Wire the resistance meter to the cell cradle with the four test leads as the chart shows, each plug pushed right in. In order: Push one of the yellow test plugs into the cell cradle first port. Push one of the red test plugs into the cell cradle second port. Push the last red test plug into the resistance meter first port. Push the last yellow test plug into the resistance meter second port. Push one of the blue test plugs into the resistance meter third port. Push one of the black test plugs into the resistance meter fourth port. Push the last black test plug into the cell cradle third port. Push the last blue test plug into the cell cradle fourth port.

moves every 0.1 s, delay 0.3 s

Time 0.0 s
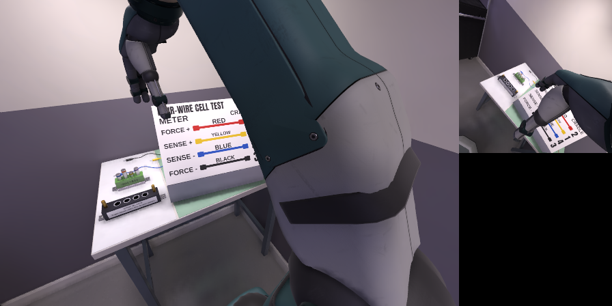C532 R466522325500600500435500576096t515488623i521606624m504606625e525539263 E459532

hold
R500499500
R500495500e500495500
R500491500e500490500
R500487500e501486499
R500482500e500482500
R500477500e499479501
R500475500e497478503
R500476500e498479503
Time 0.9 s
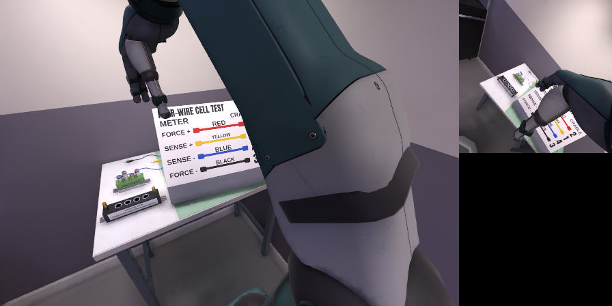C532 R466522325500600500435500576096t515488623i521606624m504606625e525539263 E459532

R500477501e498479502
R500478500e499479501
R500480500e501479499
R500480500e501479499
R501479500e500479500
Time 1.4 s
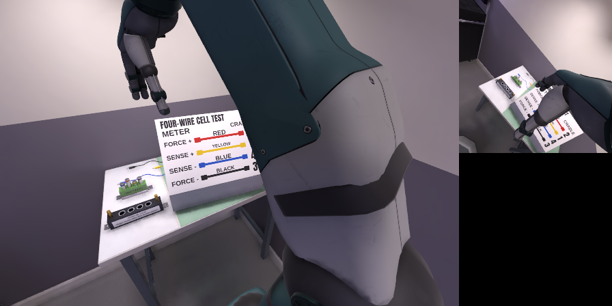C532 R466520325500600500435500576096t515488623i521606624m504606625e524539265 E459532

R500479500e500480500
R500480500e501479499
R500479500e501478499
R500478500e500478500
R500479500e500479500
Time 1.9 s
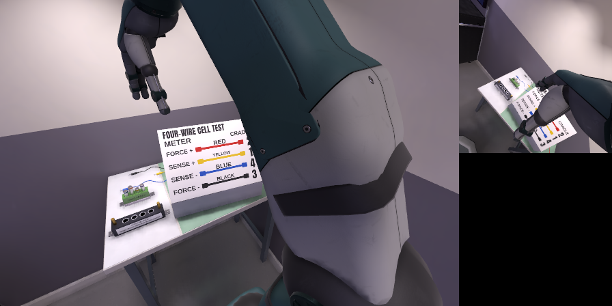C532 R466520325500600500435500576096t515488623i521606624m504606625e524539265 E459532

R500478500e499479501
R500479500e500479500
R500479500e500479500
R500480500e501479499
R500480500e501479499
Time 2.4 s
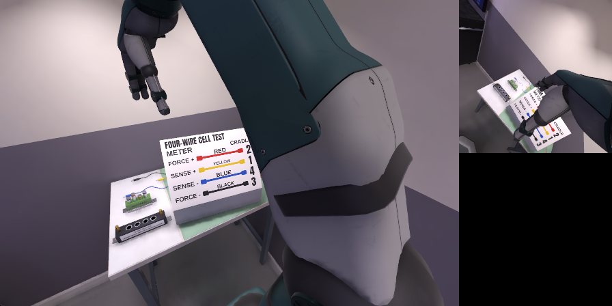C532 R466520325500600500435500576096t515488623i521606624m504606625e524539265 E459532

R500478500e500479500
R500478500e500479500
R500479501e500479500
R500480500e501479499
R500479500e500479500
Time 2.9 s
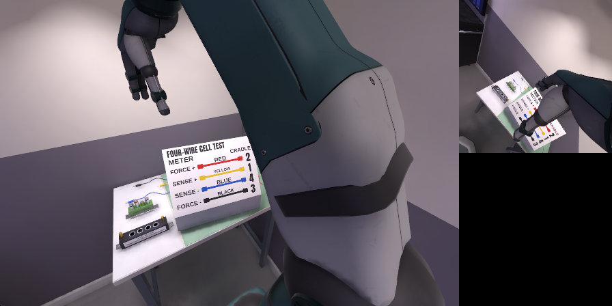C532 R466520325500600500435500576096t515488623i521606624m504606625e524539265 E459532

R500478500e500479500
R500480500e501479499
R500484500e503480496
R501488500e504483496
R500492500e502489498
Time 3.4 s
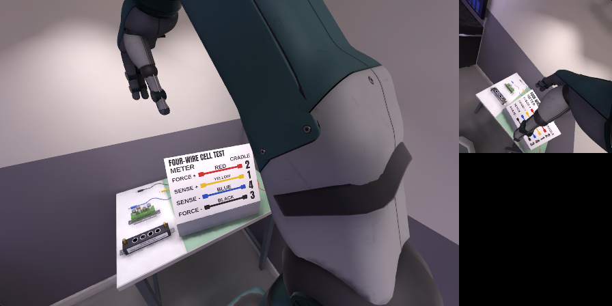C532 R466520325500600500435500576096t515488623i521606624m504606625e524539265 E459532

R500496500
hold
hold
hold
hold
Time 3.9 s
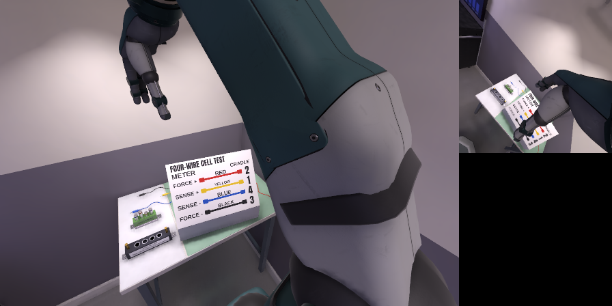C532 R466522325500600500435500576096t515488623i521606624m504606625e525539263 E459532

R500497500
R500493500e500493500
R500488501e501487499
R500484501e501482499
R500480500e500480500
R500476500e499478502
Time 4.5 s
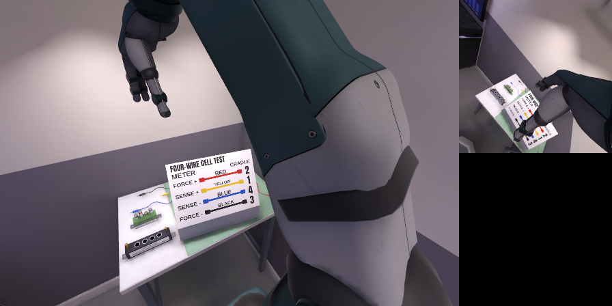C532 R466522325500600500435500576096t515488623i521606624m504606625e525539264 E459532

R500472500e496477504
R500474500e497478503
R500478500e499479501
R500480500e501480499
R500480500e501479499
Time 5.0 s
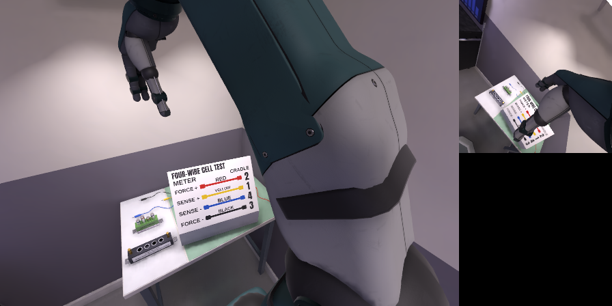C532 R466521325500600500435500576096t515488623i521606624m504606625e524539264 E459532

R500479500e500479500
R500479500e500479500
R500478500e500479500
R500479500e501479499
R500479500e500479500
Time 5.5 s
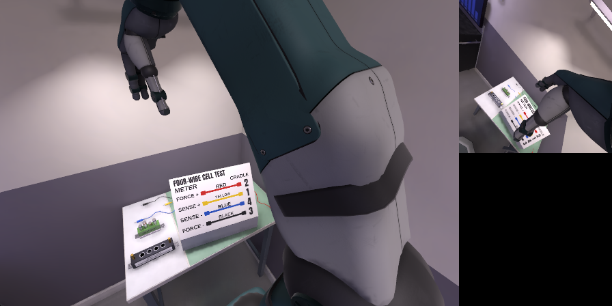C532 R466521325500600500435500576096t515488623i521606624m504606625e524539265 E459532

R500479500e500479500
R500478500e500479500
R500479500e501479499
R500479500e500479500
R501478500e499479501
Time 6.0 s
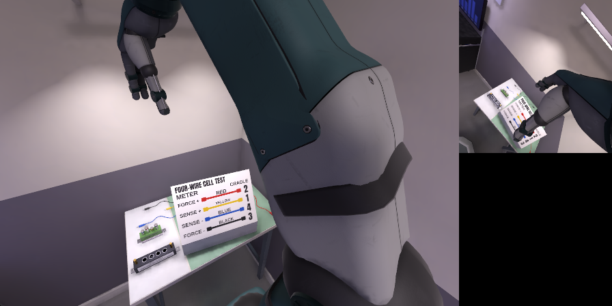C532 R466520325500600500435500576096t515488623i521606624m504606625e524539265 E459532

R500480501e500480500
R500480501e501479499
R500478500e500478499
R500478500e500478500
R500479500e500479500
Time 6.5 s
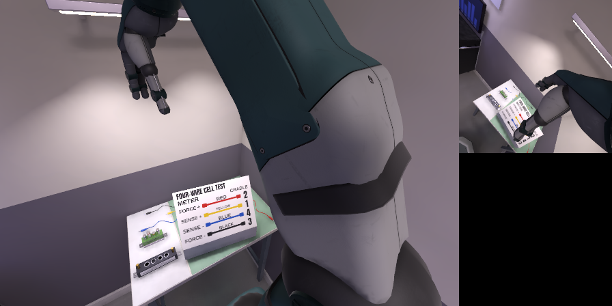C532 R466520325500600500435500576096t515488623i521606624m504606625e524539265 E459532

R500479500e500479500
R500479500e500479500
R500479500e501479499
R500482500e503479497
R500486500e504481495
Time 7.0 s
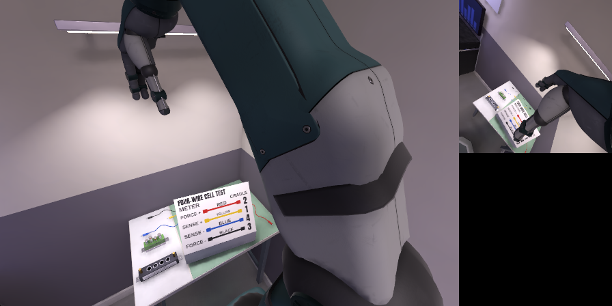C532 R466520325500600500435500576096t515488623i521606624m504606625e524539265 E459532

R500491500e503488497
hold
hold
R500499500
hold
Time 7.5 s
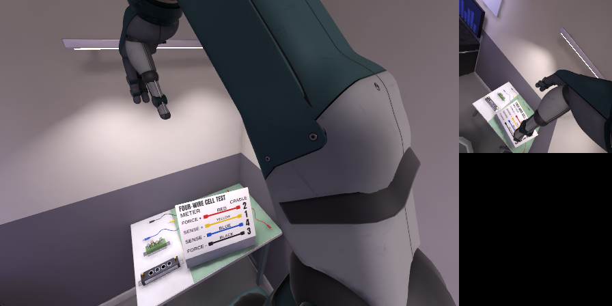C532 R466523325500600500435500576096t515488623i521606624m504606625e525539263 E459532

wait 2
Ri499500500m500496500
Ri497500500m500476497
Ri496500500m501449480
Ri495500500m502444456
Rm502464456
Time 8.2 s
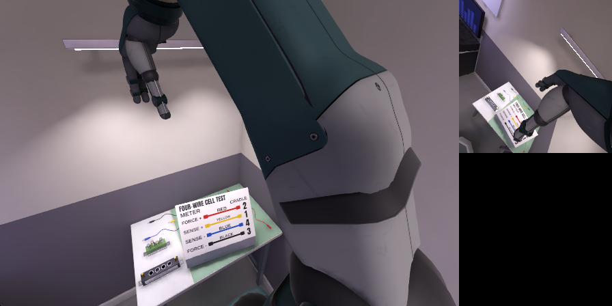C532 R466522325500600500435500576096t515488623i521606624m504606625e525539263 E459532

Rm501487472
Rm501497491
Rm500499495
hold
hold
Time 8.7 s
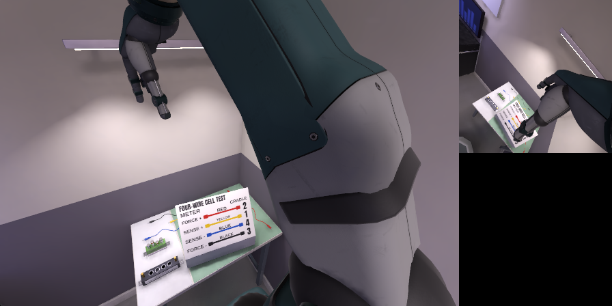C532 R466522325500600500435500576072t515488623i515605624m506545580e525539263 E459532

hold
hold
hold
R498509503499496496500t500502501i500496501
R495521506499491492500t500512502i500483499
R490536510497486487500t500512501i500483498
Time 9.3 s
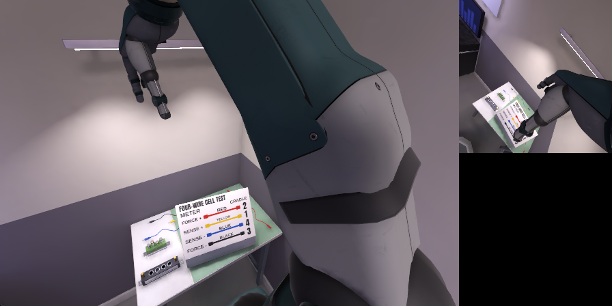C532 R466522325500600500435500576072t515488623i515605624m506544575e525539263 E459532

R487547513496481483500t500513501i500487495
R486555514495478481500i500496496
R487559513495476482500
R489561510497476485500t500501497
R491561508498476488500t500501497
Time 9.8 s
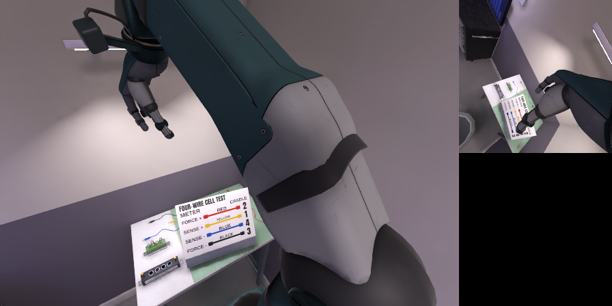C532 R463539330521598498421519558049t515502627i515586621m506544575e524538265 E459532

R493561506499477490500t500502496
R494562505500478492500t500504499i500498500m500500499
R495562504501479494500t500509501i500491499m500500497
R496562503501479495500t500501497i500500499m500500499
R496561502501478495500t500502500i500498500
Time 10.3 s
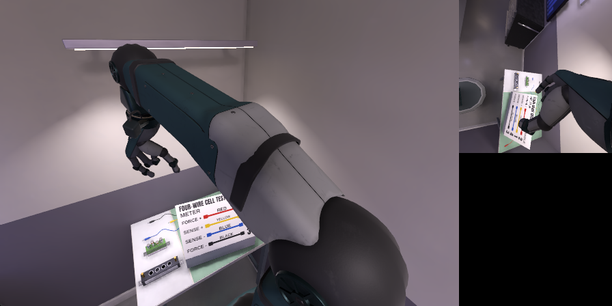C532 R459571335544589508411542520044t515506622i515586620m506544575e522538268 E459532

R495561502500478494500t501507499i501494499m500500498
R495562503500478494500t500498497i500503500m500500501
R495562503499478494500
R496562503499478494500t499494497
R496562503498478494500
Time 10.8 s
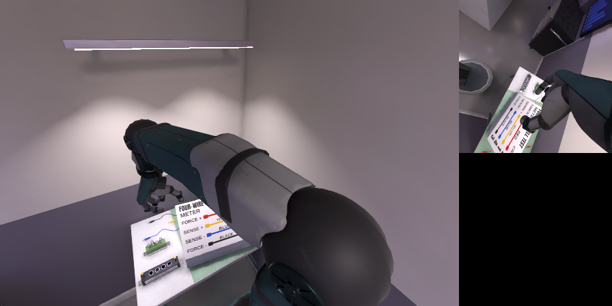C532 R457604338547584527416552485034t516513622i516579619m506544572e520538270 E459532

R496561503498478494500
R496561503497478495500
R496555503497480495500
R496548503497483496500
R497535502498488498500
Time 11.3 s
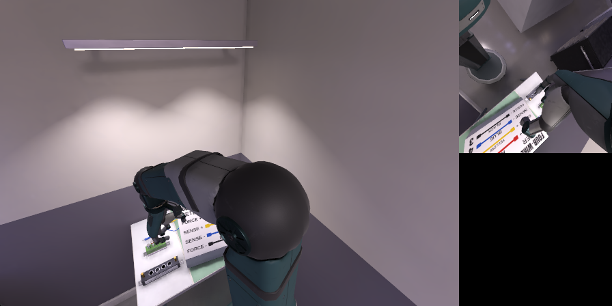C532 R455637340542580542435559452042t515508618i515586619m506544574e509537281 E459532

R499523501499492499500
R500511500
R501503500500499500500
hold
hold
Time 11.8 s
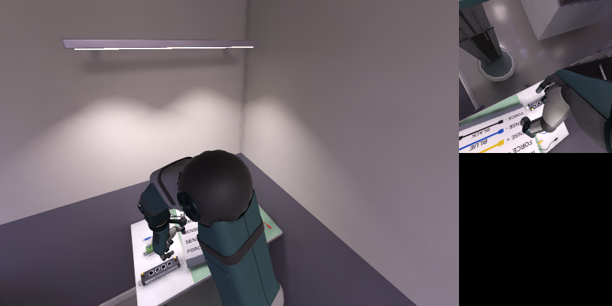C532 R453657342536580548452560436042t515508618i515586619m506544574e496541292 E459532

B500500499
R500500500 B500500491
B500500475
B500500458
R501500502 B500500444
B500500436
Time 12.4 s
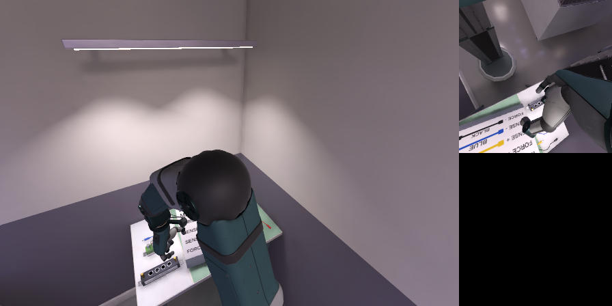C532 R453657342536580548452560436042t515508618i515586619m506544574e496541292 E459532

B500500431
B500500433
B500500441
B500500454
B500500470
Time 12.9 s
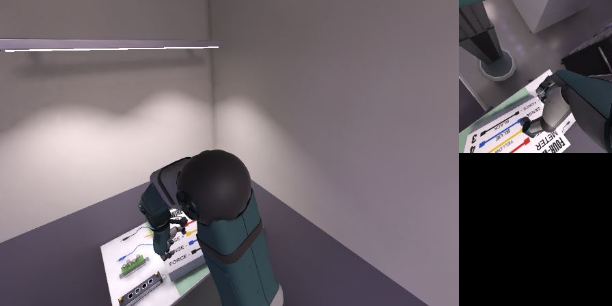C532 R453657342536580548452560436042t515508618i515586619m506544574e496541292 E459532

B501500487
R499500498 B506500497
R499500499 B515500499
B526500496
B536500494
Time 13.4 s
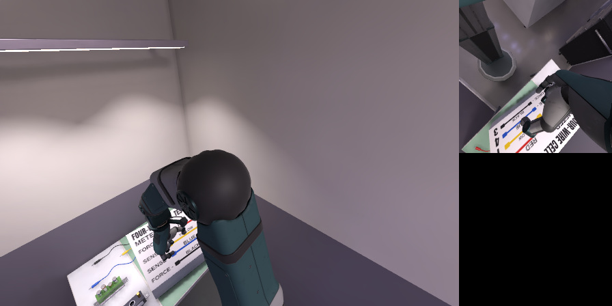C532 R453657342536580548452560436042t515508618i515586619m506544574e496541292 E459532

B546500492
B554500490
B561499488
B565499487
B569499489
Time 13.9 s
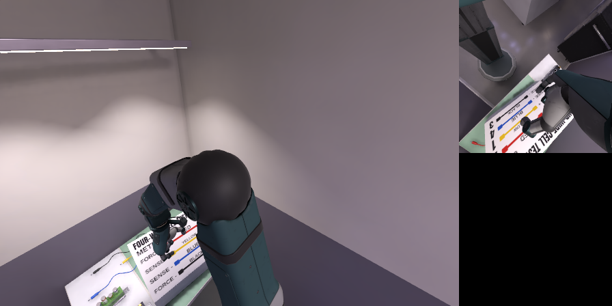C532 R453657342536580548452560436042t515508618i515586619m506544574e495541293 E459532

B569499489
B568499488
B566499489
B562499490
B555500491
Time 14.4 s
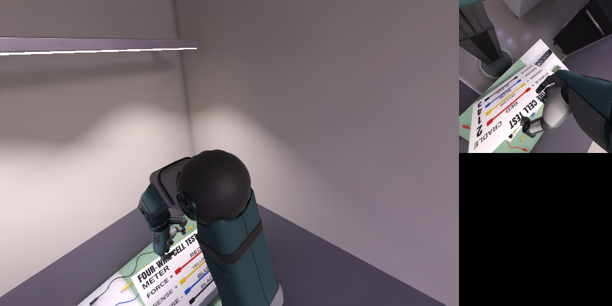C532 R453657342536580548452560436042t515508618i515586619m506544574e496541292 E459532

B547500492
B539500493
B529500494
B517500497
B507500498
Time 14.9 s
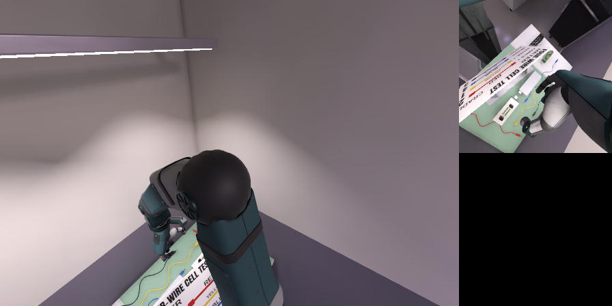C532 R453657342536580548452560436042t515508618i515586619m506544574e496541292 E459532

hold
hold
hold
hold
E503503
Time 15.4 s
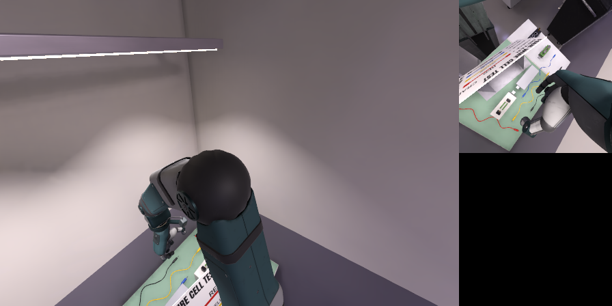C532 R453657342536580548452560436042t515508618i515586619m506544574e496541292 E459532

E521518
E551545
E585574
E610597
E619604
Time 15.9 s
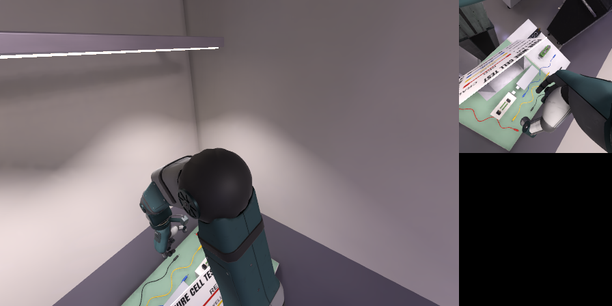C533 R455657343537580548451560437042t515508618i515586619m506544574e497540293 E461533

E607594
E578568
hold
hold
hold
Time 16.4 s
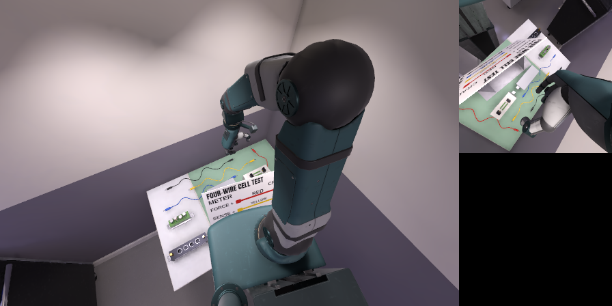C559 R520647356556580523426560470042t515508618i515586619m506544574e531530291 E490559

hold
hold
hold
hold
R502511499499498500500
R504524497497496500500
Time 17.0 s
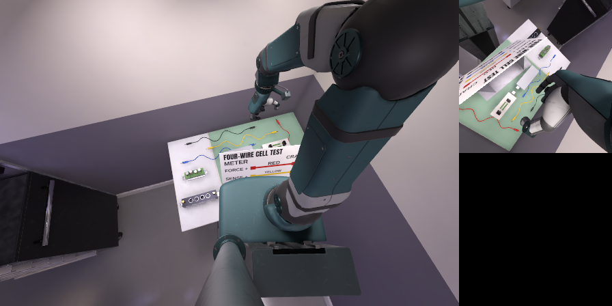C567 R539644354558580514422560481042t515508618i515586619m506544574e540528288 E499567

R507539495495494499500
R509550494494492500500
R510558492493491500500
R511561490491490500500
R511562489490490501500
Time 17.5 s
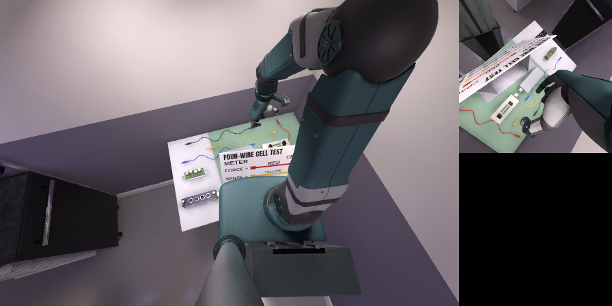C567 R541656352558580514424559473042t515508618i515586619m506544574e539530296 E499567

R511562489489490501500
R512561488487490502500
R511561489487491503500
R509560490493494502500
R506557491502498501500
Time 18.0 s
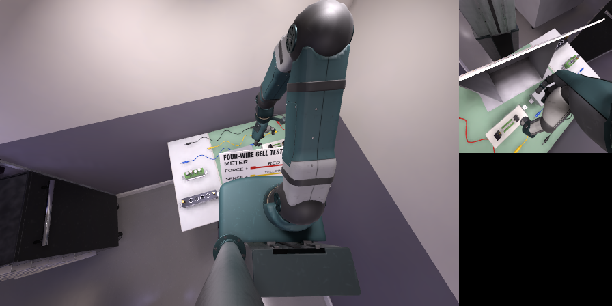C567 R546689347555583509430551450042t515508618i515586619m506544574e539548323 E499567

R504554492510502500500
R502551493516506499500
R501547494521508499500
R500543495522509500500
R500534497519508500500
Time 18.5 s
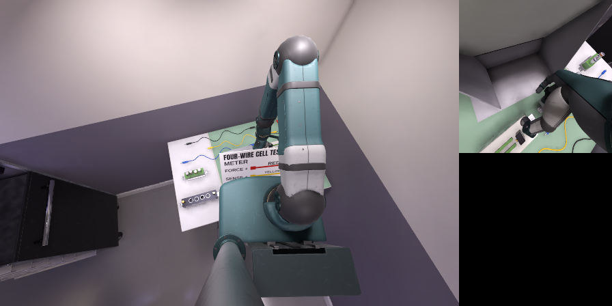C567 R550720342553584510432549446042t515508618i515586619m506544574e540573341 E499567

R500523498514506501500
R499511499
R499503500503501500500
R499500500
hold
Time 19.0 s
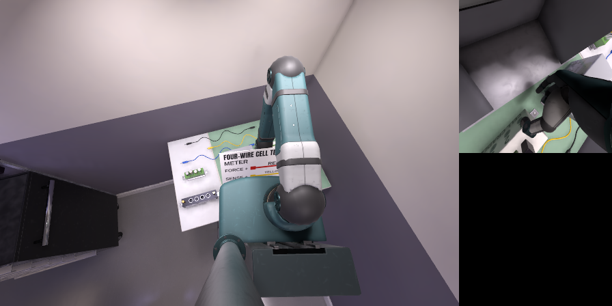C567 R550738341555579527426562473042t515508618i515586619m506544574e540591347 E499567

hold
hold
R498508499500501500500
R496516498500503500500
R496520498500504500500
R496520498500503500500
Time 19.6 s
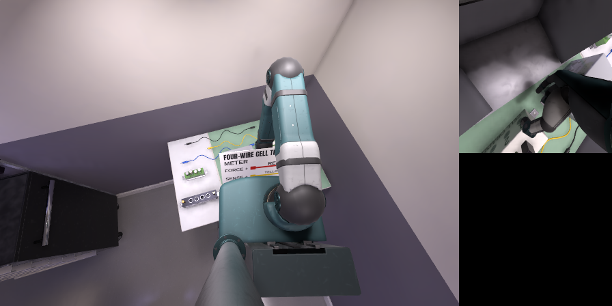C567 R549739341555578528426562474042t515508618i515586619m506544574e540592348 E499567

R497516498500502500500
R498511499
R499505500
R500502499
hold
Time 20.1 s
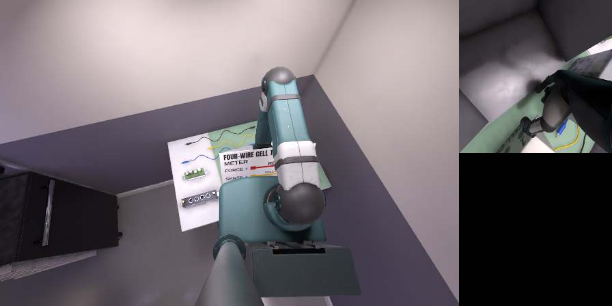C567 R548748339556579525424561478042t515508618i515586619m506544574e538601349 E499567

hold
R500501501
hold
R500501500
hold
hold
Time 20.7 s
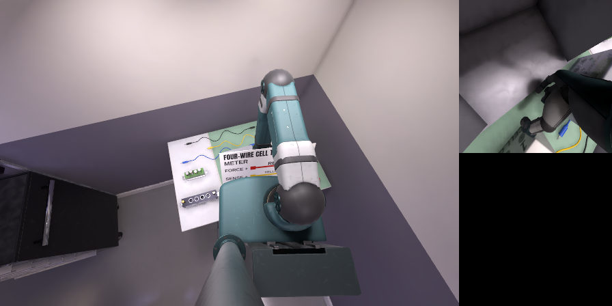C567 R548749340556579525424561478042t515508618i515586619m506544574e538603349 E499567

R502500492500501500500
R505500485
R506500480500502500500
R506500480500502500500i500501501
R506500481500502500500
R505500484
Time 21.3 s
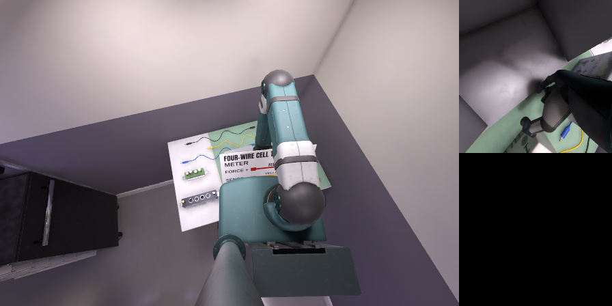C567 R548750337557579525424562479042t515508618i515585619m506544574e539604349 E499567

R503501489i500502500
hold
Ri501503500
R501500500
hold
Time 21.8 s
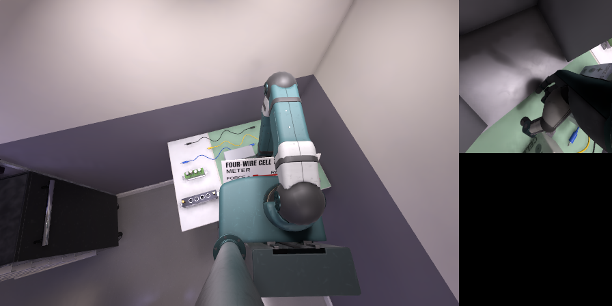C567 R551750328557579523424562481042t515508618i515585620m506544574e541606349 E499567

Ri501503500
hold
Ri501503500
R501499501
R500492504
R498484507499502500500
R495477509497510501500i500499500
R493472509495519501500i499498500
R486468507491525500500
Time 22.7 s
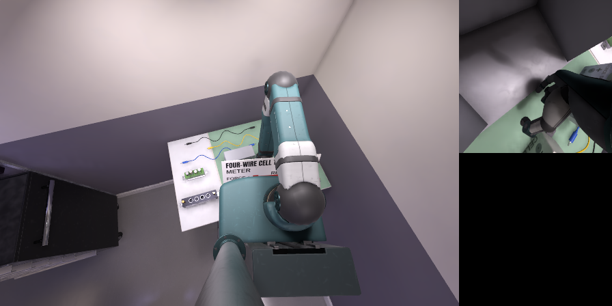C567 R551748329557579523424562481043t515508618i516588620m506544574e541604349 E499567

R477466503489526498500
R463470499488516497500
R451477495488504495500
R443487492490494495500
R442496491494488496500
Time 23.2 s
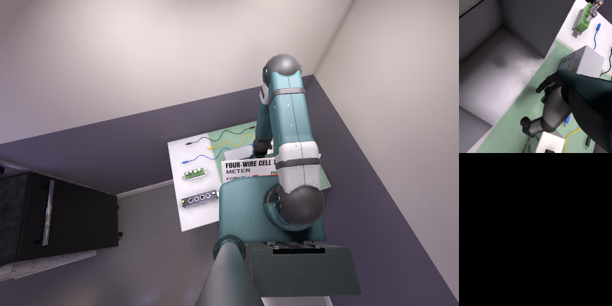C567 R544733331560579494420561500043t515508618i515586620m506544574e535587346 E499567

R445507491500485498500
R450516492504486501500
R464525494507491504500
R478530496509497505500
R490527497506499504500
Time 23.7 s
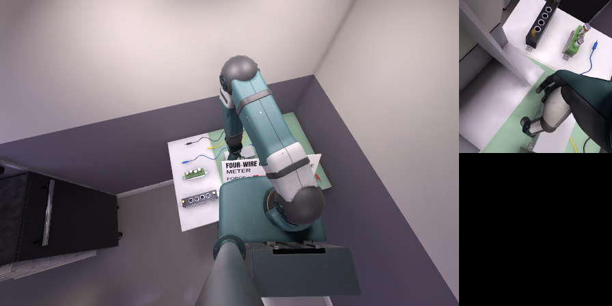C567 R516728327567574491426566485043t515508618i515586620m506544574e505583335 E499567

R496520497503499502500
R499511498501499501500
R500504499
hold
hold
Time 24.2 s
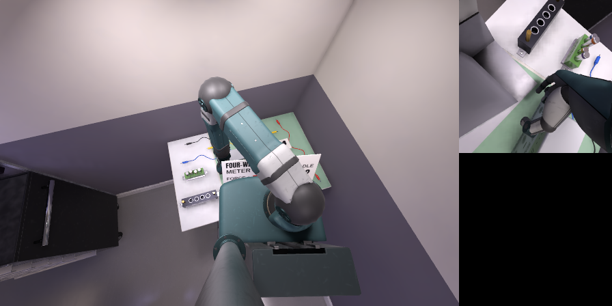C567 R504740324563577503424563485043t515508618i515586620m506544574e492593330 E499567

hold
hold
R502506501501503501500
R504512501502507501500
R505514501503508502500
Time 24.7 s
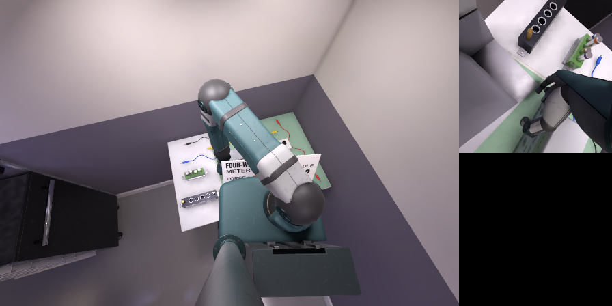C567 R504741324563577504424563485043t515508618i515586620m506544574e492594330 E499567

R504514501502507502500
R503512501501505501500
R501510500
R500505500
hold
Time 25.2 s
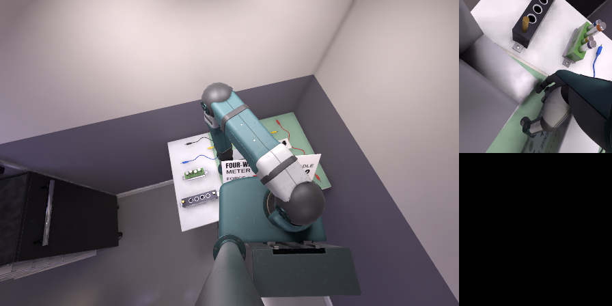C567 R505747324562579500421562496043t515508618i515586620m506544574e493599332 E499567

hold
hold
R500501500
R500502500
hold
hold
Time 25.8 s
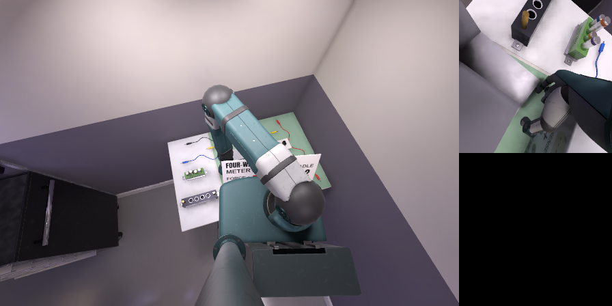C567 R506749324562579499421562497043t515508618i515586620m506544574e493602333 E499567

R502500493500499500500
R504500486500498500500
R506500481500497500500
R506500481500497500500
R506500481500496500500i501501500
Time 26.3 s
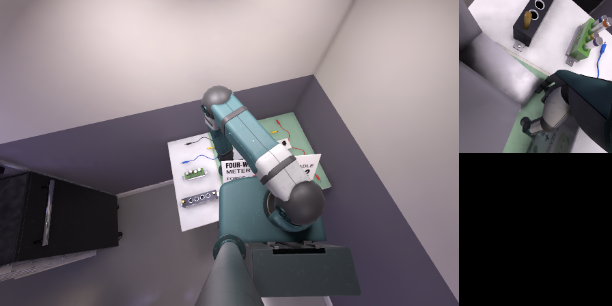C567 R506750322562579500421562496042t515508618i515586619m506544574e493603333 E499567

R506500480500496500500
R506500481500496500500
R506501481500496500500
R505501482500496500500
R505500484500496500500
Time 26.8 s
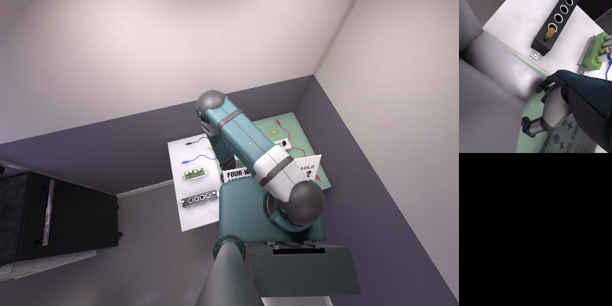C567 R509749313561579504422561491043t515508618i515587619m506544574e489604330 E499567

R503500490
hold
hold
hold
hold
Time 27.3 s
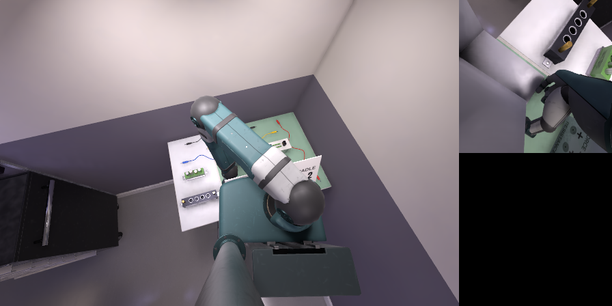C567 R511750306561579508422561487043t515508618i515586619m506544574e485605326 E499567

R499491506500502500500t501507492i501488488
R495483512501505501500t501512488
R482484522504513504500i501490490
R470489530508522508500t501509494i501493497
R463493537510528512500t501504498
R463494540511531514500i501495500
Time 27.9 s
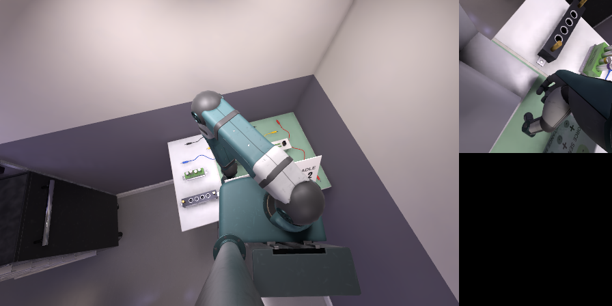C567 R509745309560580505421561492028t516517610i516575609m506544574e486601327 E499567

R468495543510532516500t500501500i500498500
R474495546509533517500t500501500
R480495549508532517500
R485495552507532518500t500503499i500495499m500500499
R487495557507531519500t500503500i500499500m500500501
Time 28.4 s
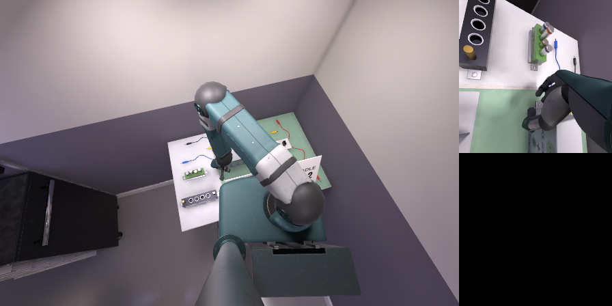C567 R490742329539592493419538545019t517523606i517568607m506544574e489595329 E499567

R487496559507528519500t501505499i501496499m500500499
R488499556507523517500t501501501i500502501m500500501
R490504547506517513500
R494510529503510508500t500499501
R498515512502504504500
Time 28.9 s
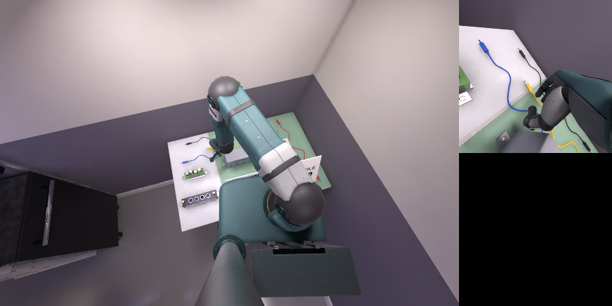C567 R480740358503600492449508586013t517527606i518566607m506544574e498596335 E499567

R501511503
hold
R501501500500500500500
hold
hold
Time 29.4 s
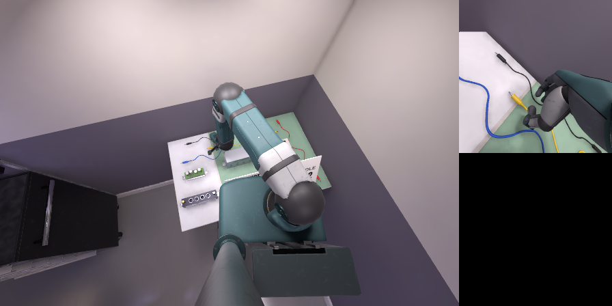C567 R478745368492600497460499592015t517526607i517568608m506544575e501605338 E499567

hold
R496508500500499500500t500499500
R492517499500498500500
R489525499500498500500
R488528499500498500500
R492524499500498500500
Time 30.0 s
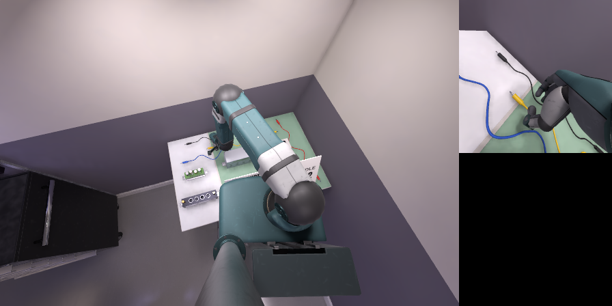C567 R476747368492600497459500591015t517526607i517568608m506544575e500606338 E499567

R497516499
R499507500
R500502500
hold
Rt500505500i500495500
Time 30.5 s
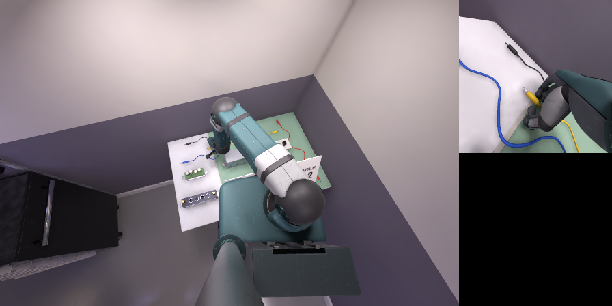C567 R473758368492600496457500590015t518525607i517568608m506544575e498618336 E499567

hold
Ri500495500
Ri501495500
Rt500502500i501495500
Ri501494500
Rt500503500i500495500
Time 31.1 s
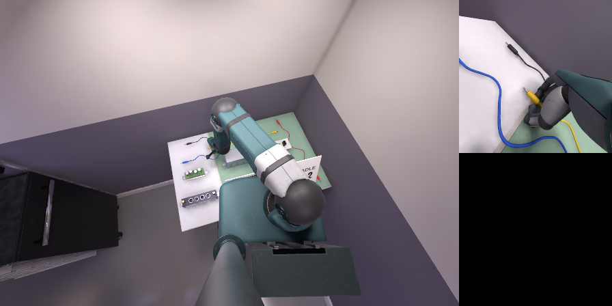C567 R473759368492600496457500590009t518530607i518564608m506544575e498619336 E499567

Rt500503500i500495500
Rt500499499i500499499
Rt501506496i502493495m500500498
Rt502514491i503486490m500500497
Rt503520489i504483488m500500497
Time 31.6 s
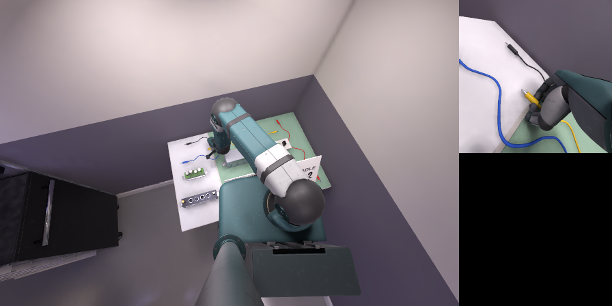C567 R473758368492600497457500590003t517533607i518557609m506543575e498619336 E499567

R500500500t502518490i503484490m500500497
Rt502518490i503483489m500500497
Rm500500497
Rm500500497
Ri504482488m500500497
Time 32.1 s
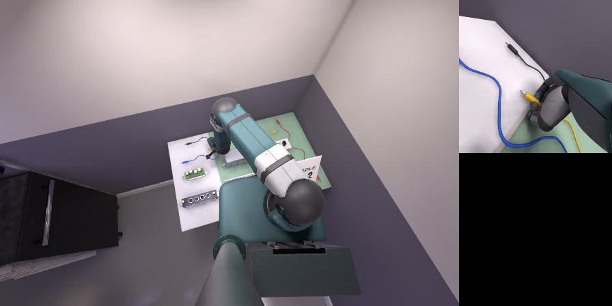C567 R473759368492600496457500590000t518535605i519555607m506544571e498619336 E499567

R500498500
R499489500t503517490m500500497
R497477500
R489462500500499501500
R481452499500498501500m500501498
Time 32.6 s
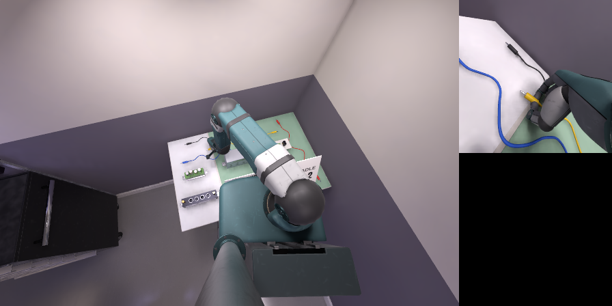C567 R473758368492600496457500590000t517535605i519555607m506544567e498619336 E499567

R474445498500497501500
R470443498500496501500
R469442498499496502500
R469442497499497502500
R468442497499497502500
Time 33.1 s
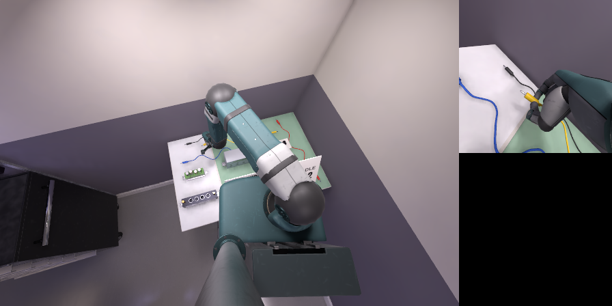C567 R465738368490599497454499589000t517535605i519555607m506544563e495599334 E499567

R469442497499497502500
R469441498499497502500
R470441498499497502500
R477441499499499502500
R486440500499501502500
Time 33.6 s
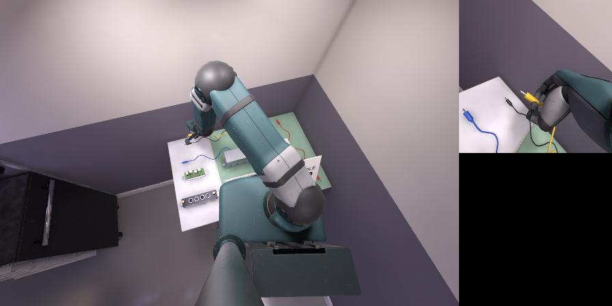C567 R449707367487599495449498586000t517535605i519555607m506545563e494574323 E499567

R499441503499503502500
R510444505499505502500
R522449507498507502500
R529455509498509502500
R533458510498510502500
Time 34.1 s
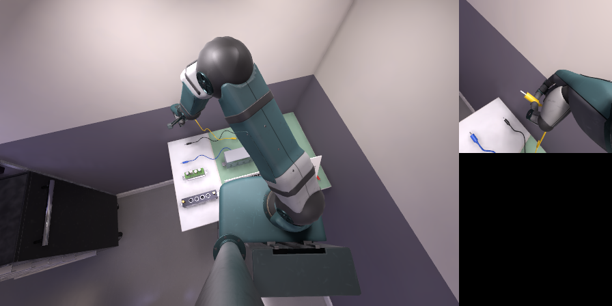C567 R440676367484598494449497586000t517535605i519555607m506545563e500553311 E499567

R536460509498510502500
R538461510499510501500
R540466511499510501500
R542484512499510501500
R544504513499510500500
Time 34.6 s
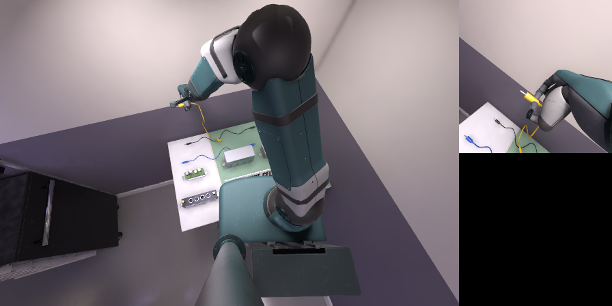C567 R454652371478597494464497593000t517535605i519555607m506545563e516537300 E499567

R542521513499510500500
R540529513499509500500
R541532512499509500500
R543533511499511500500
R548534511497514502500
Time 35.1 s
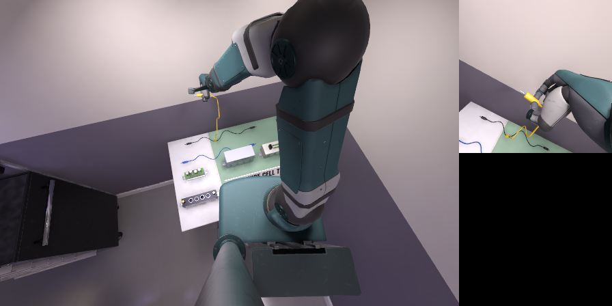C567 R475647377476597497481498598000t517535605i519555607m506545563e526533297 E499567

R551534512495517502500
R555535511494519503500
R558535510493522504500
R559535509492523505500
R559537508492524505500
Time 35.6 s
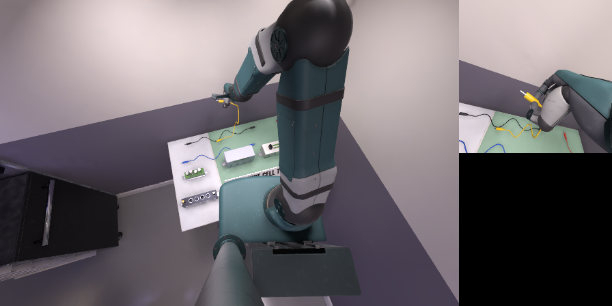C567 R497664382473596498504504600000t517535605i519555607m506545563e529539310 E499567

R556540502493522505500
R551544495494520504500
R541547483496515503500
R531551471496512502500
R525551465496510502500
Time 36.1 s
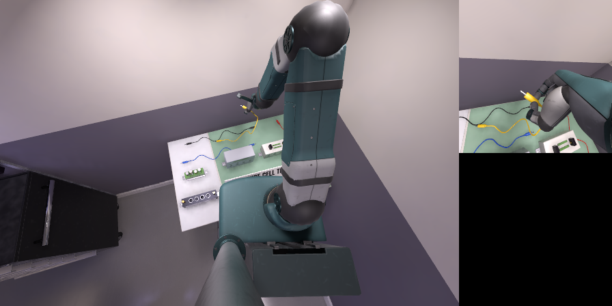C567 R525684385463593497542519589000t517535605i519555607m506545563e538550325 E499567

R524549462497510502500
R527542457497512502500
R530534451495515503500
R531529450493516503500
R530530453491517504500
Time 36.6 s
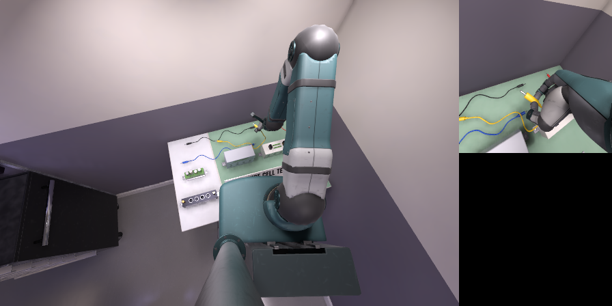C567 R541710371458591500560528575000t517535605i519555607m506545563e547567338 E499567

R528534461488517504500
R527538469485516505500
R526541474484516506500
R524541477485515506500
R518539484488511505500
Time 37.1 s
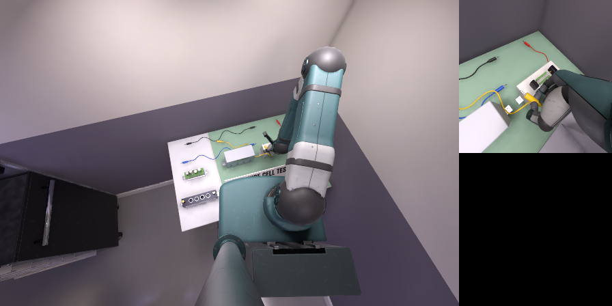C567 R554727348452588500576542550000t517535605i519555607m506545563e562583343 E499567

R511534492493506503500
R504523502497502501500
R500513508
R499505507500500500500
hold
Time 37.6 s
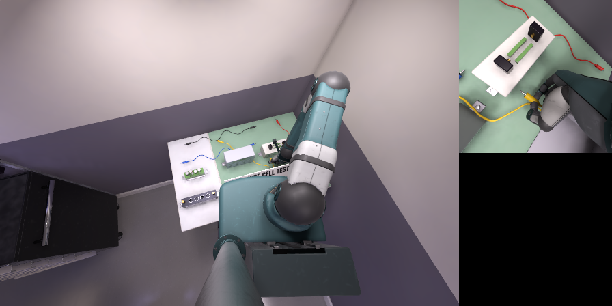C567 R563748338443582492580557521000t517535605i519555607m506545563e575601343 E499567

Rt503517491i504482486
hold
hold
R499500501
R498499502
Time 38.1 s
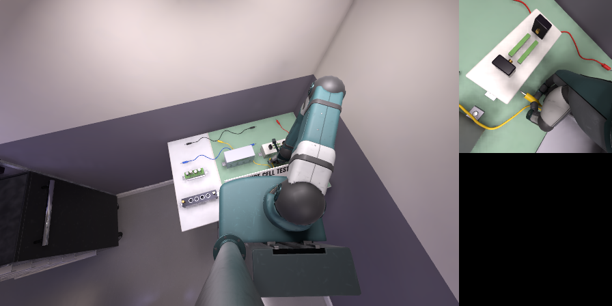C567 R563751340443582492579557520000t517535605i519555607m506545563e575604343 E499567

R498499502
R498500502
R499500503
R499500505
R499499506
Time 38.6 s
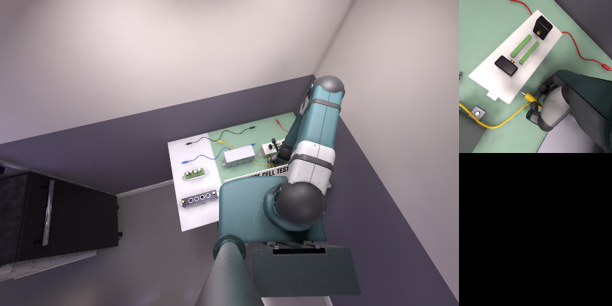C567 R563751340443582492579557520000t517535605i519555607m506545563e574604344 E499567

R498500505
R499500504500500500500
hold
hold
R500500504
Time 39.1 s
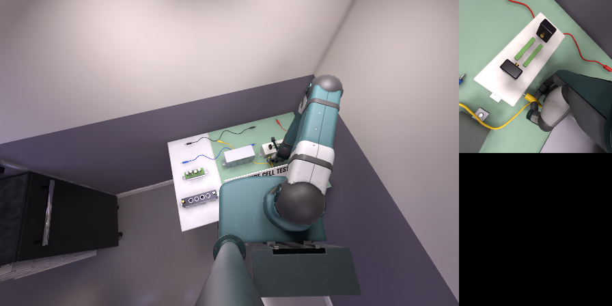C567 R562751342443582492579558520000t517535605i519555607m506545563e572604344 E499567

R499500506
R499499507
R499499508
R499499509
R499500510
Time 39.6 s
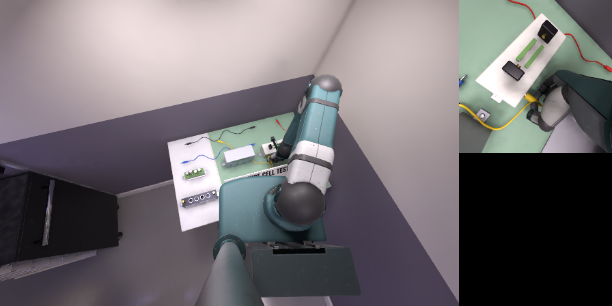C567 R562751343443581492579558520000t517535605i519555607m506545563e572604345 E499567

R498500512
R498499513t504517490i504482488
R499499511
hold
hold
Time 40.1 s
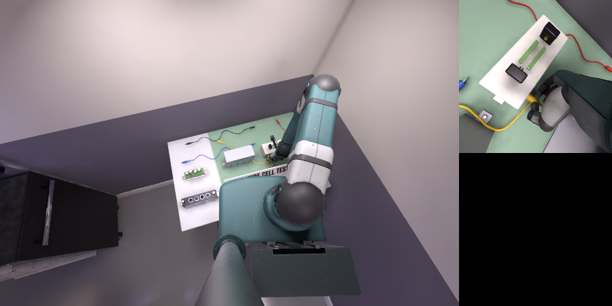C567 R561751345442581492579558519000t516536605i519556607m506545563e571603346 E499567

R500499507t504513493i503485491
R500499506500500500500t501505498i501494498
R500500504t500499500i500501500
R501500503t500496501i499503499
R503497500501501500500t501495501i500504499
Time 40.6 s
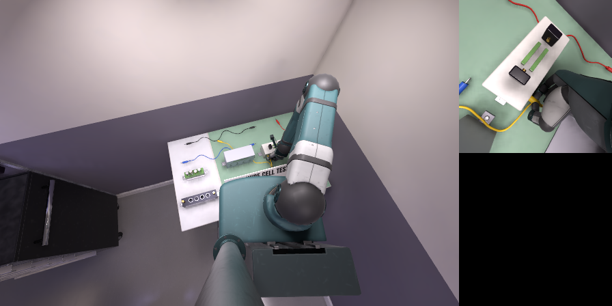C567 R561751346442581492579558519000t515536605i519556608m506545563e570603346 E499567

R506492498501502500500t500484500i498516499m500499505
R512480498503502499500t501489499m500498507
R517468502506501497500t502492500i499510500m500498508
R519457512511496494500m500500506
R519452523516490491500m500501504
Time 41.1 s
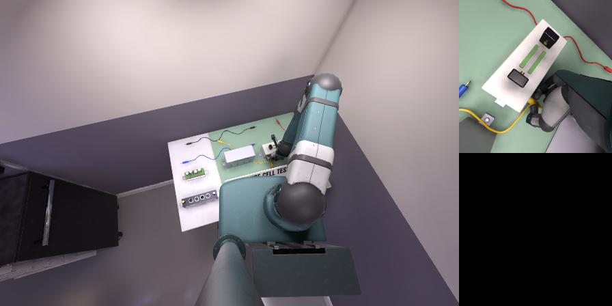C567 R562749345442582494580558518010t515529607i518563608m506544564e572602344 E499567

R519461538516483489500
R518476552513479487500
R517490561511477487500m500500501
R516500564509477487500
R515510563507477487500
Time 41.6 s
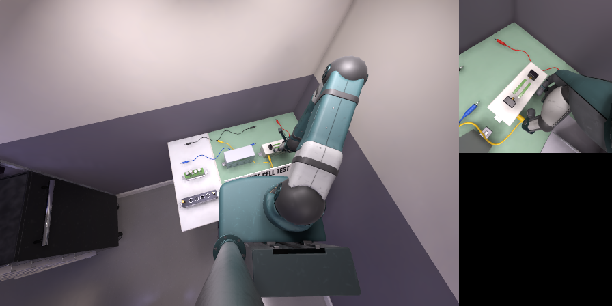C567 R573729355453588505582542539022t517521607i517573608m506543573e575583339 E499567

R514516561505479487500
R514520560505479487500
R514522559504481487500
R513523553504483488500
R511523543504486489500
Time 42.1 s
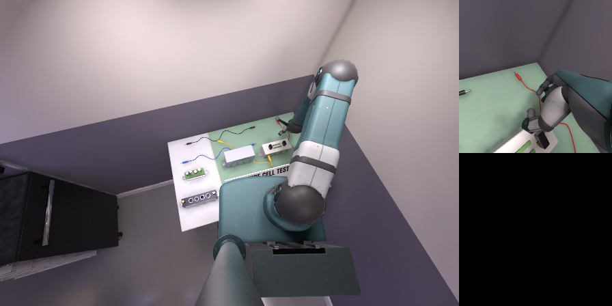C567 R582730387473596503565516574022t517521607i517573608m506543574e573590342 E499567

R507522526503492493500
R503520510502497497500
R500513502
hold
hold
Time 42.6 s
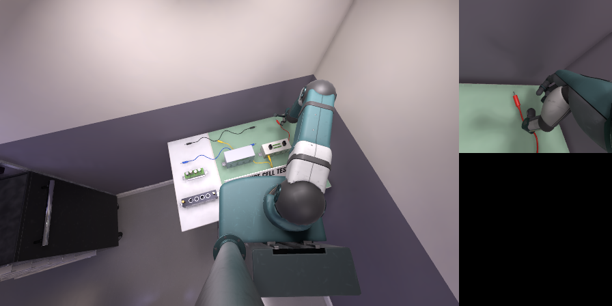C567 R589742411491600503544501590022t517521607i517573608m506543574e571611345 E499567

R500500499500500500500
hold
hold
R498509502500499500500
R495518505
R493526507500498500500
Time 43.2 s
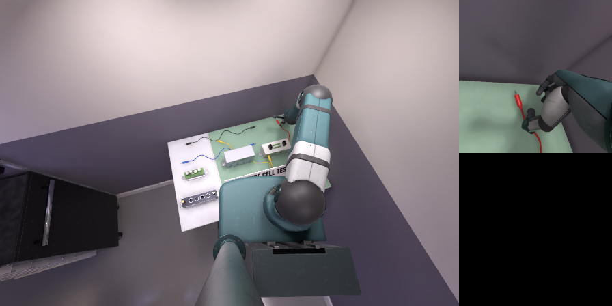C567 R589745412492600504543500590022t517521607i517573608m506543574e571614345 E499567

R493527508
R495523505
R498516502
R499508500
hold
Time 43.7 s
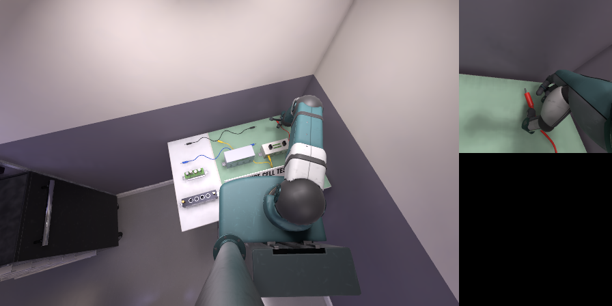C567 R586756415492600503541501591022t517521607i517573608m506543574e569625344 E499567

hold
Rt500505500i500495500
hold
Ri500495500
Rt500503500i500495500
Ri500495500
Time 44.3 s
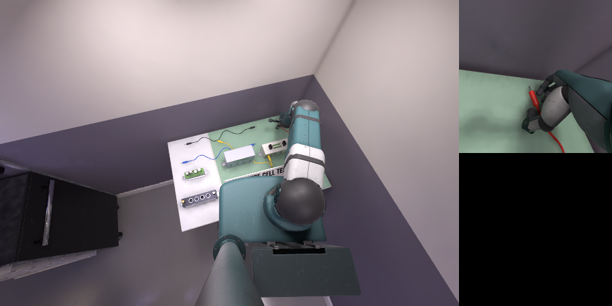C567 R586759415492600504541500591021t517521607i517572608m506543574e568630343 E499567

Ri501495500
Rt501503500i501495500
Rt501504500i501495500
Ri500495500
Rt500504500i500495500
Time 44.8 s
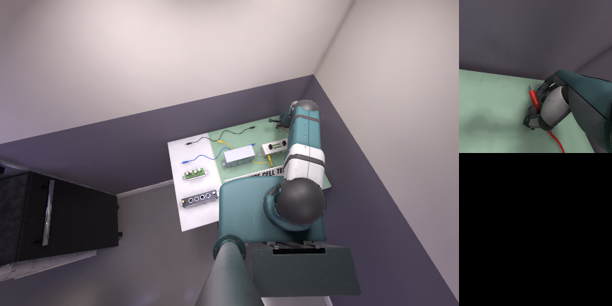C567 R586759415492600504541500591012t517527606i518564608m506543574e568630343 E499567

Rt499500500i500498500
Rt500506497i501494497m500500499
Rt502513493i503488492m500500497
Rt503519489i504483488
Rt502516491i502486490m500500497
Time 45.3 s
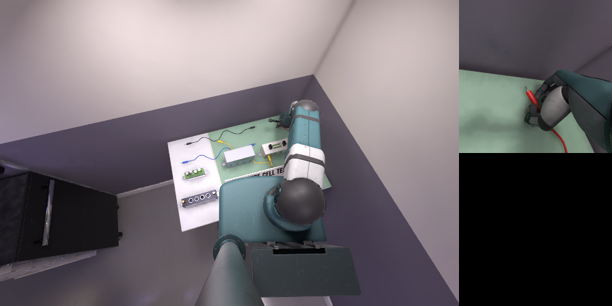C567 R586759415492600504541500591005t517531607i518558608m506543574e568630343 E499567

Rt503517492i501484490m500500497
Rm500500497
Ri503483489m500500497
Rm500500497
R501499500
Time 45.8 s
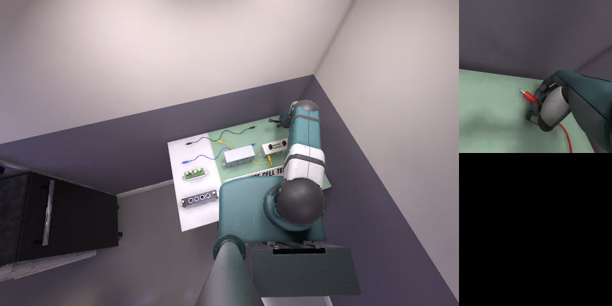C567 R586759415492600504541500591000t518535605i519555607m506544570e568630343 E499567

R501490499m500500497
R501478498
R500462498501501501500
R498451498501502502500m500501498
R497441499501503502500
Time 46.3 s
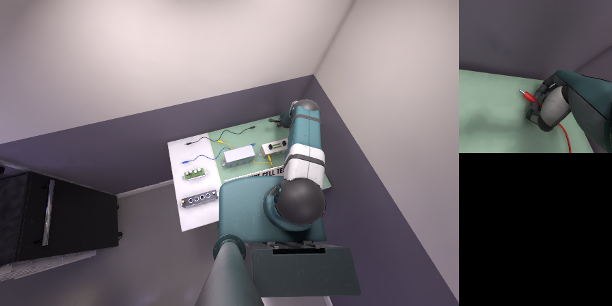C567 R586757415492600503541500591000t518535605i519555607m506544566e568629343 E499567

R496436500501503503500
R496433500501503503500
R495432500501503503500
R495432500501503503500
R495432500501503503500
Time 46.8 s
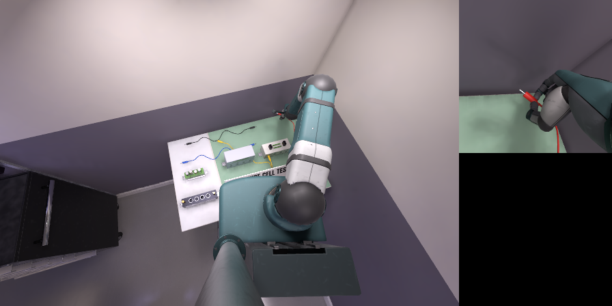C567 R585731414490599507545499589000t518535605i519555607m506545563e569601345 E499567

R495433500501503503500
R495432500501503503500
R492433498501503503500
R488434496501502503500i504482487
R480436492501500502500
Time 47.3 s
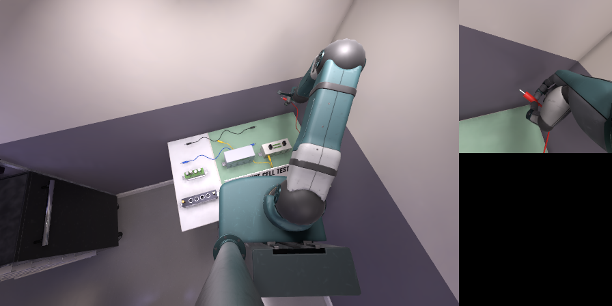C567 R583696414485598511550498587000t518535605i519555607m506545563e565570337 E499567

R473439489501498502500
R464445485500496502500
R457452482500494501500
R450459479500492501500
R446466477499490501500
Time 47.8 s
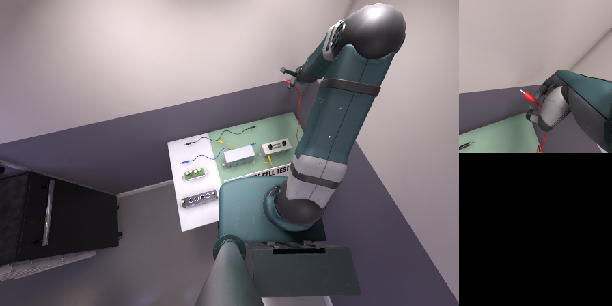C567 R574662411481597514551498586000t518535605i519555607m506545563e558547320 E499567

R442472477499489500500
R440478478499488500500
R438484479499487500500
R436490479499486500500
R435496481500486501500
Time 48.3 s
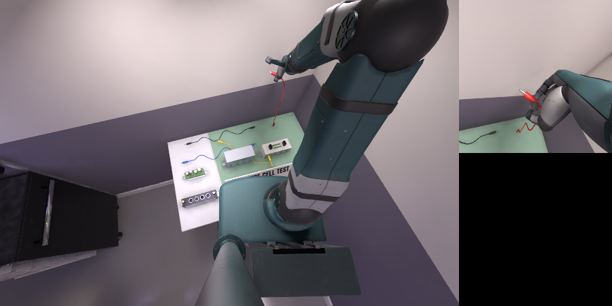C567 R550641400479597511538498592000t518535605i519555607m506545563e547533301 E499567

R436501482500486501500
R441503484499487501500
R447503486499488501500
R460503489500491501500
R472502492500494501500
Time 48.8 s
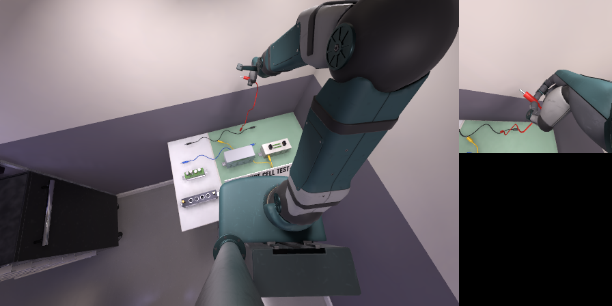C567 R519637389477597506515498599000t518535605i519555607m506545563e540529292 E499567

R484501496
hold
hold
hold
hold
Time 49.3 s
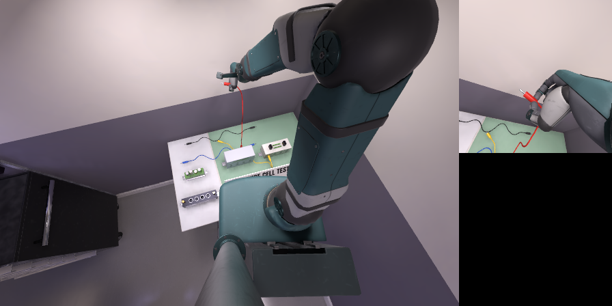C567 R502639384476597502502498600000t518535605i519555607m506545563e536529292 E499567

hold
hold
hold
hold
hold
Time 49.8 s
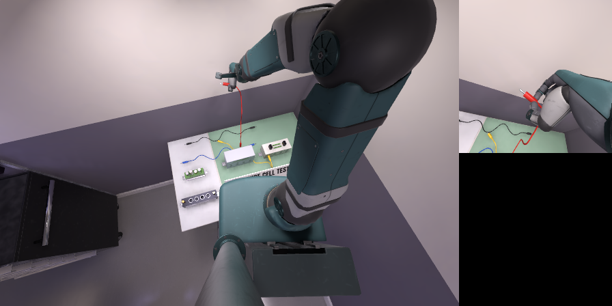C567 R501639384476597502502498600000t518535605i519555607m506545563e535529292 E499567

hold
hold
hold
hold
hold
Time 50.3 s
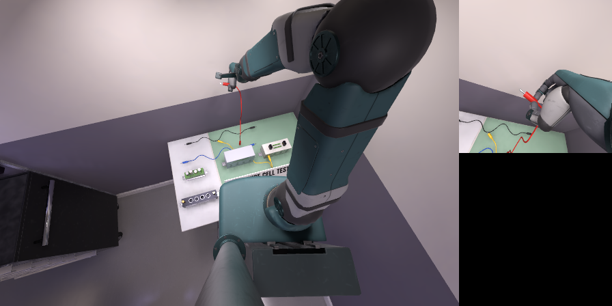C567 R501639384476597502502498600000t518535605i519555607m506545563e535529292 E499567

R496500509500499500500
R491500518
R489501521500499500500
R490502518500499500500
R494504510
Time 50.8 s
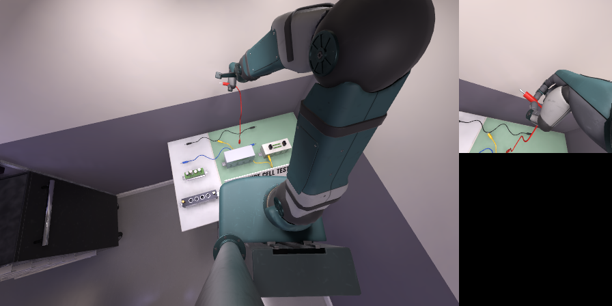C567 R500638385476597502501498600000t518535605i519555607m506545563e535530293 E499567

R498506503
R501509501
R502513501
R509520503500502500500
R518527505500504500500
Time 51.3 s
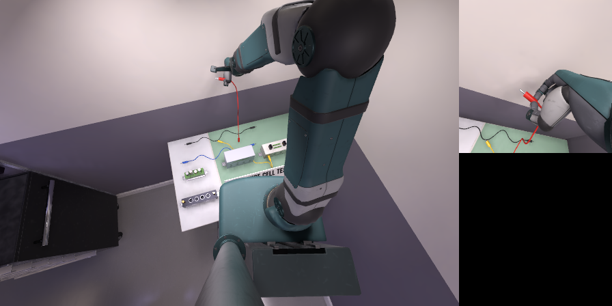C567 R496640392476597501500499600000t518535605i519555607m506545563e532533299 E499567

R529529508500506500500
R539529510500508500500
R543531510499510501500
R543535508498513502500
R540542504495516505500
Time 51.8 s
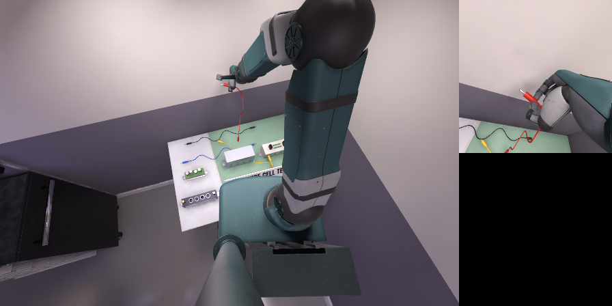C567 R503652394476597503505499600000t518535605i519555607m506545563e533536307 E499567

R537549498491519507500
R532554489489520508500
R527556481490519508500
R524554472493515505500
R523552465496510503500
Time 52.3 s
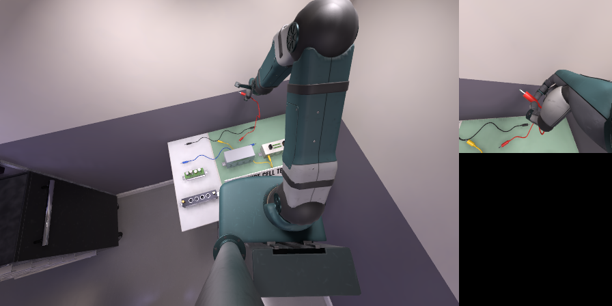C567 R523672397470595501531508595000t518535605i519555607m506545563e538546321 E499567

R522549461498506501500t503516492i505482486
R522548458498505500500
R523544456498505500500
R524539453498507500500
R527531449497510501500
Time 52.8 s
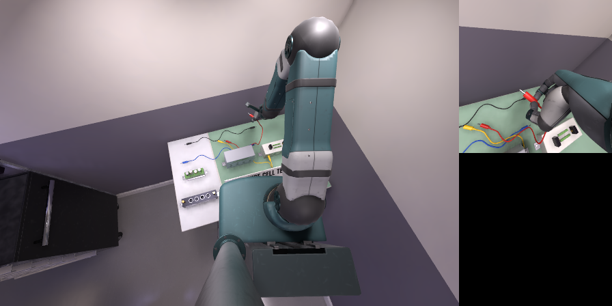C567 R535700382461592499551522583000t518535605i519555607m506545563e543561334 E499567

R530526448495513502500
R534527454492516503500
R537530462489517504500
R539533472487518504500
R539535480487518505500
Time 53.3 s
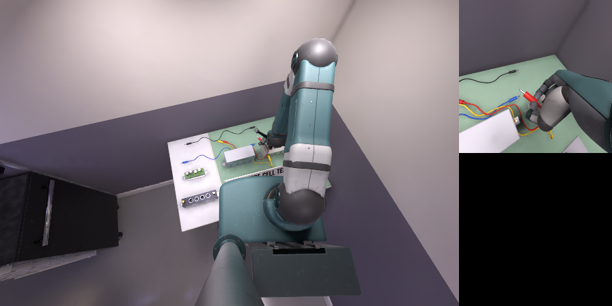C567 R547719356460592500563528573000t518535605i519555607m506545563e554577342 E499567

R539536484487518506500
R538535486487517506500
R530535490490513505500
R519532495494508503500
R508523502
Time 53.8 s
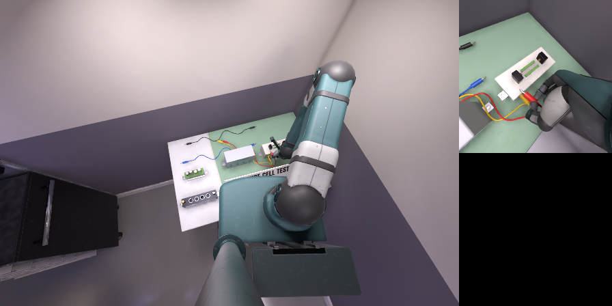C567 R565737342451587495578547541000t518535605i519555607m506545563e574591342 E499567

R501512508
R499505506500500500500
hold
R500500500
hold
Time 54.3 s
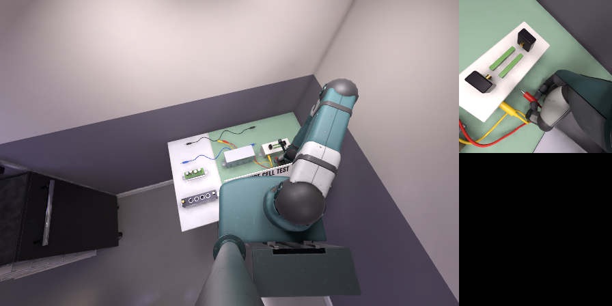C567 R573751341446584493580554525000t518535605i519555607m506545563e582603340 E499567

hold
R499499500
R499498500
R500498501
R500499502
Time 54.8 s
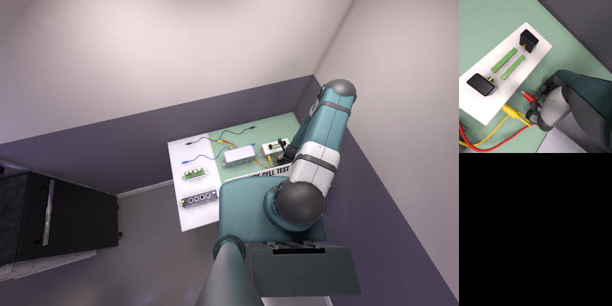C567 R573751342446584493580554525000t519535605i519555607m506545563e582604340 E499567

R499500504
R498500505
R498499506
R499499506
R500500504500500500500t502516493i505482485
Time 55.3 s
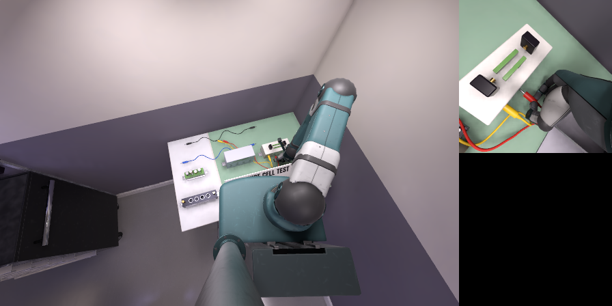C567 R572751343445584493580554525000t519535605i519555607m506545563e581603340 E499567

hold
hold
hold
R500500504
R499500506
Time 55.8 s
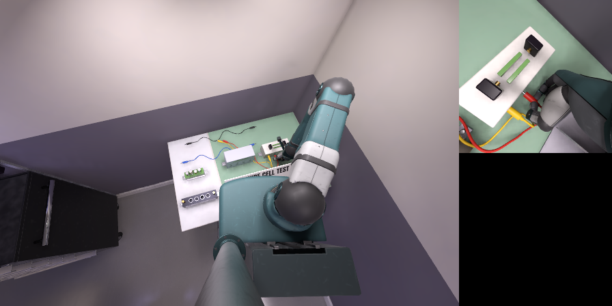C567 R572750344445583493580555525000t518535606i519555607m506545563e580603341 E499567

R499500507
R499499507500500500500
R499499509
R499499510
R499500512t503517490i504483488
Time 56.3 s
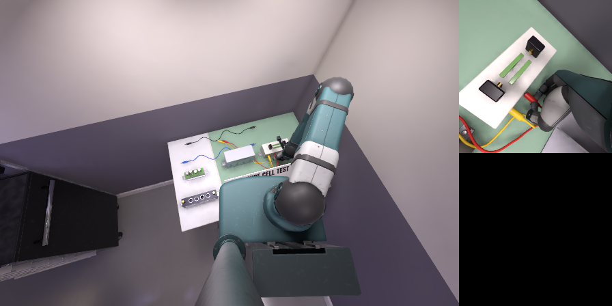C567 R571750345445583493580555525000t517535606i519555607m506545563e579603342 E499567

R498500513
R499499512
hold
hold
R499499510
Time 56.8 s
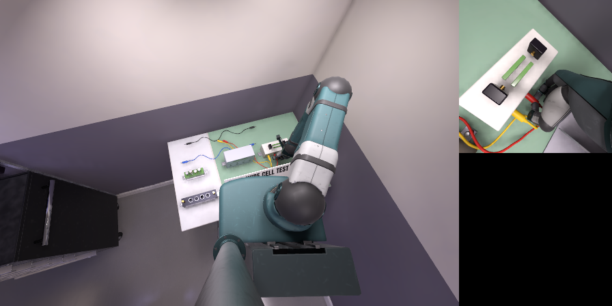C567 R570750347445583493580555524000t515536605i519556608m506545563e578603343 E499567

R498499510
hold
hold
hold
R499499506t503509495i502490494
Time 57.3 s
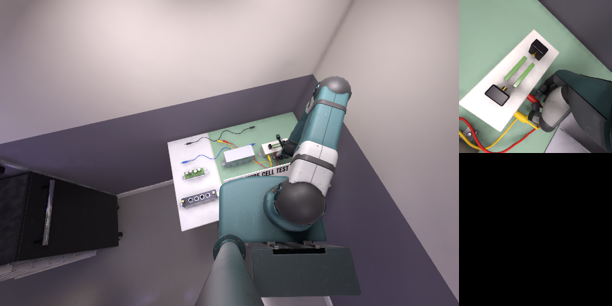C567 R570750348444583493580555524000t514536605i519556608m506545563e577603343 E499567

R500500504t500499500i500499500
R500500502t500498500i500502500
R500500500500500500500t500495501i500503500
R501500496i500503499
R503501493t500497500
R503501491t500500499
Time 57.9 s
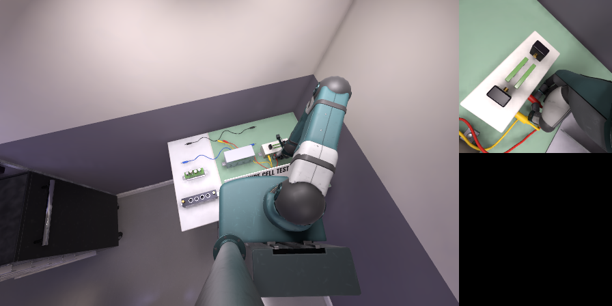C567 R571750348445583493580555524002t514535605i518558609m506545563e578603342 E499567

R503501492t501501500i499502500m500499503
R503501493t502501501m500500506
R503501493500500500500t503500501i500501500m500500506
Rm500500506
R500500498m500500505
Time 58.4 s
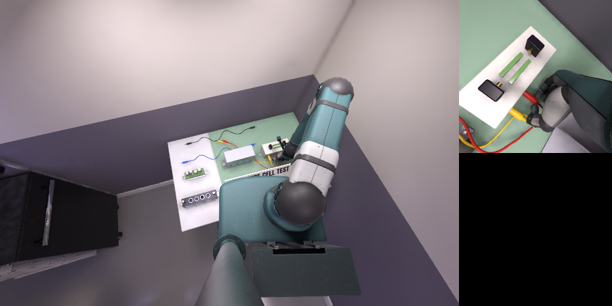C567 R572751344445583493580555524007t514532605i518562608m506544563e580603341 E499567

Rm500499504
Rt501505500i501495500m500500503
Ri500495500
Ri500495500
Rt500502500i500495500
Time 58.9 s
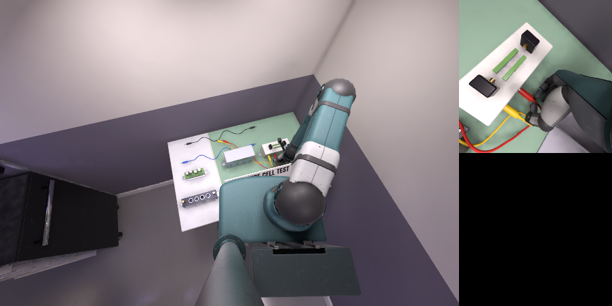C567 R572751342445583493580555524007t517532606i518563608m506544572e581604340 E499567

Ri501495500
Rt500496500i501495500
Rt500499500i500498499
Rt501504498i501495497m500500498
Rt500506497m500500497
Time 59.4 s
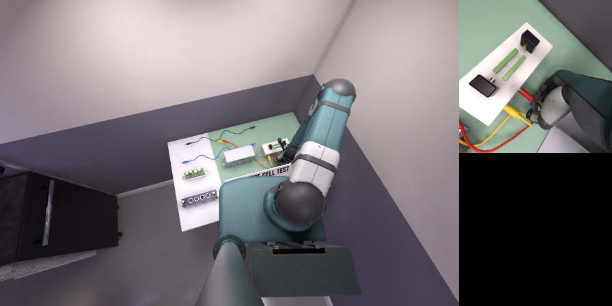C567 R572751342445583493580555524000t518537606i519556608m507544574e581604340 E499567

Rt500504498m500500497
Rt500504498m500500497
Ri500496498m500500497
Rm500500497
Ri501495497m500500497
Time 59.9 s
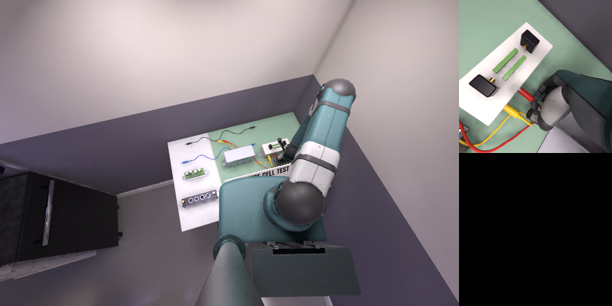C567 R572751342445583493580555524000t518536606i519553607m507544571e581604341 E499567

Rt500505498m500500497
R500500501m500500497
R500500503m500500497
R499500505i501494497m500500497
R499500506t501507497i501493496m500501498
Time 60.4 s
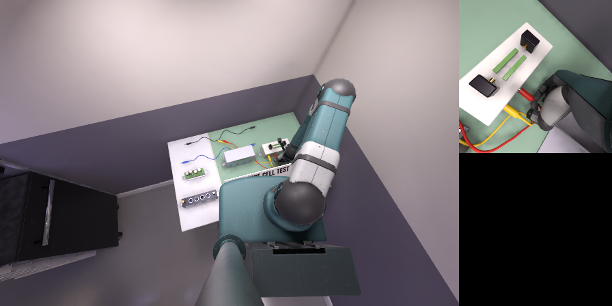C567 R572751342445583493580555524000t518537606i519553607m507544567e581604341 E499567

R499500507i501492496
R499499509t502509496i501491495m500501499
R499499510
R499499511t503509496i501490494
R500500503
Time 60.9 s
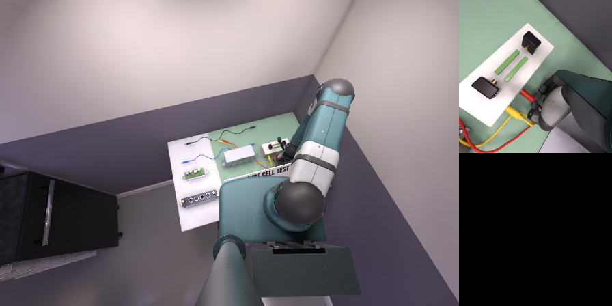C567 R572751344445583493580555523000t516537606i519553608m507545563e580604341 E499567

hold
hold
hold
hold
R500500501
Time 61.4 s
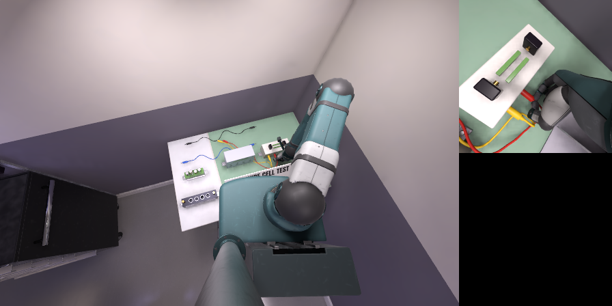C567 R572751344445583493580555523000t516538605i519553608m507545563e580604341 E499567

R501499501
R504496501t502503499i501496496m500499503
R505490501t501494499i499509499m500498507
R502479502502499499500t500485501i498518499m500499507
R495468503505496497500t499485502i497519500
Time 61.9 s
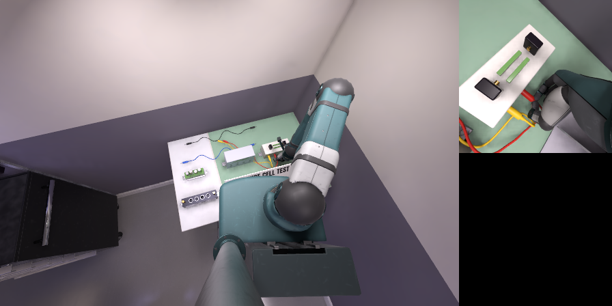C567 R572751344445583493580555524000t516538605i519553608m507545562e580604341 E499567

R480460506509488495500t500489503i499512501m499500506
R466457510512481494500t500495500i499504500
R454461517512474493500
R447470522510470493500m500500501
R443481526508467493500
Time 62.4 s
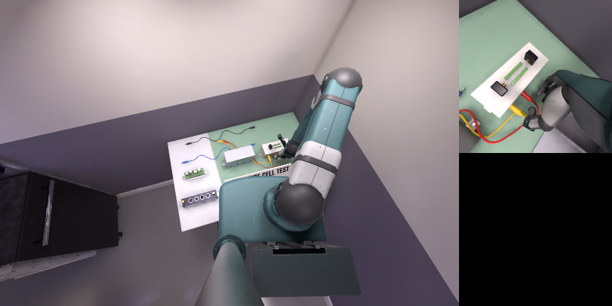C567 R570738345449586495580549534019t516524607i517572608m506544571e577592341 E499567

R441491528507466493500
R440499529508466493500
R438505530509466493500
R439511528509468494500
R439515527510470494500
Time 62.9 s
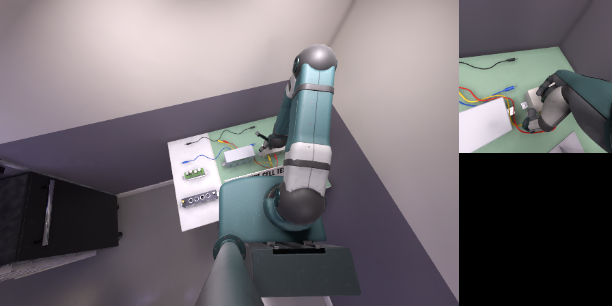C567 R546725356465593487554531578021t517522606i517572607m506543574e552580344 E499567

R441520525511472494500
R444524523511474495500
R451527519510479496500
R461527515509484497500
R476525508506490498500
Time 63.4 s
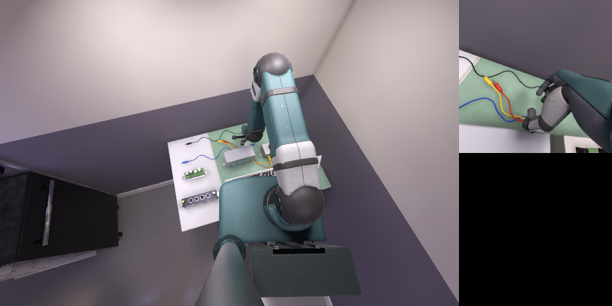C567 R517731371484598489504512599021t517522606i517572607m506543574e528588345 E499567

R490520503
R497511500
R499504500
hold
hold
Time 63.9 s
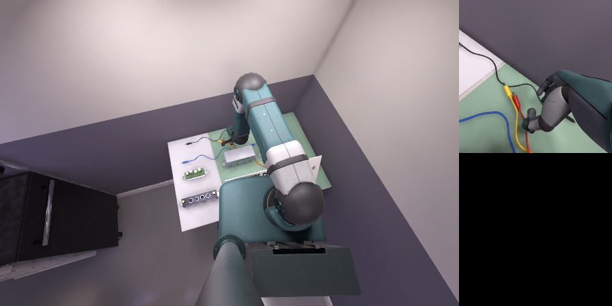C567 R501744378492600498480501598021t517522606i517572607m506543574e517603345 E499567

hold
R504511500
R507521500500502500500
R508527501
R507527501
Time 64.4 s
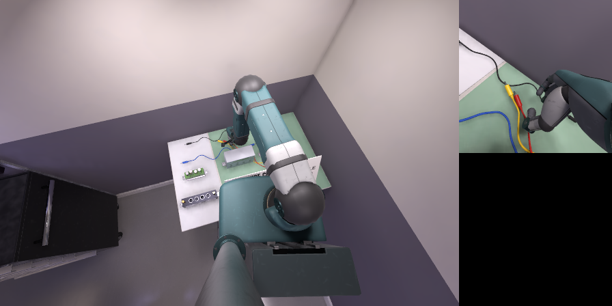C567 R501745378491600498480500598021t517522606i517572607m506543574e517605345 E499567

R502522501
R496513502
R490506503501498500500
R487502502501497500500
R485500502500497500500
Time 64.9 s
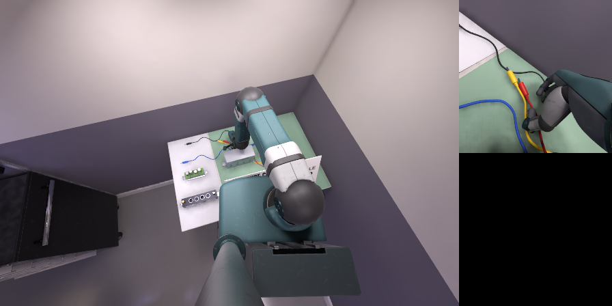C567 R503758379491600498482500598021t517522606i517572607m506543574e518617346 E499567

R486500502500497500500
R491500501
hold
hold
Rt501501500
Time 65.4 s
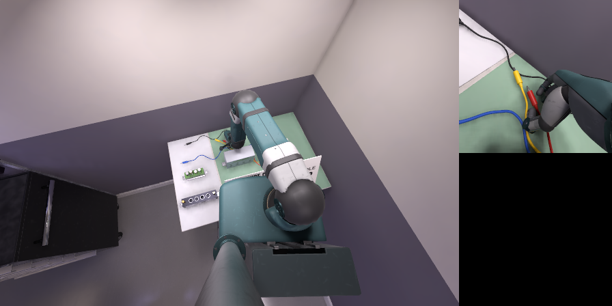C567 R497759380492600498477500597021t516521606i517572607m506543574e515619344 E499567

hold
hold
hold
hold
R501500501
hold
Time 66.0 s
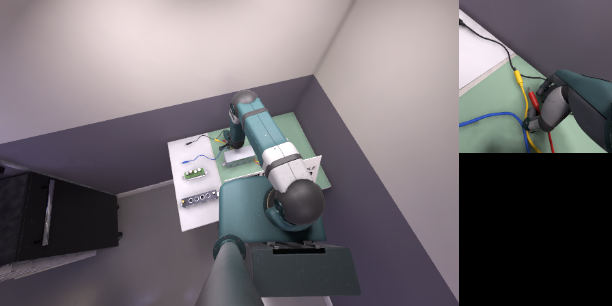C567 R496759380491600498477500597021t516522606i517572607m506543574e514619344 E499567

hold
R501500500
hold
hold
hold
Rt501502500i500498500
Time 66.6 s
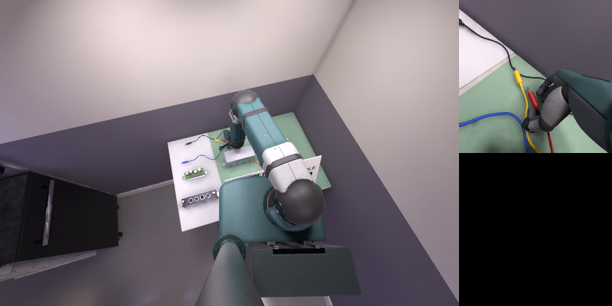C567 R496759380492600498477500597021t517522606i517572607m506543574e515619344 E499567

Rt501505500i501495500
hold
Rt500504500i500495500
Ri500495500
Rt500502500i500495500
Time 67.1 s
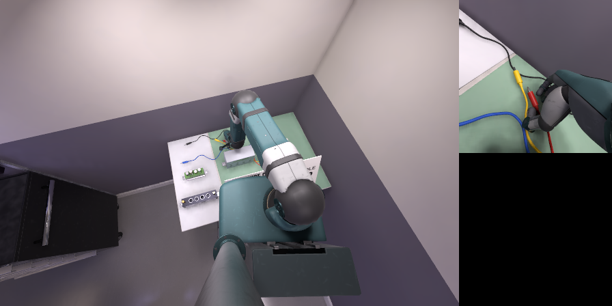C567 R496759380492600498477500597019t517523606i517570607m506543574e515619344 E499567

Rt500497500i501495500
Ri501495500
Ri501495500
Ri500495500
Ri500495500
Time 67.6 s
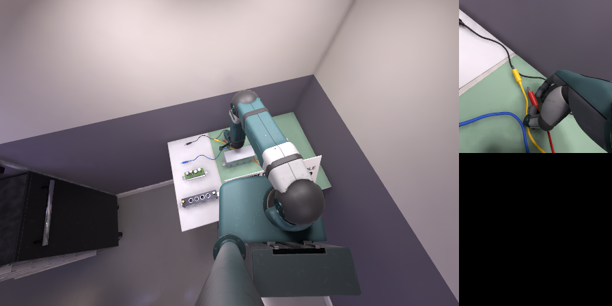C567 R496759380492600498477500597012t517526606i518563608m506543574e515619344 E499567

Ri500495500
Ri501495500
Ri501495500
Ri501495499
Ri501495499
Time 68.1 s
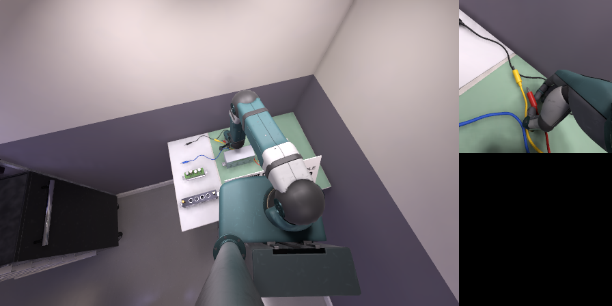C567 R496759380492600498477500597011t517524606i519556608m506543574e515619344 E499567

Rt500505499i500496498
Rt500510497i501493495m500500497
Rt501512496i502492494
Rt501510496i502491494m500500497
Rt501509496i502490494m500500497
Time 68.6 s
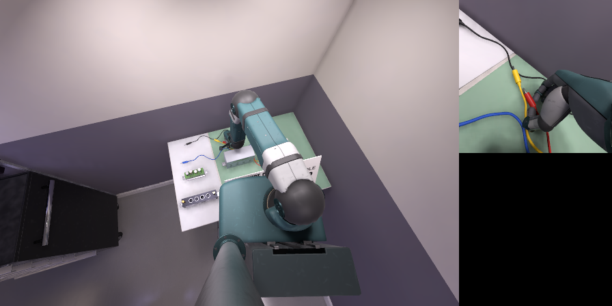C567 R496759380492600498477500597008t517524607i520550608m506543574e515619344 E499567

Rt501509495i503487492m500500497
Rt501511494i503485490m500500497
Rt501514491i504482487m500500497
Rt502516490i505481486m500500497
Rt502518489i505479484m500500497
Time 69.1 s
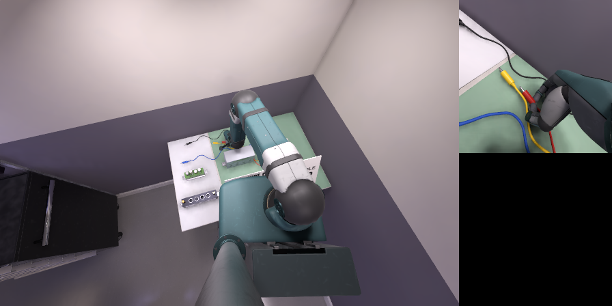C567 R496758380491600498477500597000t518532607i519551608m506543569e514619344 E499567

R500500500t502519488i505479483m500500497
Rm500501498
Rt503519487m500501498
hold
Rm500501499
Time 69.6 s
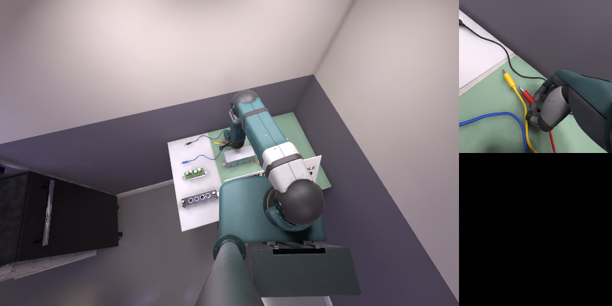C567 R496758380491600498477500597000t517533607i519551609m506543565e515619344 E499567

Rt502515490i504485488m500500502
Rt501505496i501500496m500499507
Rt500497499i499512499m500499506
Rt500495499i499513499m500499508
Rt500493501i498512500m500500505
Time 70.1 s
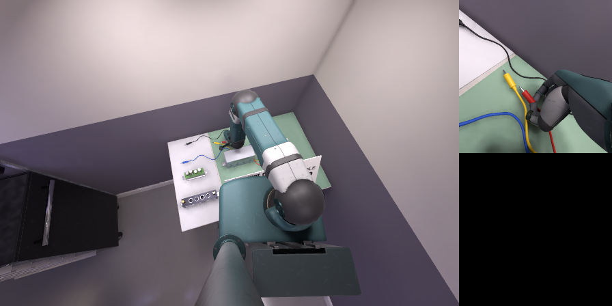C567 R496758380491600498477500597000t518533607i519551609m506545563e515619344 E499567

Rt500496500i499506500m500500505
Rt500499500i500501500
Ri500499500
R497501500500499500500t500501500
R494501500
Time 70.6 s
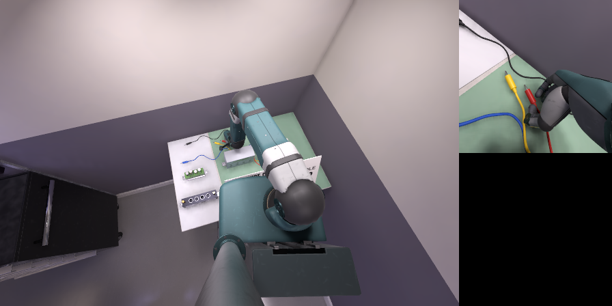C567 R496758380491600498477500597012t518528607i518566607m506543573e515619344 E499567

R494501500500499500500
hold
hold
hold
hold
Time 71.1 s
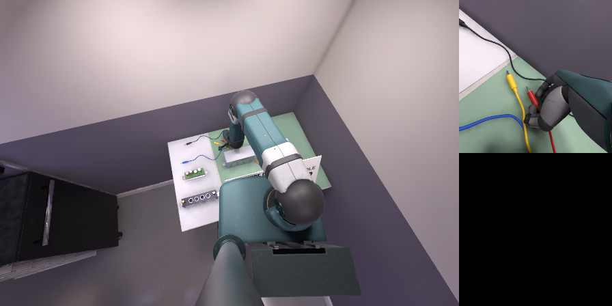C567 R495759380491600498476500597011t517529606i518566607m506543574e514619344 E499567

hold
R499500500
R498500499t500504500i500495500
hold
R500500500500500500500
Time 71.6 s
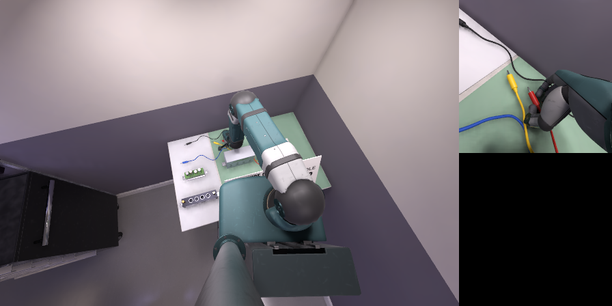C567 R494759380491600498476500597011t517529606i518566607m506543574e513619344 E499567

Rt500503500i500495500
Rt500501500
Rt501501499i501497499
Rt502510495i502490495m500500497
Rt503518490i504484490
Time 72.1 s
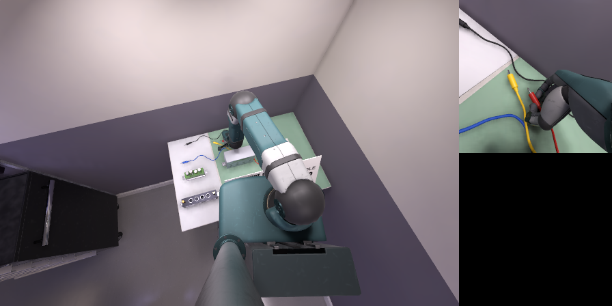C567 R494759380491600498475500597005t517532606i518561608m506543574e513619343 E499567

Rt502520489i503482489m500500497
Rm500500497
Rm500500497
Ri503483489m500500497
Rt504518490i503482489m500500497
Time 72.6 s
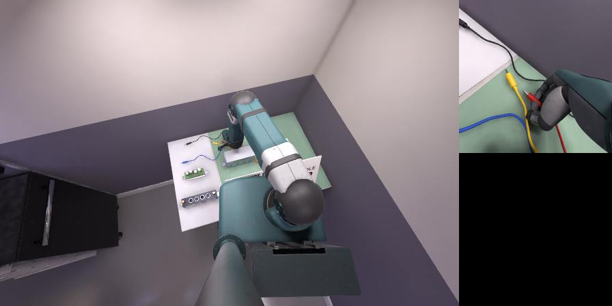C567 R494759380491600498475500597000t518536605i519556606m506543572e513619343 E499567

hold
Rt504518489i504481488m500500497
R501495500
R502485500499501500500m500500497
R510476499497507502500
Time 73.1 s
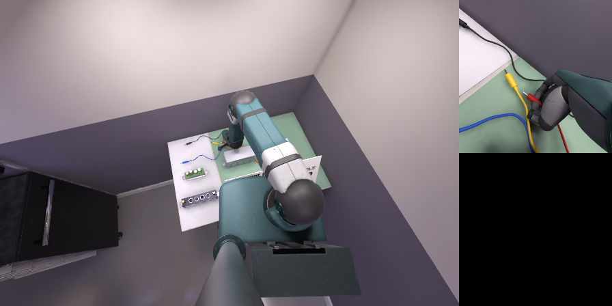C567 R494759380491600498475500597000t517537605i519557608m506543567e513619343 E499567

R525472497492517506500
R538472495488526509500m500501499
R545474494486531510500
R547476492486533510500
R548478489486534510500
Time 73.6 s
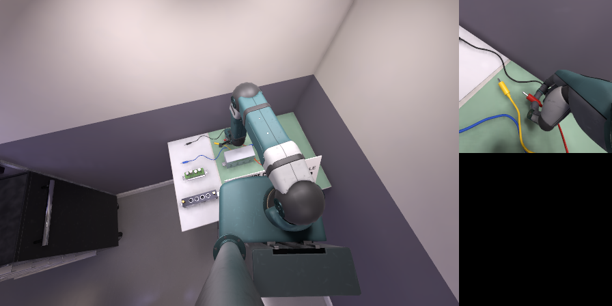C567 R499750379487599494487504599000t517537605i519556608m507543564e516610345 E499567

R549480486487535509500
R549482483488535509500
R547483479489535508500
R545485473490536508500
R540488463491536508500
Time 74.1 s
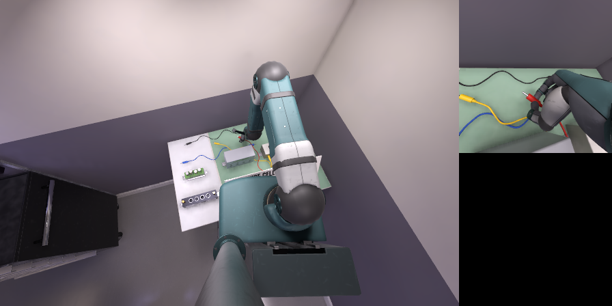C567 R521737373462592486541530586000t517537605i519556608m506544563e533594347 E499567

R531491450493535508500
R516495442495531507500
R496499439496524506500
R477503444496515506500
R461507454496505505500
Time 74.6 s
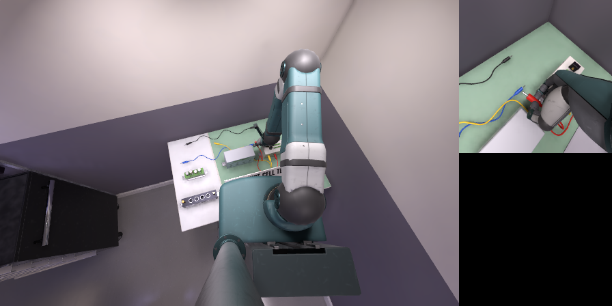C567 R540730357444583503577550540000t517537605i519556608m506544563e549584346 E499567

R452512465495497503500
R450517473494493502500
R453522479493491501500
R456526483493490500500
R462529488494491499500
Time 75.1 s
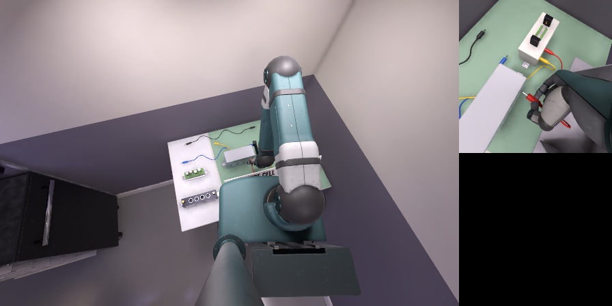C567 R528732331438578510578559518000t517537605i519556608m506544563e534591347 E499567

R473531493496494499500
R484527499497497499500
R492517506
R496508509500499500500
hold
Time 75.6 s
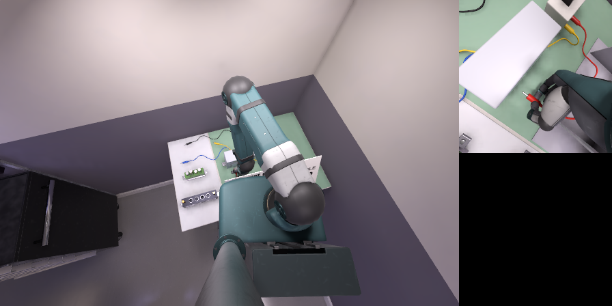C567 R508746322438578493576561523000t517537605i519556608m506544563e507603341 E499567

hold
hold
hold
hold
R500500502
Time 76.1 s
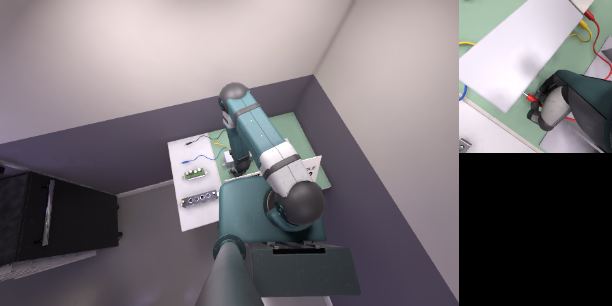C567 R505751324439579491576561523000t517537605i519556608m507544563e505607340 E499567

R499500502
R499500502
R500500502
R499500504
R498499505
R498499505
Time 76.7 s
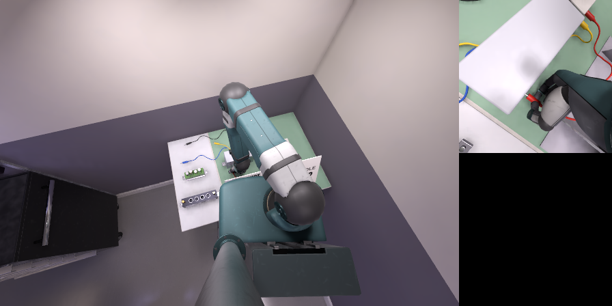C567 R505751325439579491575561523000t517537605i519556608m506544563e505607340 E499567

R498500505
R498500505
hold
R499500503
hold
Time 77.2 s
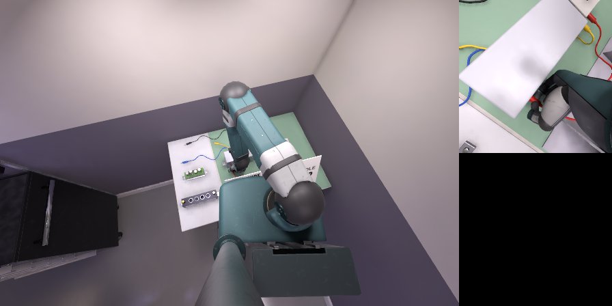C567 R504751327439579491576561523000t516537605i519556608m506544563e505606341 E499567

hold
R498500504
R497500506
R497499507
R497499508
R496500509
R495500511
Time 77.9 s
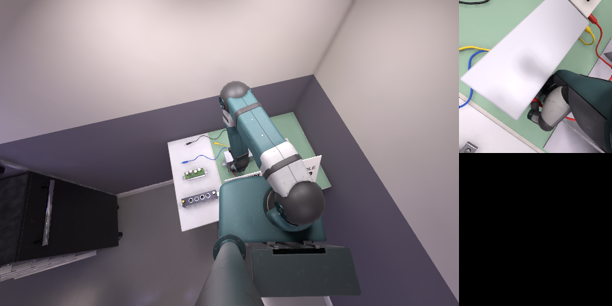C567 R504751328439579491576561523000t516537605i519557608m506544563e505606341 E499567

R494499512
R494499513
R495500511
hold
hold
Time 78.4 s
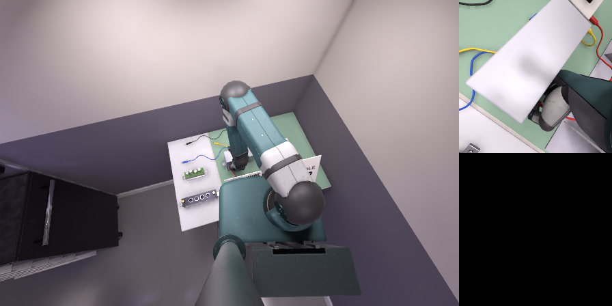C567 R503751330439579491576561523000t515537605i518557608m506544563e506606341 E499567

R496499509t503510495i502489494
R497499508t501500500i500499500
R497500506t500498500i500502500
R498500504t501496500i500504499
R500501500500500500500t500490500i499511499m500499503
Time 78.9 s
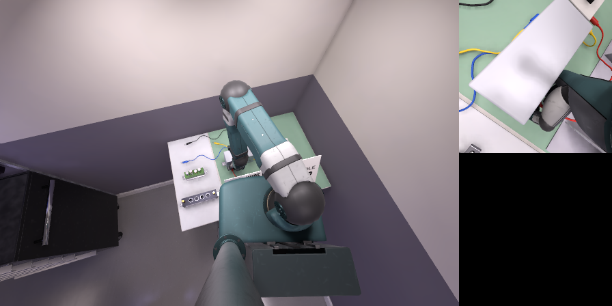C567 R503751330439579491576561522000t515537605i518557608m506544563e506605342 E499567

R501500498t500485500i498515498m500500506
R503498497t501488500i498511500m500498507
R506494496500501500500t502495501i499504500m500500506
R511483496t502500501m500500505
R514470495i500499500m500501504
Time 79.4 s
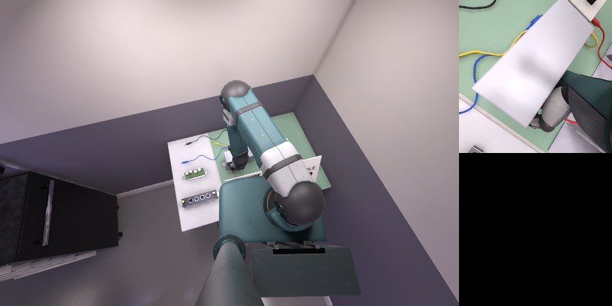C567 R503751331439579492576561523014t514527606i517568608m507544566e506606341 E499567

R511454495502495500500
R505443497505487500500
R495448509508478500500
R486461524511471500500
R477482540514467499500
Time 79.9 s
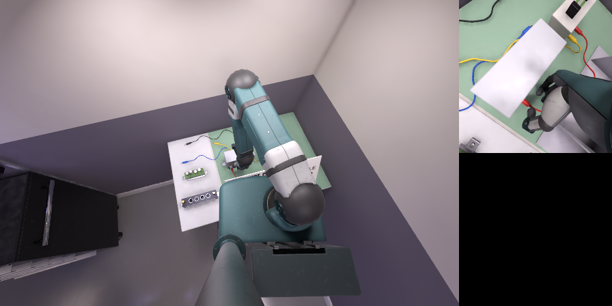C567 R508738328439579492575561525021t517522607i517572608m506544574e511594341 E499567

R473500549515466498500
R474512549516466496500
R477517543517466494500
R480519538517466493500
R482520535518467492500
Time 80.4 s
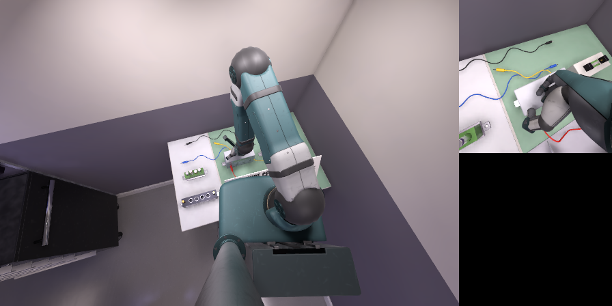C567 R501723343448583479551550570021t517522607i517572608m506544574e513578338 E499567

R483520534518468491500
R484520533518469490500
R485521530518471489500
R487523525516475490500
R492523515510485494500
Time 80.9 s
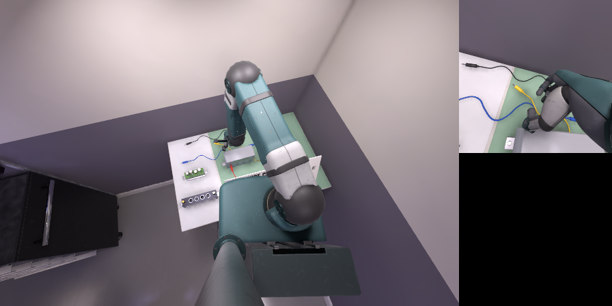C567 R492733363474595482502519598021t517522607i517572608m506544574e510590340 E499567

R497520506505494498500
R499512501
R500504500
R500500500500500500500
R501500500
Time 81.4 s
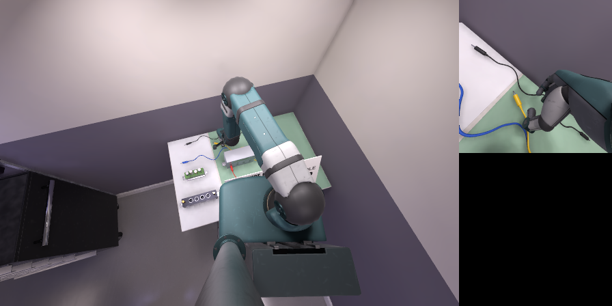C567 R487744374492600497469500595021t517522607i517572608m506544574e508604341 E499567

hold
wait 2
R496508500
R492517501500499500500
R489525502500498500500
R489528503500498500500
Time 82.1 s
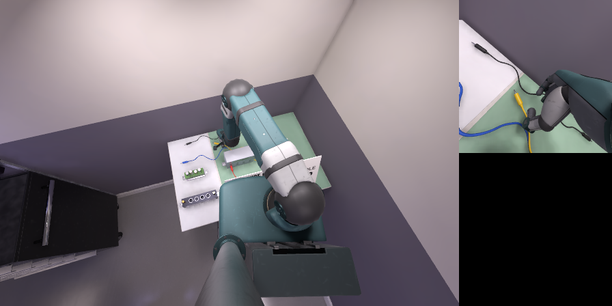C567 R487745375492600498468500595021t517522607i517572608m506544574e508605342 E499567

R492523501
R497515500
R500508500
hold
hold
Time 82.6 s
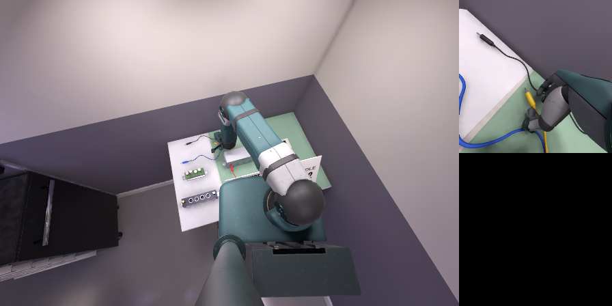C567 R482757375492600497466500594021t517522607i517572608m506544574e505617340 E499567

Rt501504500i501495500
hold
hold
Rt500503500i500495500
Ri500495500
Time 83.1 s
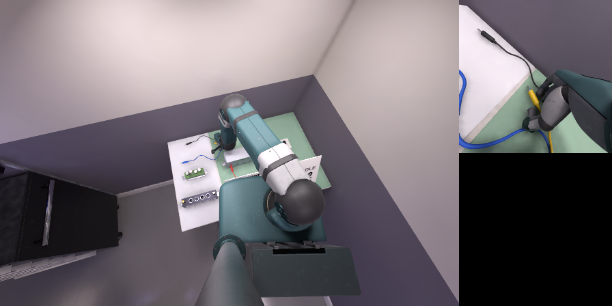C567 R482759375492600497466500594019t517523606i517569607m506544574e505619340 E499567

Rt500502500
Rt500503500i500495500
Rt500504500i500495500
Rt500504500
Rt500504500i500495500
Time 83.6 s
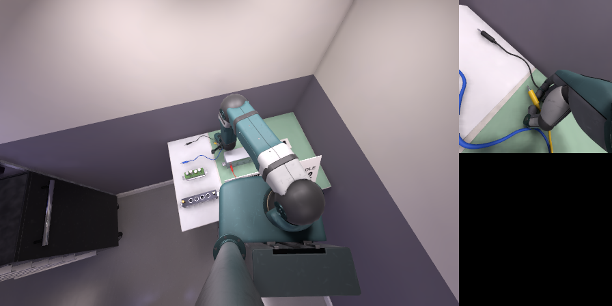C567 R482759375492600497466500594011t517527606i518563608m507544574e505619340 E499567

Rt501502499i501497499
Rt501509495i502491494m500500498
Rt502516491i503485490m500500497
Rt502517491i503485490m500500497
Rt502518491i503484490m500500497
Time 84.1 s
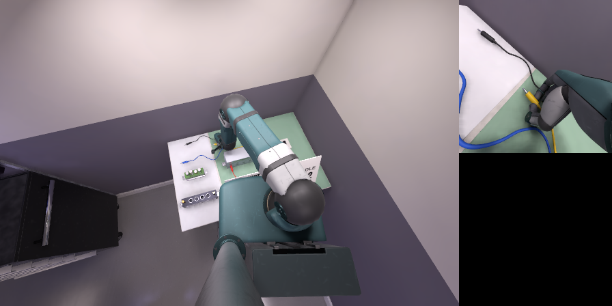C567 R482759375492600497466500594004t518532606i519557608m507544574e505619340 E499567

Ri503483490m500500497
Rm500500497
Rm500500497
hold
R500498500t503517490i504482488m500500497
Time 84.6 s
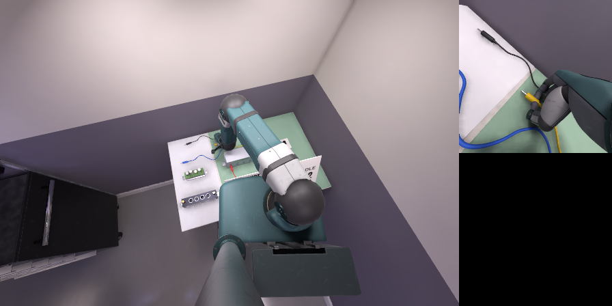C567 R482759375492600497466500594000t517536605i519556607m507544569e505619340 E499567

R501489500
R506478500499503501500m500500497
R523471498495512504500
R541469496491522506500
R554471495488528507500m500501499
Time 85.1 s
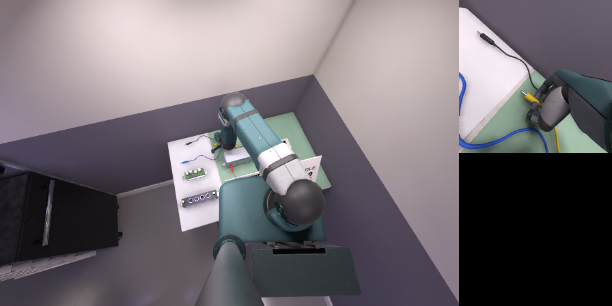C567 R483756375491600497466500594000t517536605i519556608m507544565e506618340 E499567

R561474494488532508500
R564477493489534508500
R566478492489535508500
R567479490489535508500
R565481484490536508500
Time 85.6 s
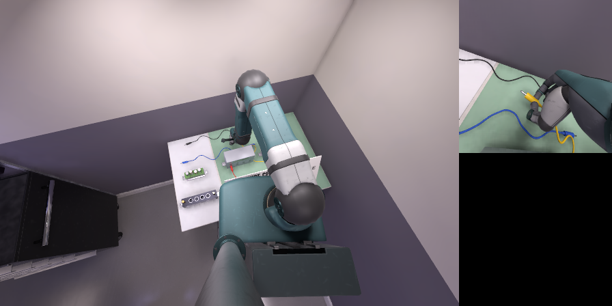C567 R506740373475596488510515598000t517536605i519556608m507545563e518600345 E499567

R559484474491536509500
R550486462491536509500
R534491449491533509500
R517496439491529508500
R494502438492522508500
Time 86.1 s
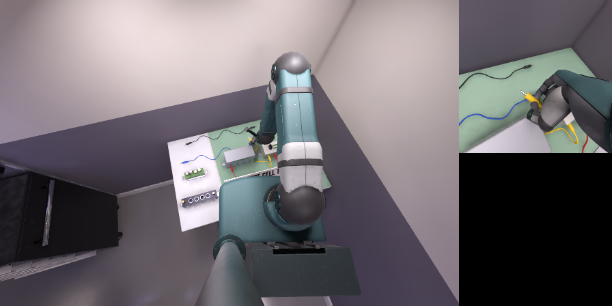C567 R536730363454589495562536569000t517536605i519556608m507545563e542587346 E499567

R475508443492515507500
R462514453492508506500
R457519463492502504500
R459527474491499503500
R463533483490498501500
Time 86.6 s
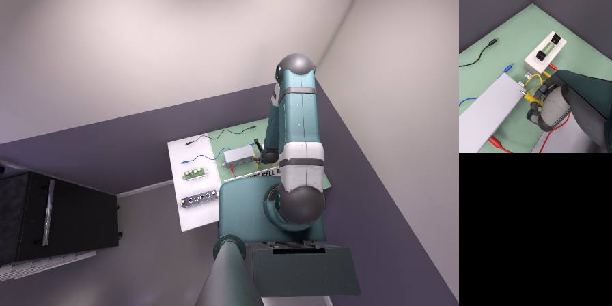C567 R534730334442581505577554533000t517536605i519556608m507545563e545588347 E499567

R473535491492499500500
R483534498495499499500
R492524504
R496513509499500500500t503518489i504481487
hold
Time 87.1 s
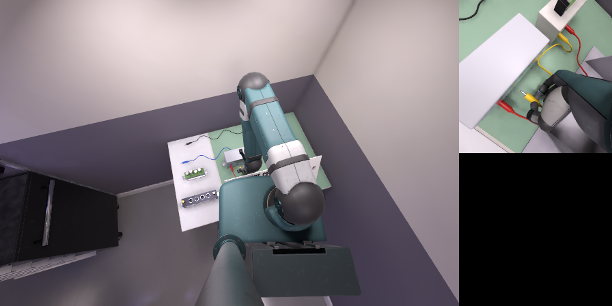C567 R517746324439579493576560525000t517536605i519556608m507545563e520603346 E499567

R500501503
hold
hold
hold
R500499501
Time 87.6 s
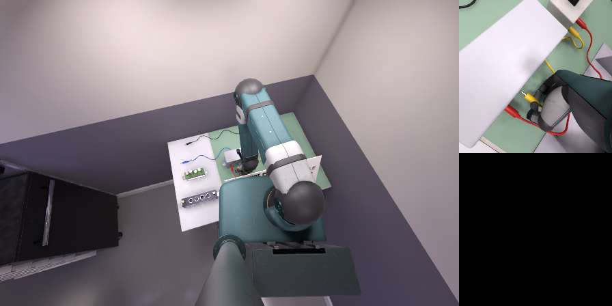C567 R515751326440579492576560524000t517536605i519555608m507545563e517608345 E499567

R500499502
R500499503
R500500503
R499500504
R498500505
R498500505
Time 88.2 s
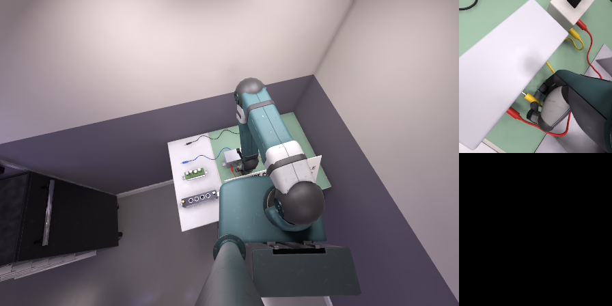C567 R515751327440579492576560524000t517536605i519555608m507545563e517608345 E499567

R498500505
hold
R499500504
hold
hold
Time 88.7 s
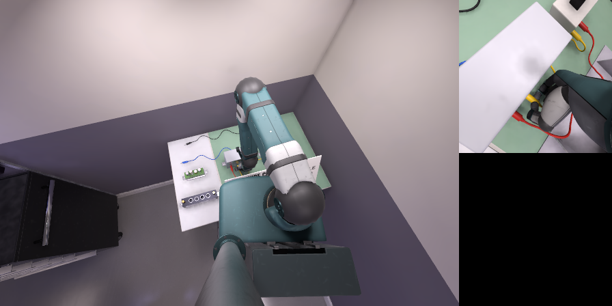C567 R514751329440579491576560524000t516536605i519556608m507545563e517607346 E499567

hold
hold
R499499501
R498499503
R498500505
R497500508
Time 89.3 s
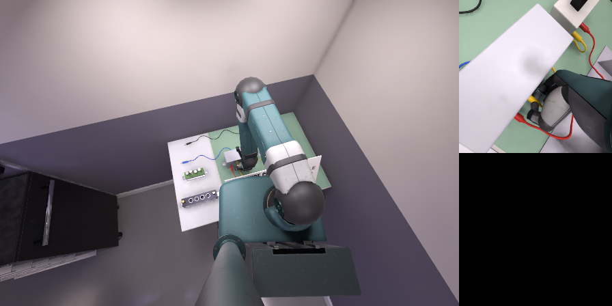C567 R514751330440579492576560524000t516536605i519556608m507545563e517607346 E499567

R497500509
R496499510
R495499512
R495500513
R495500514
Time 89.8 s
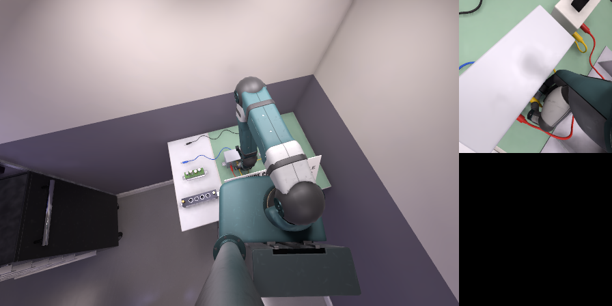C567 R513751331440579491576560524000t516536605i519556608m507545563e517606346 E499567

hold
R496499511
hold
hold
R496499509t505516491i504483488m500500501
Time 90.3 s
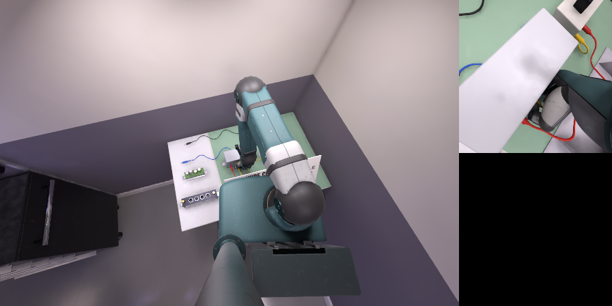C567 R513751332440579491576560523000t515536605i519556608m507545563e517606346 E499567

R497499508t503506498i501495495m500499505
R498500507t502493501i499509499m500498508
R498500506t501487501i498515499m500500506
R500501501t501486501i498516500m500500504
R502500497t501491501i499509501m499500506
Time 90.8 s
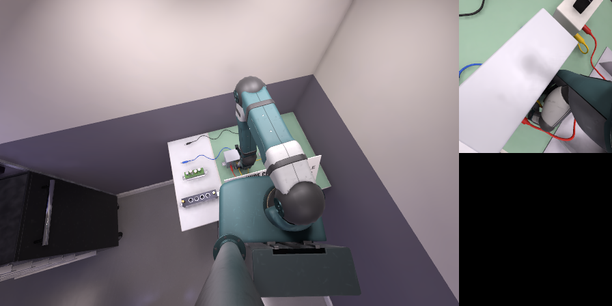C567 R513751332440579492576560523000t515536606i518556608m507545564e517606346 E499567

R503499495t501497500i500502500m499500504
R504496496500501500500
R507487496500502500500i500499500
R508475495501502500500
R498462491504495501500
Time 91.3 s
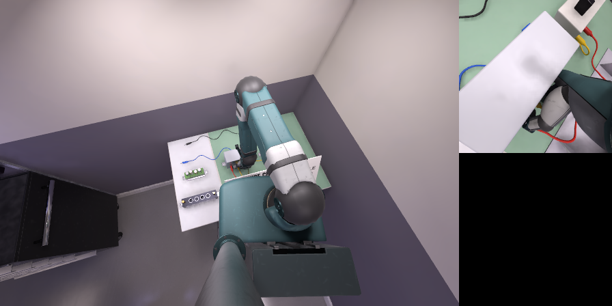C567 R513751332440579492576560524021t517522607i517572608m506543574e517606346 E499567

R483454488507487501500
R471452488508479502500
R463456491509474501500
R459469497510469501500
R456482501511466500500
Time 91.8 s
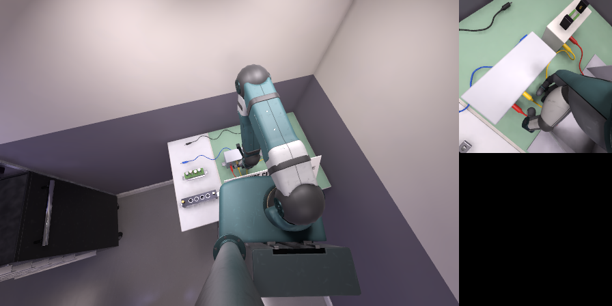C567 R512735328439579492573560533020t517522606i517571607m506544574e516593343 E499567

R454494505511466499500
R453501508511466499500
R453505509512466498500
R453507511513466498500
R453510513513467498500
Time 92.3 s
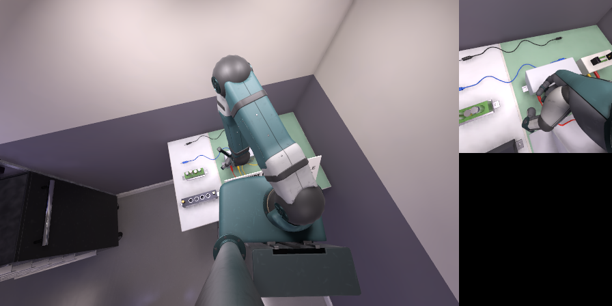C567 R493721328449582475542550576020t517522606i517571607m506544574e501579332 E499567

R451514514514467497500
R450517515515468497500
R449518516516469497500
R448519516517469497500
R449520516517470496500
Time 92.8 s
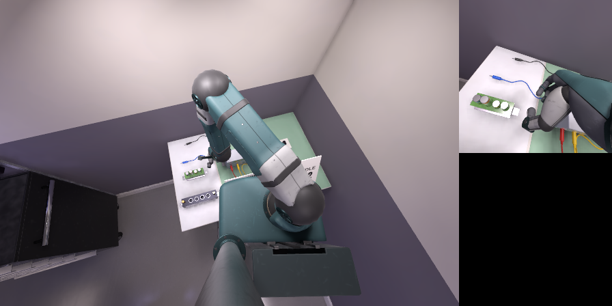C567 R469726334471591469489529595020t517522606i517571607m506544574e489583325 E499567

R455522514516473497500
R463523511514479498500
R478521507509487499500
R491518503
R499511501
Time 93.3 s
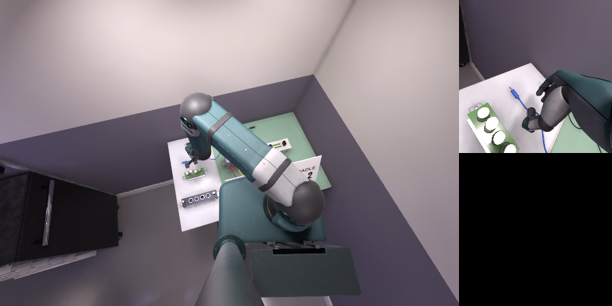C567 R444737343491599487440505580020t517522606i517571607m506544574e480597320 E499567

hold
hold
hold
hold
R497509499500499500500
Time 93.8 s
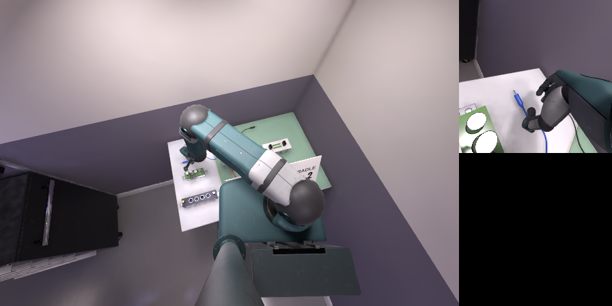C567 R438745345493600494431500573020t517522606i517571607m506544574e478606319 E499567

R493518498
R490526497500498500500
R489528498500498500500
R493524498
R497516499500499500500
R500508500
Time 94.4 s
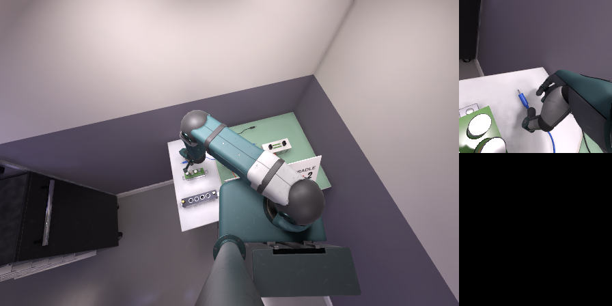C567 R436751345494600494430500571020t517522606i517571607m506544574e477613318 E499567

hold
hold
Rt500505500i500495500
hold
hold
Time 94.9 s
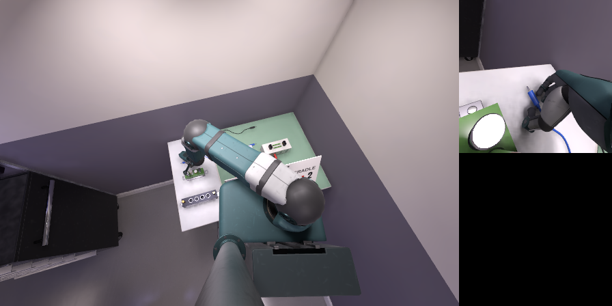C567 R434759344494600494429500570020t517522606i517571607m506544574e477621317 E499567

Ri500495500
Rt500502500
Rt500497500i501495500
Ri501495500
Ri501495500
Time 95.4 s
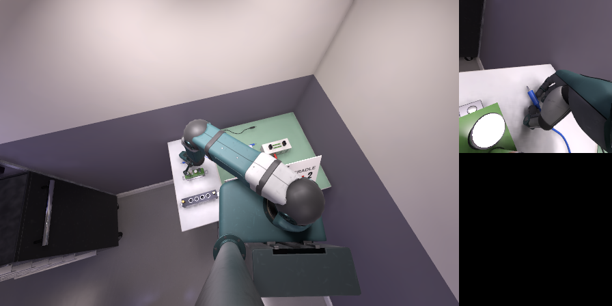C567 R434759344494600494429500570012t517527606i517565608m506544574e477621317 E499567

Ri500495500
Ri500495500
Ri500495500
Ri501495500
Ri501495500
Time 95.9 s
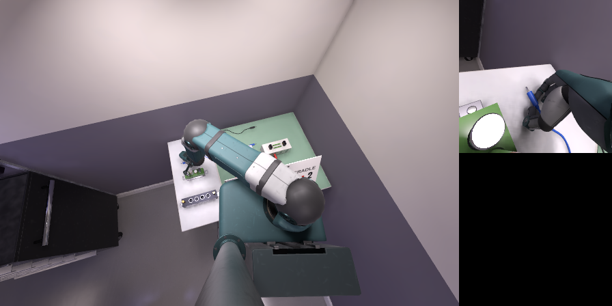C567 R434759344494600494429500570012t517524606i518559608m506544574e477621317 E499567

Ri500499500
Rt500509498i501494496m500500499
Rt501517494i502488491m501500497
Rt502521491i504483487
Rt502517492i503485490m500500497
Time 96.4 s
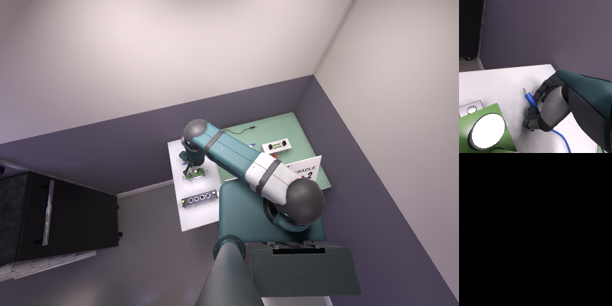C567 R434759344494600494429500570010t517524606i519553608m506544574e477621317 E499567

Rt503518491i504481487m500500497
Rm500500497
R500501500t502515491m500500497
Rm500500497
hold
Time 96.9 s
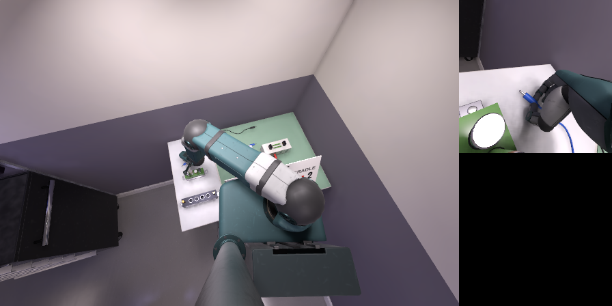C567 R434758344494600494429500570000t517533606i519553608m506544570e477621317 E499567

R500496500m500500497
R500485501
R503470505500502500500
R507456511500504501500i505480484m500501498
R510446515500505502500
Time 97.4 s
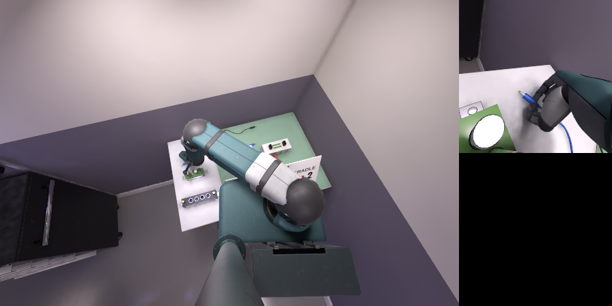C567 R434757344494600494429500570000t517534607i519553609m507544565e477620316 E499567

R511441518499506502500
R512440520499507501500
R512439520499507501500
R512439520499507502500
R512438520499507502500
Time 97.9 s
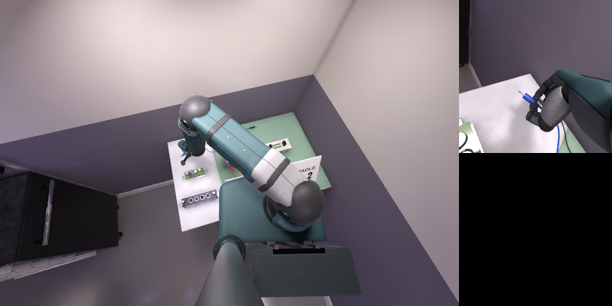C567 R438731351491599494435498576000t517534607i519553609m507545563e480598320 E499567

R513439521499507501500
R514439521499507501500
R516440520499507502500
R519443519499508502500
R523446517499508502500
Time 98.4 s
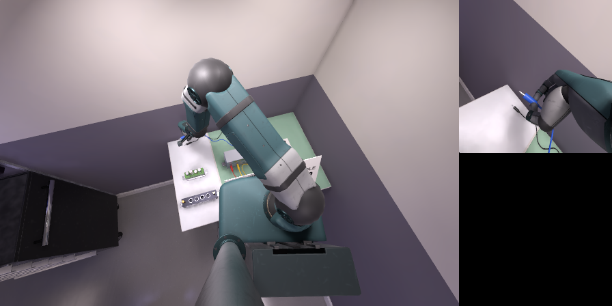C567 R444699361486599494446497584000t517534607i519553609m507545563e491569318 E499567

R527449516499508501500
R530452515499509501500
R532455514498510502500
R534458513498510502500
R536460513499510501500
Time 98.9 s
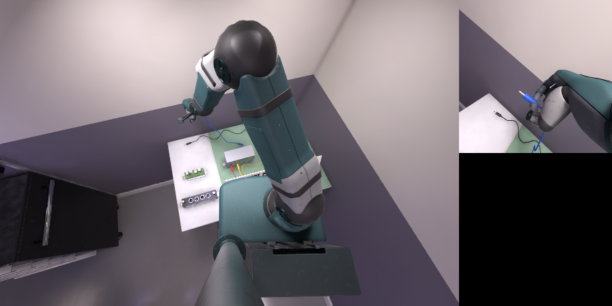C567 R455671370482598496459497591000t517534607i519553609m507545563e507548311 E499567

R537461513499510501500
R537462512498511502500
R539471513499511502500
R543488514499511501500
R543507513499511500500
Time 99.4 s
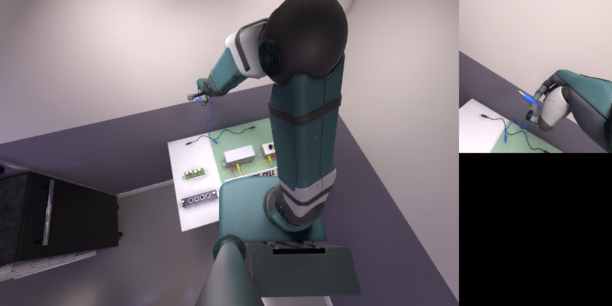C567 R473649376478597497477498597000t517534607i519553609m507545563e523535300 E499567

R541521513500509500500
R539530512500509500500
R540534511499510500500
R542536509497512501500i505479483
R544538507496515503500
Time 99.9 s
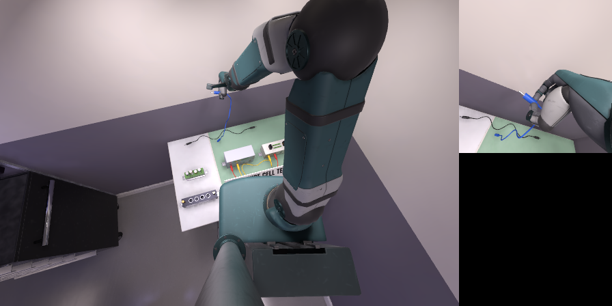C567 R493649382476597500496498600000t517534607i519553609m507545563e530532298 E499567

R547542506494518504500
R548544504492521506500
R549546501490523507500
R548548497490524508500
R541550489491523508500
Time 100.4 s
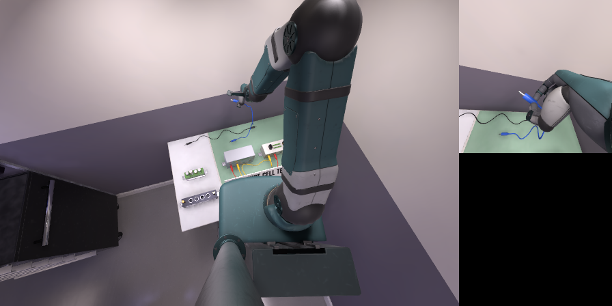C567 R514669386470596500522507597000t517534607i519553609m507545563e534540313 E499567

R531553478492521507500
R523553469492519507500
R519552464492518506500
R518549459492519506500
R519545455492521507500
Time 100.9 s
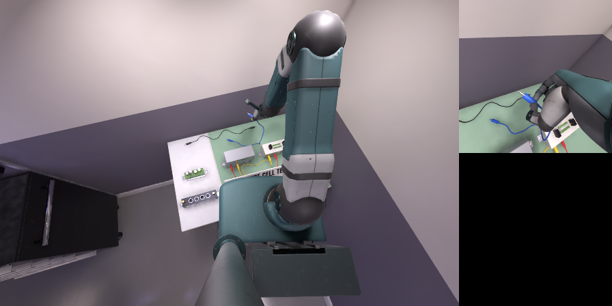C567 R533696380457590499556528578000t517534607i519553609m507545563e541555330 E499567

R517537448492521506500
R514527442493520506500
R507522440493519505500
R500522442492516505500
R491526451491511504500
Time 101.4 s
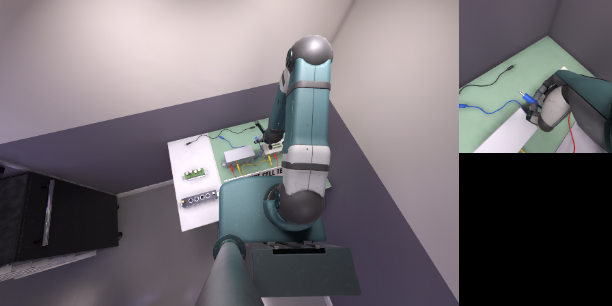C567 R540719356446584504575546548000t517534607i519553609m507545563e548573341 E499567

R481532463491505503500t502514492i505479482
R474536475491500502500
R471537483491496501500
R474536489492495500500
R481535494494496500500
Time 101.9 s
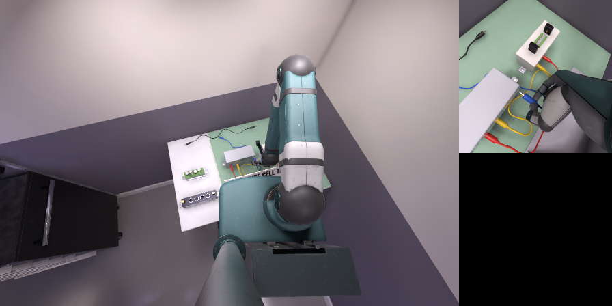C567 R535733331441581503579557524000t517534607i519553609m507545563e546589347 E499567

R489528500
R495517507499499500500
R498507508
R499502505
hold
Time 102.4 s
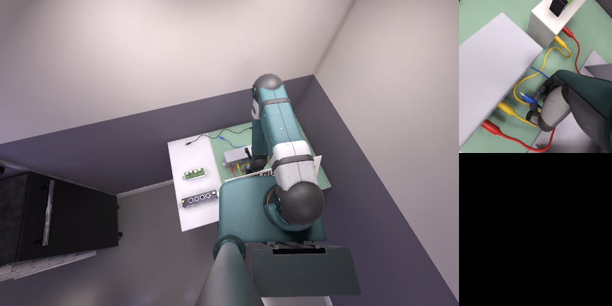C567 R525750327441580492577559523000t517534607i519553609m507545563e531607349 E499567

hold
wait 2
R501499501
R502498501
R501499502
R500500502
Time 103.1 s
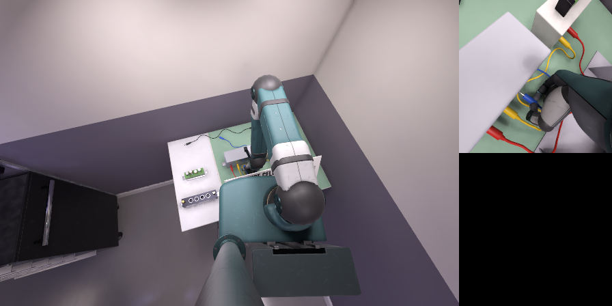C567 R525751329441580491577560523000t517534607i519553609m507545563e531608349 E499567

R499500503
R498500505
R498500506
R498500506
hold
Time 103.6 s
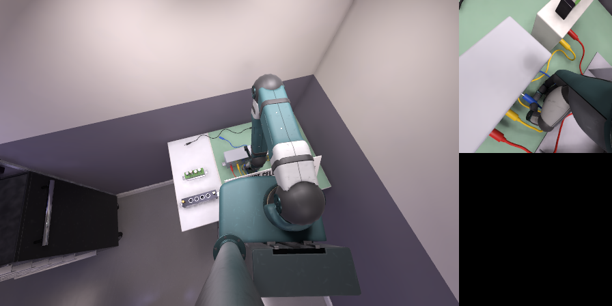C567 R525751330441580491577559523000t517534607i519553609m507545563e531607349 E499567

hold
hold
R499500503
R499499504
R498499506
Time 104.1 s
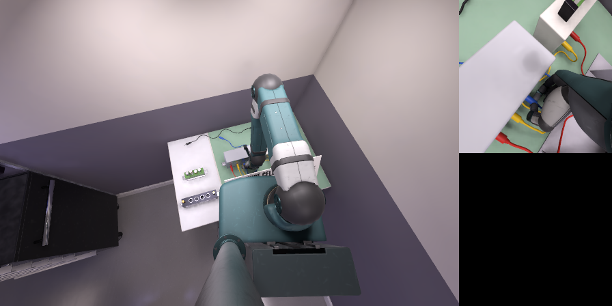C567 R524751332441580491577560523000t516534607i519553609m507545563e531607349 E499567

R498500508
R497500510
R497500511
R496499512t505513493i506479481
R496499514
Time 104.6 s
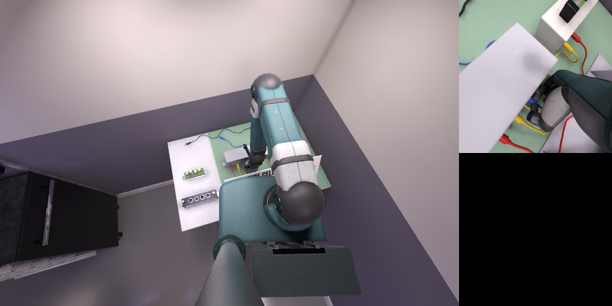C567 R524751333441580491577560523000t515534607i519553609m507545563e530606349 E499567

R496500512
Rt504516489i505480484
hold
hold
R498499510t503509496i503489493
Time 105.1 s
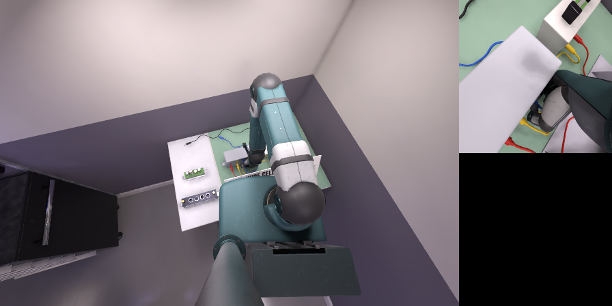C567 R523751335441580491577560522000t515534607i519554609m507545563e529606349 E499567

R498499508t501500500i500499500
R499500507t501497500i500502500
R499501504t501495501i500503499
R500501500t500489499i499513498m500499503
R501500497500500500500t500490498i498516498m500500506
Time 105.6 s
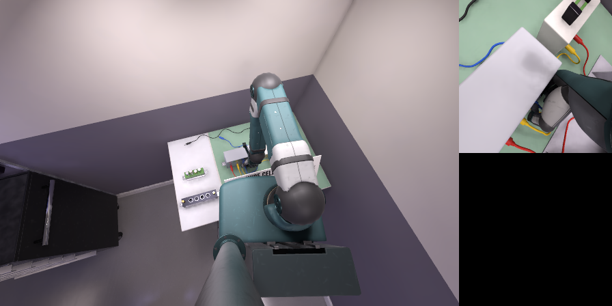C567 R523750335441580492577560523002t515534607i518555610m507545563e530606349 E499567

R504497496500501500500t501493499i499510499m500500506
R506493496500502500500t502501500m500500506
R506481495502501500500i500499500m500499505
R504469493504498500500m500499504
R493456491508490500500i500499500m500500503
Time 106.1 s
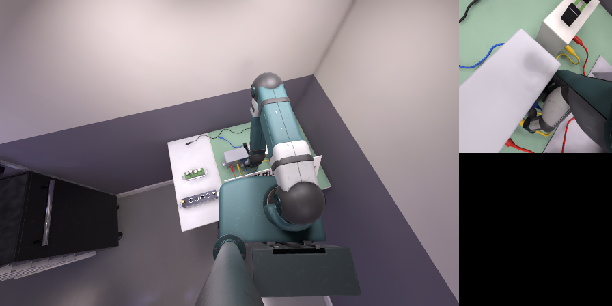C567 R524750334441580492577560522020t516522606i517570608m507544569e531605349 E499567

R480449491511482500500t500501500
R467453496513474500500
R457463504513469499500
R451479515512467499500
R446493523511466498500
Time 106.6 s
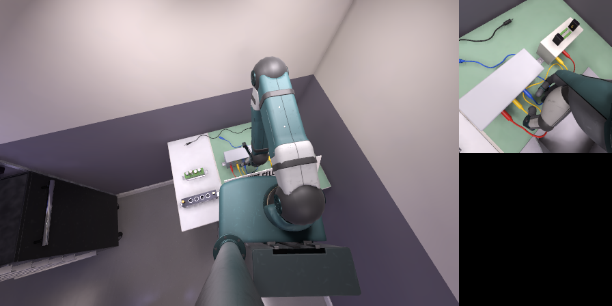C567 R521730331441581492571556543016t517526606i517568608m507544574e528590346 E499567

R443504528511466497500
R442510531511467496500
R442513532510469496500
R443514533511470496500
R444514533512471496500
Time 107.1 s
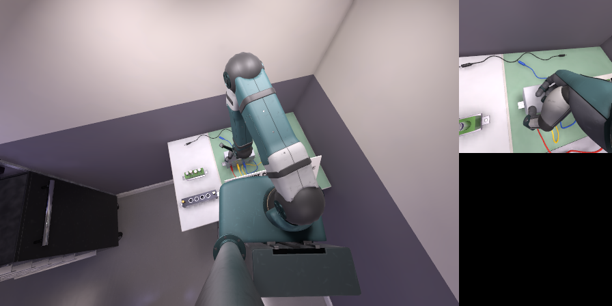C567 R496724341455586478533539586015t517526606i517568608m507544574e510580337 E499567

R444514532512472495500
R444514532512474495500
R444514532513475495500
R445513531513475496500
R446514530513476495500
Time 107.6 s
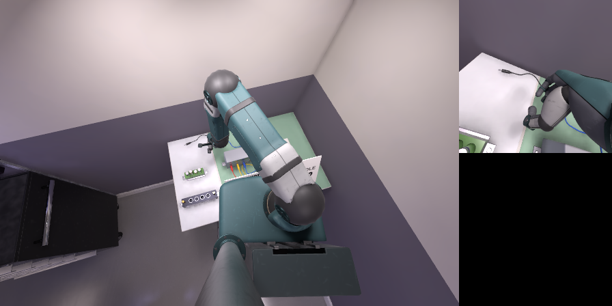C567 R468731358476594477485520597015t517526606i517568608m507544574e497589332 E499567

R452516527512479496500
R461517522511484497500
R476518513507490499500
R491518505
R499512501
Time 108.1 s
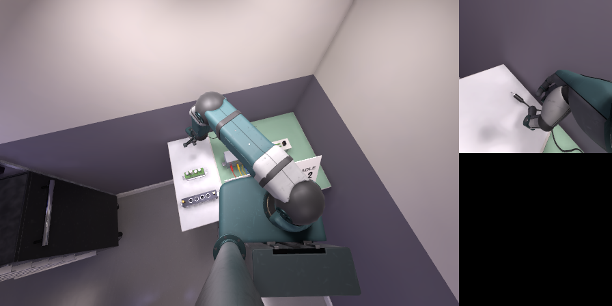C567 R441739374492599491448503585015t517526606i517568608m507544574e488604329 E499567

hold
R500500500
R500500499500500500500
hold
hold
R501509500
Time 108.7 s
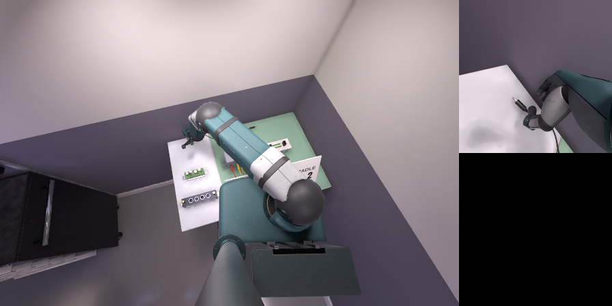C567 R437745377493600495443500582015t517526606i517568608m507544574e487614328 E499567

R500518500
R500526499
R500527499
R501523499
R500515500
R500508500
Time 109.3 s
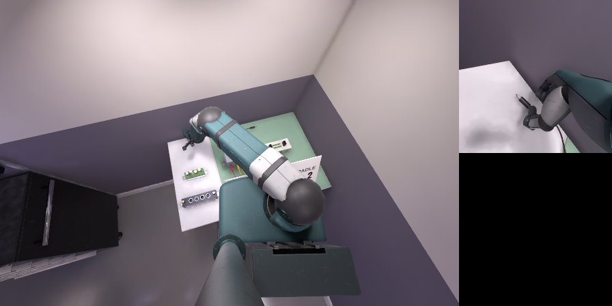C567 R437752376493600495443500582015t517526606i517568608m507544574e487621327 E499567

hold
hold
Rt501504500i501495500
hold
hold
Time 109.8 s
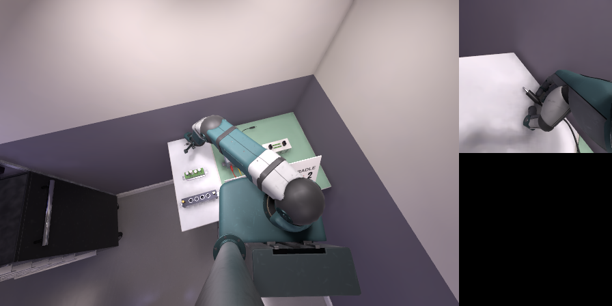C567 R437759376493600495443500582015t517526606i517568607m507544574e488629326 E499567

Rt500503500i500495500
hold
Rt500498500i500496500
Rt500496500i501495500
hold
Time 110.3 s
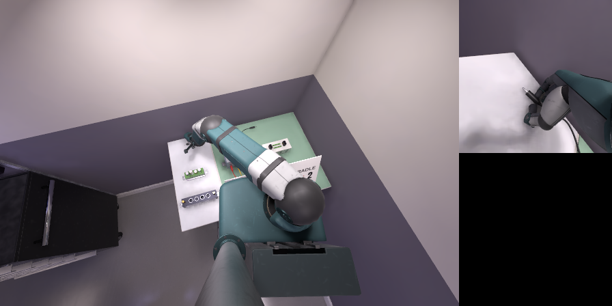C567 R437759376493600495443500582008t517530606i518562607m507544574e488629326 E499567

Ri501496500
Ri500496500
Ri500496500
Ri500496500
Rt500508498i501495497m500500499
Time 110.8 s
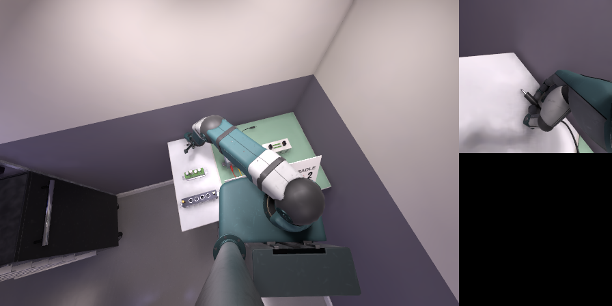C567 R437759376493600495443500582008t517527606i519556607m507544574e488629326 E499567

Rt501516494i502489492m500500497
Rt502521491i503485488
Ri503485489m500500497
Rt503518491i504481487m500500497
Rm500500497
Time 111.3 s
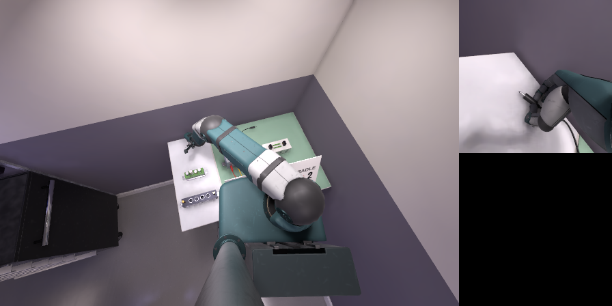C567 R437759376493600495443500582002t517532606i520553607m507544572e488629326 E499567

Ri504481486m500500497
Rt503517490m500500497
hold
R501495499m500500497
R501485498500499500500
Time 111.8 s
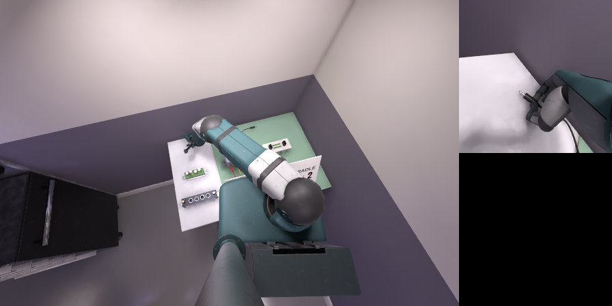C567 R437759376493600495443500582000t517534606i519554608m507544568e488629326 E499567

R498470495m500500497
R495456493500499501500
R492446490
R489440489499499502500
R488438489
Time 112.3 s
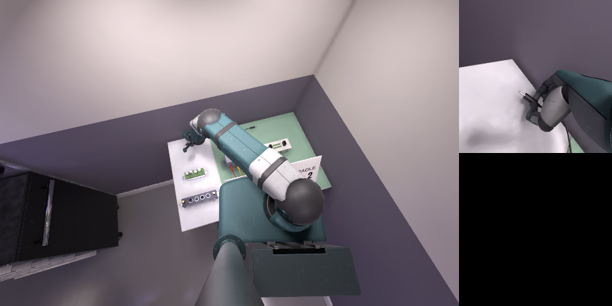C567 R436750375492600495442500581000t517534606i519554608m507544564e487621327 E499567

R487437488499499502500
R487437488
R488437488499499501500
R488437488499499502500
R489438489499500502500
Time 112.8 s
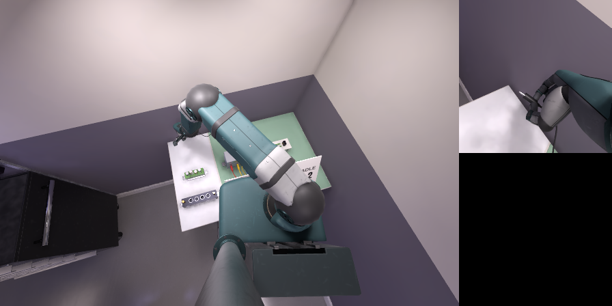C567 R431718369489599495441497581000t517534606i519554608m507544563e485591323 E499567

R495438491498501502500
R502439493498502501500
R510442496498504501500
R518445500498505502500
R525450504498507502500
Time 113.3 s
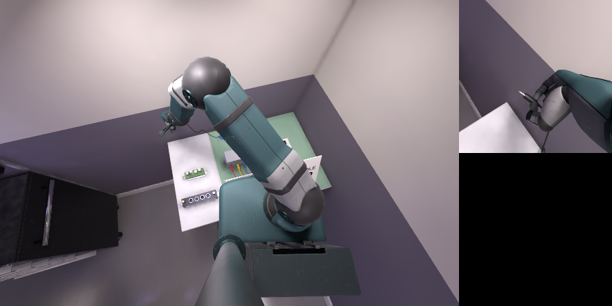C567 R427685364485599494441496581000t517534606i519554608m507544563e490565314 E499567

R531455507498508501500
R534458508498509501500
R536460509498509501500
R537462509498509501500
R539464510498510501500
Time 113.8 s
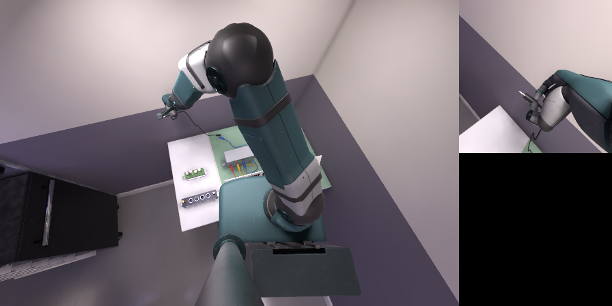C567 R438659365481598493451497587000t517534606i519554608m507544563e504545304 E499567

R541477511499510501500
R542498512499510500500
R542517513499509500500
R540527513500509500500
R540530512500509500500
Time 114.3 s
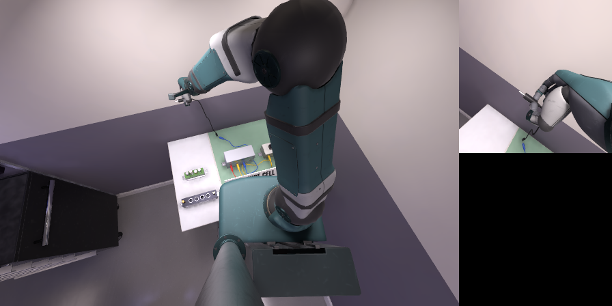C567 R457643370477597494467498594000t517534606i519554608m507544563e520534295 E499567

R542531512499510500500
R546531512497512500500
R549531513496514501500
R553530513495517502500
R558529513494520503500
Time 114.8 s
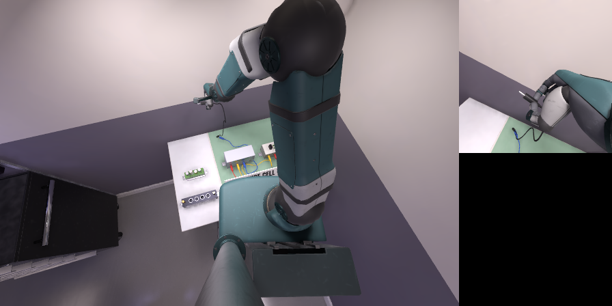C567 R478657375475597497484500599000t517534606i519554608m507544563e523536302 E499567

R561528512494522504500
R562528512493522504500
R561530512493523504500
R561532510493523504500
R556536502493523505500
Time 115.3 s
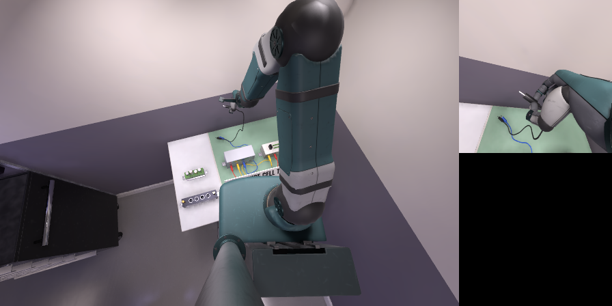C567 R506673381468595496518510598000t517534606i519554608m507544563e529542314 E499567

R547542492494523506500
R537548480494522507500
R527552471493520507500
R520551464493519507500
R519548460493520507500
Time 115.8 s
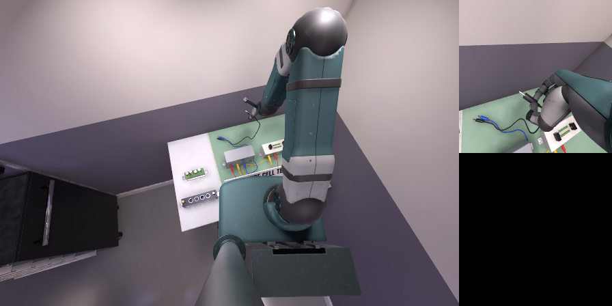C567 R531692382458591499554526580000t517534606i519554608m507544563e540553328 E499567

R519542454493521507500
R518533446493522506500t503516490i505480484m500501499
R516526442493521506500
R513524441493521505500
R506527448491516505500
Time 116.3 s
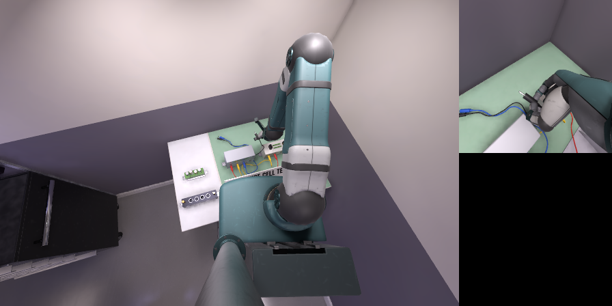C567 R540717361447585506574543551000t517534606i519554608m507544563e547571340 E499567

R498532457489509503500
R489537468488502502500
R482540478488495501500
R482539487490492501500
R487537494493493500500
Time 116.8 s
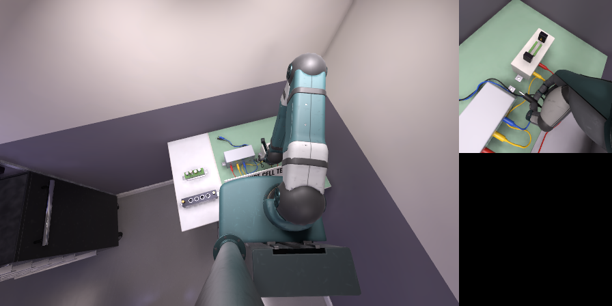C567 R542732334442581508581555522000t518534606i519554608m507545562e553588346 E499567

R492529501496496500500
R496517508
R497507509
Rt503519488i505479485
hold
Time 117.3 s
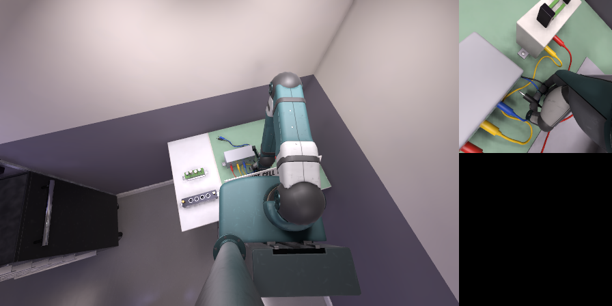C567 R535750329441581492578559521000t518534606i519554608m507545562e545606349 E499567

hold
hold
hold
hold
hold
hold
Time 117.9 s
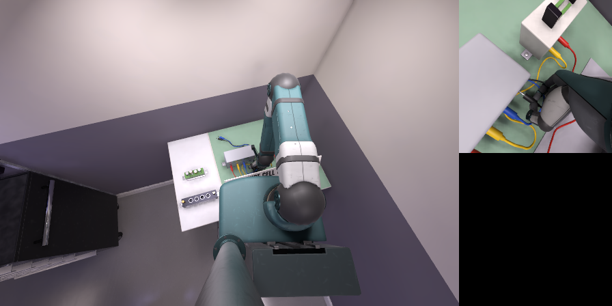C567 R535751331441581492578559522000t518534606i519554609m507545562e544607350 E499567

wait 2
R499499500
R499499501
R499499502
R499500503
R499500505
R499500505
R499500505
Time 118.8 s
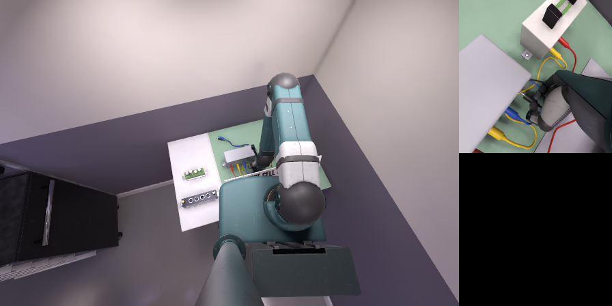C567 R534751332441581492578559522000t518534606i519554609m507545562e543606350 E499567

R499500503
hold
hold
R499500503
R498499505
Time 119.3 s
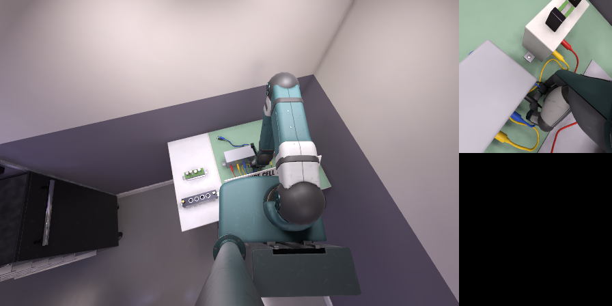C567 R534751334441581492578559521000t517534606i519554609m507545562e543606350 E499567

R498499507
R498500509
R498500509
R497499510
R497499511
R497500512
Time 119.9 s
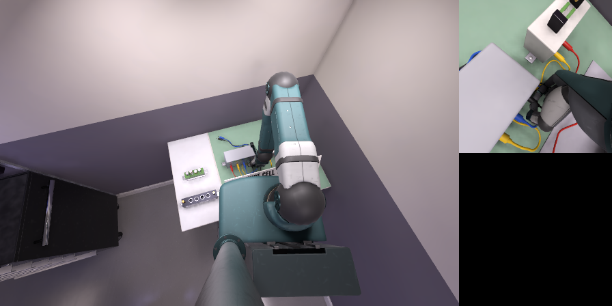C567 R533751335441580491578559521000t517534606i519554609m507545562e542606350 E499567

R497500513
hold
hold
R498499508t503515492i504482488
R498500506501500500500t501505498i501493497
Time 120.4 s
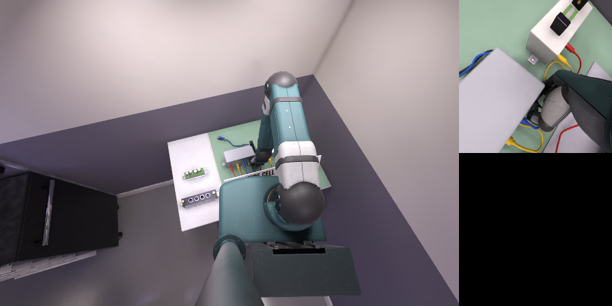C567 R532751337441580491578559521000t516535606i519554609m507545562e541605350 E499567

R499500505t500499500i500501500
R499499503t501497500i500502500
R501498501500500500500t501495500i500504499
R504495498500501500500t500488500i499513497m500499505
R509484496501502500500t501492501i499514497m500498507
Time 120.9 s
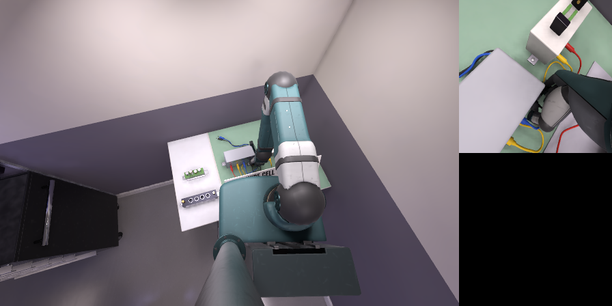C567 R532751337441580492578559521002t515534607i518556610m507545562e541605350 E499567

R512470497503502500500t501497500i499508499m500498508
R506455500508497499500i499501500m499500506
R496446503512489499500i500498500m499501505
R483449512515479497500
R473462522515471496500t500501500i500499500m500500502
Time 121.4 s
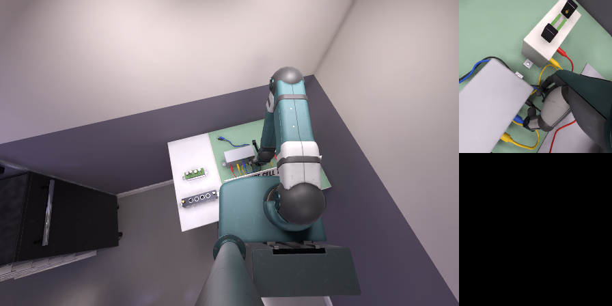C567 R536744336441581496579558520018t517524607i517570607m507543569e545599349 E499567

R464483533513467494500
R459501539511465494500
R456511542510465493500
R455516542511465492500
R455520542512465491500
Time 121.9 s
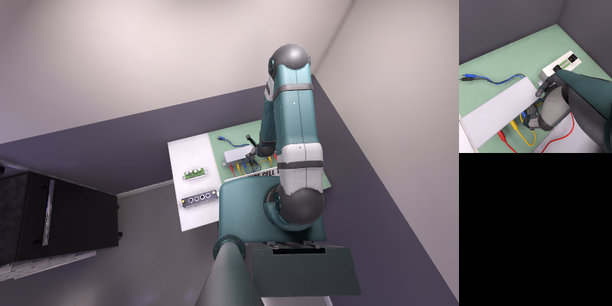C567 R528723345448585493565545562015t517526607i517568608m506543574e537580344 E499567

R456522540513466490500
R458524539514467490500
R459525538515468490500
R463526534515471490500
R468526528513476491500
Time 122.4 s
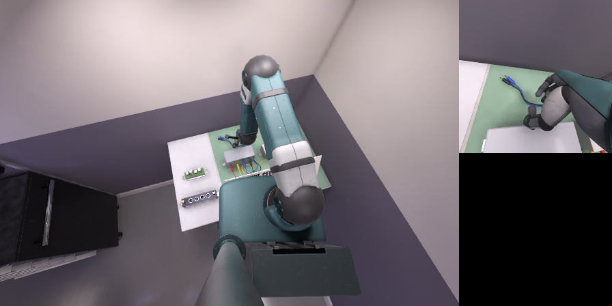C567 R506732366470594484518522596015t517526607i517568608m506543574e521589344 E499567

R480524517508486495500
R492521507504494498500
R498513501
hold
hold
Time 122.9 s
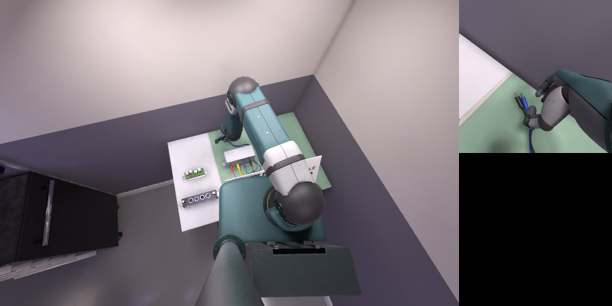C567 R491745383491600496475501597015t517526607i517568608m506543574e512606343 E499567

hold
hold
R492506500500498500500
R483513501500497500500
R478519502500496500500
R480520502500496500500
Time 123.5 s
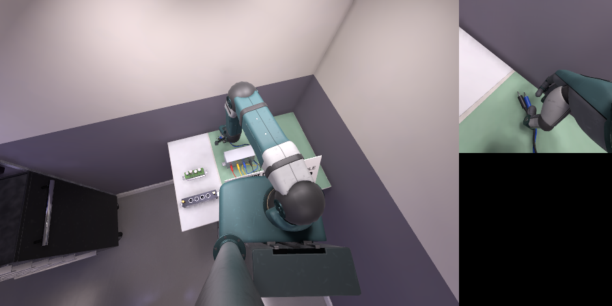C567 R490748383492600498473500596015t517526607i517568608m506543574e511609343 E499567

R489517499
R500512497
R504506492
R504502489
R501500485500499500500
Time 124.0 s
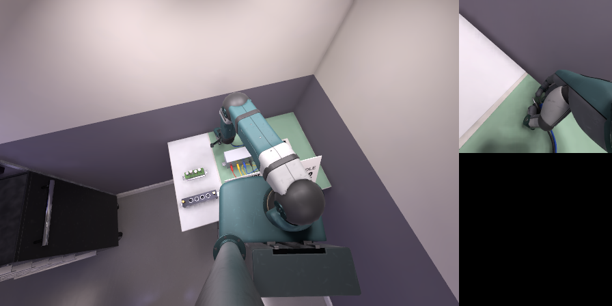C567 R482757384492600497468500595015t517526607i517568608m506543574e507619341 E499567

R499500483
R500500482500498500500
R501500485
R502500496500500500500
R501500506
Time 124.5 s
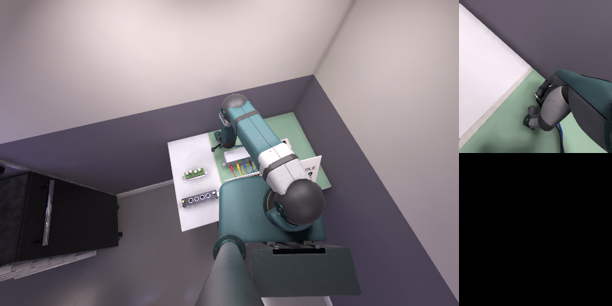C567 R482759377492600497467500594014t517526607i517568608m506543574e506619340 E499567

R501500507500501500500
hold
R500500501
hold
hold
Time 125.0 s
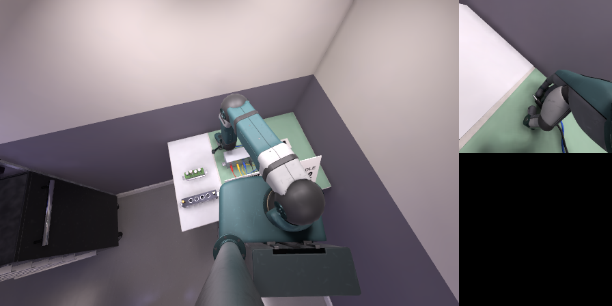C567 R483759376492600497466500594014t517526607i517568608m506543574e506619340 E499567

hold
R506500502500502500500
R512501504500503500500t500500499
R515501504500503500500
R514501504500503500500
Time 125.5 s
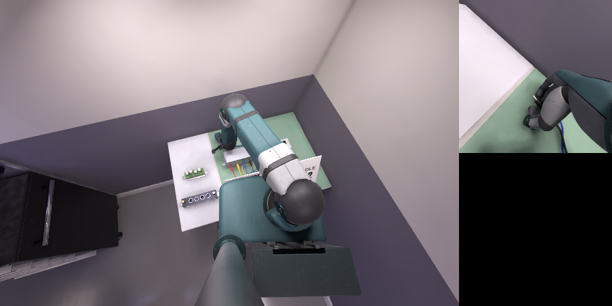C567 R483759376492600497466500594014t517526607i517568608m506543574e506619340 E499567

hold
R503500501
Rt501504500i501495500
hold
hold
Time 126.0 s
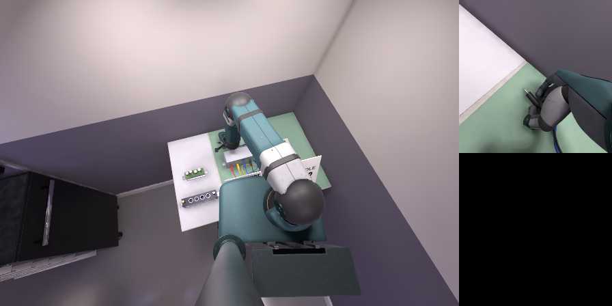C567 R489759378491600498471500596014t517527606i517567607m506543574e509619342 E499567

Rt500503500i500495500
hold
Ri500495500
Rt500502500i501495500
Rt500503500
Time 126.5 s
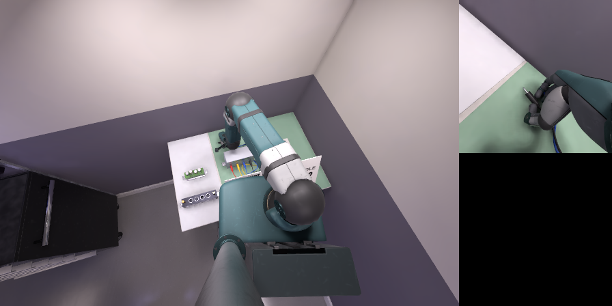C567 R489759378492600498471500596008t518531606i518562607m506543574e510619342 E499567

Rt500502499i500498499
Rt501509495i501491494m500500498
Rt502516491i503485490m500500497
Rt503518490i504484489m500500497
Rt503519490i504483490m500500497
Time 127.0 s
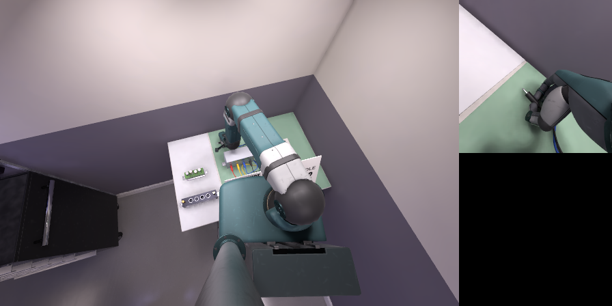C567 R489759378492600498471500596003t517533606i519557608m506543574e510619342 E499567

Rm500500497
Rm500500497
Ri504483489m500500497
hold
R500499500m500500497
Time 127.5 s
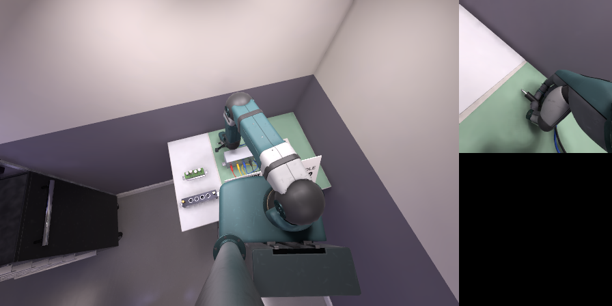C567 R489759378492600498471500596000t518535605i519556607m506543569e510619342 E499567

R501490500499500500500
R504479499499501500500
R517470497497506501500m500501498
R531466495494511501500
R542464493492515502500
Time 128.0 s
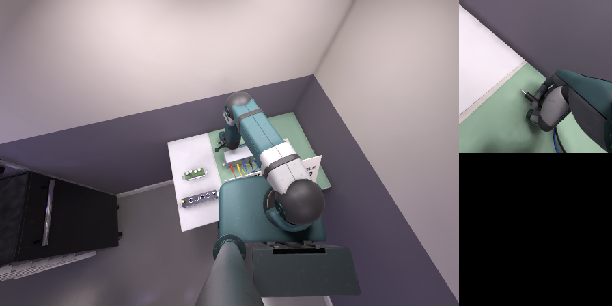C567 R489757378492600497471500596000t518535605i519556607m506543565e510618342 E499567

R549465491492518502500
R554469488491520502500
R557475487491521502500
R560480485492522503500
R561485482492523503500
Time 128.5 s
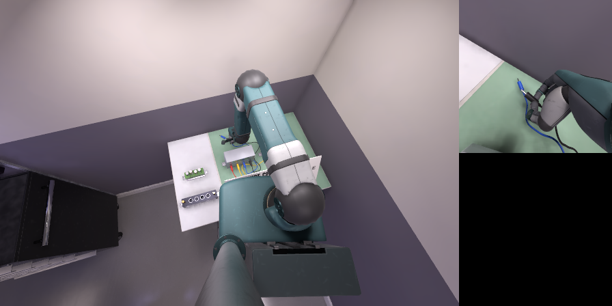C567 R505740374487599490492509599000t517535605i519556607m506544563e520598345 E499567

R559489475492524503500
R557492468492524503500
R553497461493524504500
R550502458494525504500
R552509462493526504500
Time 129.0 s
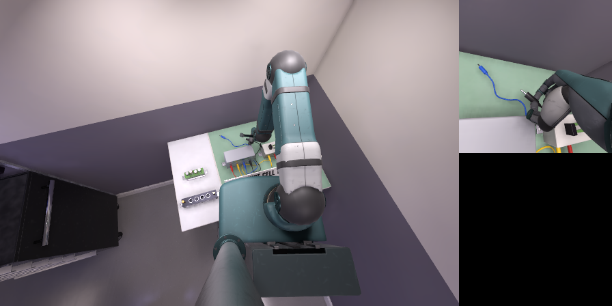C567 R534729365476596483530524592000t517536605i519556607m506544563e541585346 E499567

R554516469492527504500
R554522478492527505500
R552524486493525505500
R549525491493522504500
R544526494494519504500
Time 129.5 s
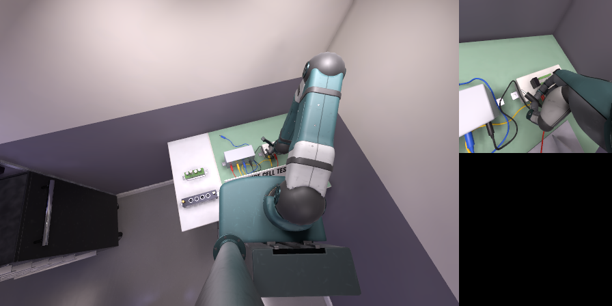C567 R559732346461591487565537566000t517536605i519556607m506544563e566586343 E499567

R533528497496513503500
R521528500498507502500
R509521504499503501500
R501511508
R499504506
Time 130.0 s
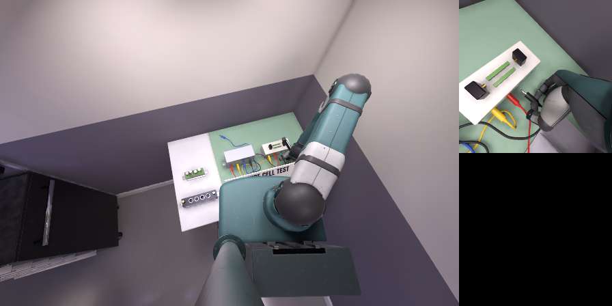C567 R580745343450586493580549533000t517536605i519556607m506544563e586598337 E499567

R500500502500500500500
hold
hold
hold
R500500501
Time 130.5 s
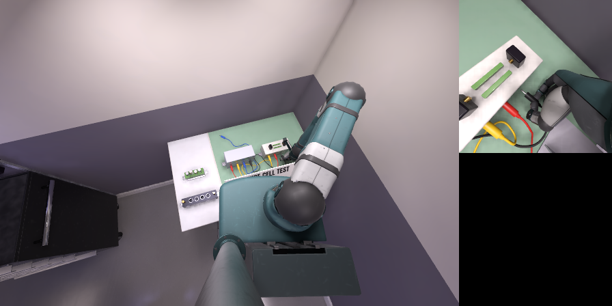C567 R582751345449586493581550530000t517536605i519556607m506544563e587603337 E499567

R501501502
hold
R500500502
R499500503
R498500505
R498500505
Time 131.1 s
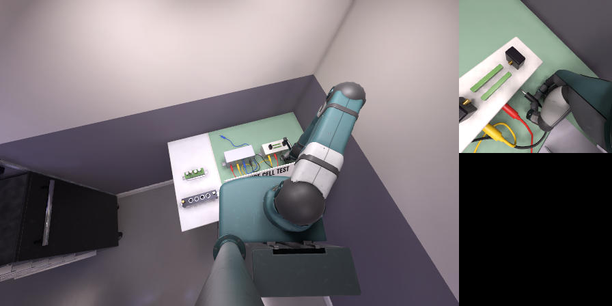C567 R583751345449586494581550530000t517536605i519556607m506544563e587604337 E499567

R498499505
R499499504500500500500
hold
R500500502
hold
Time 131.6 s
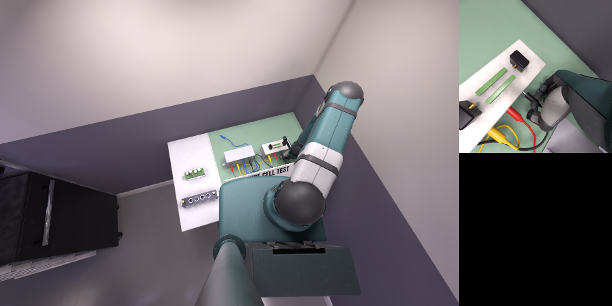C567 R582751347449586494581551530000t517536605i519556607m506544563e586604338 E499567

hold
R500500503
R499500505
R499500506
R499500506
R499499507500500500500
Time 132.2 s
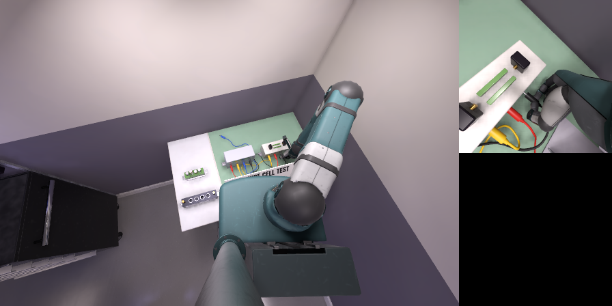C567 R582751348449586494581551530000t517536605i519556607m506544563e586604338 E499567

R499499508
R499500509
R499500510
R499499509
R500499507
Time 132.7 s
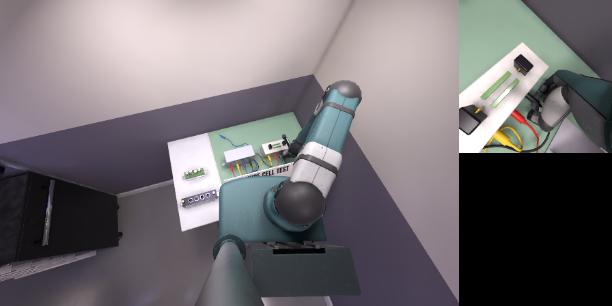C567 R581751350448585494580551530000t516536605i519556608m506544563e584604339 E499567

hold
hold
R501499506t502509495i502490494
R500499504t501500500i500499500
R500500503t500498500i500502500
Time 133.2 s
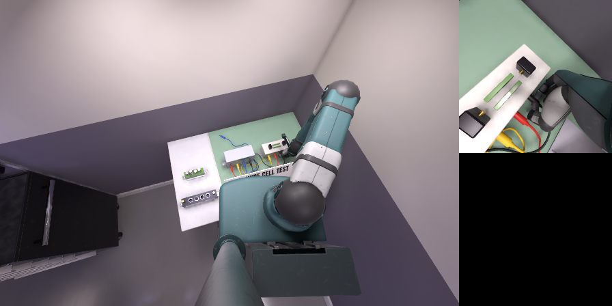C567 R580751351448585494580552530000t516536605i519556608m506544563e584604340 E499567

R501499501500500500500t500496500i499503499
R505492498500501500500t500490500i499511499m500499503
R507482495501502500500t500483501i498518499m500500506
R494469492505499497500t501490501i499513500m500500506
R476460492509495495500i499506500m500500506
R459459497511487494500m500500505
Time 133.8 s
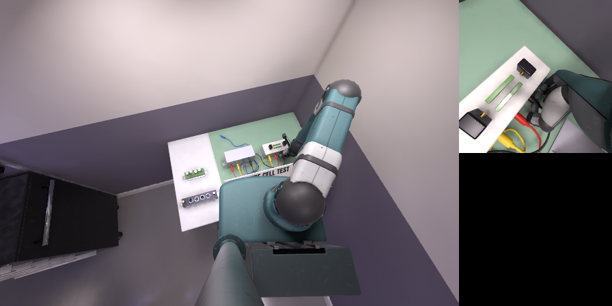C567 R581750350448585494581551529007t515531605i518561608m506544564e585602338 E499567

R448463505512480493500i500499500m500500504
R442472517510473494500
R439481528507469494500
R437489534506466494500m500500501
R436495536505466493500
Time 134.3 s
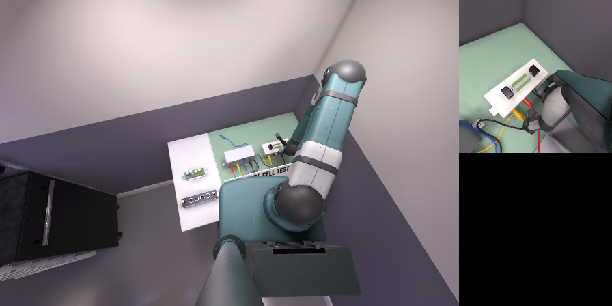C567 R569731349456590500578538549023t516521606i516573608m506544573e574586340 E499567

R436501536506467493500
R437506534507469494500
R437512532507471494500
R437516531507473494500
R438519529508474495500
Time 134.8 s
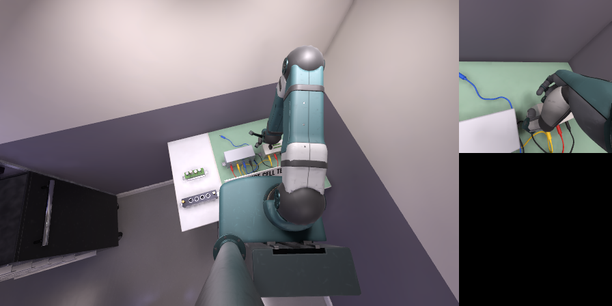C567 R539726365471595489540523589023t516521606i517573608m506544574e546582345 E499567

R439521526509476495500
R445524522509479496500
R454525518508483497500
R471523511506490498500
R487520504503496500500
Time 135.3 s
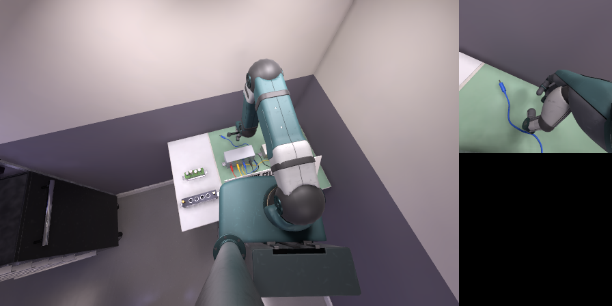C567 R509734381488599491495508600023t516521606i517573608m506544574e524593346 E499567

R495512500
R498505500
hold
hold
hold
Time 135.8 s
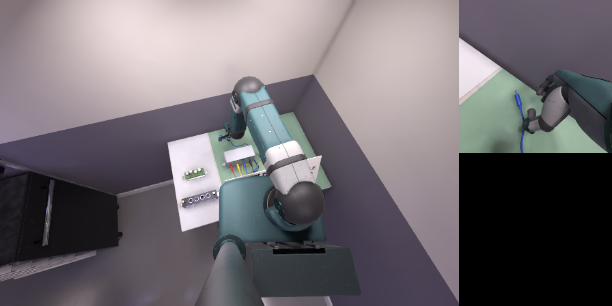C567 R496745386492600497479501598023t516521606i517573608m506544574e516606345 E499567

R497508500500499500500
R492517501500498500500
R489525501501497500500
R489527502
R493522501500499500500
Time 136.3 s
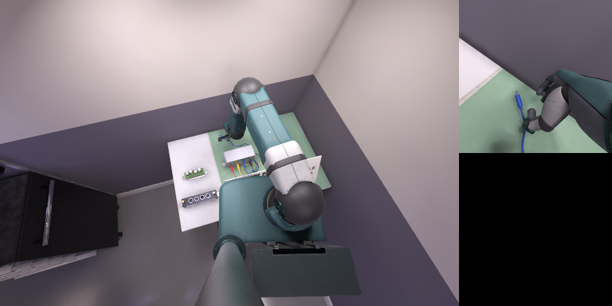C567 R496746387491600498479500598023t516521606i517573608m506544574e515608345 E499567

R497515500500499500500
R500508499
hold
hold
R500500500t501505500i500495500
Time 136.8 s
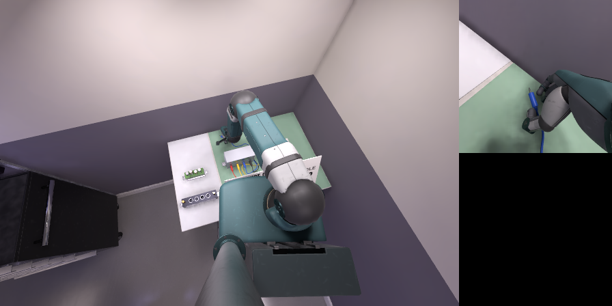C567 R492758387492600498475500597023t516521606i517573608m506544574e513620343 E499567

hold
hold
Ri501495500
Rt500501500i500495500
Rt500502500
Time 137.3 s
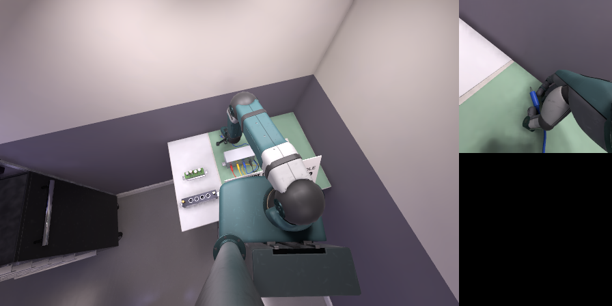C567 R492759387492600498475500597017t517525606i517569608m506544574e513620343 E499567

Rt500503500i500495500
Rt501503500i501495500
Rt501504500i501495500
Ri501495500
Rt500504500i500495500
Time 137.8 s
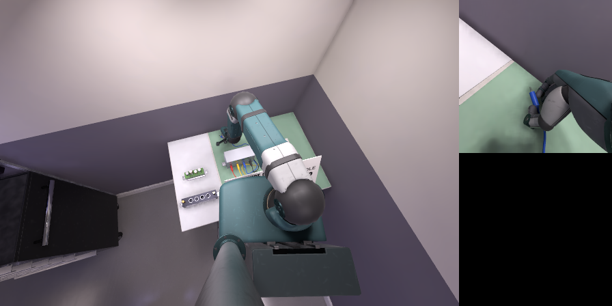C567 R492759387492600498475500597011t517528607i518563608m506544574e513620343 E499567

Rt500502498i500497498
Rt501509495i502491494m500500497
Rt502516491i504485490
Rt502517491i503485490m500500497
Rt502517491i503484490m500500497
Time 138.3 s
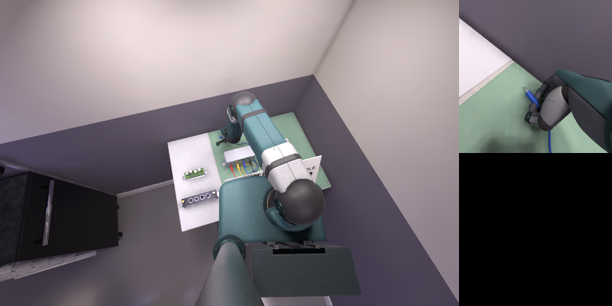C567 R492759387492600498475500597004t518532606i518557607m506544574e513620343 E499567

Rt502517491i504483490m500500497
Rm500500497
Rm500500497
R501499500
R502490498m500500497
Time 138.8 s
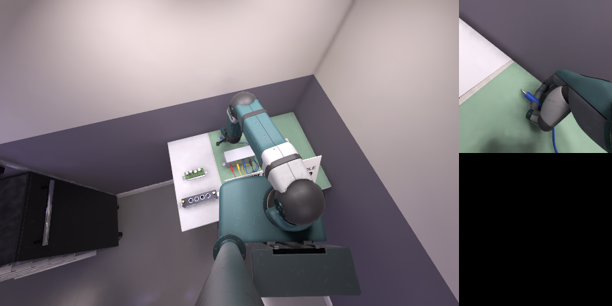C567 R492759387492600498475500597000t518536605i519556607m506544569e513620343 E499567

R506479496499502500500
R520472491496506501500i504482488m500500497
R536469485493511501500
R548469481491515501500
R553470480490517502500m500501499
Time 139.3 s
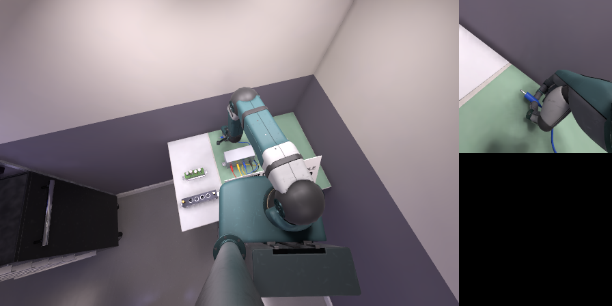C567 R494753386491600497477501597000t518536605i519556607m507544565e514616344 E499567

R556472479490519502500
R557473477490520502500
R557475473490521502500
R556478469491522503500
R553485462492522503500
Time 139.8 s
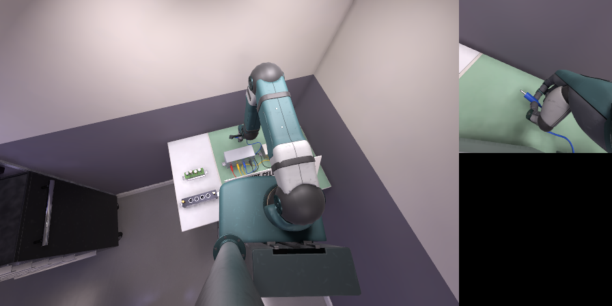C567 R519737375485598485507516598000t518535605i519555607m507545563e528595347 E499567

R551491456494522503500
R553498456494524503500
R556505461494526503500
R560513471493528504500
R562519481493528504500
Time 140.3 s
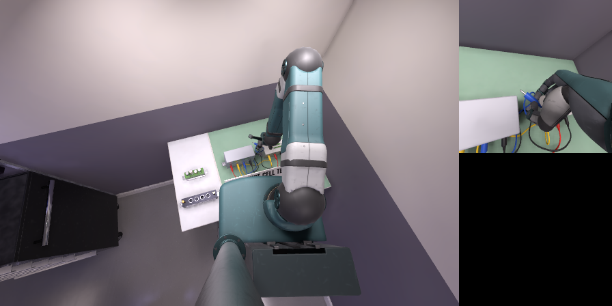C567 R545728356472594481542530586000t518535605i519555607m507545563e548583345 E499567

R561521489493526504500
R558522494494524504500
R555522497494522504500
R551523498494520504500
R539525499496514503500
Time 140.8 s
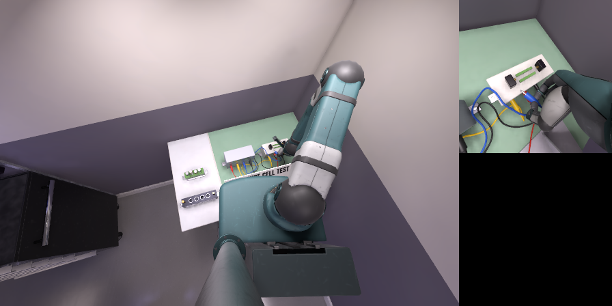C567 R573736345457589487574543552000t518535605i519555607m507545563e576588340 E499567

R525527501498509502500
R511521505499504501500
R502512508
R499504506
R500501502
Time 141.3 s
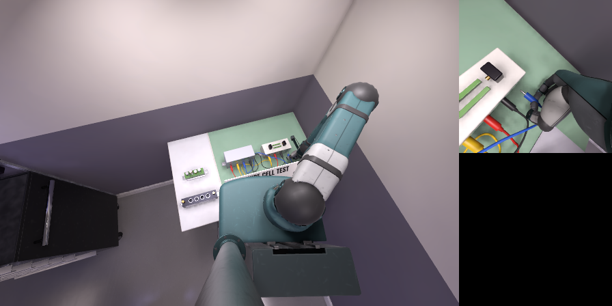C567 R592749346449586494582551527000t518535605i519555607m507545563e592600333 E499567

hold
hold
hold
R500500501
R501500502
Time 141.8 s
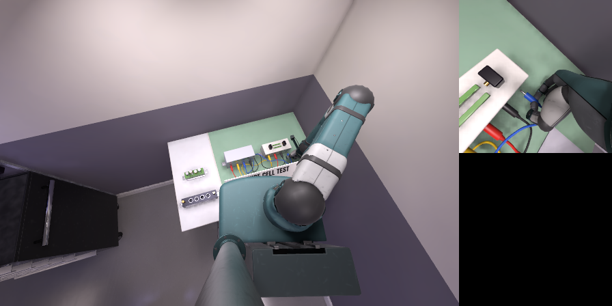C567 R592751348449586494582551527000t518535605i519555607m507545563e592603334 E499567

hold
R500500502
R498500503
R498500505
R498500506
R499500505
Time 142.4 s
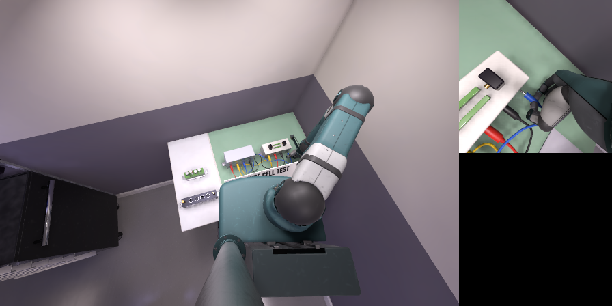C567 R592751349449586494582551528000t518535605i519555607m507545563e592604334 E499567

R500500504500500500500
Rt503516492i504482487
hold
hold
R499500503
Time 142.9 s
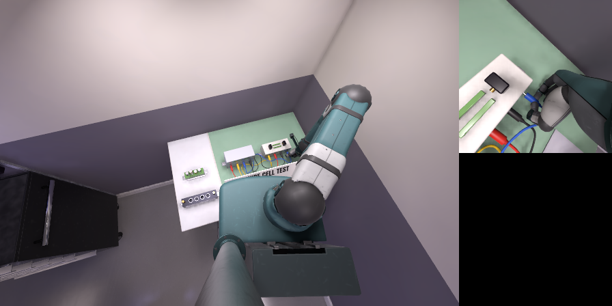C567 R591751351448585494581551527000t517535605i519555608m507545563e591604335 E499567

R499500504
R499500506
R499499506
R499499507500500500500
R499500508
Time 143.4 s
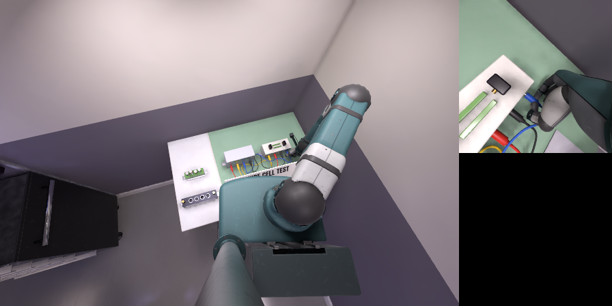C567 R591751351448585494581551527000t517535605i519555608m507545563e590604335 E499567

R499500509
R499499510500499500500
R499499508t505516491i504482486
R500499507t504517490i504483488
hold
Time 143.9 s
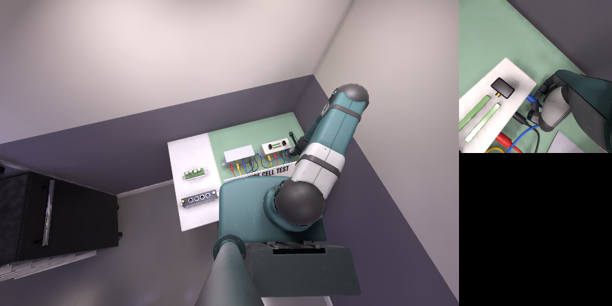C567 R590751353448585494581552527000t516536605i519556608m507545563e589604336 E499567

hold
R501499505500500500500t502509495i502490494
R501499504t501500500i500499500
R501499503t500498500i500502500
R501498501t501495502i500503500
R505493498500501500500t500489500i499511499m500499503
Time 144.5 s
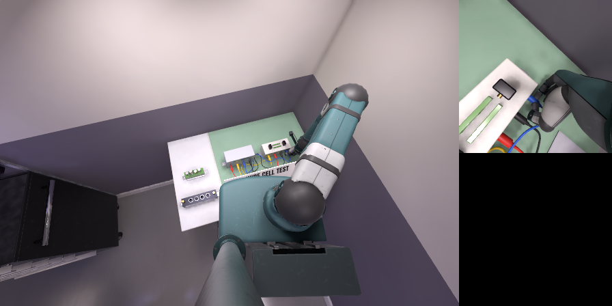C567 R590751354447585494581552526000t515535605i519556608m507545563e589604337 E499567

R508485495500502500500t499479504i497525500m500499507
R505471493501499499500t498480511i497526510m500498507
R498459492502495498500t499484511i498516510m500499507
R489449492503490497500t499492507m500500505
R482443492503487496500i500501503
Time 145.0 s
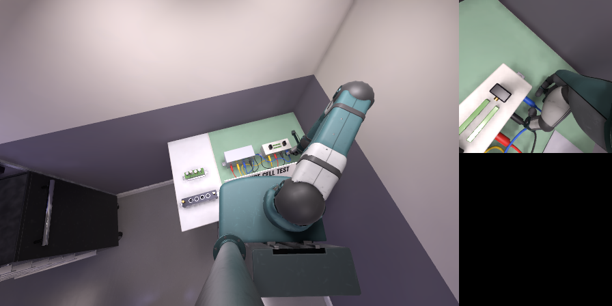C567 R592746352448585495582552525024t515520608i516574609m507544567e590601335 E499567

R479441491503485495500t499498501
R479440491503484495500t502499501m500500501
R478441493503484495500
R476441495503483495500
R475441498503482495500
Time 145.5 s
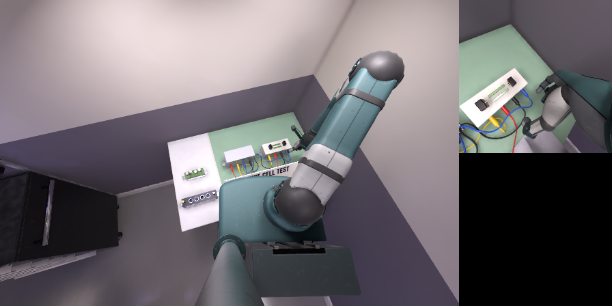C567 R586718347456589490578543545042t513508618i515586619m506543574e585574330 E499567

R473441502503480494500
R471442507503477494500
R469445512503475493500
R468446516503474493500
R468449517503475493500
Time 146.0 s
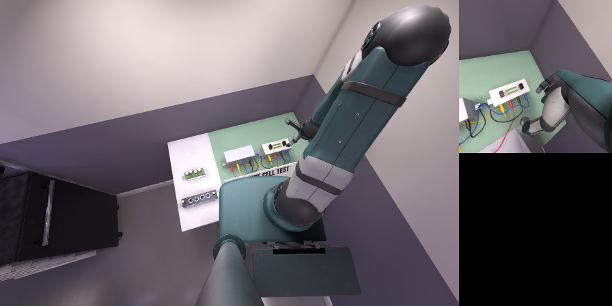C567 R575687346471594484563532571042t515508619i515586619m506543574e568545314 E499567

R469452516504477493500
R472458514503480494500
R478468511502485496500
R485479508501490498500
R491490505501495499500
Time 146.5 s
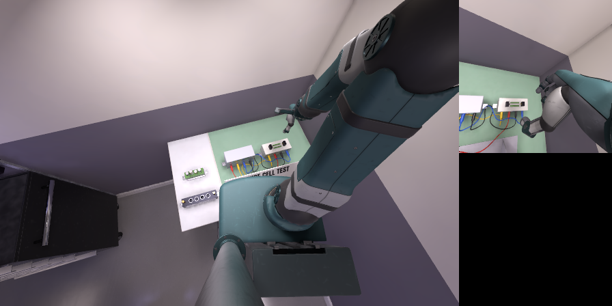C567 R562660353491598482529519594042t515508619i515586619m506543574e551529291 E499567

hold
hold
hold
hold
hold
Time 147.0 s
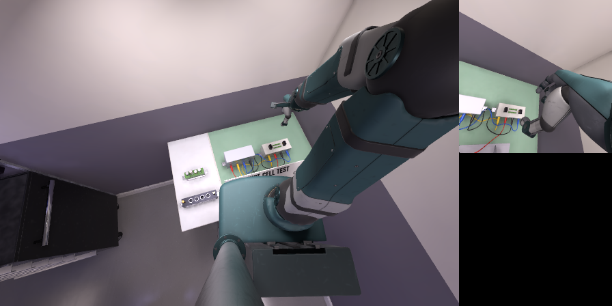C567 R557653355497599483518517597042t515508619i515586619m506543574e547526282 E499567

B497500500
B489500500
B476500500
B464500500
B453500500
B445500500
B438500500
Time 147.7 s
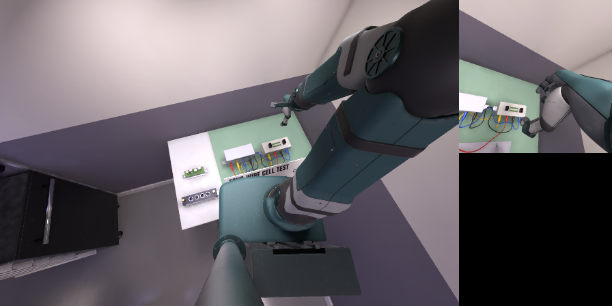C567 R557653355497598483518517597042t515508619i515586619m506543574e547526281 E499567

B435500500
B433500500
B435500500
B440500499
B447500499
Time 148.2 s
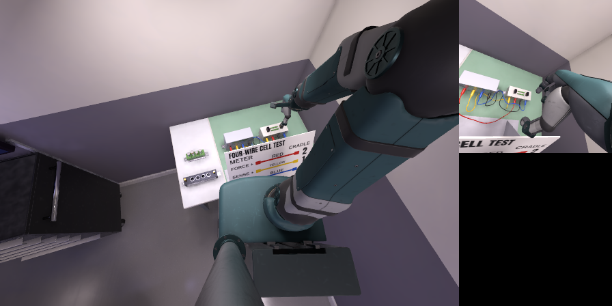C567 R557653355497599483518517597042t515508619i515586619m506543574e547526282 E499567

B456500499
B467500500
B480500500
B492500500
hold
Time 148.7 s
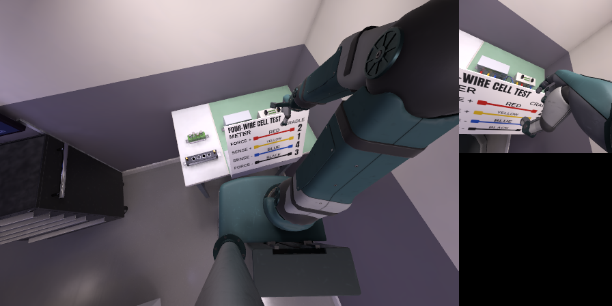C567 R557653356497599484518517597042t515508619i515586619m506543574e547526283 E499567

hold
hold
hold
R500509497499501501500
R499521496498502501500
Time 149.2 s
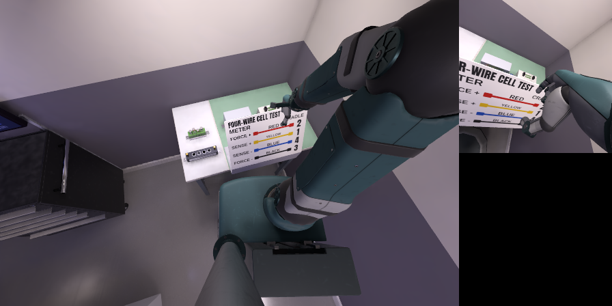C567 R557653355497599483518517597042t515508619i515586619m506543574e547526282 E499567

R499535493496502502500
R500545489494504502500
R502553486494506503500
R504556485495508503500
R506558483496510503500
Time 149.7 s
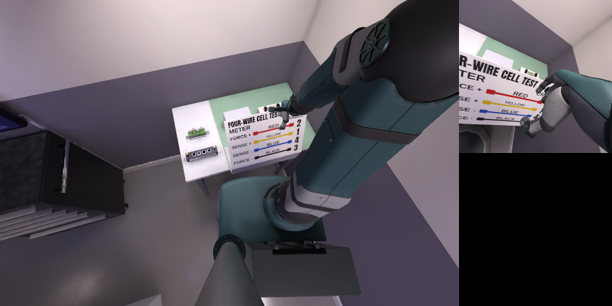C567 R556661353495598480520520596042t515508619i515586619m506543574e548528290 E499567

R508557482498512503500
R508556479500512503500
R507555475503511502500
R505553472506509500500
R503553469509507498500
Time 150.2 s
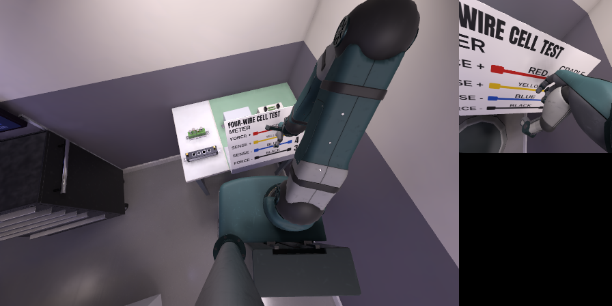C567 R558690345485595473533530589042t515507619i515586619m506543574e556545318 E499567

R499552468513504496500
R496553469517502495500
R492551473522499492500
R488548477525496491500
R487542484524494491500
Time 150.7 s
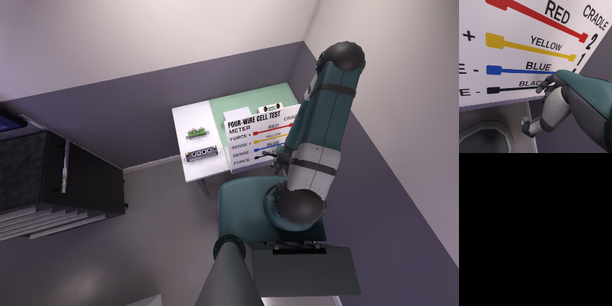C567 R559719331482598488546519587042t515507619i515586619m506543574e568580340 E499567

R488536491522493492500
R491525499515494494500
R494513506507496498500
R497504508502498500500
R499501504
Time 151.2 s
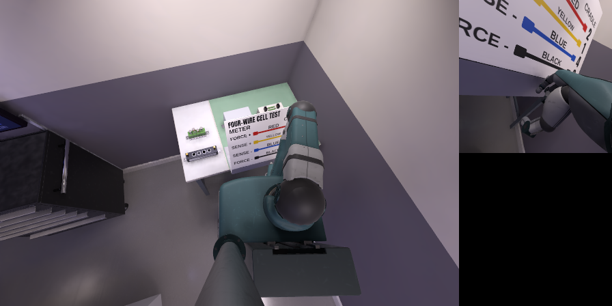C567 R554743322496597526540478589042t515507619i515586619m506543574e565636343 E499567

hold
hold
R499500507500498500500
R497500514500497500500
R496500518500496500500
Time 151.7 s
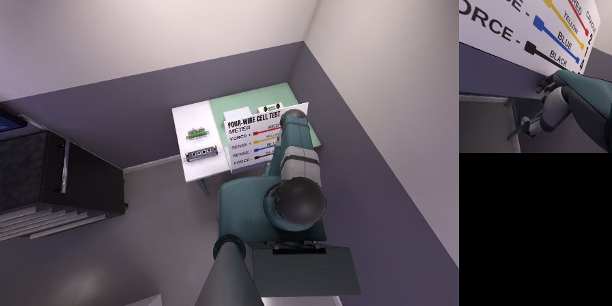C567 R552746324497595531536472589042t515507619i515586619m506543574e562641341 E499567

R496500519500496500500
R496500519500496500500
R496500519500497500500i500501500
R495500519500497500500
R495500519500497500500
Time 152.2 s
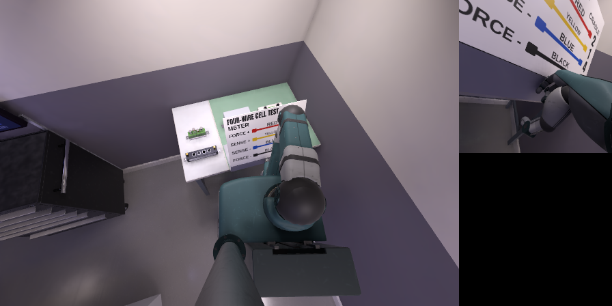C567 R551746331495595531532472591042t515507619i515586619m506543574e559637344 E499567

R496500517500497500500
R496499515i500502500
R498499509
hold
Ri501502500
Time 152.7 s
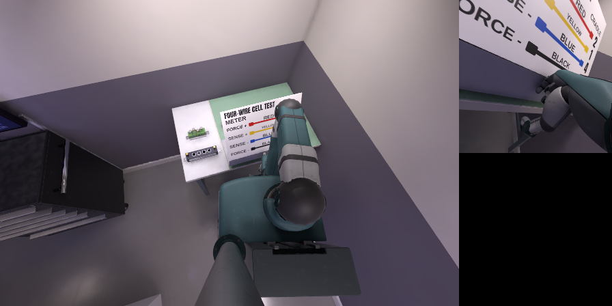C567 R549746341494595531527471592042t516508619i515585619m506543574e555631346 E499567

hold
R500500499t500498503i501507505
R502498493500501500500t499487506i501519505
R504496484500502500500t495482504i502521502
R506492475499504500500t498485501i502513499
R507487469498505500500t501492499i501505498
R507482469496505501500i499500500
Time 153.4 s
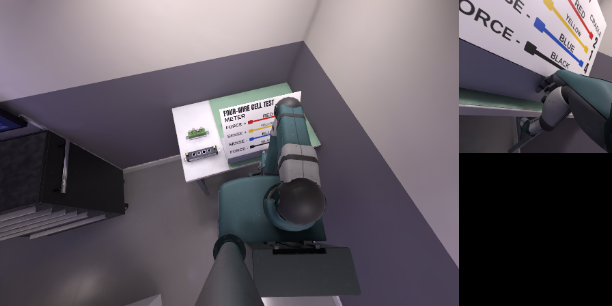C567 R549746342494595531527471592050t516504622i515594624m506543574e555630346 E499567

R506481471496505501500
R505484478496504501500
R504490485497503500500
R502495493i499499500
hold
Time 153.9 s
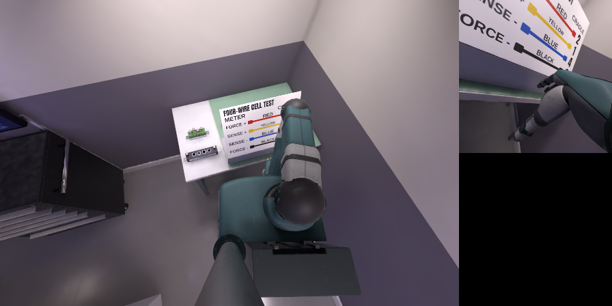C567 R552738327495596527534476591072t515488623i516607623m506543574e561631345 E499567

hold
hold
hold
hold
hold
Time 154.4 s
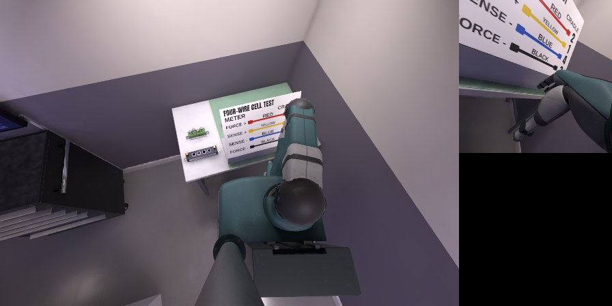C567 R553735323496597525537478590072t515488623i515605624m506543574e564630345 E499567

hold
hold
hold
hold
hold
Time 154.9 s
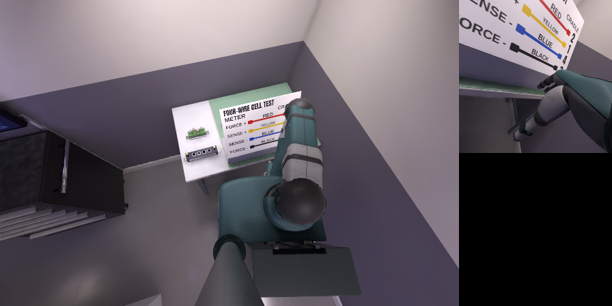C567 R553736323496597525537478590072t515488623i515605623m506543574e564630345 E499567

hold
hold
hold
hold
hold
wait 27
done
